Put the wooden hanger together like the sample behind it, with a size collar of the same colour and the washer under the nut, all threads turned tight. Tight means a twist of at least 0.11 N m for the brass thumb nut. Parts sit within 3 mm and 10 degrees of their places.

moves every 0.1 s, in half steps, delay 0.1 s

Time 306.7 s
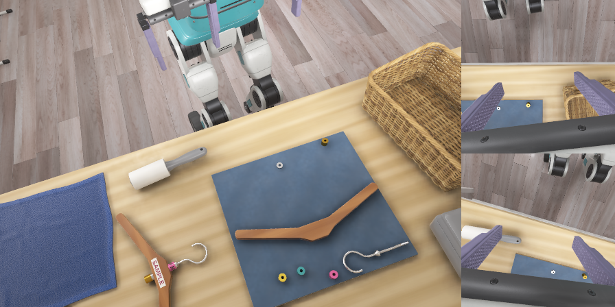C560 R465632394500600500590500543128e392577405 L544623419500600500590500543128e584568481

hold
B504500496
B514500486
B528499473
B542498460
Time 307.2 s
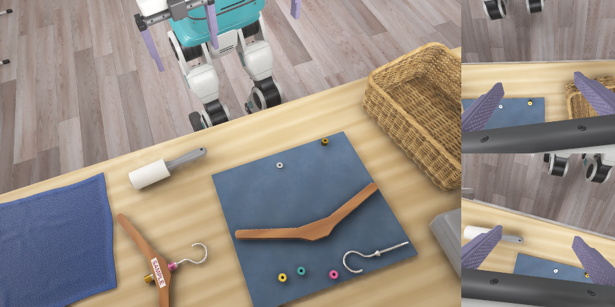C560 R463632389500600499592500540128e390577403 L542623411500600499592500540128e586568471

R499502496 L499502496 B552498451
B558498444
R498500500 L498500498 B560497441
B560496442
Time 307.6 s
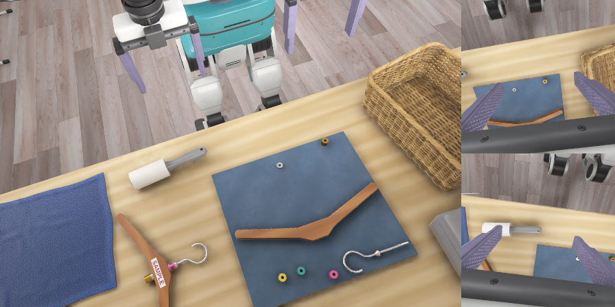C560 R453632370500600500597500524128e383577396 L535623378500600500597500524128e588568431

B555497446
B548498454
B537499464
B524499476
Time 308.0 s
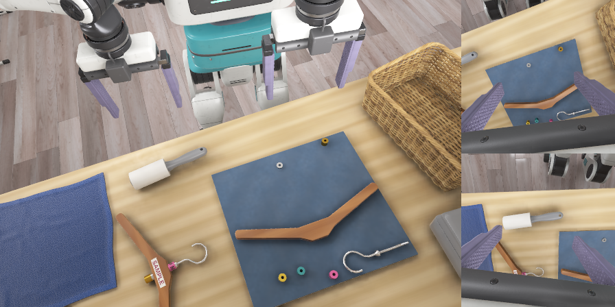C560 R442632354500600500599500510128e377577389 L524623350500600500599500510128e584568395

R502500502 L502498504 B510499489
hold
hold
hold
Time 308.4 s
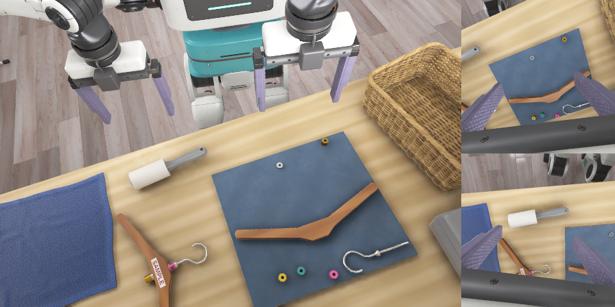C560 R440632352500600500600500508128e376577389 L523623348500600500600500508128e583568391

L500502498
hold
hold
L503508490498500500484
L511518475498502500467
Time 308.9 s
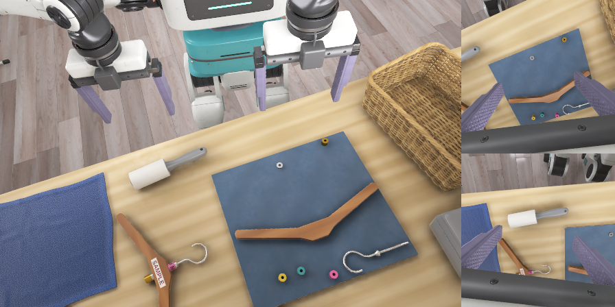C560 R440632352500600500600500508128e376577389 L523623347500600500600500508128e583568391

L520534457496504500500
L525548439492506500461
L532560422490508501500
L538568412490508501484e507538480
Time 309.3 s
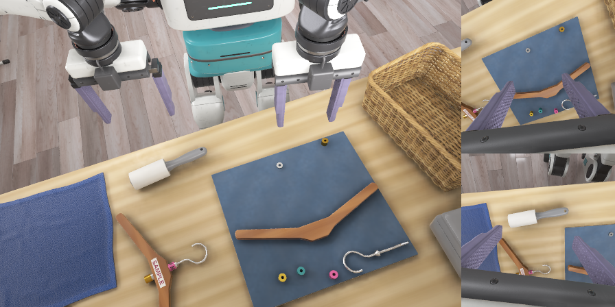C560 R440632352500600500600500508128e376577389 L527632337500600496600501505079e585575387

L539572408488508501500e503538480
L539572406486508501484e501540478
L539572408488508501500
L539572408488508501484
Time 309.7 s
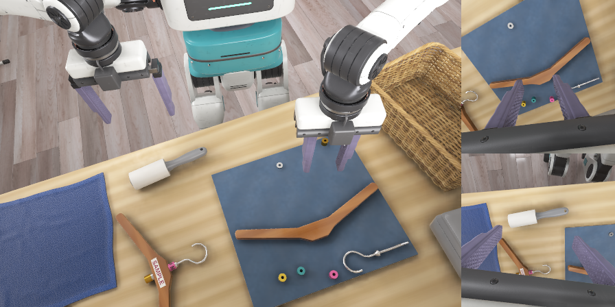C560 R440632352500600500600500508128e376577389 L536647317498599488600501499047e584584382

L537572406486508499500
L537570406486508499500
L534570414488508499500
L530572426490506499500
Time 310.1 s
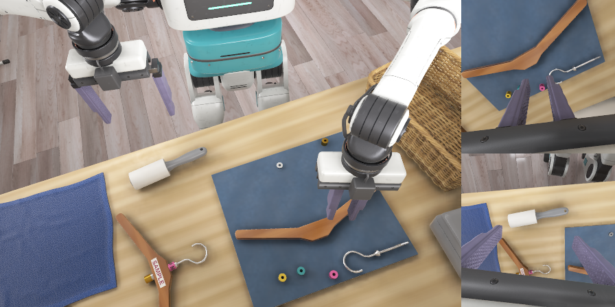C560 R440632352500600500600500508128e376577389 L543661299498598481600501493030e582592377

L521574443492504500500
L512572459494504500500
L503566476
L499558488
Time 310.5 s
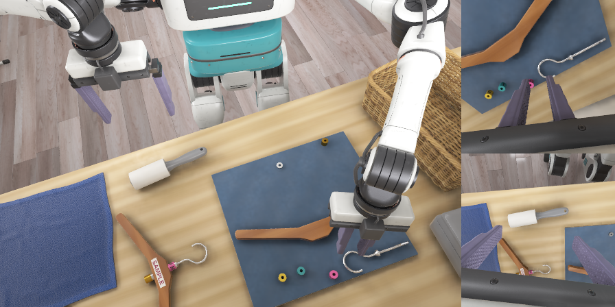C560 R440632352500600500600500508128e376577389 L548679286497597477599500489030e575606372

L498542494
L500524496
L500510498
hold
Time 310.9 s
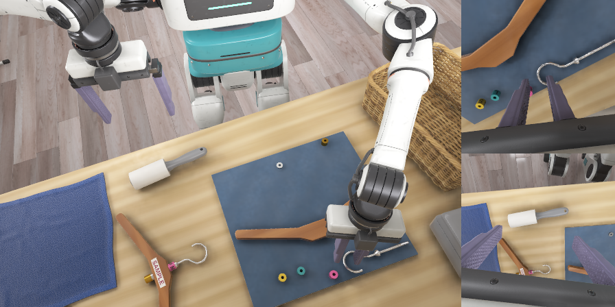C560 R440632352500600500600500508128e376577389 L548687285497597476599500489030e574609371

hold
hold
hold
L500510498498498500492
L500522496
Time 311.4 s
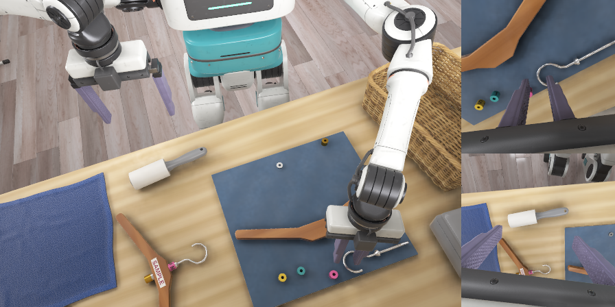C560 R440632352500600500600500508128e376577389 L548688285497597475599500490030e575609371

L500528496
L500524496
L500516498
hold
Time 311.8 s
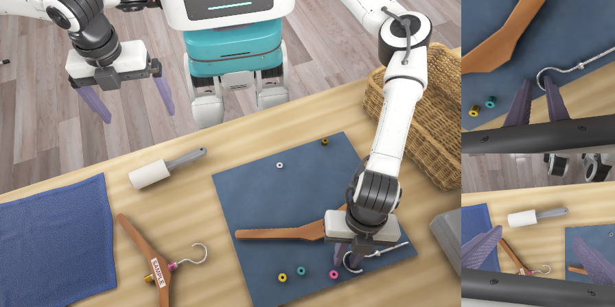C560 R440632352500600500600500508128e376577389 L548693284497597475599500490022e573612371

hold
L500498500500500500478
hold
L500500500
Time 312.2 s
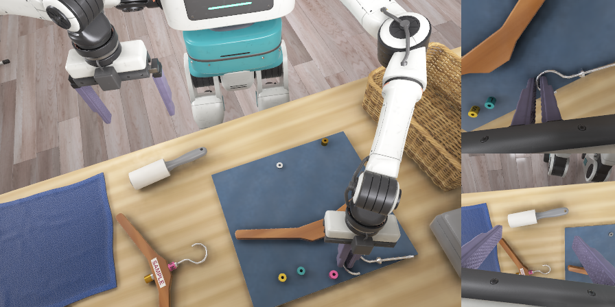C560 R440632352500600500600500508128e376577389 L548693284497597475599500490008e573612371

hold
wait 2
L500492500
L500482500
L496470502500498500500
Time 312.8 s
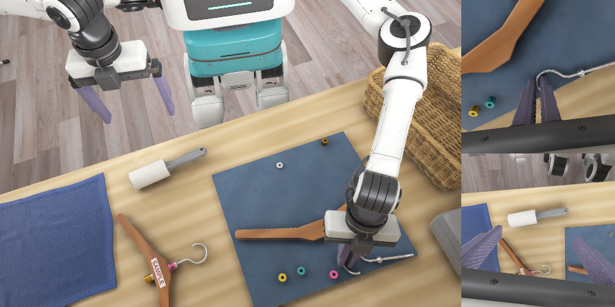C560 R440632352500600500600500508128e376577389 L548692284497597475599500490008e573612371

L490462507500496500500
L475462513500490500500e500464502
L459468522500482500500
L440480533500476500500
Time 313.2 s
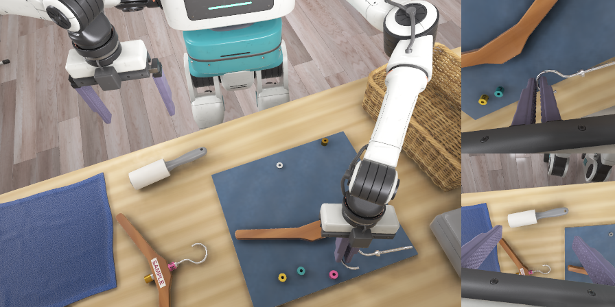C560 R440632352500600500600500508128e376577389 L543683287499597475600500498008e574605371

L428492542500470500500
L422500546500466502500
L420500548500464502500
L418500548500466502500
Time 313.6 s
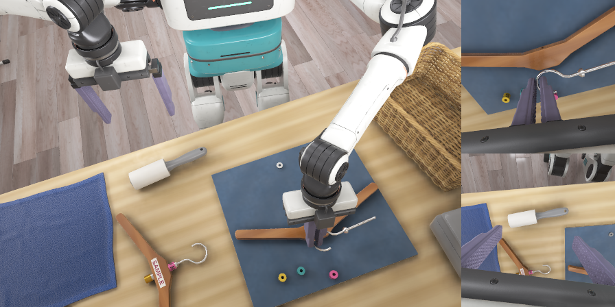C560 R440632352500600500600500508128e376577389 L527682297505597475598501522008e569600371

L418500548500466500500
L418500548500464500500
L420502546500464502500
L426506544498468502500
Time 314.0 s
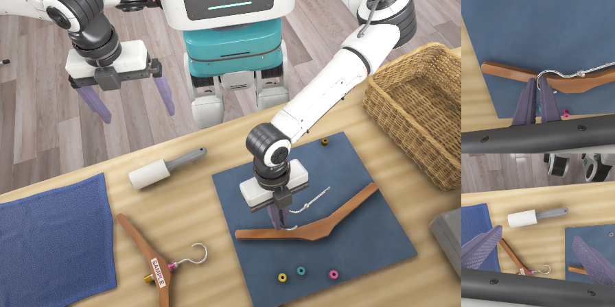C560 R440632352500600500600500508128e376577389 L509682307511597476588501547008e557597369

L436512539498472502500
L451518529500480502500
L469524518500488500500
L486522509500494500500
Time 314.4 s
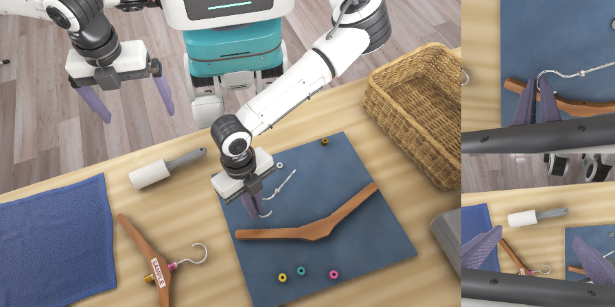C560 R440632352500600500600500508128e376577389 L499685313514596478580502559008e550597368

L496516502e488502499
L500510500
hold
hold
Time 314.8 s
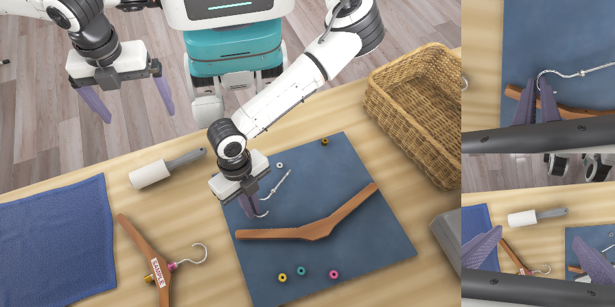C560 R440632352500600500600500508128e376577389 L497689314514596477580503561008e547599368

L502504500502498498500
L502510500502496498500
L500516500502496498500
L500516500502496498500
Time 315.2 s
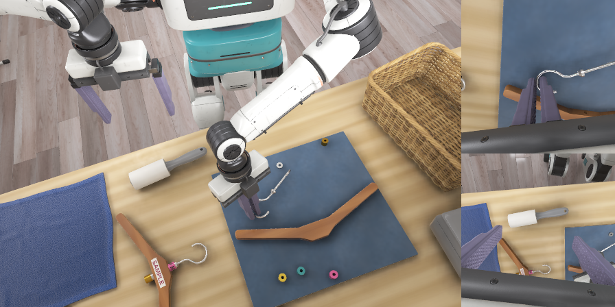C560 R440632352500600500600500508128e376577389 L498691314516597479578501562008e546600368

L500512500502498498500
L500506500500500498514
hold
hold
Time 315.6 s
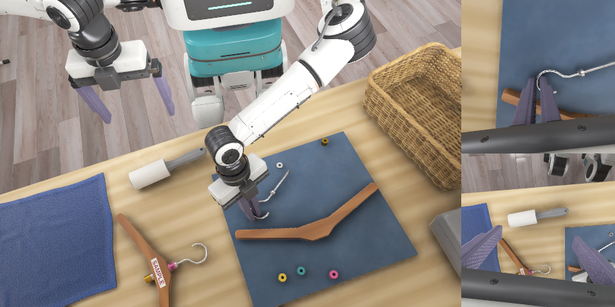C560 R440632352500600500600500508128e376577389 L498692314517596480578500563008e544601368

L500500500
hold
hold
hold
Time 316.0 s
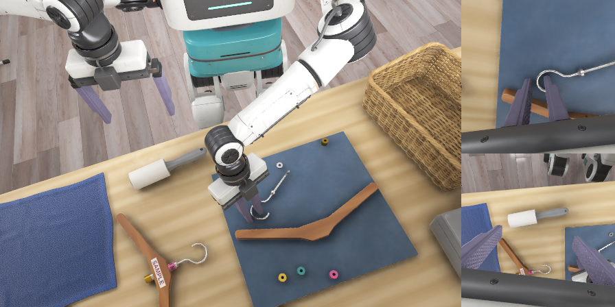C560 R440632352500600500600500508128e376577389 L498692314517596479578500563022e544601368

hold
L500490500
L498478502
L498460504
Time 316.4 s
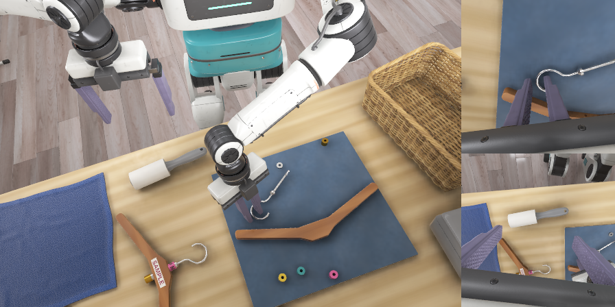C560 R440632352500600500600500508128e376577389 L498690314517596480578500563022e545600368

L498446504500498502503
L506442498496492508500
R502502500500500500485 L518446491493484514500
R512506495500504500500 L533460482489474523500
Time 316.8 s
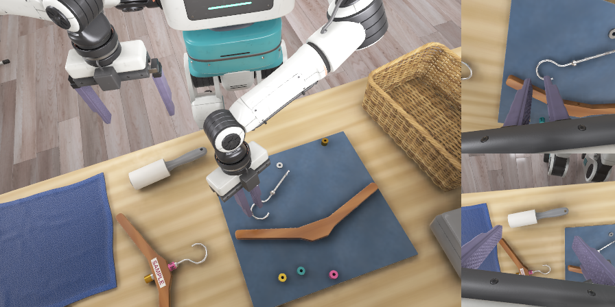C560 R440633352500600500600500508128e376577389 L499678313513597478573506568025e551593369

R525514489500510500470 L545472474488466531500
R547526480500518500500 L552484467488460537500
R569538472500526500481 L556488465490458541504
R586548466500534500500e573488448 L558490465492458542500
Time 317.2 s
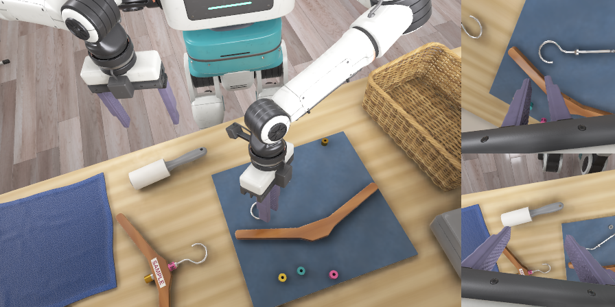C560 R448637349500600500600500498089e380577385 L508674308498596471551526582029e565591371

R598554459500538500486e587490445 L558488465494458544500
R602558457498538500500e593498445 L558488465496460544500
R602558457498540500485e598508449 L558488465498460546503
R602558459498540498500e600514455 L558486465502460546500
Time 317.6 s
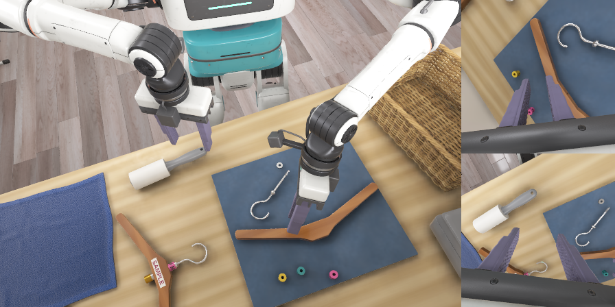C560 R471650339499600500594501467052e404576370 L522671299474589462507541591032e589597380

R602558457498540498485e602522463 L558486465504462546500
R602558457498540498500e605528469 L558486465506464548500
R602558459498538498500 L560486465509466550503
R594558461498536498500 L560484467513468549500
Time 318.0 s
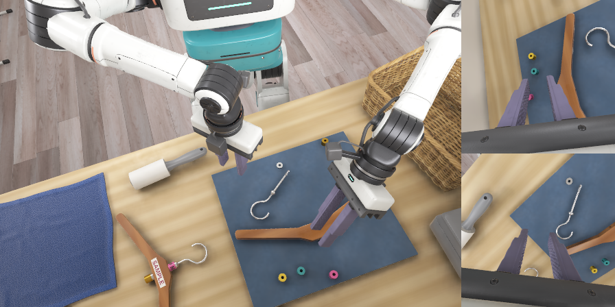C560 R493663330499600501581501441037e428582363 L535668292455578457468531590035e600606387

R580562466498532498500 L556486467514470547500
R559568473498524498500 L551486469512474543500
R537570482498514498500 L545488476512478537500
R517566489498506498500 L531490482509484528500
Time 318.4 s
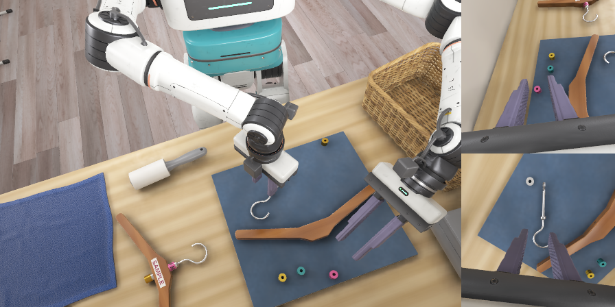C560 R507677325500600500568501427037e443593361 L547665285440565454444507583035e603614390

R506558496 L519494489507490518500
R502542498 L508496494502496508500
R500526500 L502500498
R500512500
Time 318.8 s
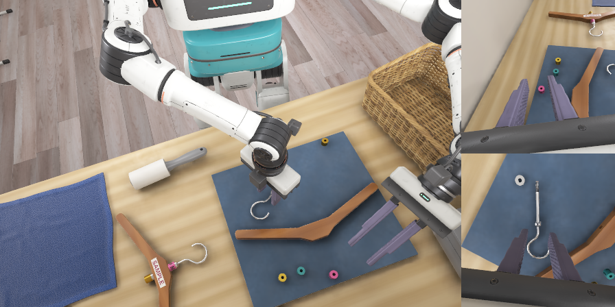C560 R508687325500600500568500427037e445598360 L550664284437562453440500580035e603616390

L500500500500500500500
hold
hold
R498512500500500500485
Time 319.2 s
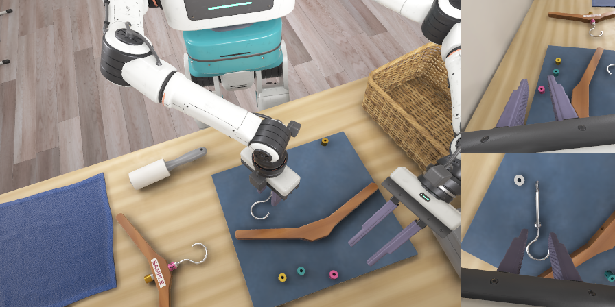C560 R508687324500600500568500427037e445599360 L550664284437561453440500580035e603616390

R498522502500498500500
R500528502500496500500
R502526500500496500500
R500516500
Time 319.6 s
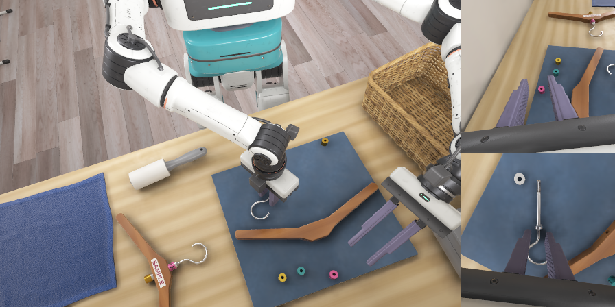C560 R508693325500600500569500428022e445602359 L550664284437562453440500580035e603616390

hold
hold
R500500500500500500478
hold
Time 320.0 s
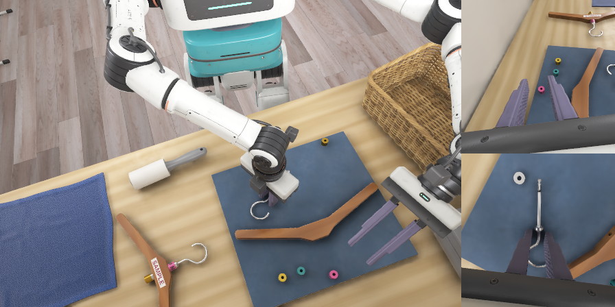C560 R508693325500600500570500428007e445602359 L550664284437561453440500580035e603616390

hold
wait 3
R502490500 L496508498
R500476500e502482502 L494518496
R496458502502500496500e486466503 L488532491
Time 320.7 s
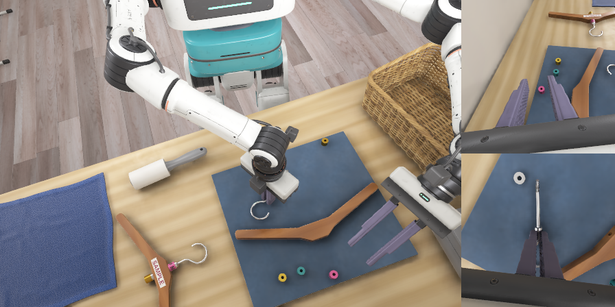C560 R508693325500600500570500428006e445602359 L549665284437562453440500580035e603617389

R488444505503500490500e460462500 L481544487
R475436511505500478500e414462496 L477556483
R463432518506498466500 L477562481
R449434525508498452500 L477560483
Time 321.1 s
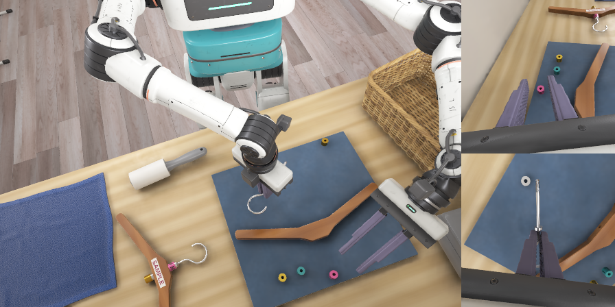C560 R504680326512599502569493428006e428592359 L545675280437561453440500580035e597623385

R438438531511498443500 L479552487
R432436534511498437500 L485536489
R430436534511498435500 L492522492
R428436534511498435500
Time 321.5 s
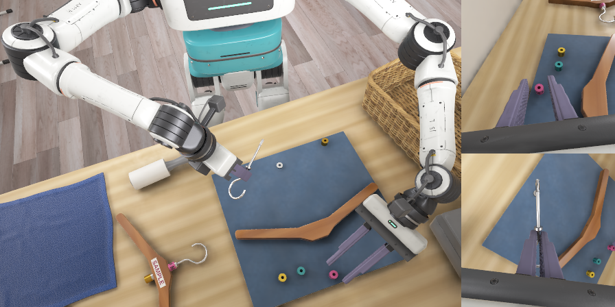C560 R490665333552585508562468428006e388600369 L541685278437561453440500580035e592628382

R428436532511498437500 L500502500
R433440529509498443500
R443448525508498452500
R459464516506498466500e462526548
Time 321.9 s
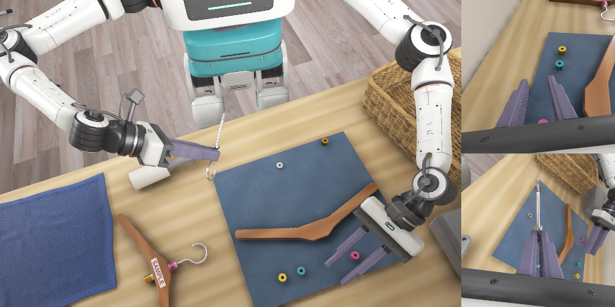C560 R476652340583554512544449426006e366613387 L541686277437561453440500580035e592628382

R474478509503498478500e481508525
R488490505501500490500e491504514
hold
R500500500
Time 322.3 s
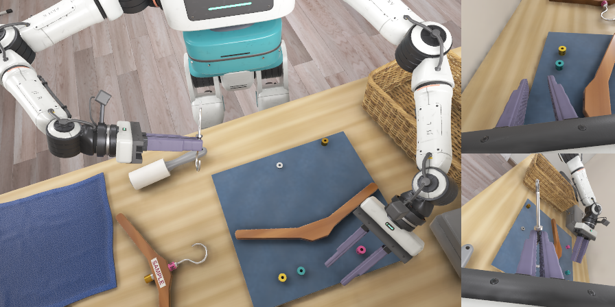C560 R471648341590541514537445425006e363614391 L541686277437562453440500580035e592628382

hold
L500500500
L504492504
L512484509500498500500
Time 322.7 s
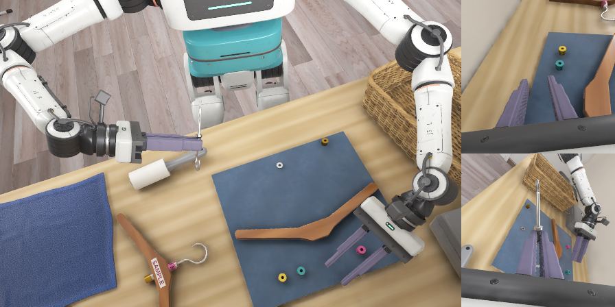C560 R471648341590542514537445425006e364615391 L541686278437562453440500580035e593628383

L529478521502492498500
L546478534504484496500
L560486547504476496500e571456558
L565496553504474496500
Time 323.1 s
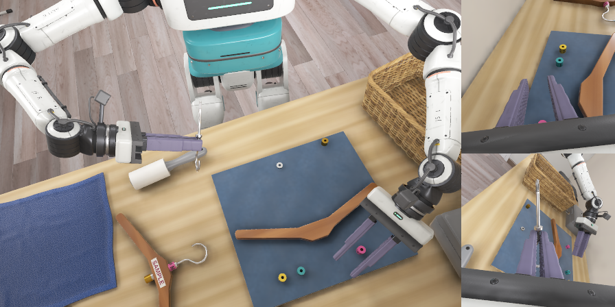C560 R471648341590541514537445425006e364615391 L549681283443564448433500574035e605621392

L552510543504478498500
L533518526504484498500
L514524509
L502518500502498500500
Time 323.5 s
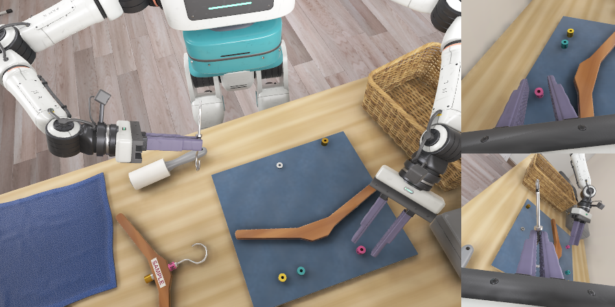C560 R471648341590542514537445425006e364615391 L559684291452566442423500563035e611617399

L498512498
hold
hold
L498512496498498500495
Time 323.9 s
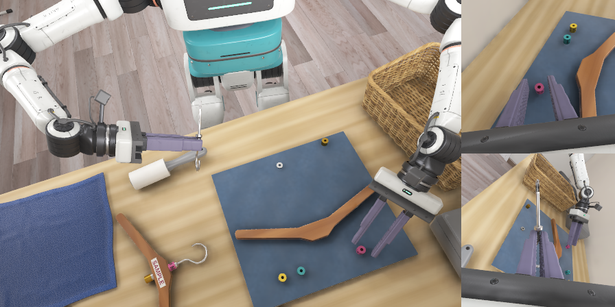C560 R471648341590542514537445425006e364615391 L559686291452566442422500563035e610618398

L494522494
L494526492
L494520492
L496514496
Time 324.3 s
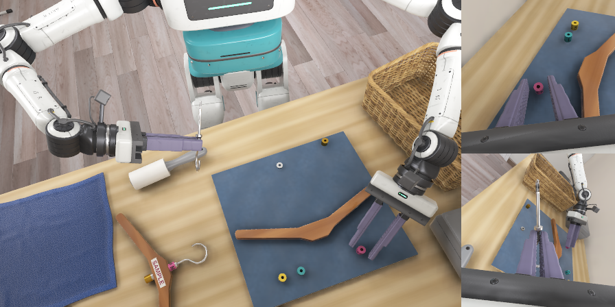C560 R471648341590542514537445425006e364615391 L558689289453566441422500562035e609620397

hold
hold
hold
L500500500500500498470
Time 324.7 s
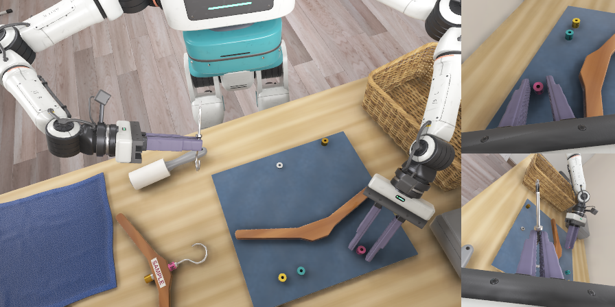C560 R471648341590542514537445425006e364615391 L557691289453566441422500563030e609621396

hold
L500500500500500500500
L500500500
hold
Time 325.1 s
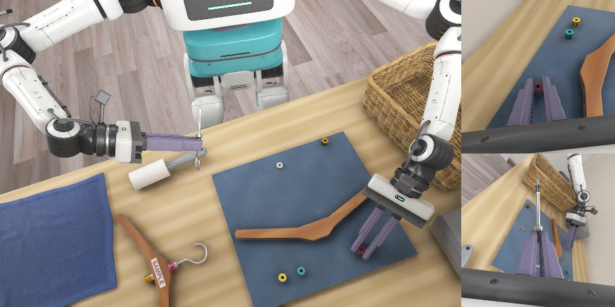C560 R471648341590542514537445425006e364615391 L557691289453566441422500562016e609621396

hold
L502488504
L507474510
L513454515
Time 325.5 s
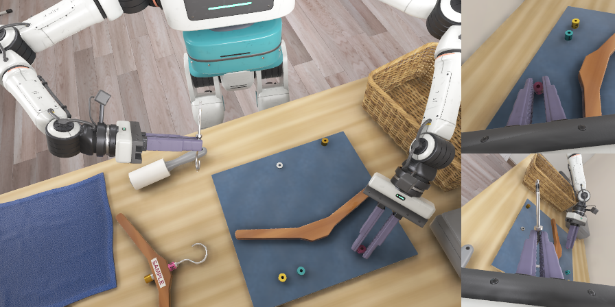C560 R471648341590542514537445425006e364615391 L558689290453566441422501562016e610619398

L513438523502500504500
L504428536507502512500
L486426545509502520500
L461436552518504533500
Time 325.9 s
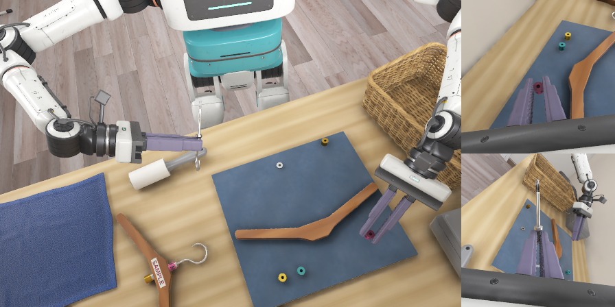C560 R471648341590542514537445425006e364615391 L558674297448564443422492562016e615614405

L439446557524506543500
L425452562531508550500e507506512
L419454564535508552500
L417454566539510552500
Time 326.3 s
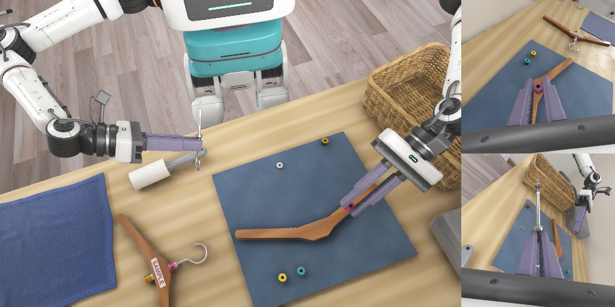C560 R471648341590542514537445425006e364615391 L543663310425552459435453559016e617615408

L417456566541514550500
L419456566542516546500
L421454566544518544500
L421452568546520542500
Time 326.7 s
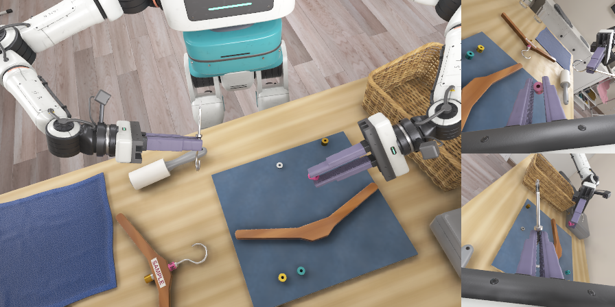C560 R471648341590542514537445425006e364615391 L528654323409535479459421546016e616618407

L423454568548522538500
L423454568548524534500
L425454568548528532500e474518467
L427454568548530530500e468516460
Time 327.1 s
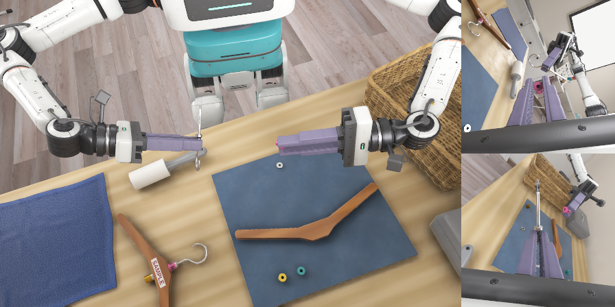C560 R471648341590542514537445425006e364615391 L509643340401508507493401514016e611623400

L429452566547532528500e464518458
L429454568547536524500e458522456
L429454568547538522500e452524454
L431452566545540520500
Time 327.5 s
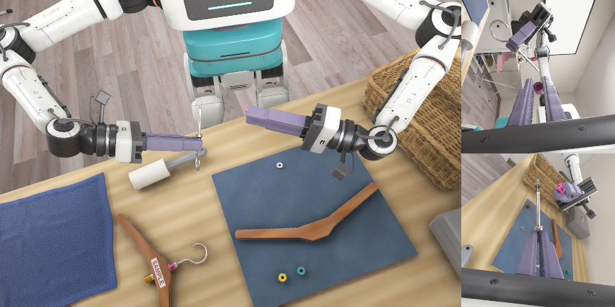C560 R471648341590542514537445425006e364614391 L493632354407483532510403477016e602627390

L433454566545544516500
L435456563543546514500
L439460557539544512500
L448472541530538508500
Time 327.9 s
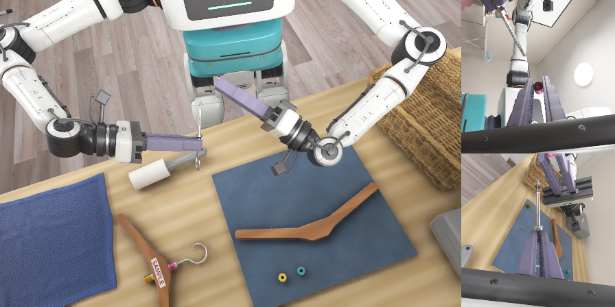C560 R471648341590542514537445425006e364615391 L479623368424460551507417444016e587633380

L457488520520530505500
L472506499512518503500
L483518485506510502500
L491518480
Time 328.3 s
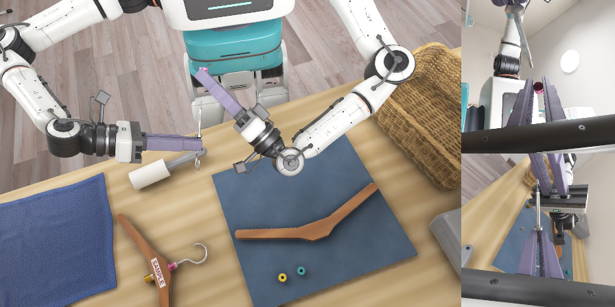C560 R471648341590542514537445425006e364615391 L473622370434452558499424435016e576636376

L495514484
L500508492
hold
hold
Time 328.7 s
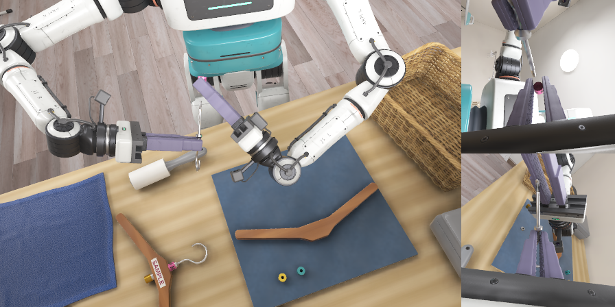C560 R471648341590542514537445425006e364615391 L472625367435451558499424435016e571638375

L498506494
L497512486502500500500
L495518478
L495520476
L497516482
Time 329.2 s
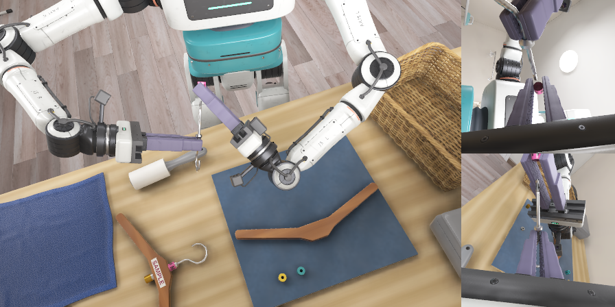C560 R471648341590542514537445425006e364615391 L472627364435451558499424435016e568639374

L497510488
hold
hold
hold
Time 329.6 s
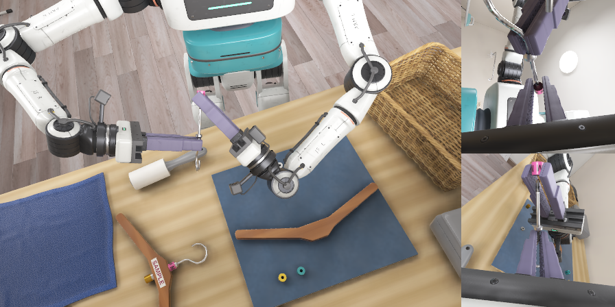C560 R471648341590542514537445425006e364615391 L471630361435451558499424435016e565640374

L502502498
L502504496
L500506494498502502500
L498506492
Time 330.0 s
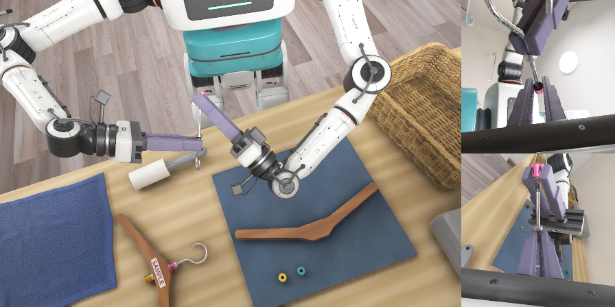C560 R471648341590542514537445425006e364615391 L471630360435451558499424435016e564641374

L498506492500500500500
L500506492
L500506492
L498506494
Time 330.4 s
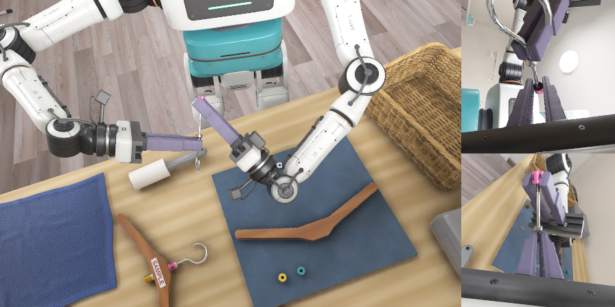C560 R471648341590542514537445425006e364615391 L471632359435451558499424435016e562641373

L498504496
hold
hold
L500502496
L500506492
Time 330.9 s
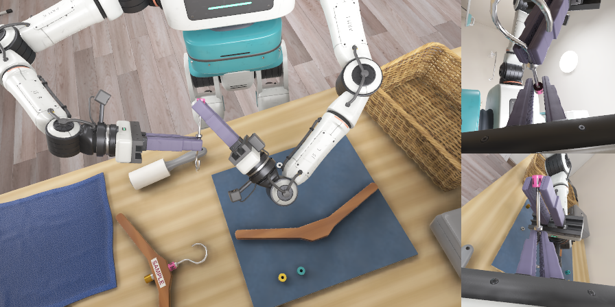C560 R471648341590542514537445425006e364615391 L471632358435451558499424435016e560641373

L497512486
L495516480
L495518478
L497518480
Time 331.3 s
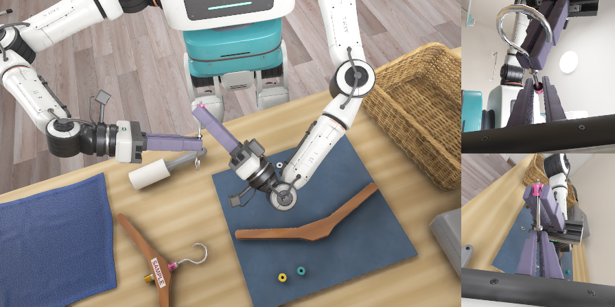C560 R471648341590542514537445425006e364615391 L470635355435451558499424435016e556642373

L497514484
L497510490500500500514
hold
L500502498
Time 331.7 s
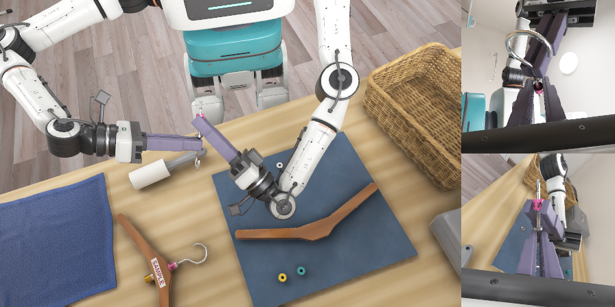C560 R471648341590542514537445425006e364615391 L469638352435451558499424435016e548643373

hold
hold
hold
L508498502
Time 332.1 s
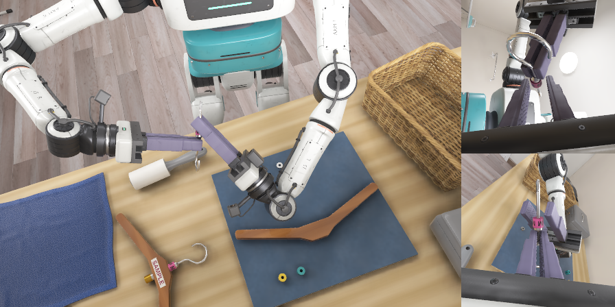C560 R471648341590542514537445425006e364615391 L469638352435451558499424435030e547643373

L520496503
L538494504
L552494505498500500500e556488499
L564500501492498494500
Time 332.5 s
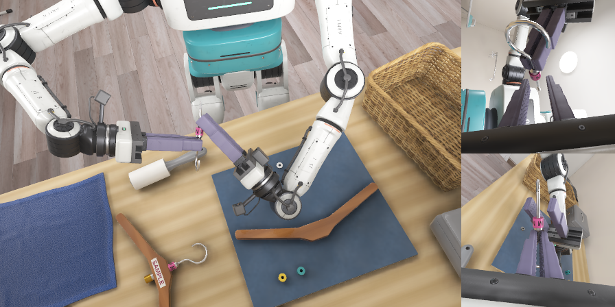C560 R471648341590542514537445425006e364615391 L475637352435451558499424435030e556642373

L568506495481494489503
R502498494506502498500 L565516485469490484500
R505498486512506495500 L559526477459490478505
R511498473520512493500 L556534469451490474500
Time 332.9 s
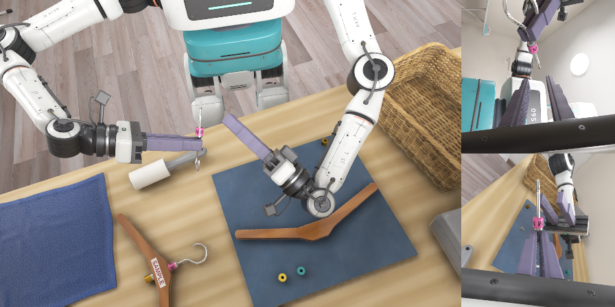C560 R471648341590541514536446424006e364615391 L488639351429464561496416446033e567637373

R514496461528518491500 L556536465447490473500
R518494451535524488500 L556538463444492471500
R519494447539526488500 L556540463444496471503
R519496449537524488500 L558538461444498469500
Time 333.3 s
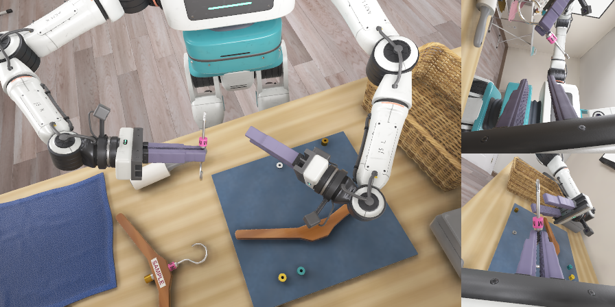C560 R474647332595531509520464409006e367618386 L502647343421509561477404485038e575622372

R516496455534522490500 L562538459444500469500e524436503
R510496467524516493500 L562536459444504469500
R505498480514510495500e504496496 L562536459444506467503
R503500490506506498500 L564536457446508467500
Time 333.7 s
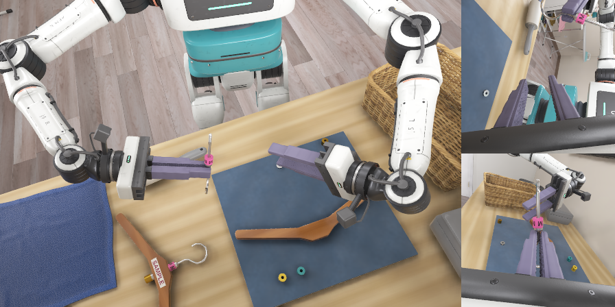C560 R477646324597524502506483402006e369619384 L513655335427546551458411520038e579612373

L568534454448510465500
R500500500500500500500 L568534454450512463500
L566530455450514463503
L568530454452516460500
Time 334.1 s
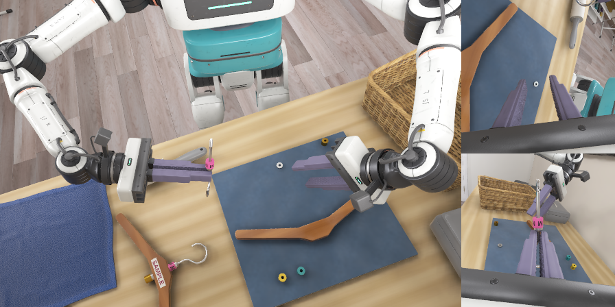C560 R478646322597523500503486401006e370619383 L528662325447579531441440554041e584602376

L570530454456516460500
L564532457460516462500
L556536461466514464500
L543546470474510471500e500488504
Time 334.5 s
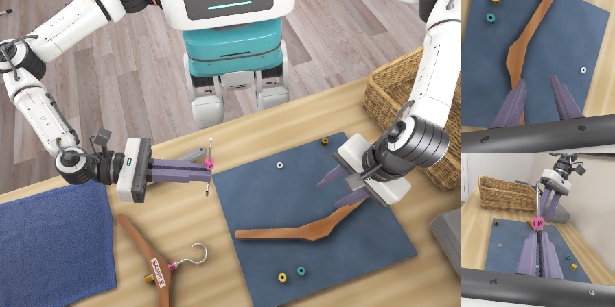C560 R478646322597522500503486401006e370619383 L544670314478598503438484577044e589593381

L527556481485506483500e496500498
L511562489491504490500e496516492
L502560496
L498544498
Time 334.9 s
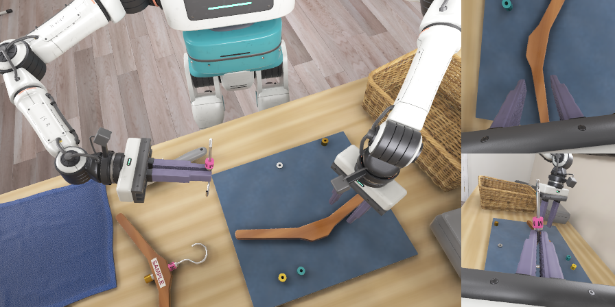C560 R478646322597523500503486401006e370619383 L549682311491599493441500581044e588596380

L498526500
L498512500
hold
hold
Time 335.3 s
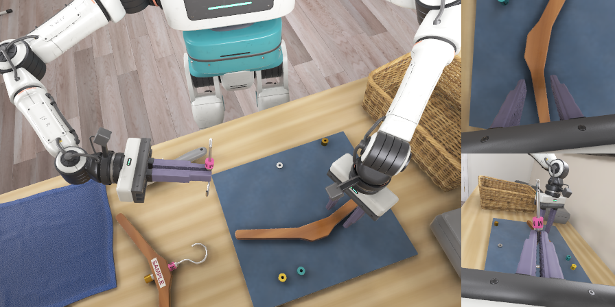C560 R478646322597523500503486401006e370619383 L548687310490599493441500581044e588598379

hold
L498510500500500500496
L498520500
L498526500
L500524498
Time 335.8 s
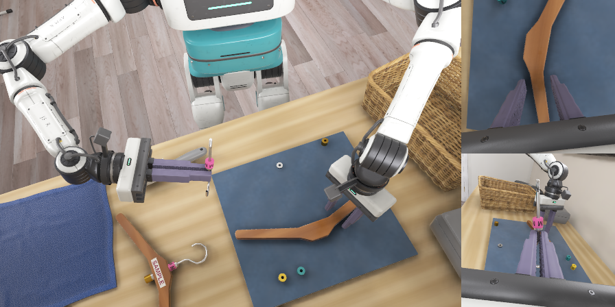C560 R478646322597523500503486401006e370619383 L548690311490599493441500581043e587599378

L500516500
hold
L500500500
L500500500500500502460
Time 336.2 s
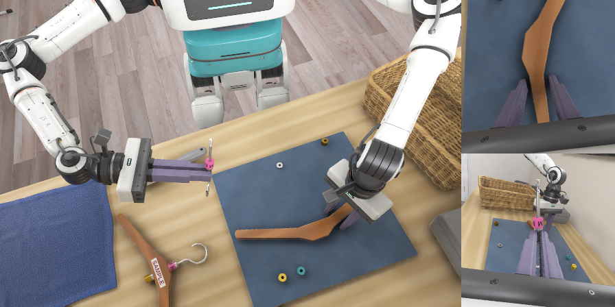C560 R478646322597523500503486401006e370619383 L548693310490599493441500581040e587601378

L500500500
hold
hold
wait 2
L500488500
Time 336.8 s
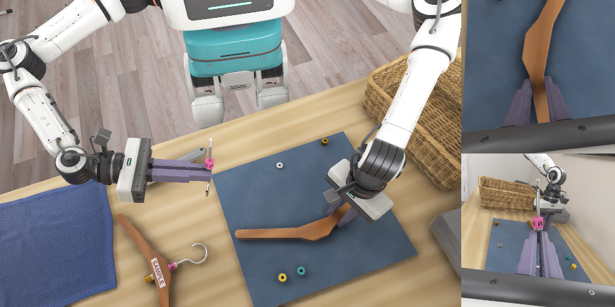C560 R478646322597523500503486401006e370619383 L548693310490599493441500581023e587601378

L500472502
L494450504500496504500
L486434509501492510500
L473426517503488522500
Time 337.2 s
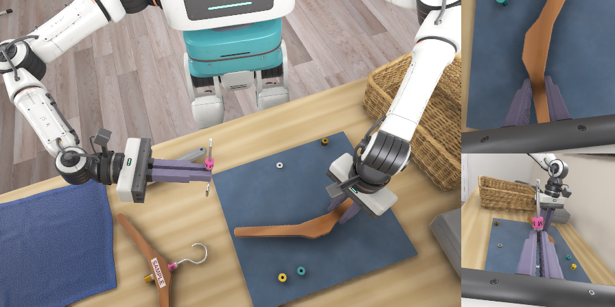C560 R478646322597522500503486401006e370619383 L547683311487599493439498579023e589596380

L457424526504484532500
L446428531506480540500e540488534
L438430535508478544500e540494534
L434432535510478548500e540504534
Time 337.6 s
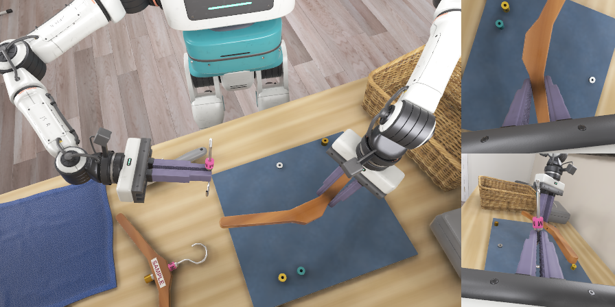C560 R478646322597522500504486401006e370619383 L536668318462592493431477569023e598594388

L434432537512478547500
L434430537514478547500
L434428537516480547500
L436430537518484547500
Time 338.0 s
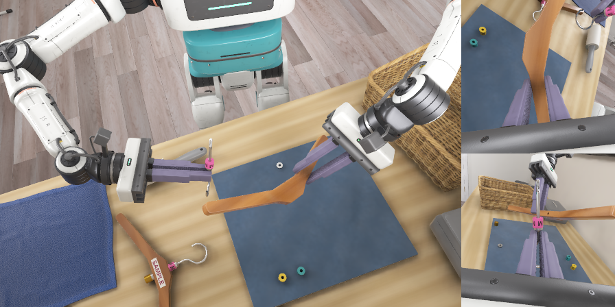C560 R478646322597523500504486401006e370619383 L523654325436577492433450556023e604595393

L438430537520486547500
L438428537522486547500
L440426537522488547500
L440426537524490547500
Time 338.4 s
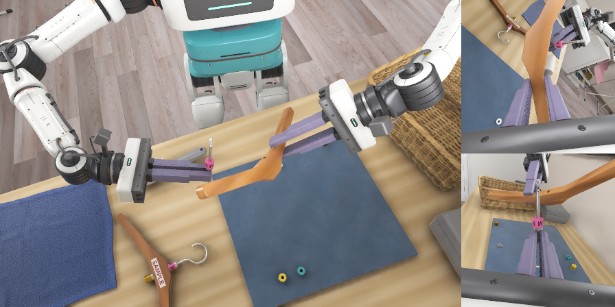C560 R478646322597523500503486401006e370619383 L508637334412548494453419536023e610602399

L440426537524492547500
L442426537526494547500e508528508
L444426537526496547500
L444426539526500547500
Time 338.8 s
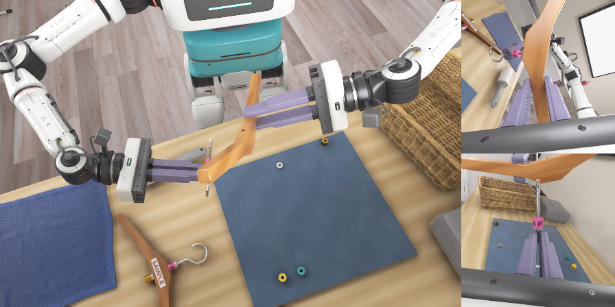C560 R478646322597523500503486401006e370619383 L495621342401516495483403517023e612608401

L446432537524502545500
L453452526522502537500
L463476516518504529500
L474502505509504520500
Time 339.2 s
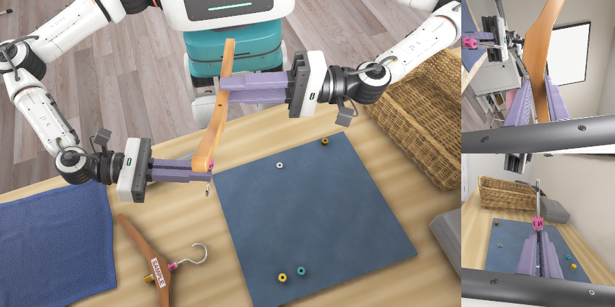C560 R478646322597523500503486401006e370619383 L485610348401489497511401500023e610619397

L484520497505500510500
L492524494502500504500
R500500502 L496518496
L498510498
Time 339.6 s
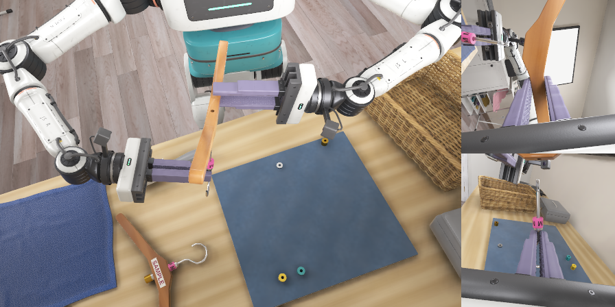C560 R478646322597523500503486401006e370619383 L482614347401484498516401497023e608624396

hold
hold
hold
L498508498498500500500
L498516496
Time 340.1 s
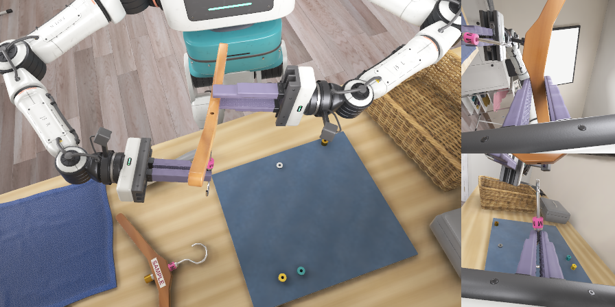C560 R478646322597523500503486401006e370619383 L482615347401485498515401498023e607625395

L496518496498500500500
L496516496
L498510498
hold
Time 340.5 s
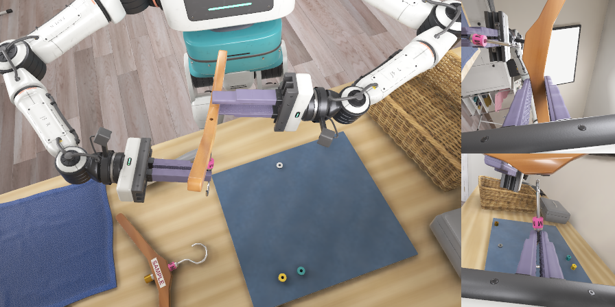C560 R478646322597523500503486401006e370619383 L481619346401484498516401499023e606627395

hold
L500500500
L500504498500500498500
L500508498
L500508498
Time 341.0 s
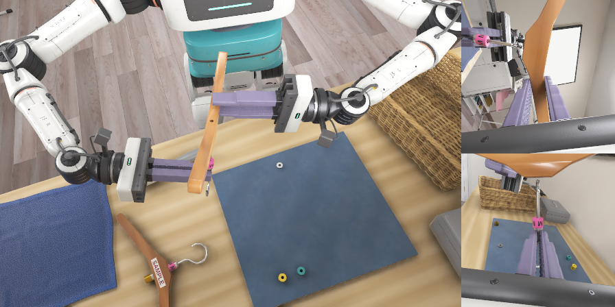C560 R478646322597523500503486401006e370619383 L481620346401486498514401499023e606627395

L498508496
L498508496
R500500500 L498510496
L498510498
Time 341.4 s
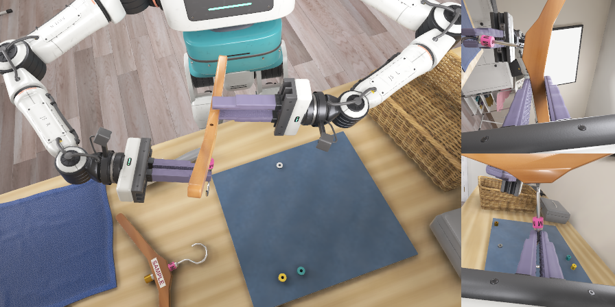C560 R478646322597522500503486401006e370619383 L481622345401486498515401498023e606628394

L498508498
L498508498
L498510496
L498510496
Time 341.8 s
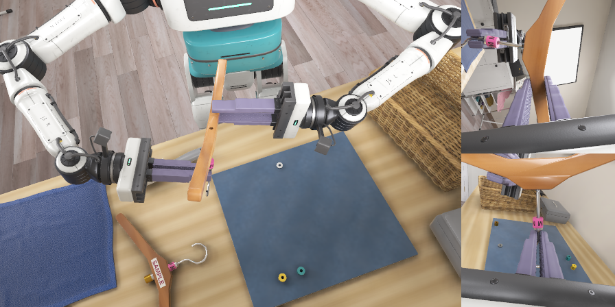C560 R478646322597523500503486401006e370619383 L481623345401485498515401498023e605629394

L500510496
L500510498
L498508498
L498508496
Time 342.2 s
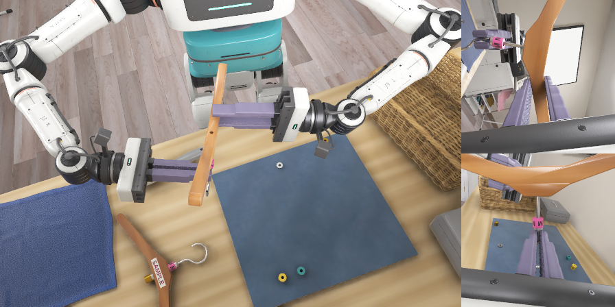C560 R478646322597523500503486401006e370619383 L480626344401485498515401498023e604630394

L498510496
L498510496
L498508498
L498508498
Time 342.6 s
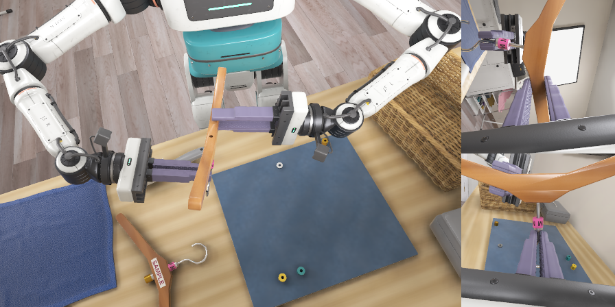C560 R478646322597523500503486401006e370619383 L480628343401485498515401498023e604631393

L498510498
L498510496e498498498
L498510496
L498508496
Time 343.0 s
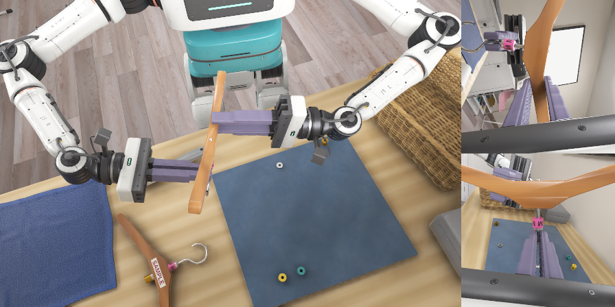C560 R478646322597522500503486401006e370619383 L479630342401485498515401499023e603632393

L498510498
L498510498
L498510498
L498508496
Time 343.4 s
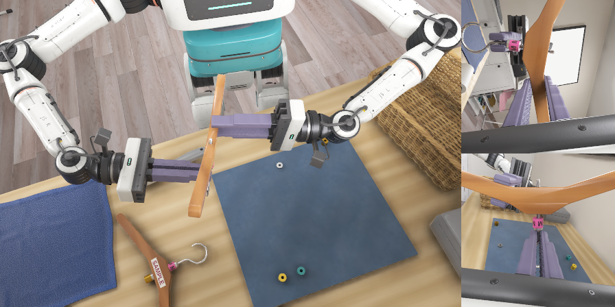C560 R478646322597523500503486401006e370619383 L479632342401485498515401498023e602633392

L500506496
L500504498
L500502500
hold
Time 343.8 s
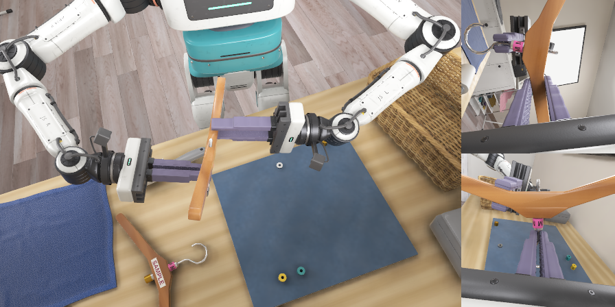C560 R478646322597523500503486401006e370619383 L479633341401485498515401498023e602633392

hold
hold
L500500500500500500516
hold
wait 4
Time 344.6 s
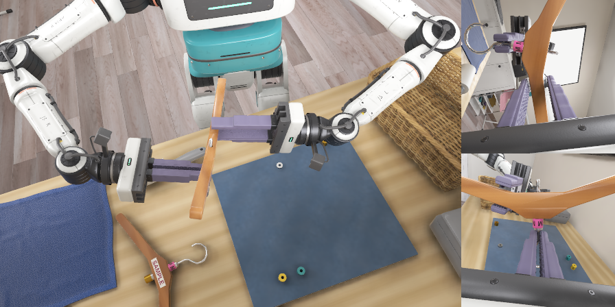C560 R478646322597523500503486401006e370619383 L479633341401486498515401498039e602633392

L502500500
L510502501
L522504501
L540506502
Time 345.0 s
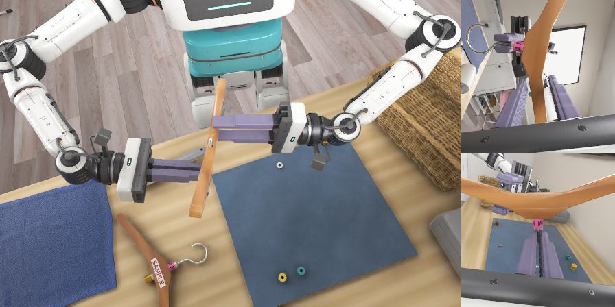C560 R478646322597523500503486401006e370619383 L481634342401485498515401498039e603633393

L556510501
L564514503498500494500
L562520505493500484500
L548526506489500473500
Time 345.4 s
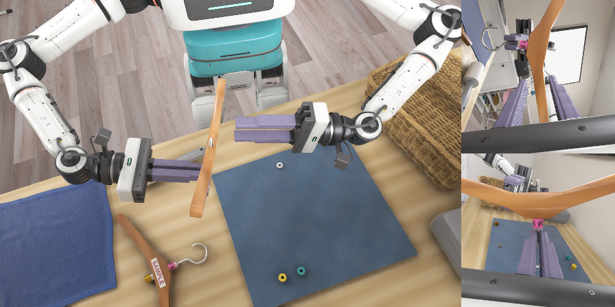C560 R478646322597523500503486401006e370619383 L492636342401489497511401500039e608632398

L534534506484500461500
L522540507479502451500
L516544505477504445497
Re500500500 L516544505477508443500e497420490
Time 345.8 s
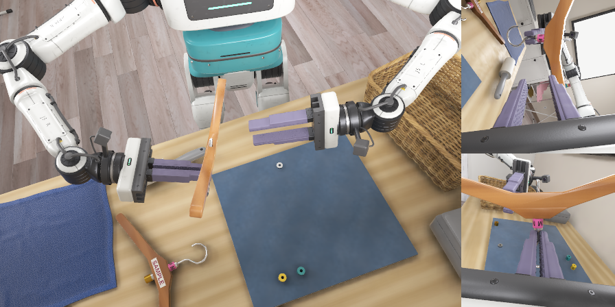C560 R478646322597523500503486401006e370619383 L500645344403524498475404515039e613617402

L518544507479510443500e489418485
L520542507481512443500
L520542507481514443500
L522542507481516443500
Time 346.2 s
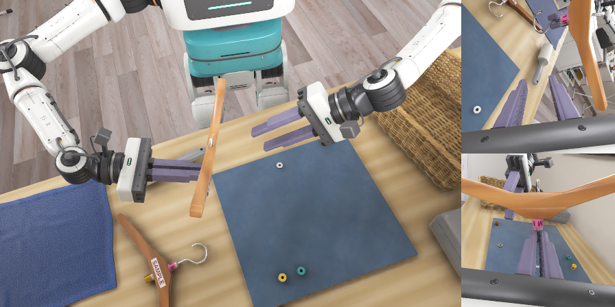C560 R478646322597523500503486401006e370619383 L504654345421562499441426532039e610601398

L524540507483518443500
L526538507485520443500
L526538505487520443500e434428465
L526536507491522444500e424432464
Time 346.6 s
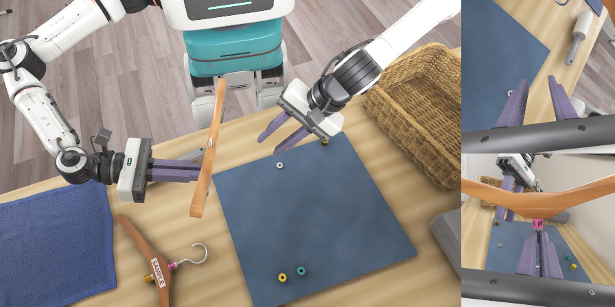C560 R478646322597523500503486401006e370619383 L509662346449586499424456547036e602590393

L528534507493524444500
L526536507495522448500
L522540505498520456500
L516550503498514468500
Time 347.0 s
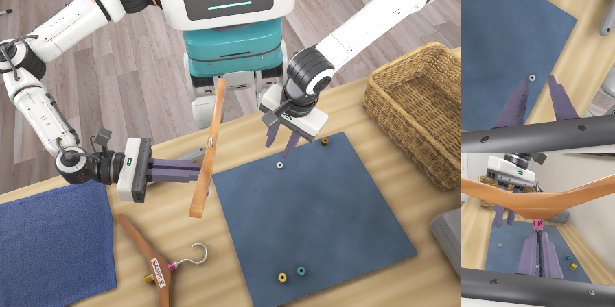C560 R478646322597523500503486401006e370619383 L515671348490600500423492563036e581577384

L510560503499510480500
L504562504499504490500
L500558502
L498544500
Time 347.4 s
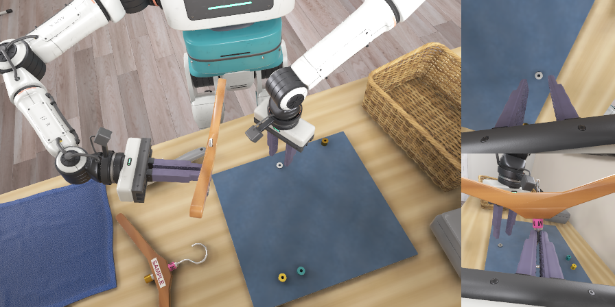C560 R478646322597523500503486401006e370619383 L517684348501600500425500566036e575580379

L500526500
L500512500
hold
hold
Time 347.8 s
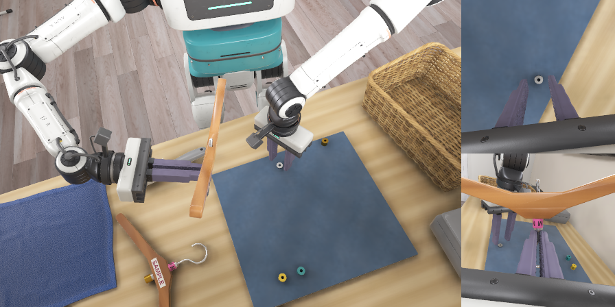C560 R478646322597523500503486401006e370619383 L517688348500600500425500566036e574582378

hold
L500510500500502500493
L500520502
L500526502
L500524502
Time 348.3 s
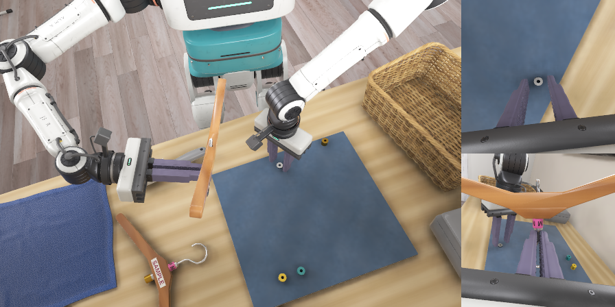C560 R478646322597523500503486401006e370619383 L516691348500600500426500567029e574584377

L500516500500500502500
hold
hold
L500498500500500500471
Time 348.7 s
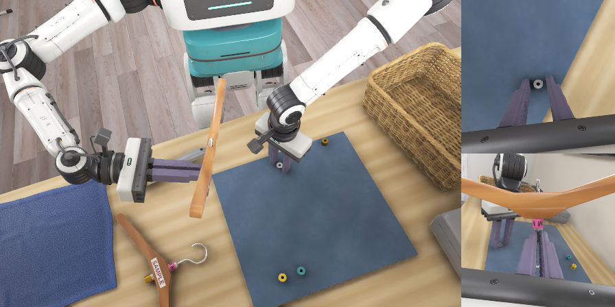C560 R478646322597523500503486401006e370619383 L517694348499600500426499567029e574585376

Le492494500
hold
hold
hold
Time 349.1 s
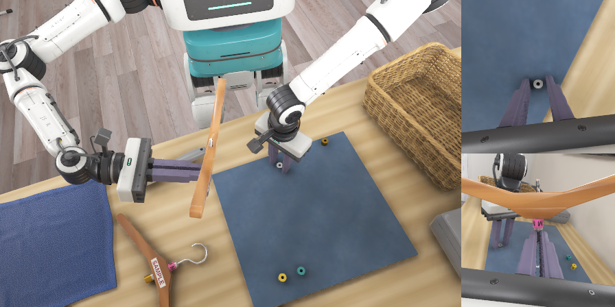C560 R478646322597523500503486401006e370619383 L516693348500600500426499567015e573584376

hold
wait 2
L500490500
L500474500
L498452500500498500500
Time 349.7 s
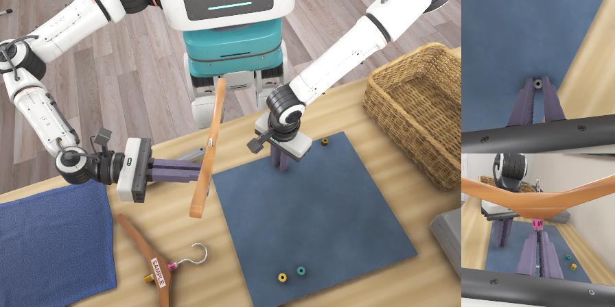C560 R478646322597523500503486401006e370619383 L516692348499600500426499567015e574583377

L494432498500496500500
L484414495496492502500
L475400489494486504500
L465394486492480506500
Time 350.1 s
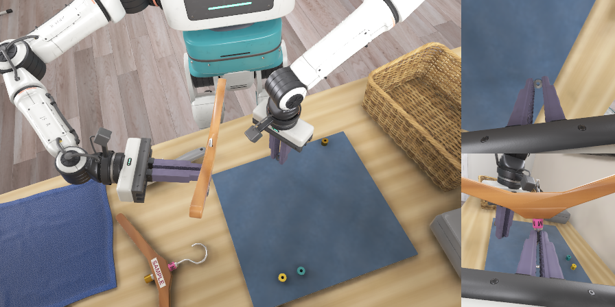C560 R478646322597523500503486401006e370619383 L515679347499600499423500564015e575578380

L457394482490476509500e483448529
L453394480488474509500e477448529
L451392480488474509500e479454527
L451392480489472511500e477458525
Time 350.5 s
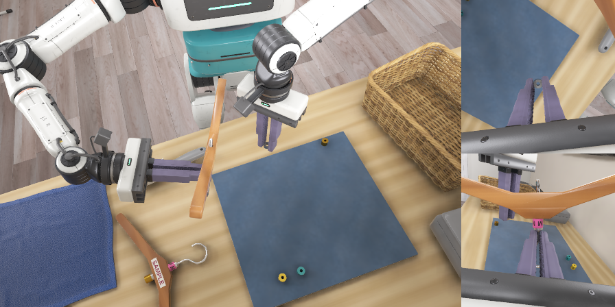C560 R478646322597523500504486401006e370619383 L505652343493599489412499548015e571564388

L453394480489472513500e477460527
L451394480489474513500e473464525
L453392480491474512500e469466524
L453396480491474514500e467470522
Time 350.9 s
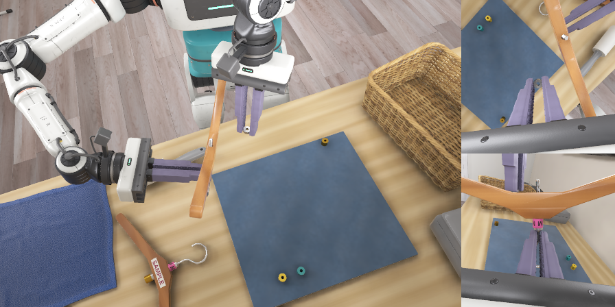C560 R478646322597523500504486401006e370619383 L496632340488597480405495532015e567558392

L455406478491476514500e467474520
L461432480493480512500
L467462482494486508500
L477496481496492506500
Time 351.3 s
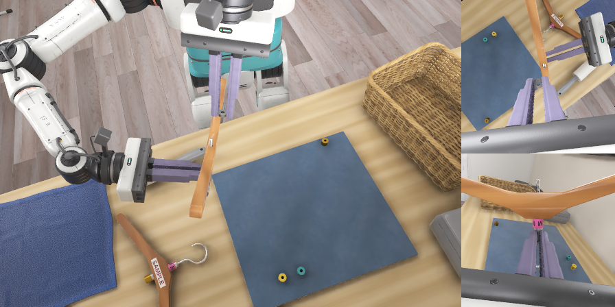C560 R478646322597523500503486401006e370619383 L485611335483594472402486514015e558552396

L485518485
L493524488
L496518494
L498510498
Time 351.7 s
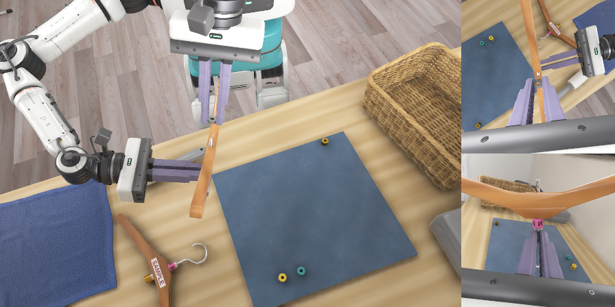C560 R478646322597523500503486401006e370619383 L483614332482594470402485512015e557553394

hold
hold
L500500500500498500500
L500500500
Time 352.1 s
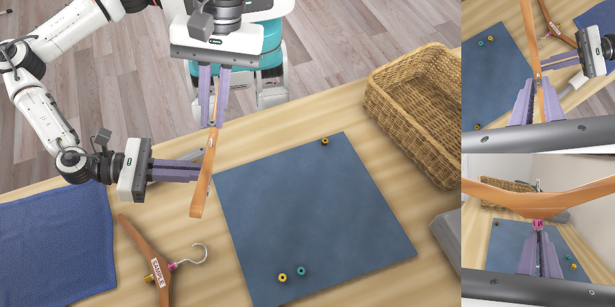C560 R478646322597523500503486401006e370619383 L482615332482594470402485512015e557554394

hold
hold
L500508498
L498518494
L496526492
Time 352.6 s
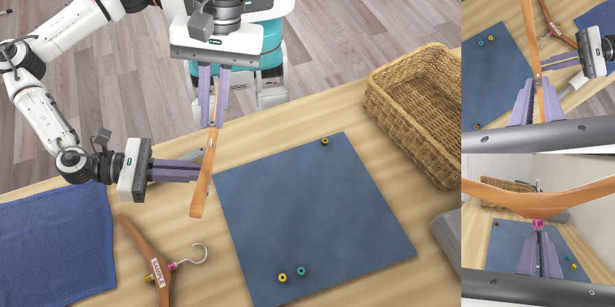C560 R478646322597523500503486401006e370619383 L482615332482594470402485511015e557554394

L494528492498500500500
L494524492
L496516496
hold
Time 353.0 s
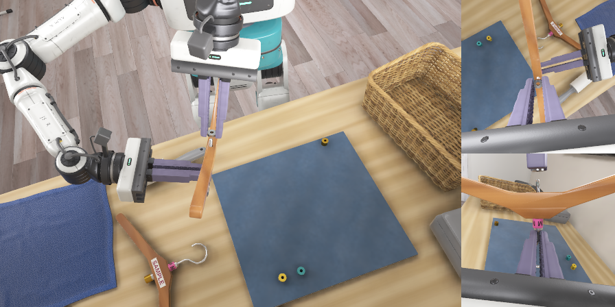C560 R478646322597523500503486401006e370619383 L481621330482593469402485511015e556555392

L500502500
hold
hold
L500502498
L500506498
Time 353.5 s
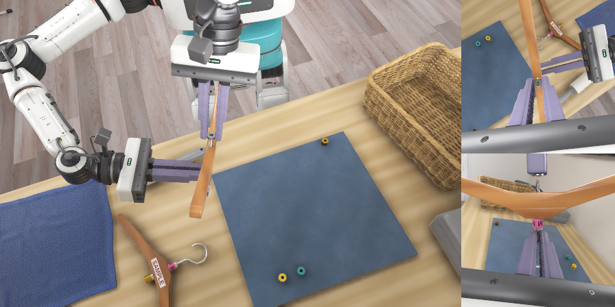C560 R478646322597523500503486401006e370619383 L481622330482593469402485511015e556556392

L500508498502500500500
L498510498
L498510496
L498510496
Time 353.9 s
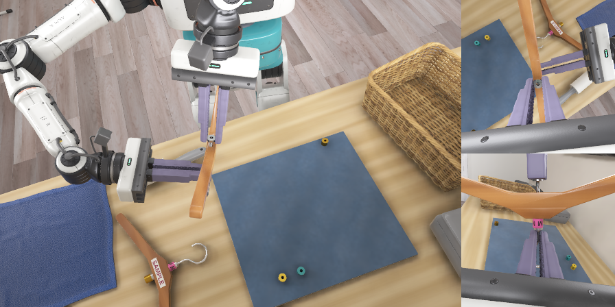C560 R478646322597523500503486401006e370619383 L480624329482594470402485511015e555557391

L498510496
L498510496
L498510496
L498510498
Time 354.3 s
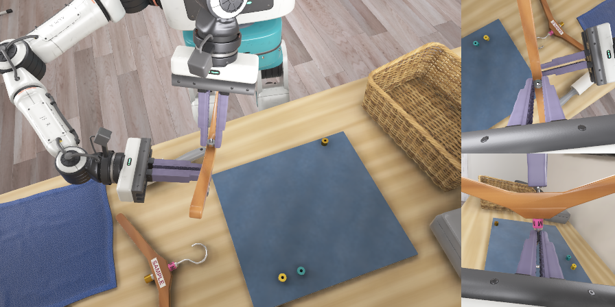C560 R478646322597523500503486401006e370619383 L480626328482594470402485511015e555557390

L500508498
L500502500
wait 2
L500500500
L500500500500500500515
hold
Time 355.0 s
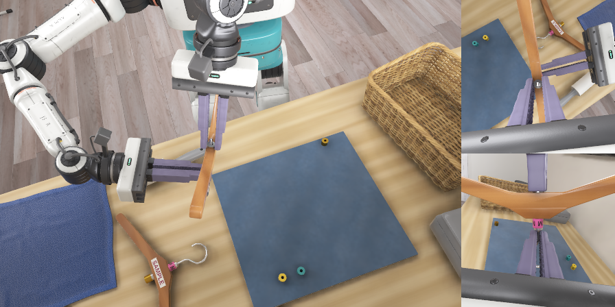C560 R478646322597523500503486401006e370619383 L480627328482594470402485511015e555558389

hold
hold
L500498500
L502490504
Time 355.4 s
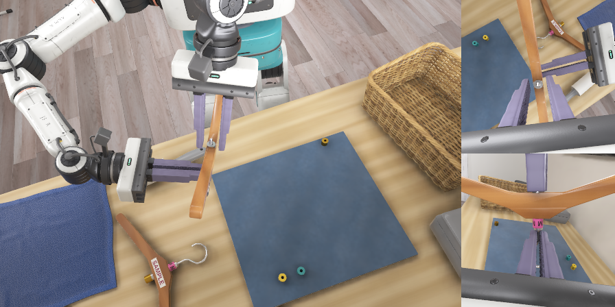C560 R478646322597523500503486401006e370619383 L480627328482594470402485511030e555558389

L504478508
L509462514
L513450519
L527458527502502498500
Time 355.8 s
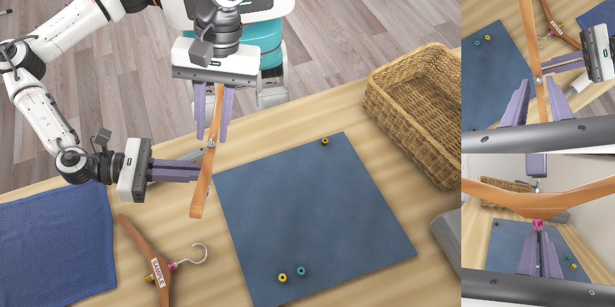C560 R478646322597523500503486401006e370619383 L481621330482594470402484511030e556556391

L544478532504504496500
L562514537506508494500e549494522
L576546540510510491503
L586570542511510489500
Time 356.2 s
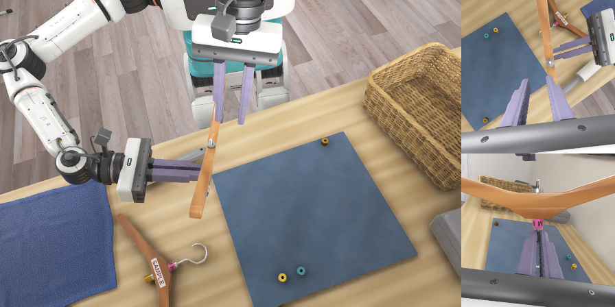C560 R478646322597523500503486401006e370619383 L492620337484595474402488515030e564554396

L592582541511510489500
L594586543511512489500
L594584545511512489500
L594584545513512489500e561528515
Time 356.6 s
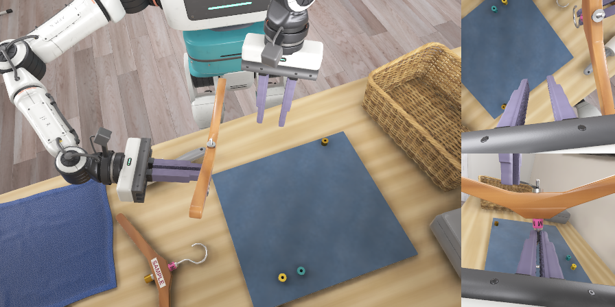C560 R478646322597523500503486401006e370619383 L515640348490598483403494523033e584560399

L592584543513512489500
L592584543513512489503
L592584543513512489500e563552513
L586582542512512491500e567570509
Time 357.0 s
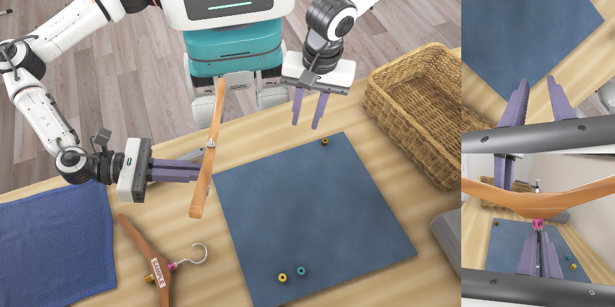C560 R478646322597523500503486401006e370619383 L535658357496600494405498532033e597569402

L578582536510510493500e562580507
L559582525508506494503e548580500
L539582518506504496503e528566493
L518574509502502498503e515556487
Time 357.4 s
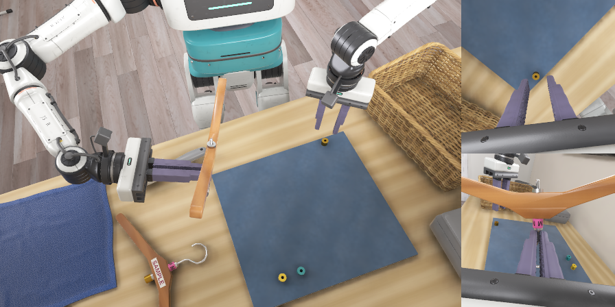C560 R478646322597523500503486401006e370619383 L548676364499600500407499537033e608586403

L506562502500500498503e507544484
L500544500
L500526500
L500512500
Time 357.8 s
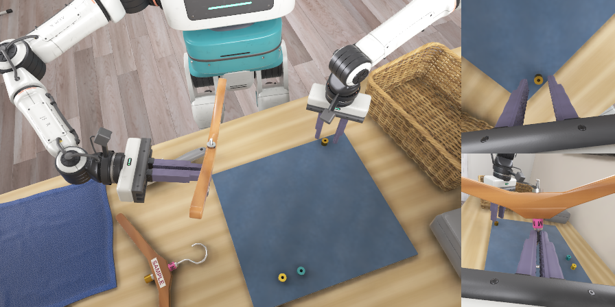C560 R478646322597523500503486401006e370619383 L549686364500600500407500537036e609592400

hold
hold
hold
L500510500500500500494
L498522500
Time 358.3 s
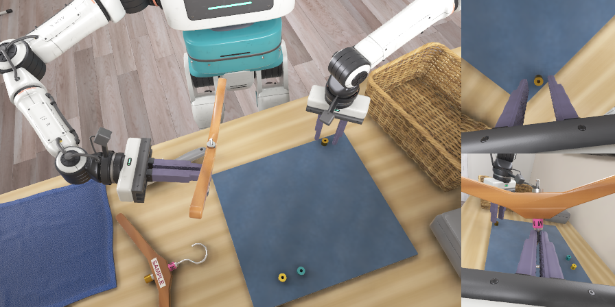C560 R478646322597523500503486401006e370619383 L549687364500600500407500537036e609592400

L498526502
L500524502e506522498
L500514500498502502500e504514502
L500506500e504504504
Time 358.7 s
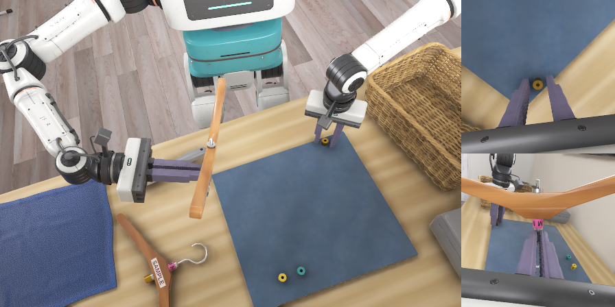C560 R478646322597523500503486401006e370619383 L549692364500600500407500537030e609596398

L500500500500500500500e500502500
L500500500500500500470
L500500500500500500500
hold
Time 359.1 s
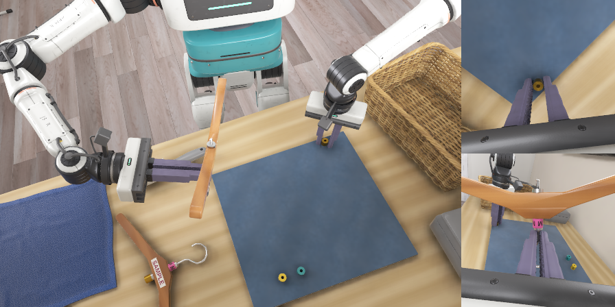C560 R478646322597523500503486401006e370619383 L549693364500600500407500537016e609596399

hold
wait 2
L500486500
L500472500
L496450498500496500500
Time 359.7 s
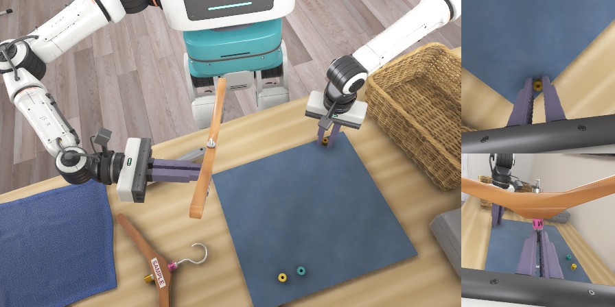C560 R478646322597523500503486401006e370619383 L549692364500600500407500537016e609596399

L490432497500490500500
L475418489498478502500
L461414482496464504500e480454495
L445416475494452506500
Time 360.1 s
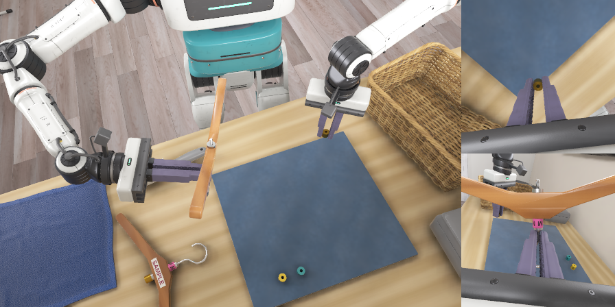C560 R478646322597523500503486401006e370619383 L545676362498600498403499526016e608588401

L434418471492442506500
L430422470492438508500
L430422468493436510500
L430420468495436512500e451446490
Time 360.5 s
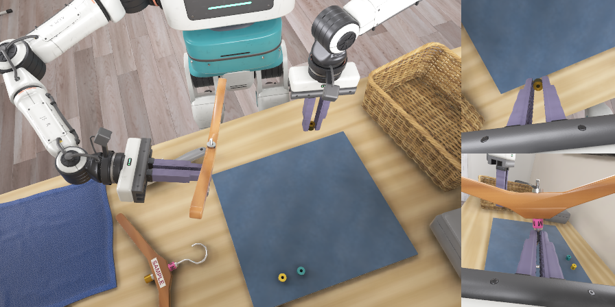C560 R478646322597523500503486401006e370619383 L531658356495600492402494483016e598577396

L430420468495436514500
L430422468495436516500
L430422470495436516500
L428420470497436516500
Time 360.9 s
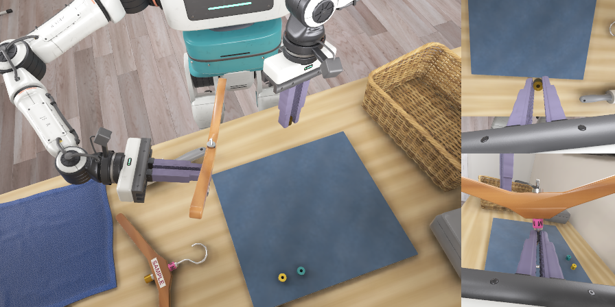C560 R478646322597523500503486401006e370619383 L516641349491598485422483440016e586566395

L428420468497436518500
L430422468497438520500
L430422468497438520500
L430422470499438522500
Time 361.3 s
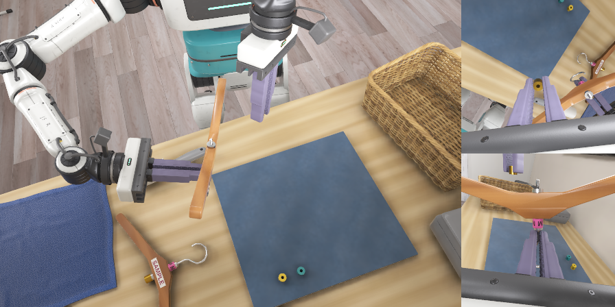C560 R478646322597523500503486401006e370619383 L500623342487597478461474412016e572558395

L432430469499442522500
L442450471499452518500
L455474472499462514500
L469502476499476510500
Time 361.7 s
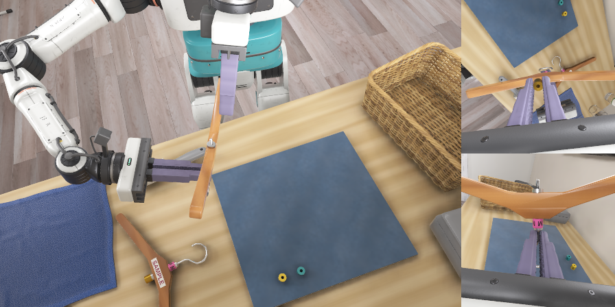C560 R478646322597523500503486401006e370619383 L486610336484594471503472404016e559553395

L481520481500488506500
L489524489
L494520494
L498510498
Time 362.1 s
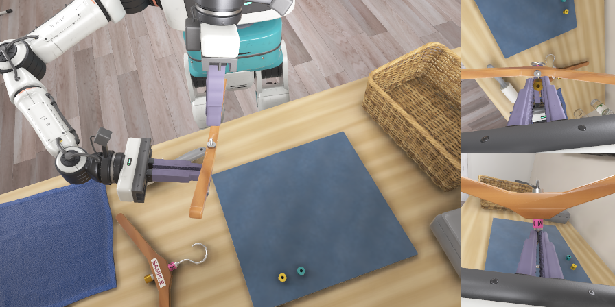C560 R478646322597523500503486401006e370619383 L483613332483594470512472405016e557554394

hold
hold
hold
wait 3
L500508498498500502500
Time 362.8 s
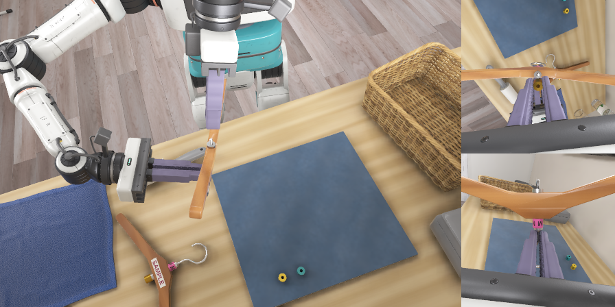C560 R478646322597523500503486401006e370619383 L482614332483594470512472405016e557555393

L498518496
L496528494
L494532492
L494524492
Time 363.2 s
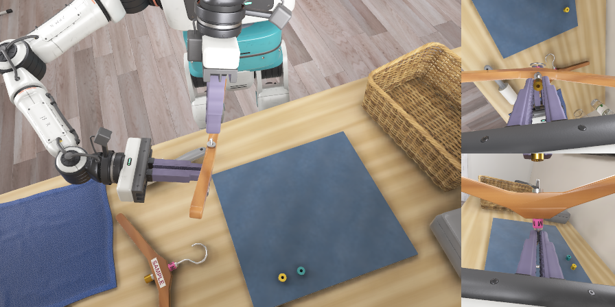C560 R478646322597523500503486401006e370619383 L482619331482594470512471405016e557556392

L496514494
L500506498
hold
hold
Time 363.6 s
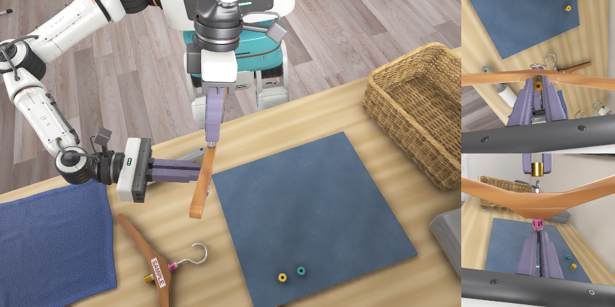C560 R478646322597523500503486401006e370619383 L481622330482593469512471405016e557557391

hold
L498502500
L498504498498500502500
L498508496e500498502
L500508496e498498500
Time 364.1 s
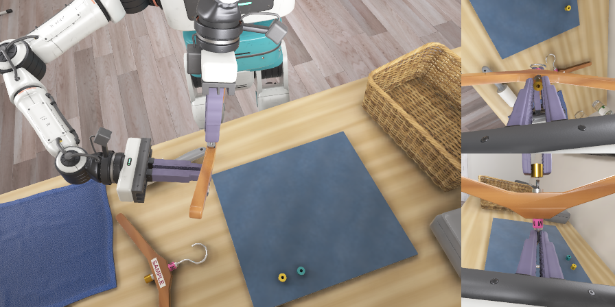C560 R478646322597523500503486401006e370619383 L481622330481593469512471405016e557557391

L498508498e496500498
L498508498
L498508498
L498508496
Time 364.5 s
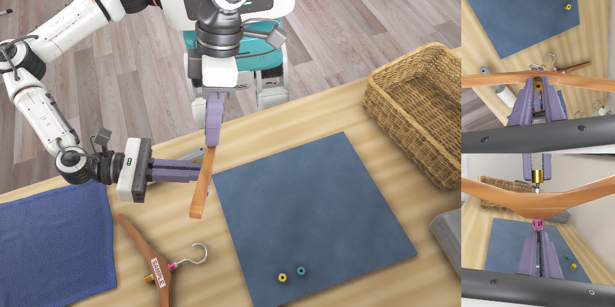C560 R478646322597523500503486401006e370619383 L481624329481593469512471405016e557557391

L498506498
hold
L500502500
hold
hold
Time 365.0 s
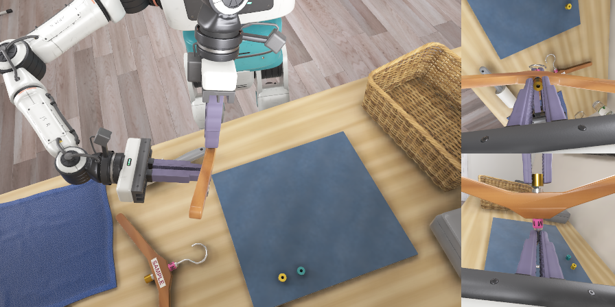C560 R477646322597523500503486401006e370619383 L480625329481593469512471405016e556557390

L500502498493530490500
L500502498487562481500
L500502500483584473500
L500502500480596467500
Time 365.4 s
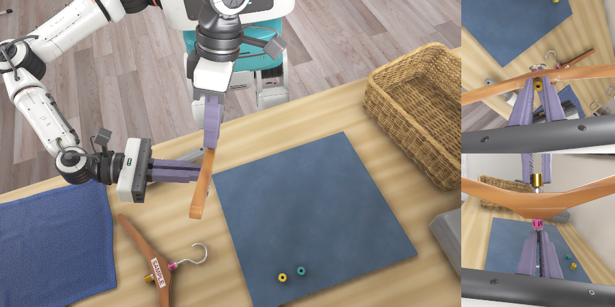C560 R478646322597523500503486401006e370619383 L480625329481593469472465411016e558560388

L498502500478602465500
L500502498478602465500
L500502498478604465500
L500502498478604465500
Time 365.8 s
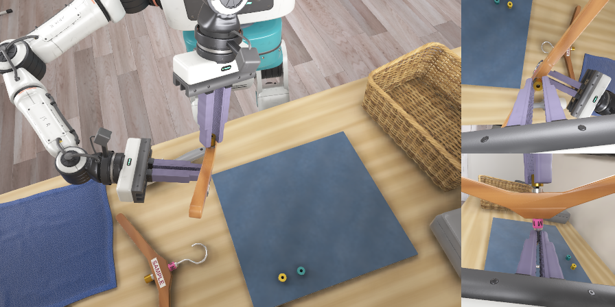C560 R478646322597523500503486401006e370619383 L480625329481593469417468454016e559563385

L500502500478602467500
L500502500478602467500e505516490
L500502500478604465500
L500502498478604465500
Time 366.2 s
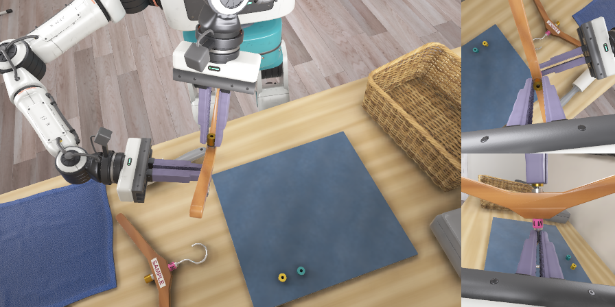C560 R478646322597523500504486401006e370619383 L480625329481593469408494539016e561568382

L500502498478602465500
L500502498478602467500
L500502500478602467500
L500502498478602465500e502510494
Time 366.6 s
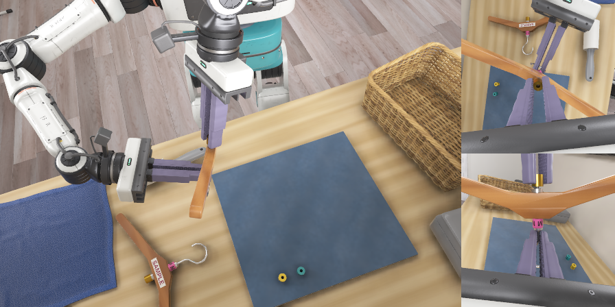C560 R478646322597523500503486401006e370619383 L480625329481593469453519586016e562571380

L500502498478602465500
L500502498478602465500
L500504498478602465500
L500502498478602465500
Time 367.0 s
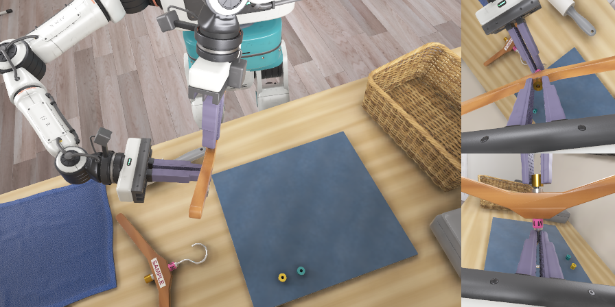C560 R477646322597523500503486401006e370619383 L480625329481593469531535588016e562574378

L500502498478602467500
L500502498478602467500
L500502498478602465500e502506498
L500502500476602465500
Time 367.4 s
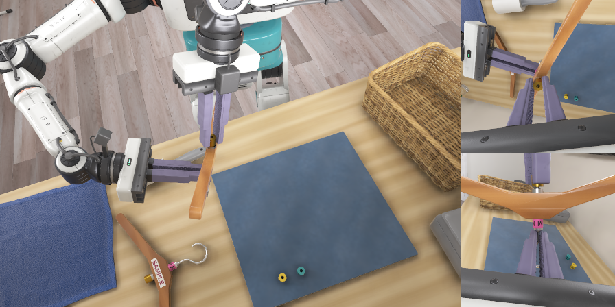C560 R477646322597523500503486401006e370619383 L480625329481593470589530534016e562577377

L500502498476602465500
L500502498478600467500
L500502498482590471500
L500502498485574475510
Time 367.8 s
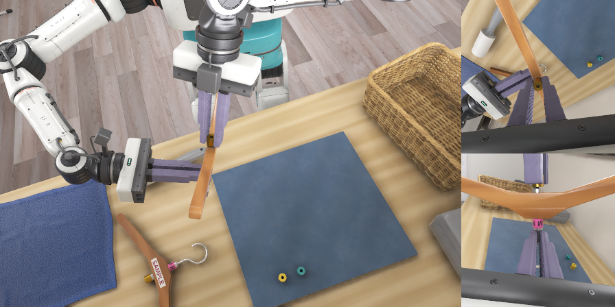C560 R477646322597523500503486401006e370619383 L480625329481593469591506460016e562579376

L500502498489542485509
L500502498496514494500
hold
hold
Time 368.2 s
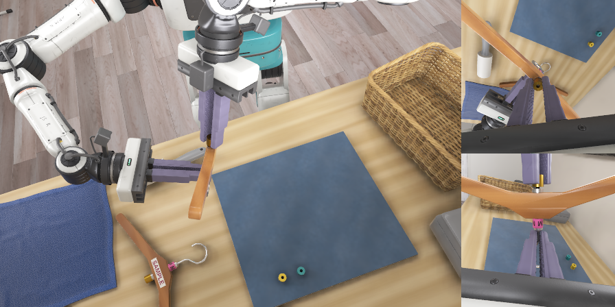C560 R478646322597523500503486401006e370619383 L480625329481593469577495437016e562580375

hold
hold
hold
L498500502500496502500
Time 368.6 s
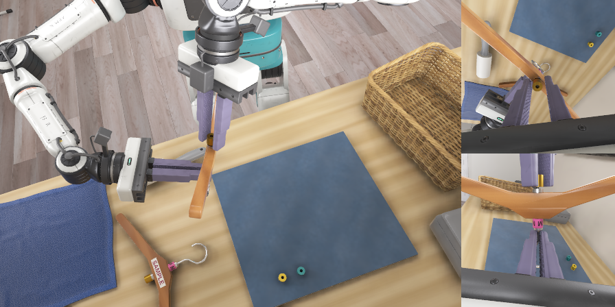C560 R478646323597523500504486401006e370619383 L480626329481593469577495437025e562580375

L498500502507470510500
L500498500511442519500
L500498500515418527500e502488506
L502500500520404533500
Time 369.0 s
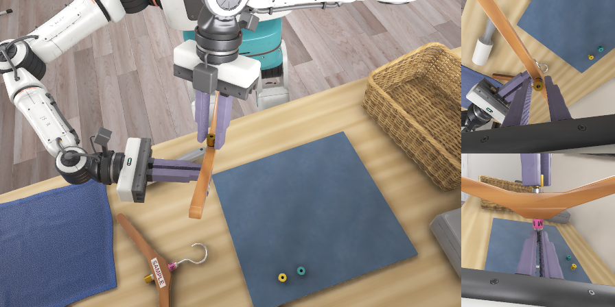C560 R478646322597523500504486401006e370619383 L480626329481593469595510471025e562579376

L502500500522400535500
L500500500522398535500
L500498500522398535500
L500498500520398533500e499484510
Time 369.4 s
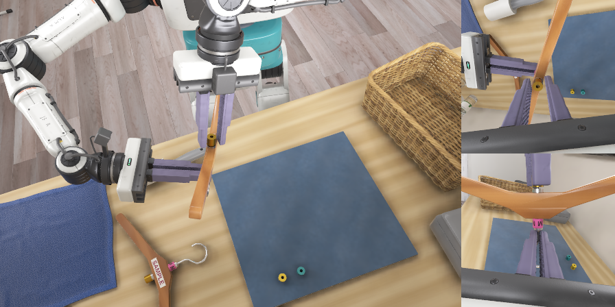C560 R478646322597523500503486401006e370619383 L480626329481593469588531537025e562577376

L500500500520398533500
L500500502522398535500
L500500500522398535500
L500500500522398535500
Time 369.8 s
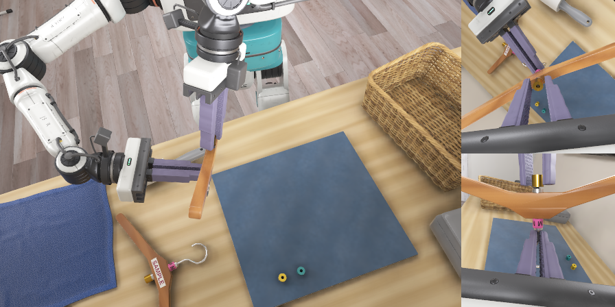C560 R478646322597523500503486401006e370619383 L480625329481593469527535590025e562575378

L498498500520398533500e499482510
L500498502520398533500
L500500502520398535500
L500500500522398535500
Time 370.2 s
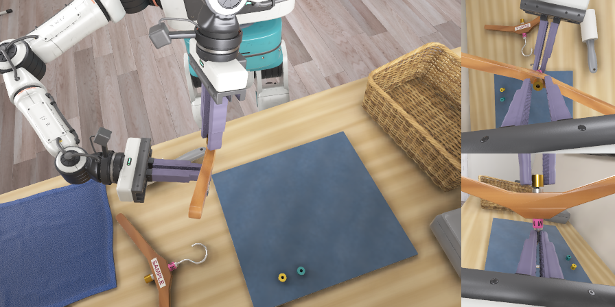C560 R478646322597523500503486401006e370619383 L480625329481593469441515579025e562571380

L502500500522398535500e497482512
L500500500520398533500
L500498500520400533500
L500498500522400535500
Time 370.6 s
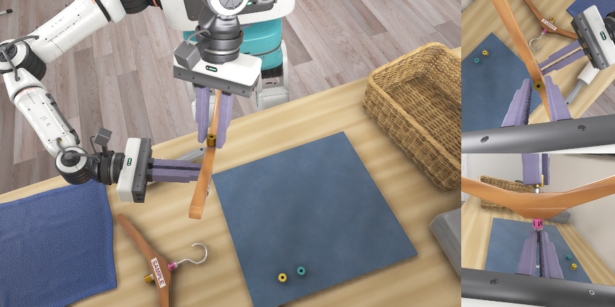C560 R478646322597523500504486401006e370619383 L480625329481593469402486517025e561567383

L500500500522398535500
L500498500520398533500
L500500502520398533500
L500500502522398533500e491476518
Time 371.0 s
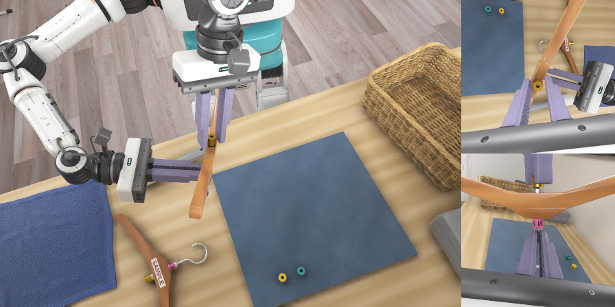C560 R478646322597523500503486401006e370619383 L480625329481593469425465443025e560564385

L500500500522398535500
L500498500520400533500
L500500502518410529500
L500500500515428525500
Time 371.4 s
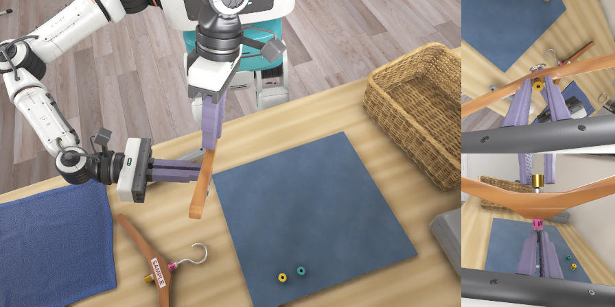C560 R478646322597523500503486401006e370619383 L480625329481593469484466407025e558560388

L500500500509458516500
hold
L500498500502498500500
L500498500500500500475
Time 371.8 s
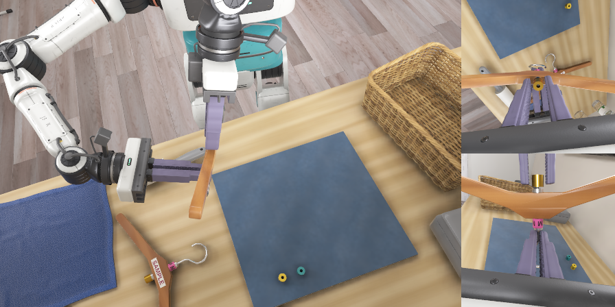C560 R478646322597523500503486401006e370619383 L480625329481593469512471405025e557558390

hold
hold
hold
hold
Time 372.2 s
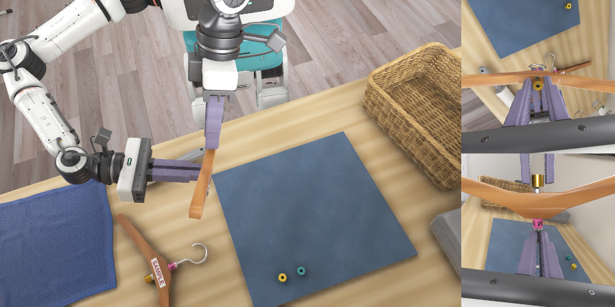C560 R478646322597523500503486401006e370619383 L480625329480593469512471405016e557558390

hold
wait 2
L500500500495530488500
L500500500489562479500
L500502500483584473500
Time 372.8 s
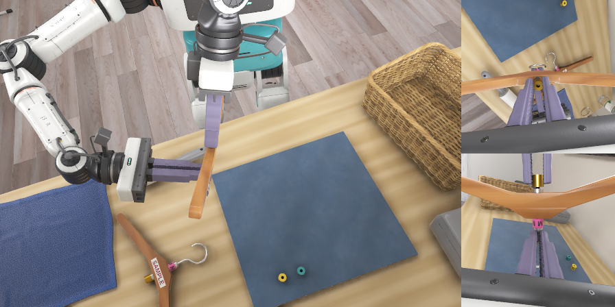C560 R478646322597522500503486401006e370619383 L480625329481593469496468405016e557558389

L500502500480594469500
L500500500478600465500
L500500500478602465500
L502500500478602465500e507514488
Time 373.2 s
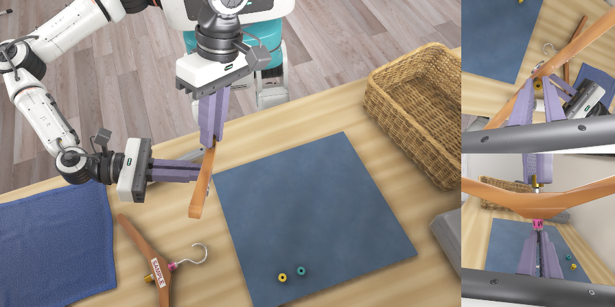C560 R478646322597522500503486401006e370619383 L480625329481593469429465438016e559563386

L502500500478602467500
L500500500478602465500
L500502500478602465500
L498500500478602465500
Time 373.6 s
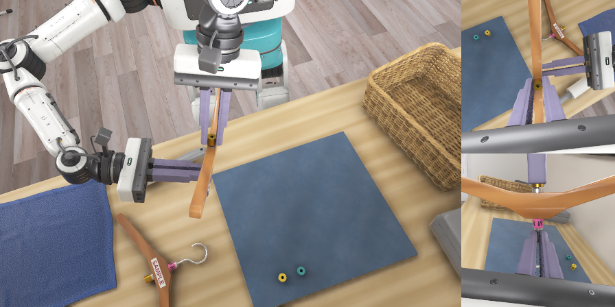C560 R478646322597523500504486401006e370619383 L480625329481593469403487521016e561568382

L500500500478602467500
L500500500480602467500
L500500498480602465500e500510494
L500500500478602465500
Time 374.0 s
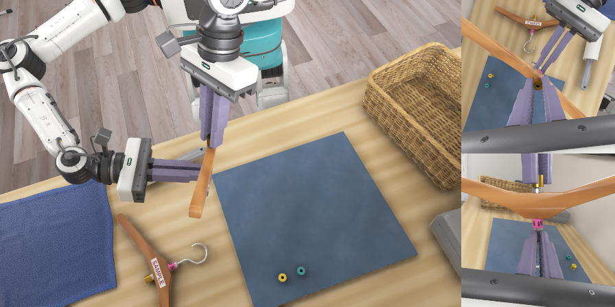C560 R478646322597523500503486401006e370619383 L480625329481593470445515582016e562571380

L500500500478600467500
L500500500478600467500
L500500498478602465500
L500500500478602465500
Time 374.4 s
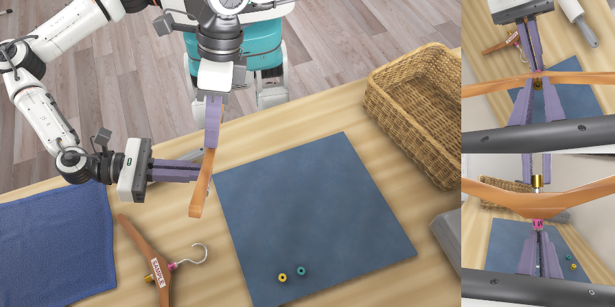C560 R478646322597523500503486401006e370619383 L480625329481593469522534591016e562574378

L500500500478602465500
L500502500478602467500
L500500498478602467500e500506498
L500500498478602465500
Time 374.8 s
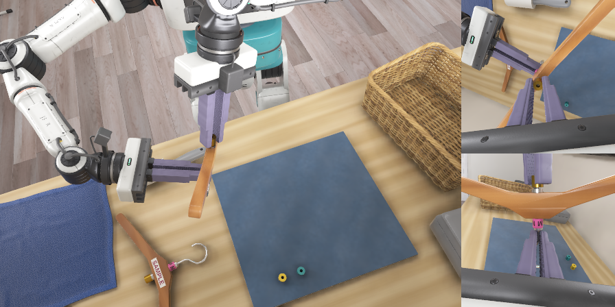C560 R478646322597523500503486401006e370619383 L480625329481593470579533551016e562577377

L500500500478602465500
L500500500478602467500
L500500500478600467500
L500500500480590471500
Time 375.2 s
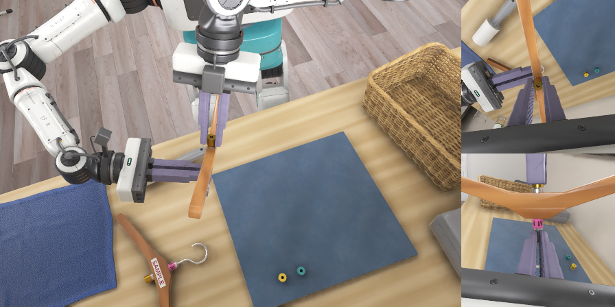C560 R478646322597523500503486401006e370619383 L480625329481593470596512476016e562579376

L500502500483574475510
L500500500489542487509
L500500500496514496500
hold
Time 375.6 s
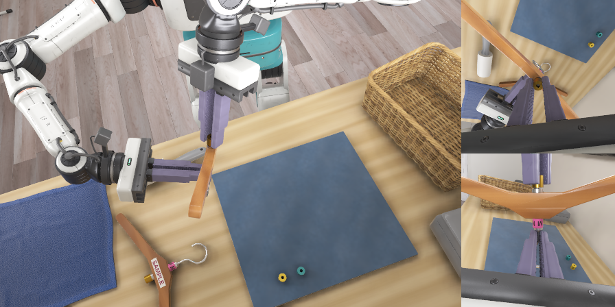C560 R478646322597523500503486401006e370619383 L480625329481593469577495437018e562580375

hold
hold
L500500500502494500500
L500500500507470510500
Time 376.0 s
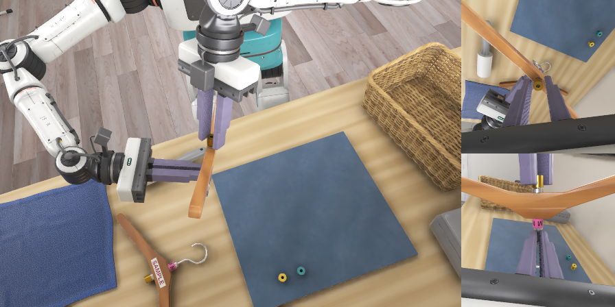C560 R478646322597523500503486401006e370619383 L480625329481593469578495438025e562580375

L498500500511442519500
L500500500517418527500e500486506
L500498500520406531500
L500498500520400533500
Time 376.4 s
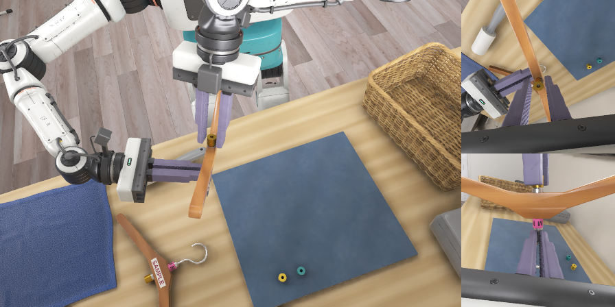C560 R478646322597523500504486401006e370619383 L480625329481593469597513480025e562579376

L500500500522398535500
L500500500522398535500
L500500500520398535500
L500500502520398533500
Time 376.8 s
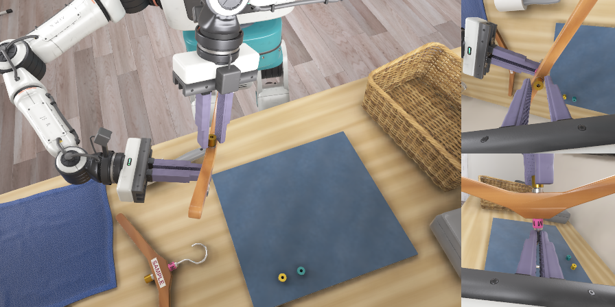C560 R478646322597523500503486401006e370619383 L480625329481593469570535562025e562576377

L500500500522398533500e501484510
L500500500522398535500
L500500500520398535500
L500500500520398535500
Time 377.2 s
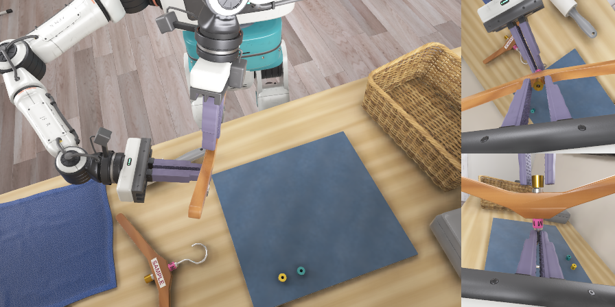C560 R478646322597523500503486401006e370619383 L480625329481593469498531595025e562573379

L500500500522398535500
L500500500522398535500
L500498500520398533500e497480512
L500500502520398533500
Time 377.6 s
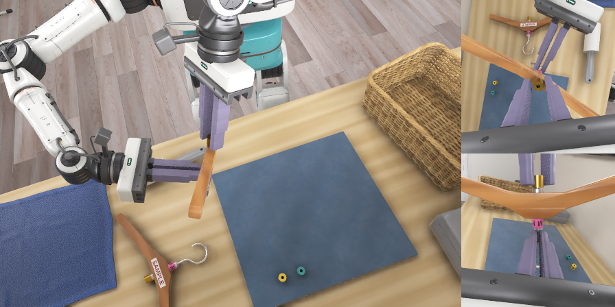C560 R478646322597523500503486401006e370619383 L480625329481593469433511574025e562572380

L500500500522398533500
L500500500522398535500
L500500500520398535500
L500500502520398535500e495478516
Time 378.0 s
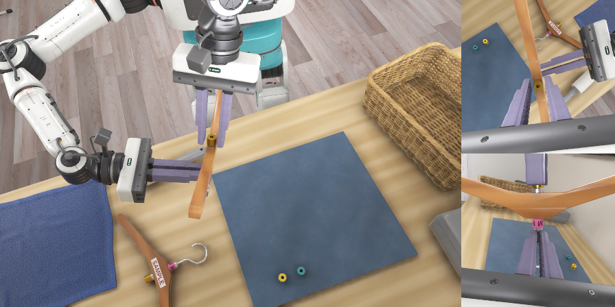C560 R478646322597523500503486401006e370619383 L480625329481593469402479497025e561567382

L500500500522398533500
L500498500522400533500
L500498500520398533500
L500500500520398535500
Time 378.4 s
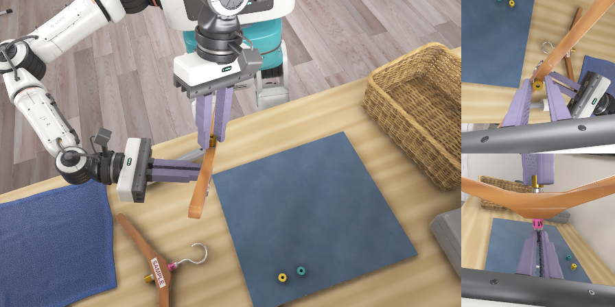C560 R478646322597523500503486401006e370619383 L480625329481593469440464428025e559563386

L500500500522400533500
L502500500520412529500
L500500500515428523500
L500500502509458516500
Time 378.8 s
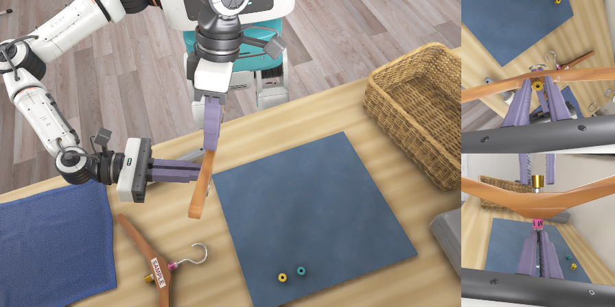C560 R478646322597523500503486401006e370619383 L480625329481593469499468405025e558560388

L500500500502484506500
hold
L498500500500502500475
hold
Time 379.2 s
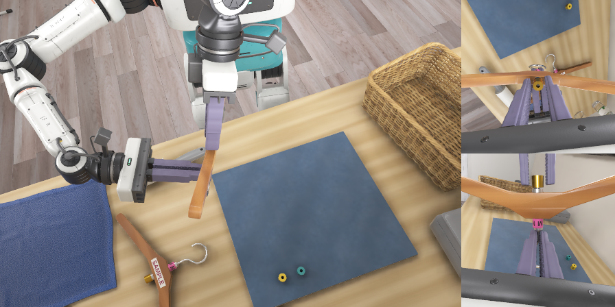C560 R478646322597523500503486401006e370619383 L480625329481593469513471405025e557559389

L500500500500500500500
hold
hold
hold
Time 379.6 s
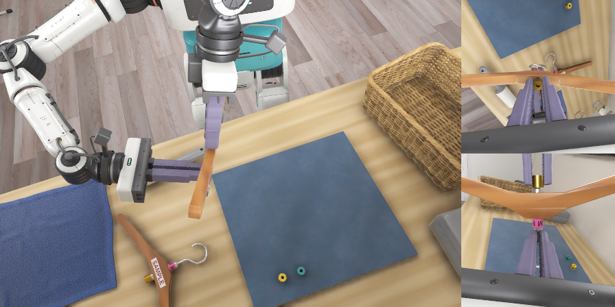C560 R478646322597523500503486401006e370619383 L480625329480593469512471405016e557559389

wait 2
L500500500493530490500
L500500500487562479500
L502500500482584471500
L502500500480594467500e507514488
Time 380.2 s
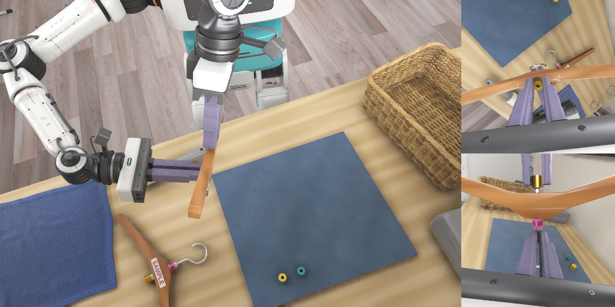C560 R478646322597522500503486401006e370619383 L480625329481593469480465408016e558560388

L502500500478600467500
L500500500478602465500
L500500498478602465500
L500500498478602465500
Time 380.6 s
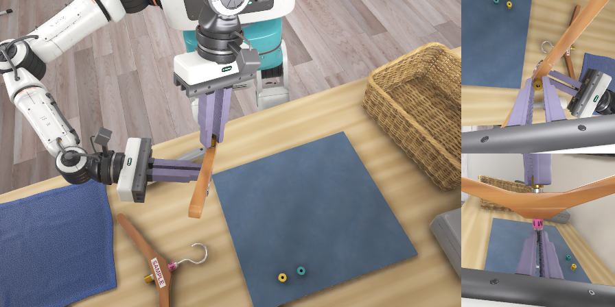C560 R478646322597522500503486401006e370619383 L480625329481593469412470463016e560565384

L500500500478600467500
L500500500478600467500
L500500500478602465500e502512492
L500500500478602465500
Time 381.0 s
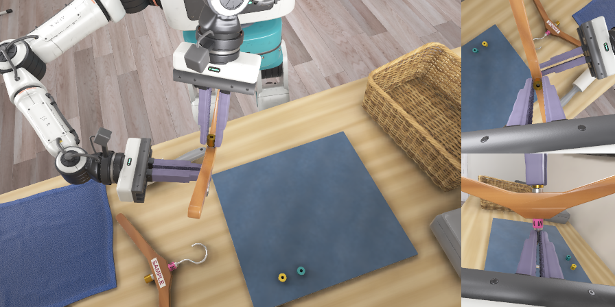C560 R478646322597522500503486401006e370619383 L480625329481593469408494539016e561569381

L500500500478602465500
L500500500478602465500
L500500498478602465500
L500500498478602467500
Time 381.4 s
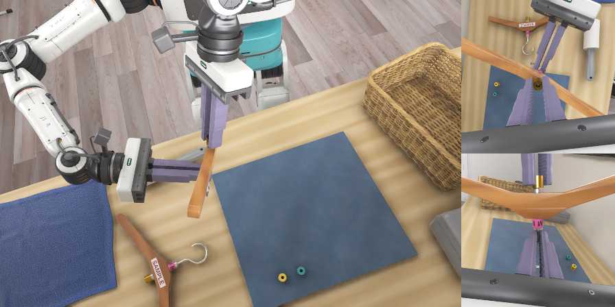C560 R478646322597522500503486401006e370619383 L480626329481593469463522590016e562573379

L500500500478602467500
L500500500478602465500e498506496
L500500500478602465500
L500500500478602465500
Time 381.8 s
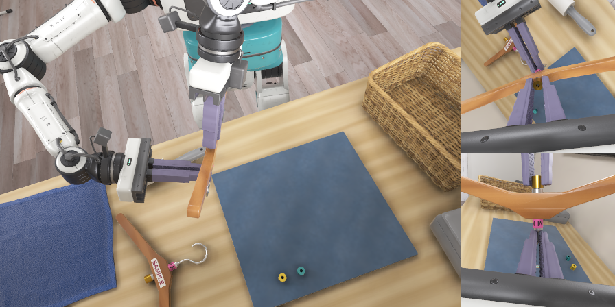C560 R477646322597522500503486401006e370619383 L480626329481593469541536584016e562575378

L500500500478602465500
L500500500478600465500
R500500500502500500500 L500500500478600467500
L500500500478602465500
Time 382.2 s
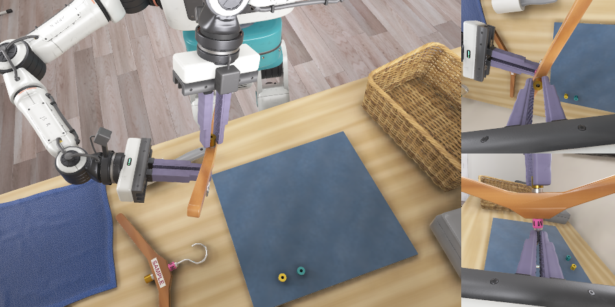C560 R478646322597523500504486401006e370619383 L480626329481593469589530534016e562577376

L500500498478602465500
L498500500478600467500e500504498
L500500500480590471500
L500500500485574475510
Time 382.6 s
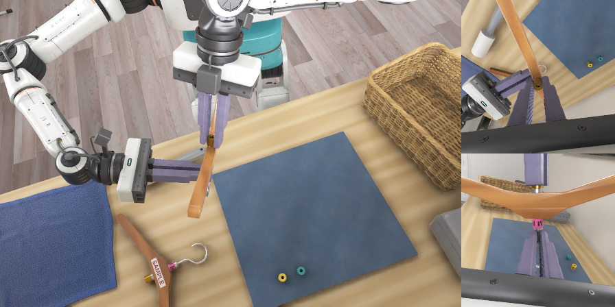C560 R478646322597523500504486401006e370619383 L480626329481593469588503453016e562580375

L500500500489542487509
L500500500496514496500
hold
hold
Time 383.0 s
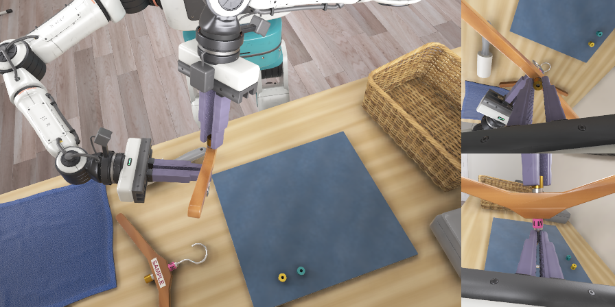C560 R478646322597523500504486401006e370619383 L480626329481593469577495437025e562580375

hold
L500500500500496502500
L500500500507470510500
L500500500513442519500
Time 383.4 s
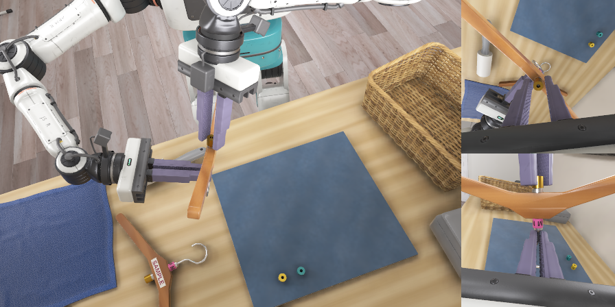C560 R478646322597523500504486401006e370619383 L480626329481593469583499444025e562580375

L500500500517418527500
L500500500520404531500
L500500500520400533500e498484508
L500500500520398533500
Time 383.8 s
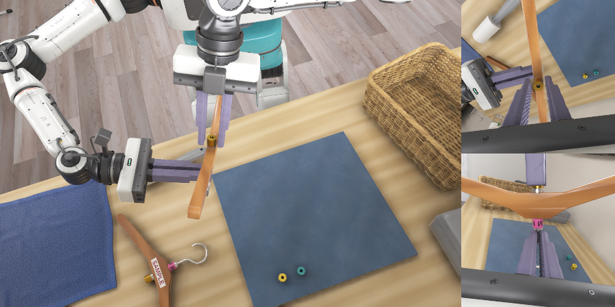C560 R478646322597523500504486401006e370619383 L480626329481593469597523509025e562578376

L500498502522398535500
L500498500522398535500
L500500500522398535500
L500502500520398533500
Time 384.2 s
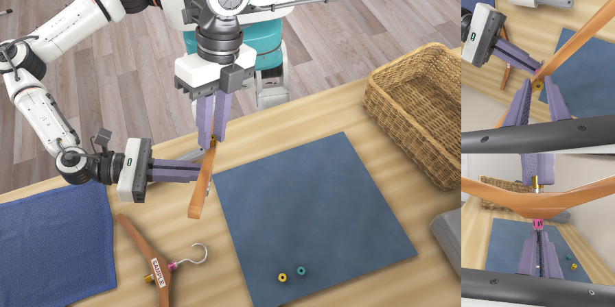C560 R478646322597523500504486401006e370619383 L480626329481593469563536569025e562576377

L500500500520398533500
L500498500522398535500e500484508
L500500500522398535500
L500500500520398535500
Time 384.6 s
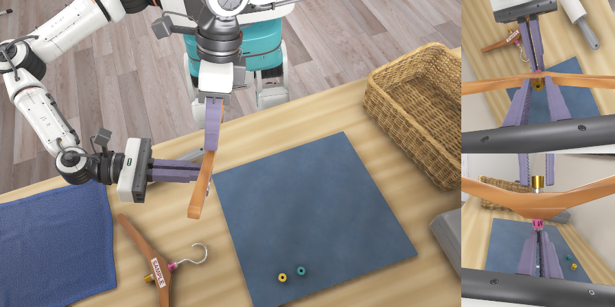C560 R478646322597523500504486401006e370619383 L480626328481593469477526594025e562573379

L500500502520398533500
L500500500520398533500
L500500500520398535500
L500500500522398535500e499482512
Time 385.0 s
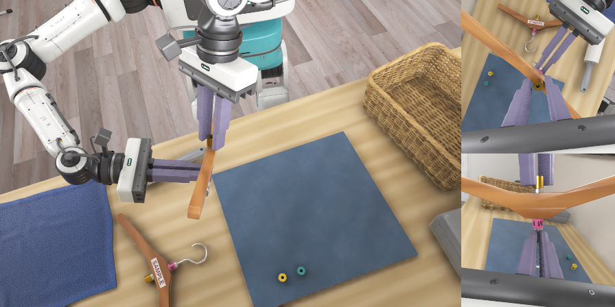C560 R478646322597523500504486401006e370619383 L480626329481593469415500552025e561570380

L500500500522398535500
L498498500520400533500
L500500502520400533500
L502500500522398535500
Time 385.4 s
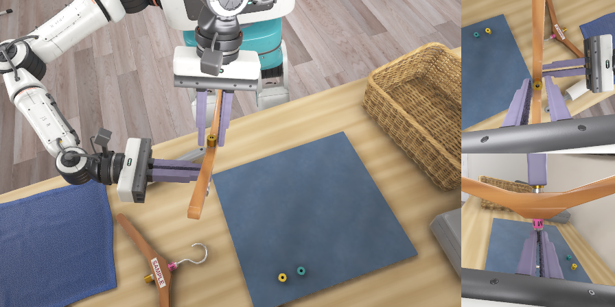C560 R478646322597523500504486401006e370619383 L480626329481593469406473478025e560566383

L500500500522398535500
L500498500522398533500e489476519
L500500500522398533500
L500498500520400533500
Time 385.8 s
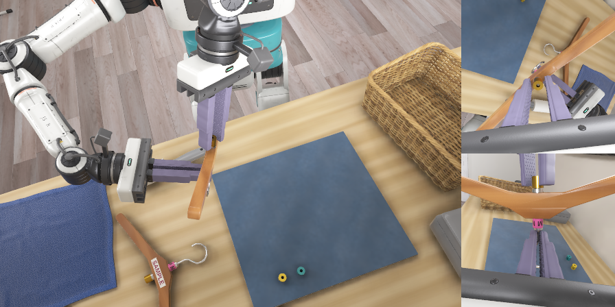C560 R478646322597523500504486401006e370619383 L480626329481593469457464417025e559562386

L500500500518410529500
L500500502515428523500
L500500500509458516500
hold
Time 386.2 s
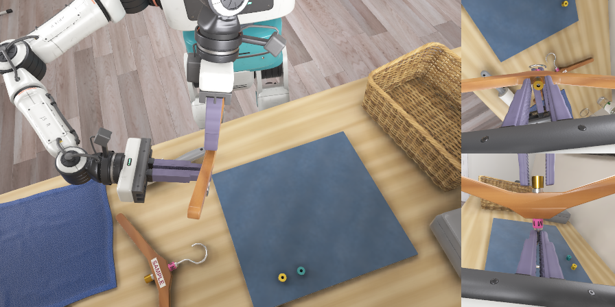C560 R478646322597523500504486401006e370619383 L480626329481593469511471405025e557559389

L500500500500498500500
L498500502500500500475
hold
hold
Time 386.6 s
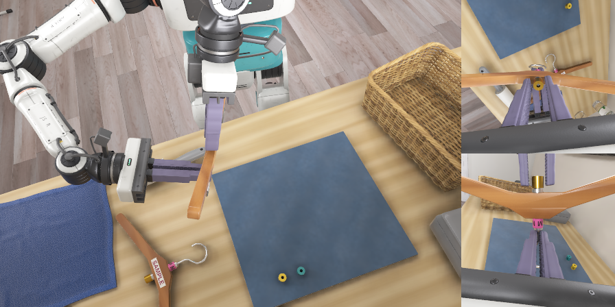C560 R478646322597523500504486401006e370619383 L480626329481593469512471405025e557559389

hold
hold
L500500500
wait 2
L500500500493530488500
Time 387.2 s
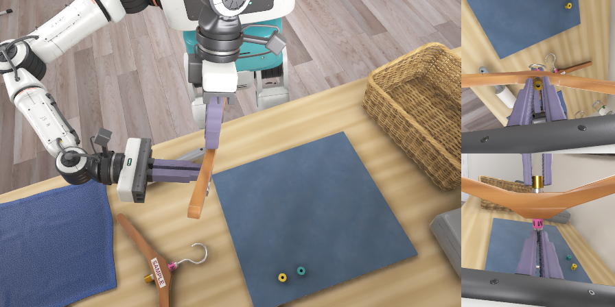C560 R478646322597523500504486401006e370619383 L480626329480593469512471405016e558559389

L500500500487562479500
L500500500483582473500
L502500500480594469500
L500500500478600465500
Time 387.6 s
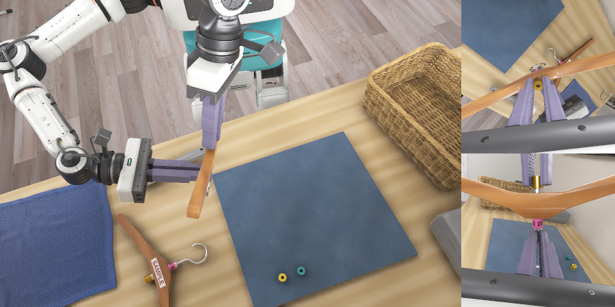C560 R478646322597522500504486401006e370619383 L480626329480593469463464415016e559561387

L500500500478602465500
L500500500478602465500
L500500498478602465500
L500500498478602465500
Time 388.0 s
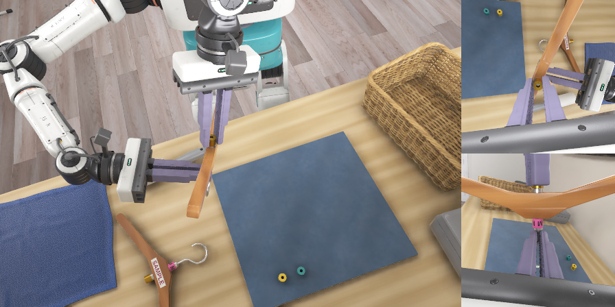C560 R478646322597522500504486401006e370619383 L480626329481593469408472472016e560566383

L500500500478602467500e504512492
L500500500478602467500
L500500500478602465500
L500500500478602465500
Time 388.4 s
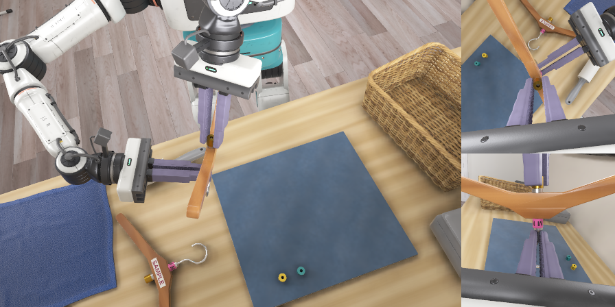C560 R478646322597522500504486401006e370619383 L480626329481593469417501556016e561570380

L500500500478602467500
L500500500478602467500
L500500500478602465500
L500500500478602465500
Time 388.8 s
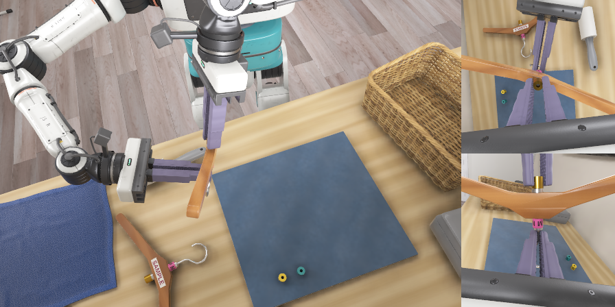C560 R478646322597522500504486401006e370619383 L480626329480593469472525593016e562573379

L500500498478600465500e500506496
L500500498478600467500
L500500500478602465500
L500500500478602465500
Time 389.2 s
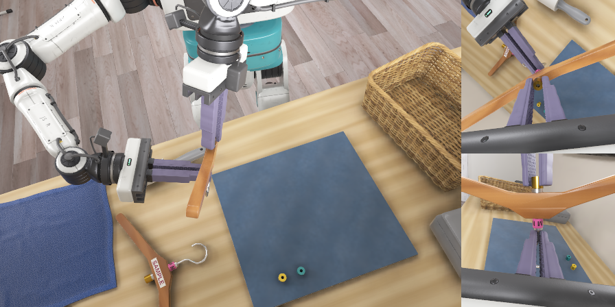C560 R478646322597523500504486401006e370619383 L480626329481593469549536579016e562576377

L500500500478602465500
L500500500478602467500
L500500500478602467500
L500500500478602465500e498504498
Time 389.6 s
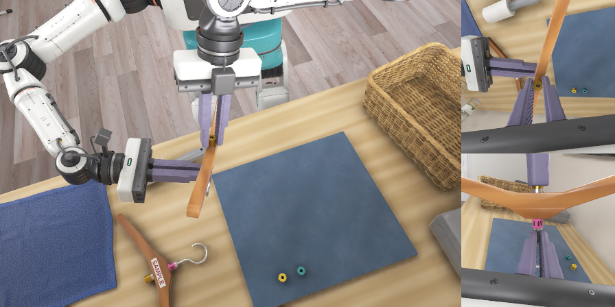C560 R478646322597523500504486401006e370619383 L480626329481593469596525515016e562579376

L498500500478600467500
L500500500480590471500
L500500500483574475510
L500500500489542487509
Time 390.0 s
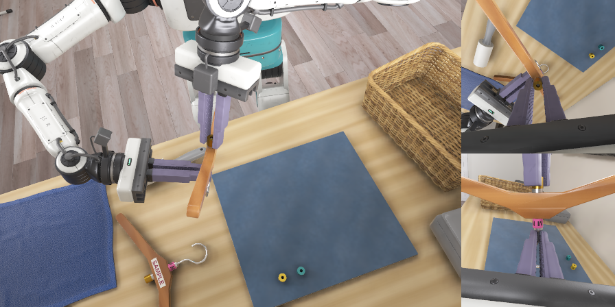C560 R478646322597523500504486401006e370619383 L480626329481593469581498442016e562580375

L500500500496514496500
hold
hold
hold
L500500500502494500500
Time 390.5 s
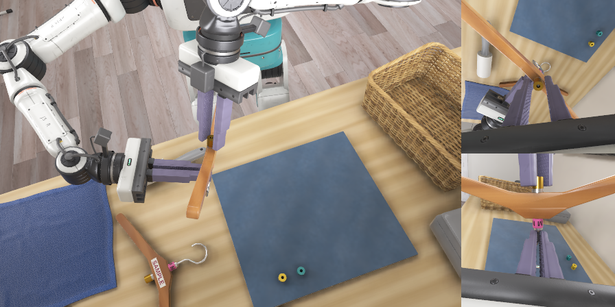C560 R478646322597523500504486401006e370619383 L480626329480593469577495437025e562581375

L500500500507470510500
L498500500511442519500
L500500500517418527500
L500500500520406531500e500486506
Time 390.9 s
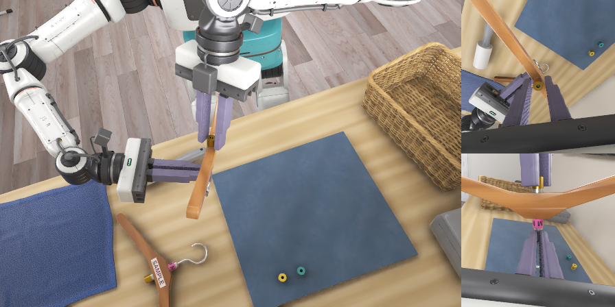C560 R478646322597523500504486401006e370619383 L480626329481593469593506463025e562580375

L500500500520400533500
L500500500520398535500
L500500500522398535500
L500500500522398535500
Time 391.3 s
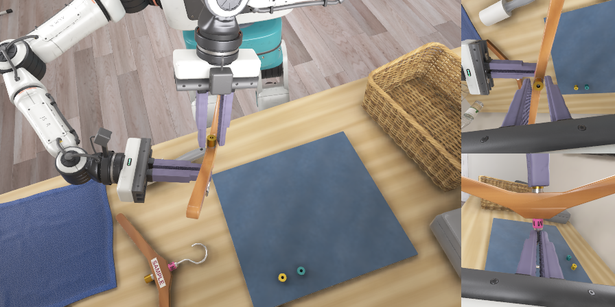C560 R478646322597523500504486401006e370619383 L480626329481593469592528528025e562578376

L500498502522398535500
L500500502520398535500e501484510
L500500500520398533500
L500500500522398533500
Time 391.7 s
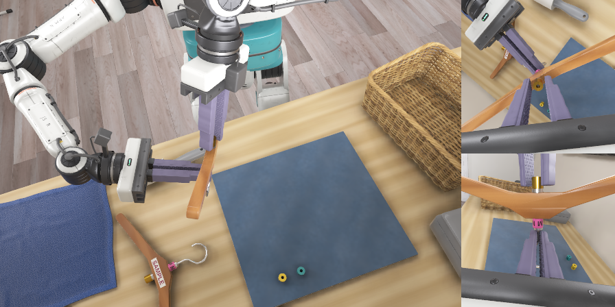C560 R478646322597523500504486401006e370619383 L480626329481593469537536586025e562576377

L500500500522398535500
L500500500520398535500
L500500500520398535500
L500500500522398535500
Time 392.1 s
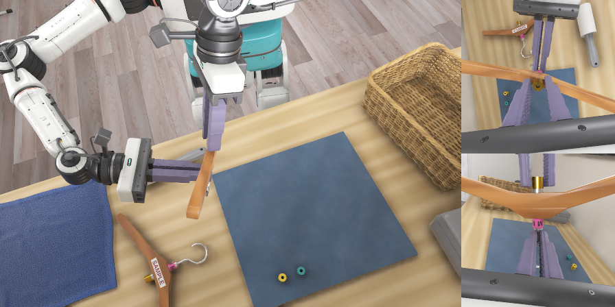C560 R478646322597523500504486401006e370619383 L480626329481593469450518584025e562572379

L500498500522398535500e497480512
L500498500520398533500
L500500500520398533500
L500502500522398533500
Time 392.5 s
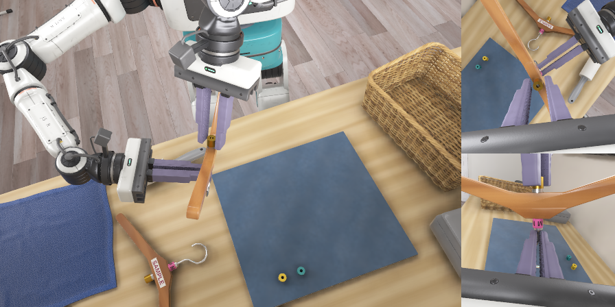C560 R478646322597523500504486401006e370619383 L480626329481593469407492535025e561569381

L500500500522398535500
L500498500520398535500
L500500502520400533500
L500500500522400533500
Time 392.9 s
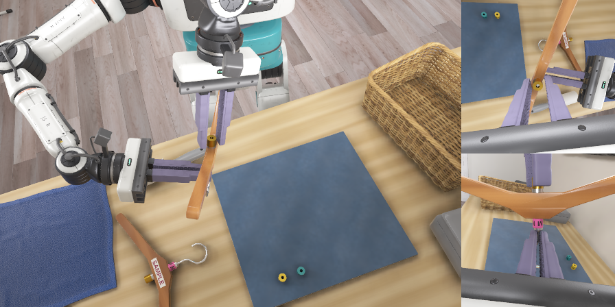C560 R478646322597523500504486401006e370619383 L480626328481593469420467451025e560565384

L500500500522398535500e491476516
L500498500520400533500
L500500502518410529500
L500500500515426525500
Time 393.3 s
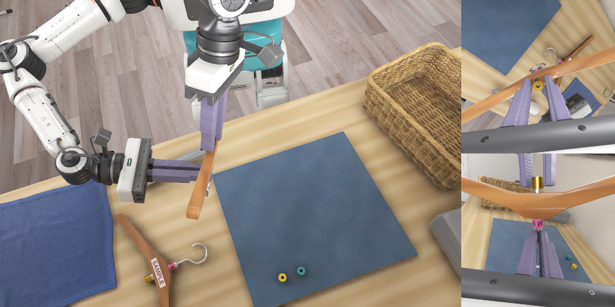C560 R478646322597523500504486401006e370619383 L480626328481593469476465410025e559561387

L500500500509458516500
L500500500504486504500
hold
L500500500500500500475
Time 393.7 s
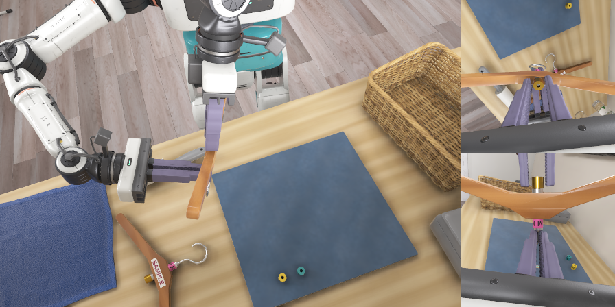C560 R478646322597523500504486401006e370619383 L480626329481593469512471405025e557560388

hold
hold
hold
hold
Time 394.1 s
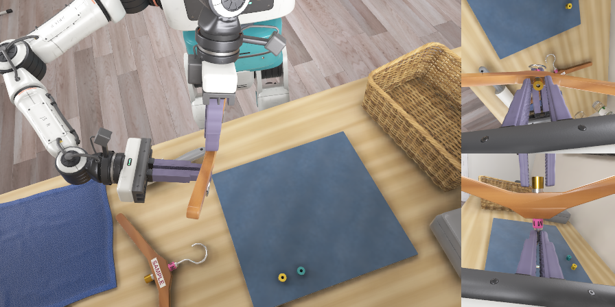C560 R478646322597523500504486401006e370619383 L480626329481593469513471405016e558560388

hold
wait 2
L500500500491540486500
L500500500485578475500
L500502500482592469500
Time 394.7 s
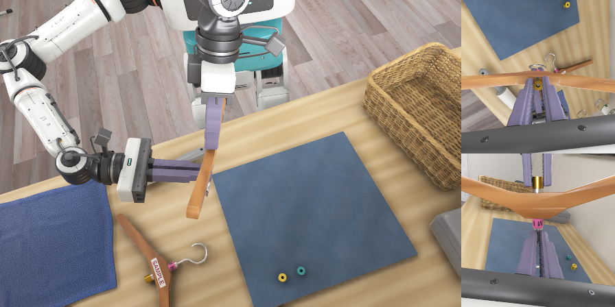C560 R478646322597522500504486401006e370619383 L480626329481593469491467406016e559561387

L500500500480592469500
L500500500480592469500
L502500500480592469500
L500500500480592469500
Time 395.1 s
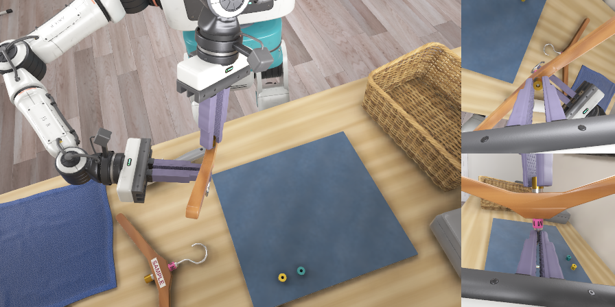C560 R478646322597522500504486401006e370619383 L480626329481593469434464434016e560565384

L500500500480592469500
L500500500480592469500
L500500500480592469500e504510494
L500500500480592469500
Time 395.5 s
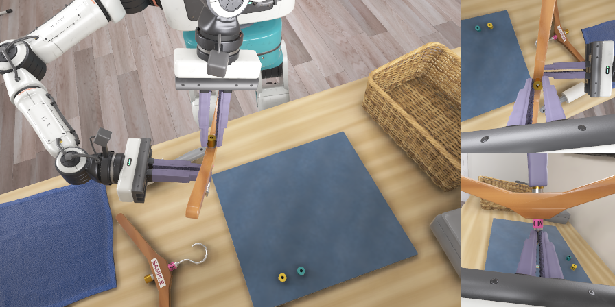C560 R478646322597522500504486401006e370619383 L480626329481593469402482506016e561569381

L500500500480592469500
L500500498480594469500
L500500498480594469500
L500500500480592469500
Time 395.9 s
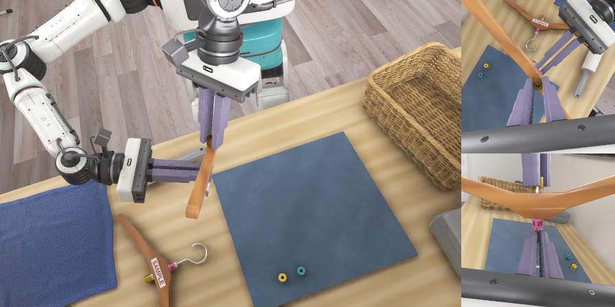C560 R478646322597522500503486401006e370619383 L480626329481593469428508569016e562572379

L500500500480588471500
L500500500485568477500
L500500500489548483500
L498500500489544485500e500500500
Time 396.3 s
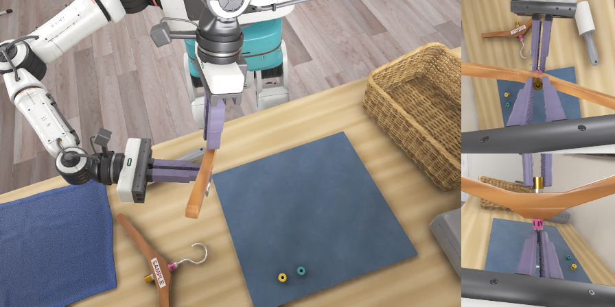C560 R478646322597522500504486401006e370619383 L480626329481593469480527594016e562575378

L500500500489548485500
L500500500489544485500
L500500500491536488500
L500500500496522492500
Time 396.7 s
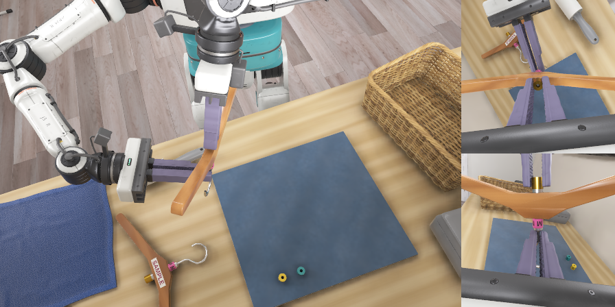C560 R478646322597523500503486401006e370619383 L480626329481593469511533594016e562575378

hold
hold
hold
R500498500500500500522
hold
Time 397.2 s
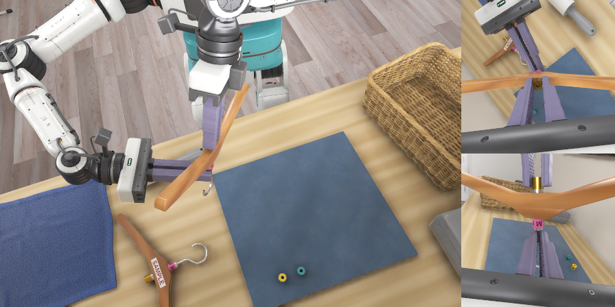C560 R478646322597523500504486401006e370619383 L480626329481593470521534591016e562576377

hold
L500500498
hold
hold
L500498500500494502500
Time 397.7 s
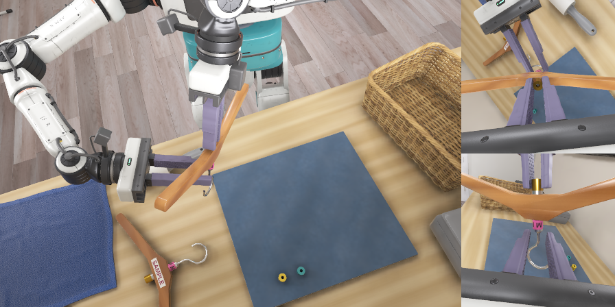C560 R478646322597523500504486401028e370619383 L480626328481593469521534591016e562575377

R500496502496498500500 L500498500502486506500
R500492502492498498500 L500498500505474510500
R502488504488498497500 L500500500507464514500
R504486506486496497500 L500500502509456514500
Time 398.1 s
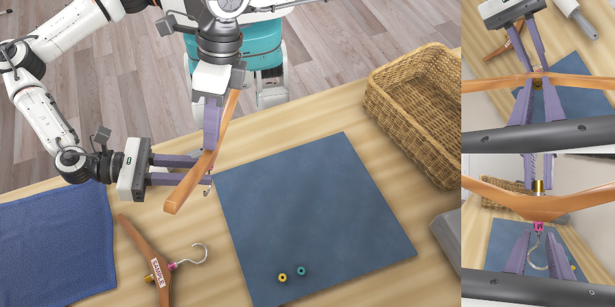C560 R478645323597522501504483402028e370619383 L480626328481593469510533594016e562575377

R504484504486496499500 L500498502511454515500
R504488504488496499500 L500498500509460514500
R502490502490498499500 L500498500507470510500
R502494502494498498500 L500498500502482506500
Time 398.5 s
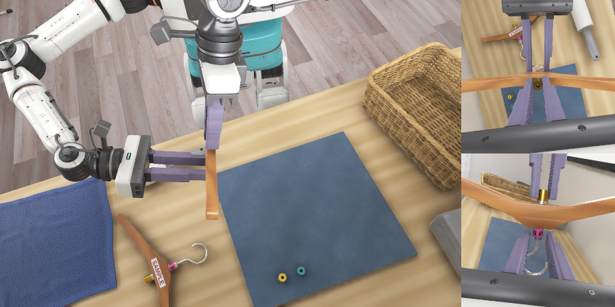C560 R478642324598521501507473404028e369619384 L480626329481593469476526594016e562574378

L500498500500492504500
hold
L500500500500500500500
R500500500500500500472
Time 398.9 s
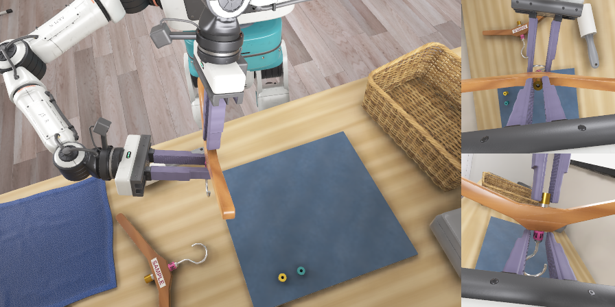C560 R479641324598520501507470405028e369619384 L480626329481593469467524591016e562574378

hold
hold
hold
hold
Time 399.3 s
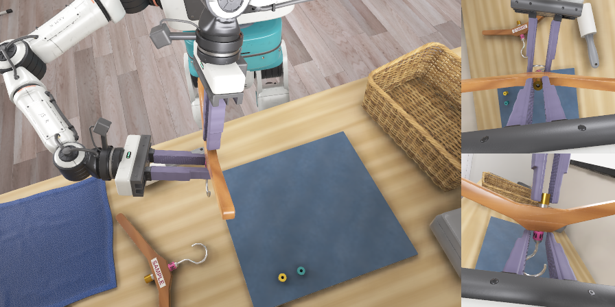C560 R479641324598520501507470405021e369619384 L480626329481593469467524591016e562574378

hold
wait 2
L500498500498518494500e498496502
L500498500493536488500
L500498502489548485500
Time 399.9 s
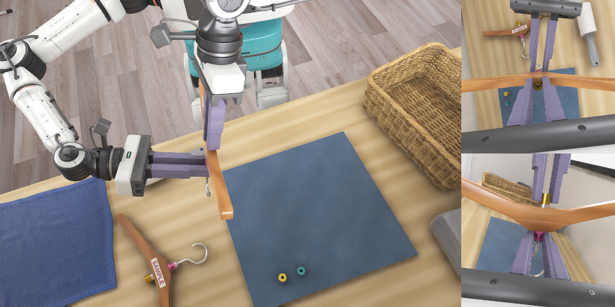C560 R479641324598520501507470405017e369619384 L480626328481593469476526594016e562574378

L500500502489554483500
L500500500489556481500
L498498500489558481500
L500498502487560481500
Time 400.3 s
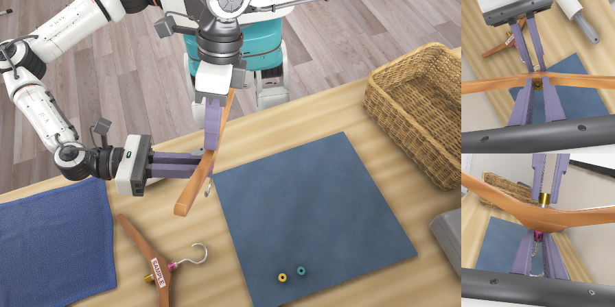C560 R479641324598520501507470405016e369619384 L480626328481593469518534592016e562576377

L500500502487558481500
L500500502489552483500
L500498500493542486500
L500498500496526492500
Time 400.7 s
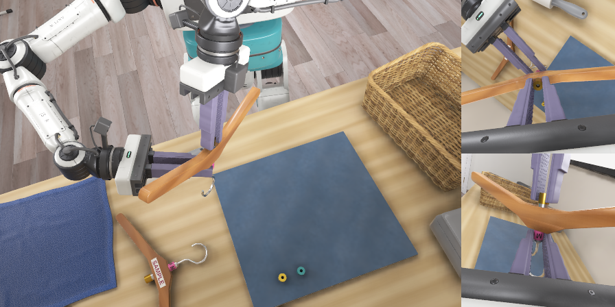C560 R479641324598520501507470405017e369619384 L480626329481593469557537574016e562577377

hold
hold
hold
hold
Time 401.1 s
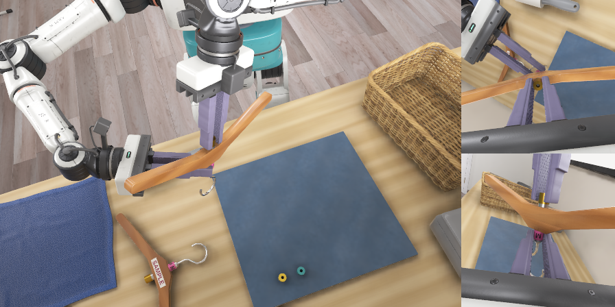C560 R479641324598520501507470405016e369619384 L480626329481593469563536569016e562577376

hold
L500498500
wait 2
L500498500496516494500
L500498500493532488500
L500498500491542486500
L500498500489550485500
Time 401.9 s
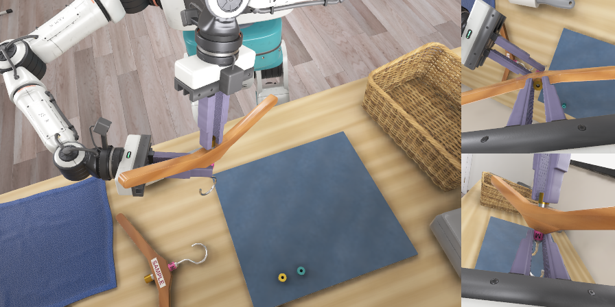C560 R479641324598520501507470405016e369619384 L480626328481593469574534557016e562578376

L500498500489552483500
L500498500489552483500
L500500502487554483500
L500500502487554483500e502498502
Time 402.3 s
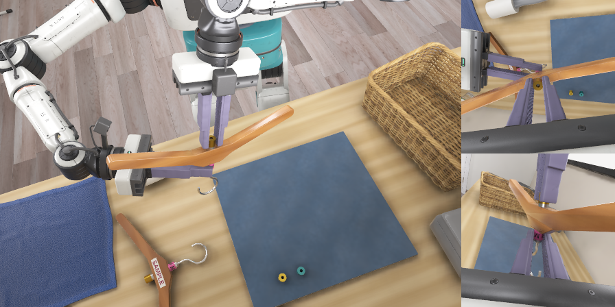C560 R479641324598520501507470405016e369619384 L480626328481593469594527522017e562579375

L500498500491548484500
L500498500493538486500
L500498500496522492500
hold
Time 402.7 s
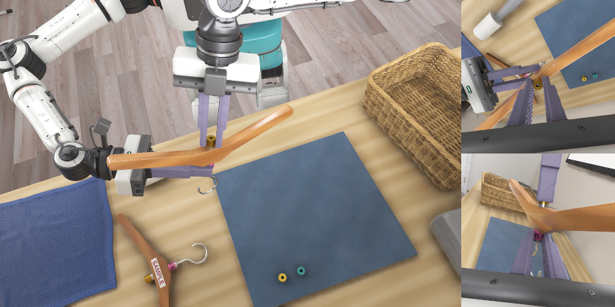C560 R479641324598520501507470405016e369619384 L480626328481593469598517490017e562579376

hold
L500500502
hold
R500500500500500500513
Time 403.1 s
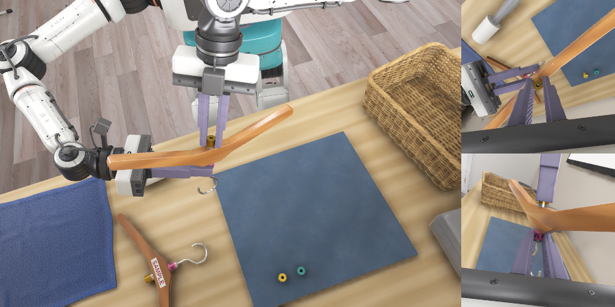C560 R479641324598520501507470405016e369619384 L480626328481593469598516489016e562579376

hold
hold
hold
hold
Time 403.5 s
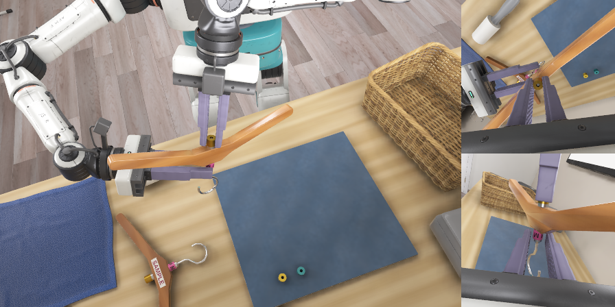C560 R479641324598520501508470405029e369619384 L480626329481593469598516489016e562579376

L500498500502492504500
L500498500502480506500
L500498500505468510500
L500498500509460514500
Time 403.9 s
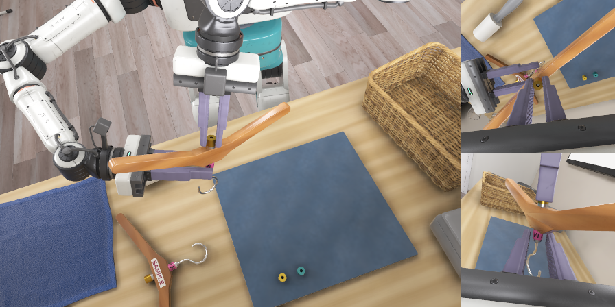C560 R479641324598520501507470405029e369619384 L480626329481593469598519496016e562579376

L500500500509458516500
L500500500509456516500
R498500500 L500498500509456514500
L500498500509456514500
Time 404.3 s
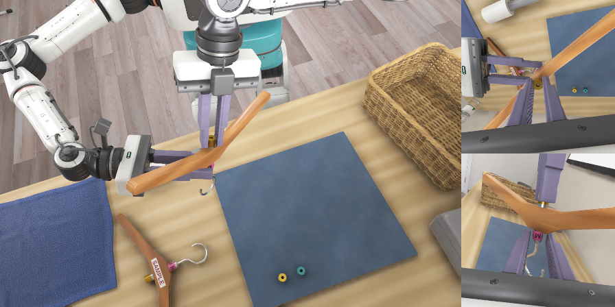C560 R479641324598520501508470405029e369619384 L480626329481593469590529532016e562578376

L500500500509458516500
L500498500509458516500
L500498500509456516500
L500498500509458514500
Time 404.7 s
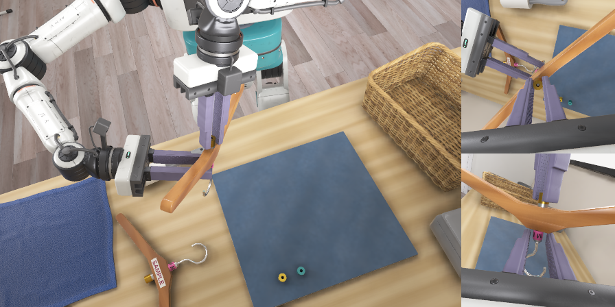C560 R479641324598520501508470405029e369619384 L480626328481593469574534557016e562578376

R500502500 L500500500507466512500
L500498500504476508500
L500498502502488504500
hold
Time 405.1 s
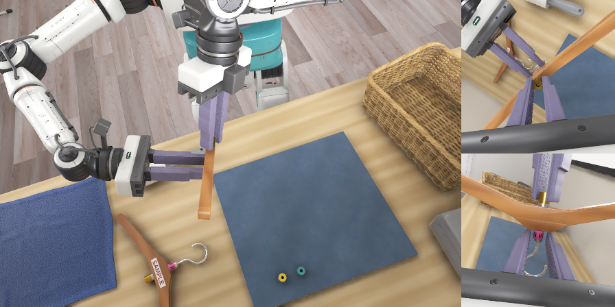C560 R479642324598520501507470405029e369619384 L480626328481593469553536577016e562577377

L500500500
R500500500498500500472
hold
R500500500500500500500
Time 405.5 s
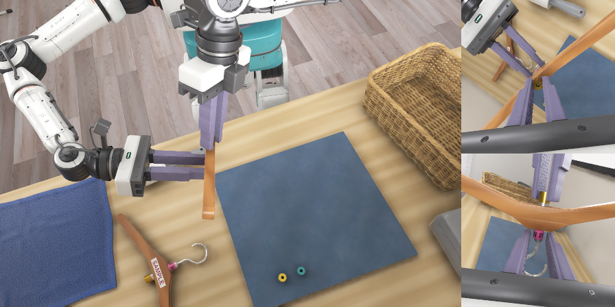C560 R479642324598520501508470405029e369619384 L480626328481593469552536577016e562577377

hold
hold
hold
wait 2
L500500502500498500515
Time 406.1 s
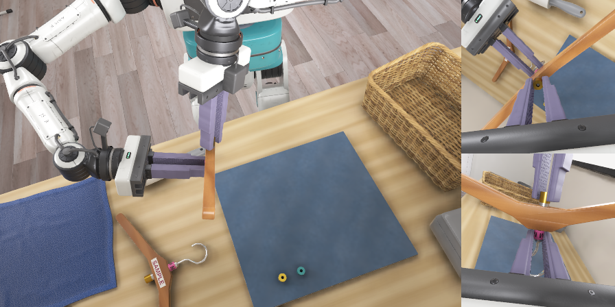C560 R479642324598520501508470405016e369619384 L480626328481593469552536577016e562577377

hold
L500498500500500500500
R500498498
hold
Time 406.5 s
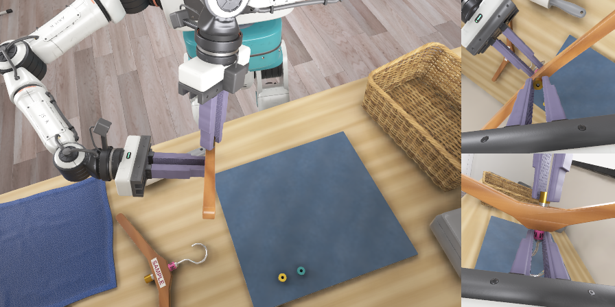C560 R479642324598520501508470405016e369619384 L480626328481593469552536577031e562577377

hold
L502496502
L502488506
L507472510e507480512
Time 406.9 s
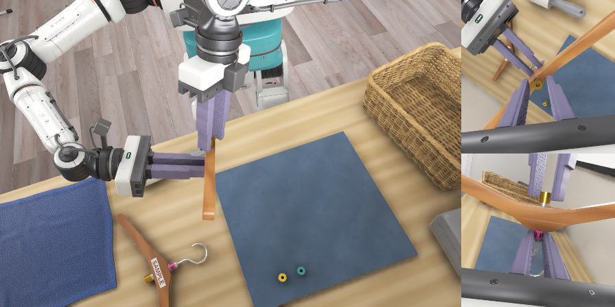C560 R479642323598520501508470405016e369619384 L480625329481593469552536577031e562576377

L515454515
L529444519
L549444522
R502502500500502502500 L571452522
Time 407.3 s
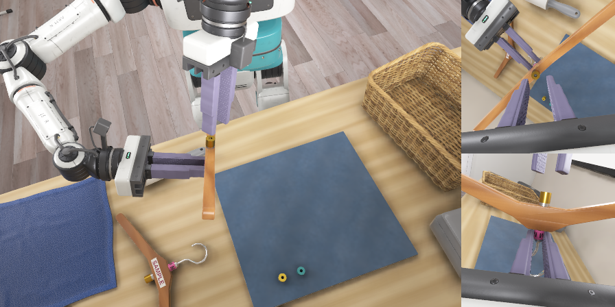C560 R479641324598520501508470405016e369619384 L487614333481593469552536577031e567571381

R506508500502504508500 L593462519
R512516497503506518500 L601474517
R518524495503510528500 L595482513
R520534493506516538500 L575488510
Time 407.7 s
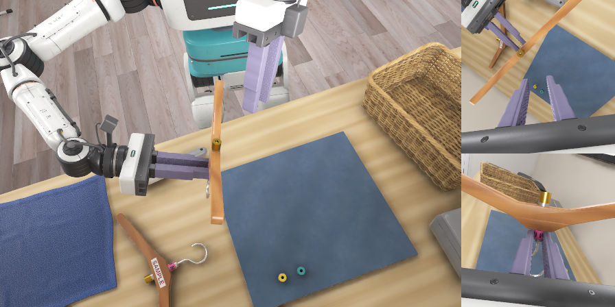C560 R481645323594533497507472404016e370615383 L507607337480593469552537577031e583572388

R522540493510520546500e523424479 L550492507
R522544493510520548500e541406470 L526494505
R522544493513522549500e558398467 L512498501
R520542493515522549500e578400464 L502500500
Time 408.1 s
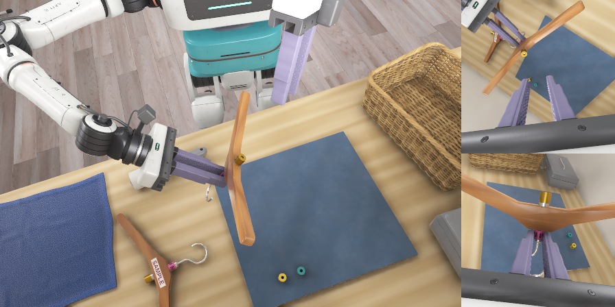C560 R485654322579560489501480402016e375602379 L514606338481593469552537577031e588573390

R520540493515522549500e598402465
R518540493514522547500e613412468
R518540495516522547500e625430474
R518538497518522547500e627460473
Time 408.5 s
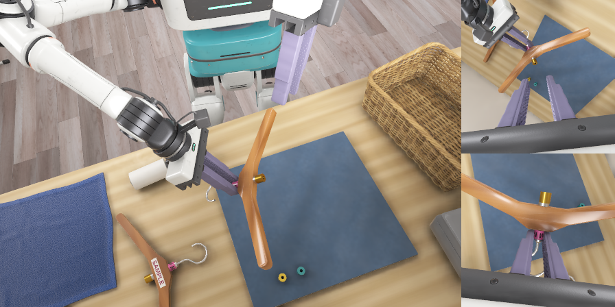C560 R489663320549586487491490401016e395581371 L514606338481593469552536577031e588573390

R518536499520522547500e623492472
R518536499518520543500e619512474
R518538501518518539500e607534476
R514540503516514531500e587546480
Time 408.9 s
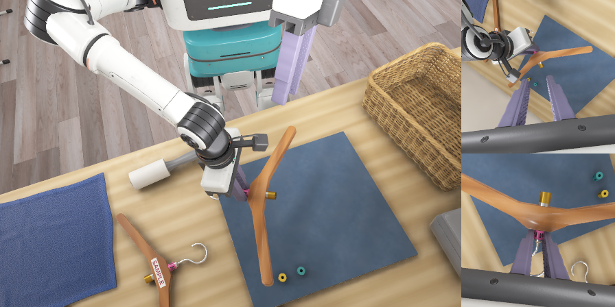C560 R494672320511599497476500403016e429580364 L514606338481593469552536577031e588573390

R510538503511510521500
R506532502505506512500
R502524500502504504500
R500514498e496516494
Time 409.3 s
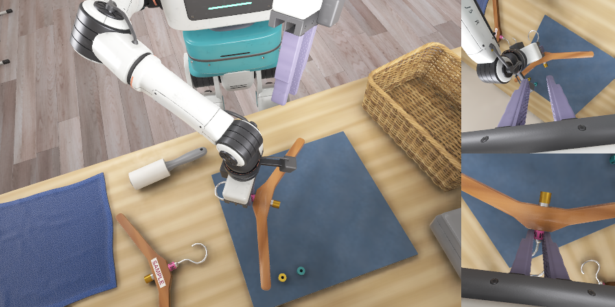C560 R495680320500600503470503405016e439587362 L514606338481593469552536577031e588573390

hold
R500500500
hold
hold
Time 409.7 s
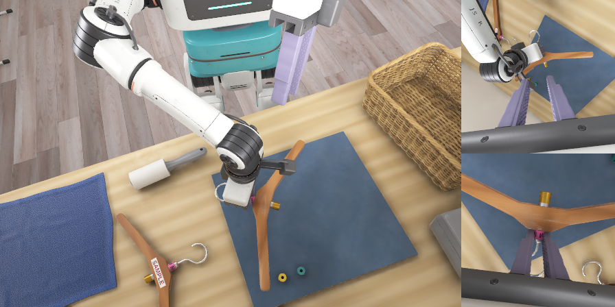C560 R495680320500600503470503405016e438588361 L514606338481593469552536577031e588573390

hold
hold
R500496500
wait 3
R500508500
R500520502
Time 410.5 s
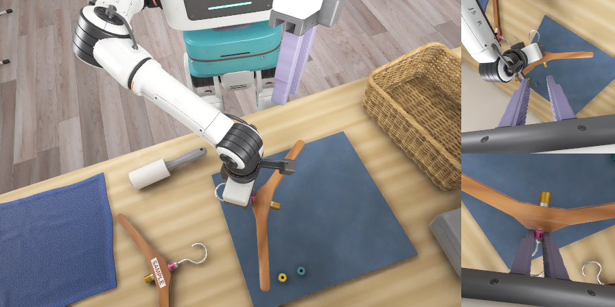C560 R495680320500600503470503405016e438588361 L514606338481593469552536577031e588573390

R502536502
R502546502
R500544500
R500534500e490530493
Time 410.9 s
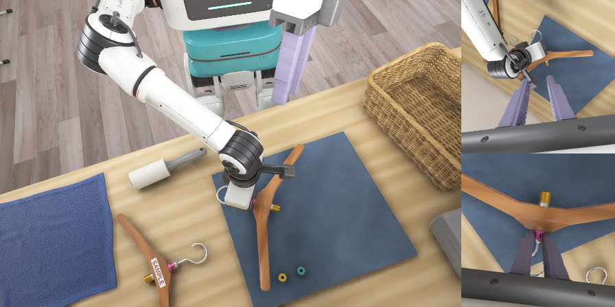C560 R495689321500600503470503405016e439593360 L514606338481593469552536577031e588573390

R500520500
R500510500500500498500
hold
R500500500
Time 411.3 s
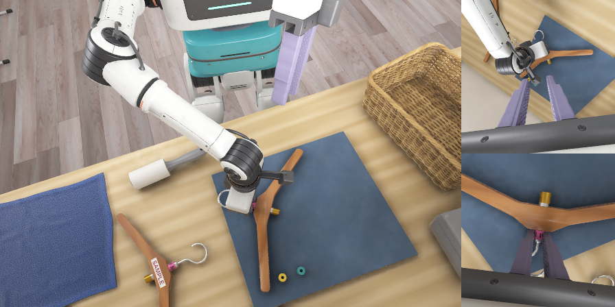C560 R495693321501600503470503405016e438597359 L514606337481593469552536577031e588573390

hold
hold
R500498500500500500510
R500498500500500500506
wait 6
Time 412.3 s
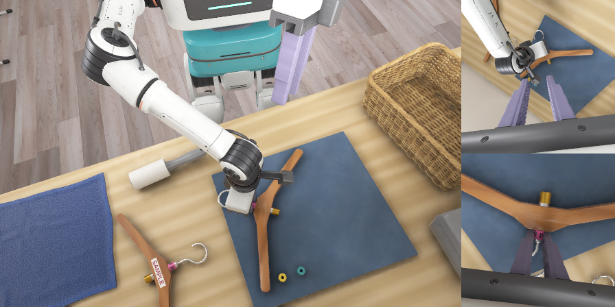C560 R495693321501600503470503405020e438597359 L514606338481593469552536577031e588573390

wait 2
R500498500500500500508
R500494500
R500482500500500500511
R500468500
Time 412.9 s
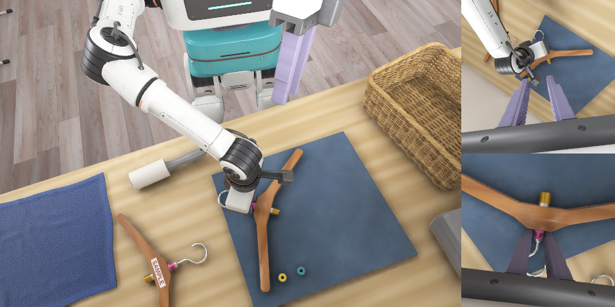C560 R495692321501600503470503405022e437596359 L514606338481593469552536577031e588573390

R500452500500500500514
R500436500
R500426500500500500504
R500420500
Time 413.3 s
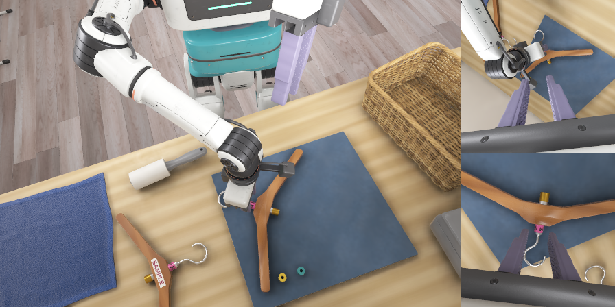C560 R495680321501600502470503405040e435589361 L514606338481593469552536577031e588573390

R500422502
R500430500
R500446500
R500464500
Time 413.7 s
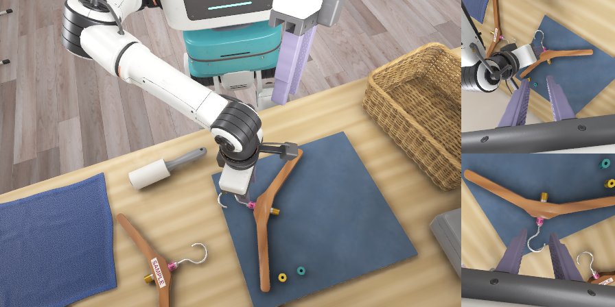C560 R495664321501600502470503405040e435582363 L514606338481593469552536577031e588573390

R500480500
hold
hold
hold
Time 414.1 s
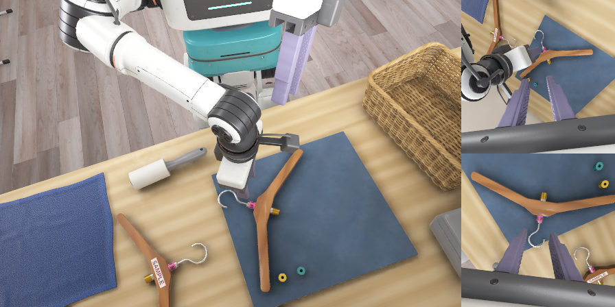C560 R495660321501600503470503405040e435581363 L514606338481593469552536577031e588573390

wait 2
R500502500
hold
R500502500
hold
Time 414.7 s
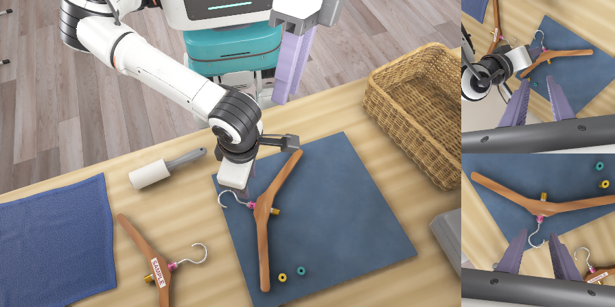C560 R495660321501600503470503405040e435582363 L514606338481593469552536577031e588573390

hold
hold
hold
hold
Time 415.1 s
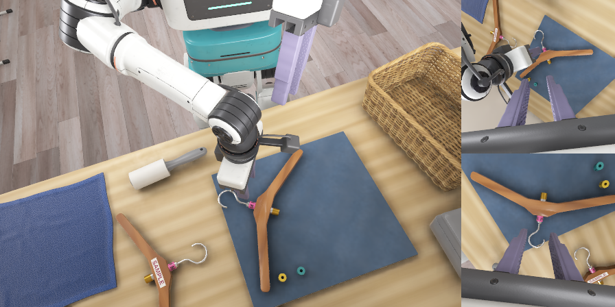C560 R495661321501600503470503405040e435582363 L514606338481593469552536577031e588573390

hold
hold
hold
hold
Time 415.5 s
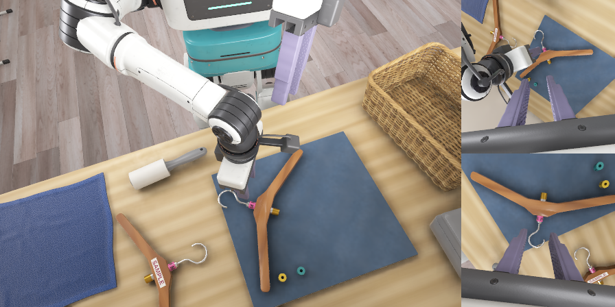C560 R495661321501600503470503405040e435582363 L514606338481593469552536577031e588573390

done
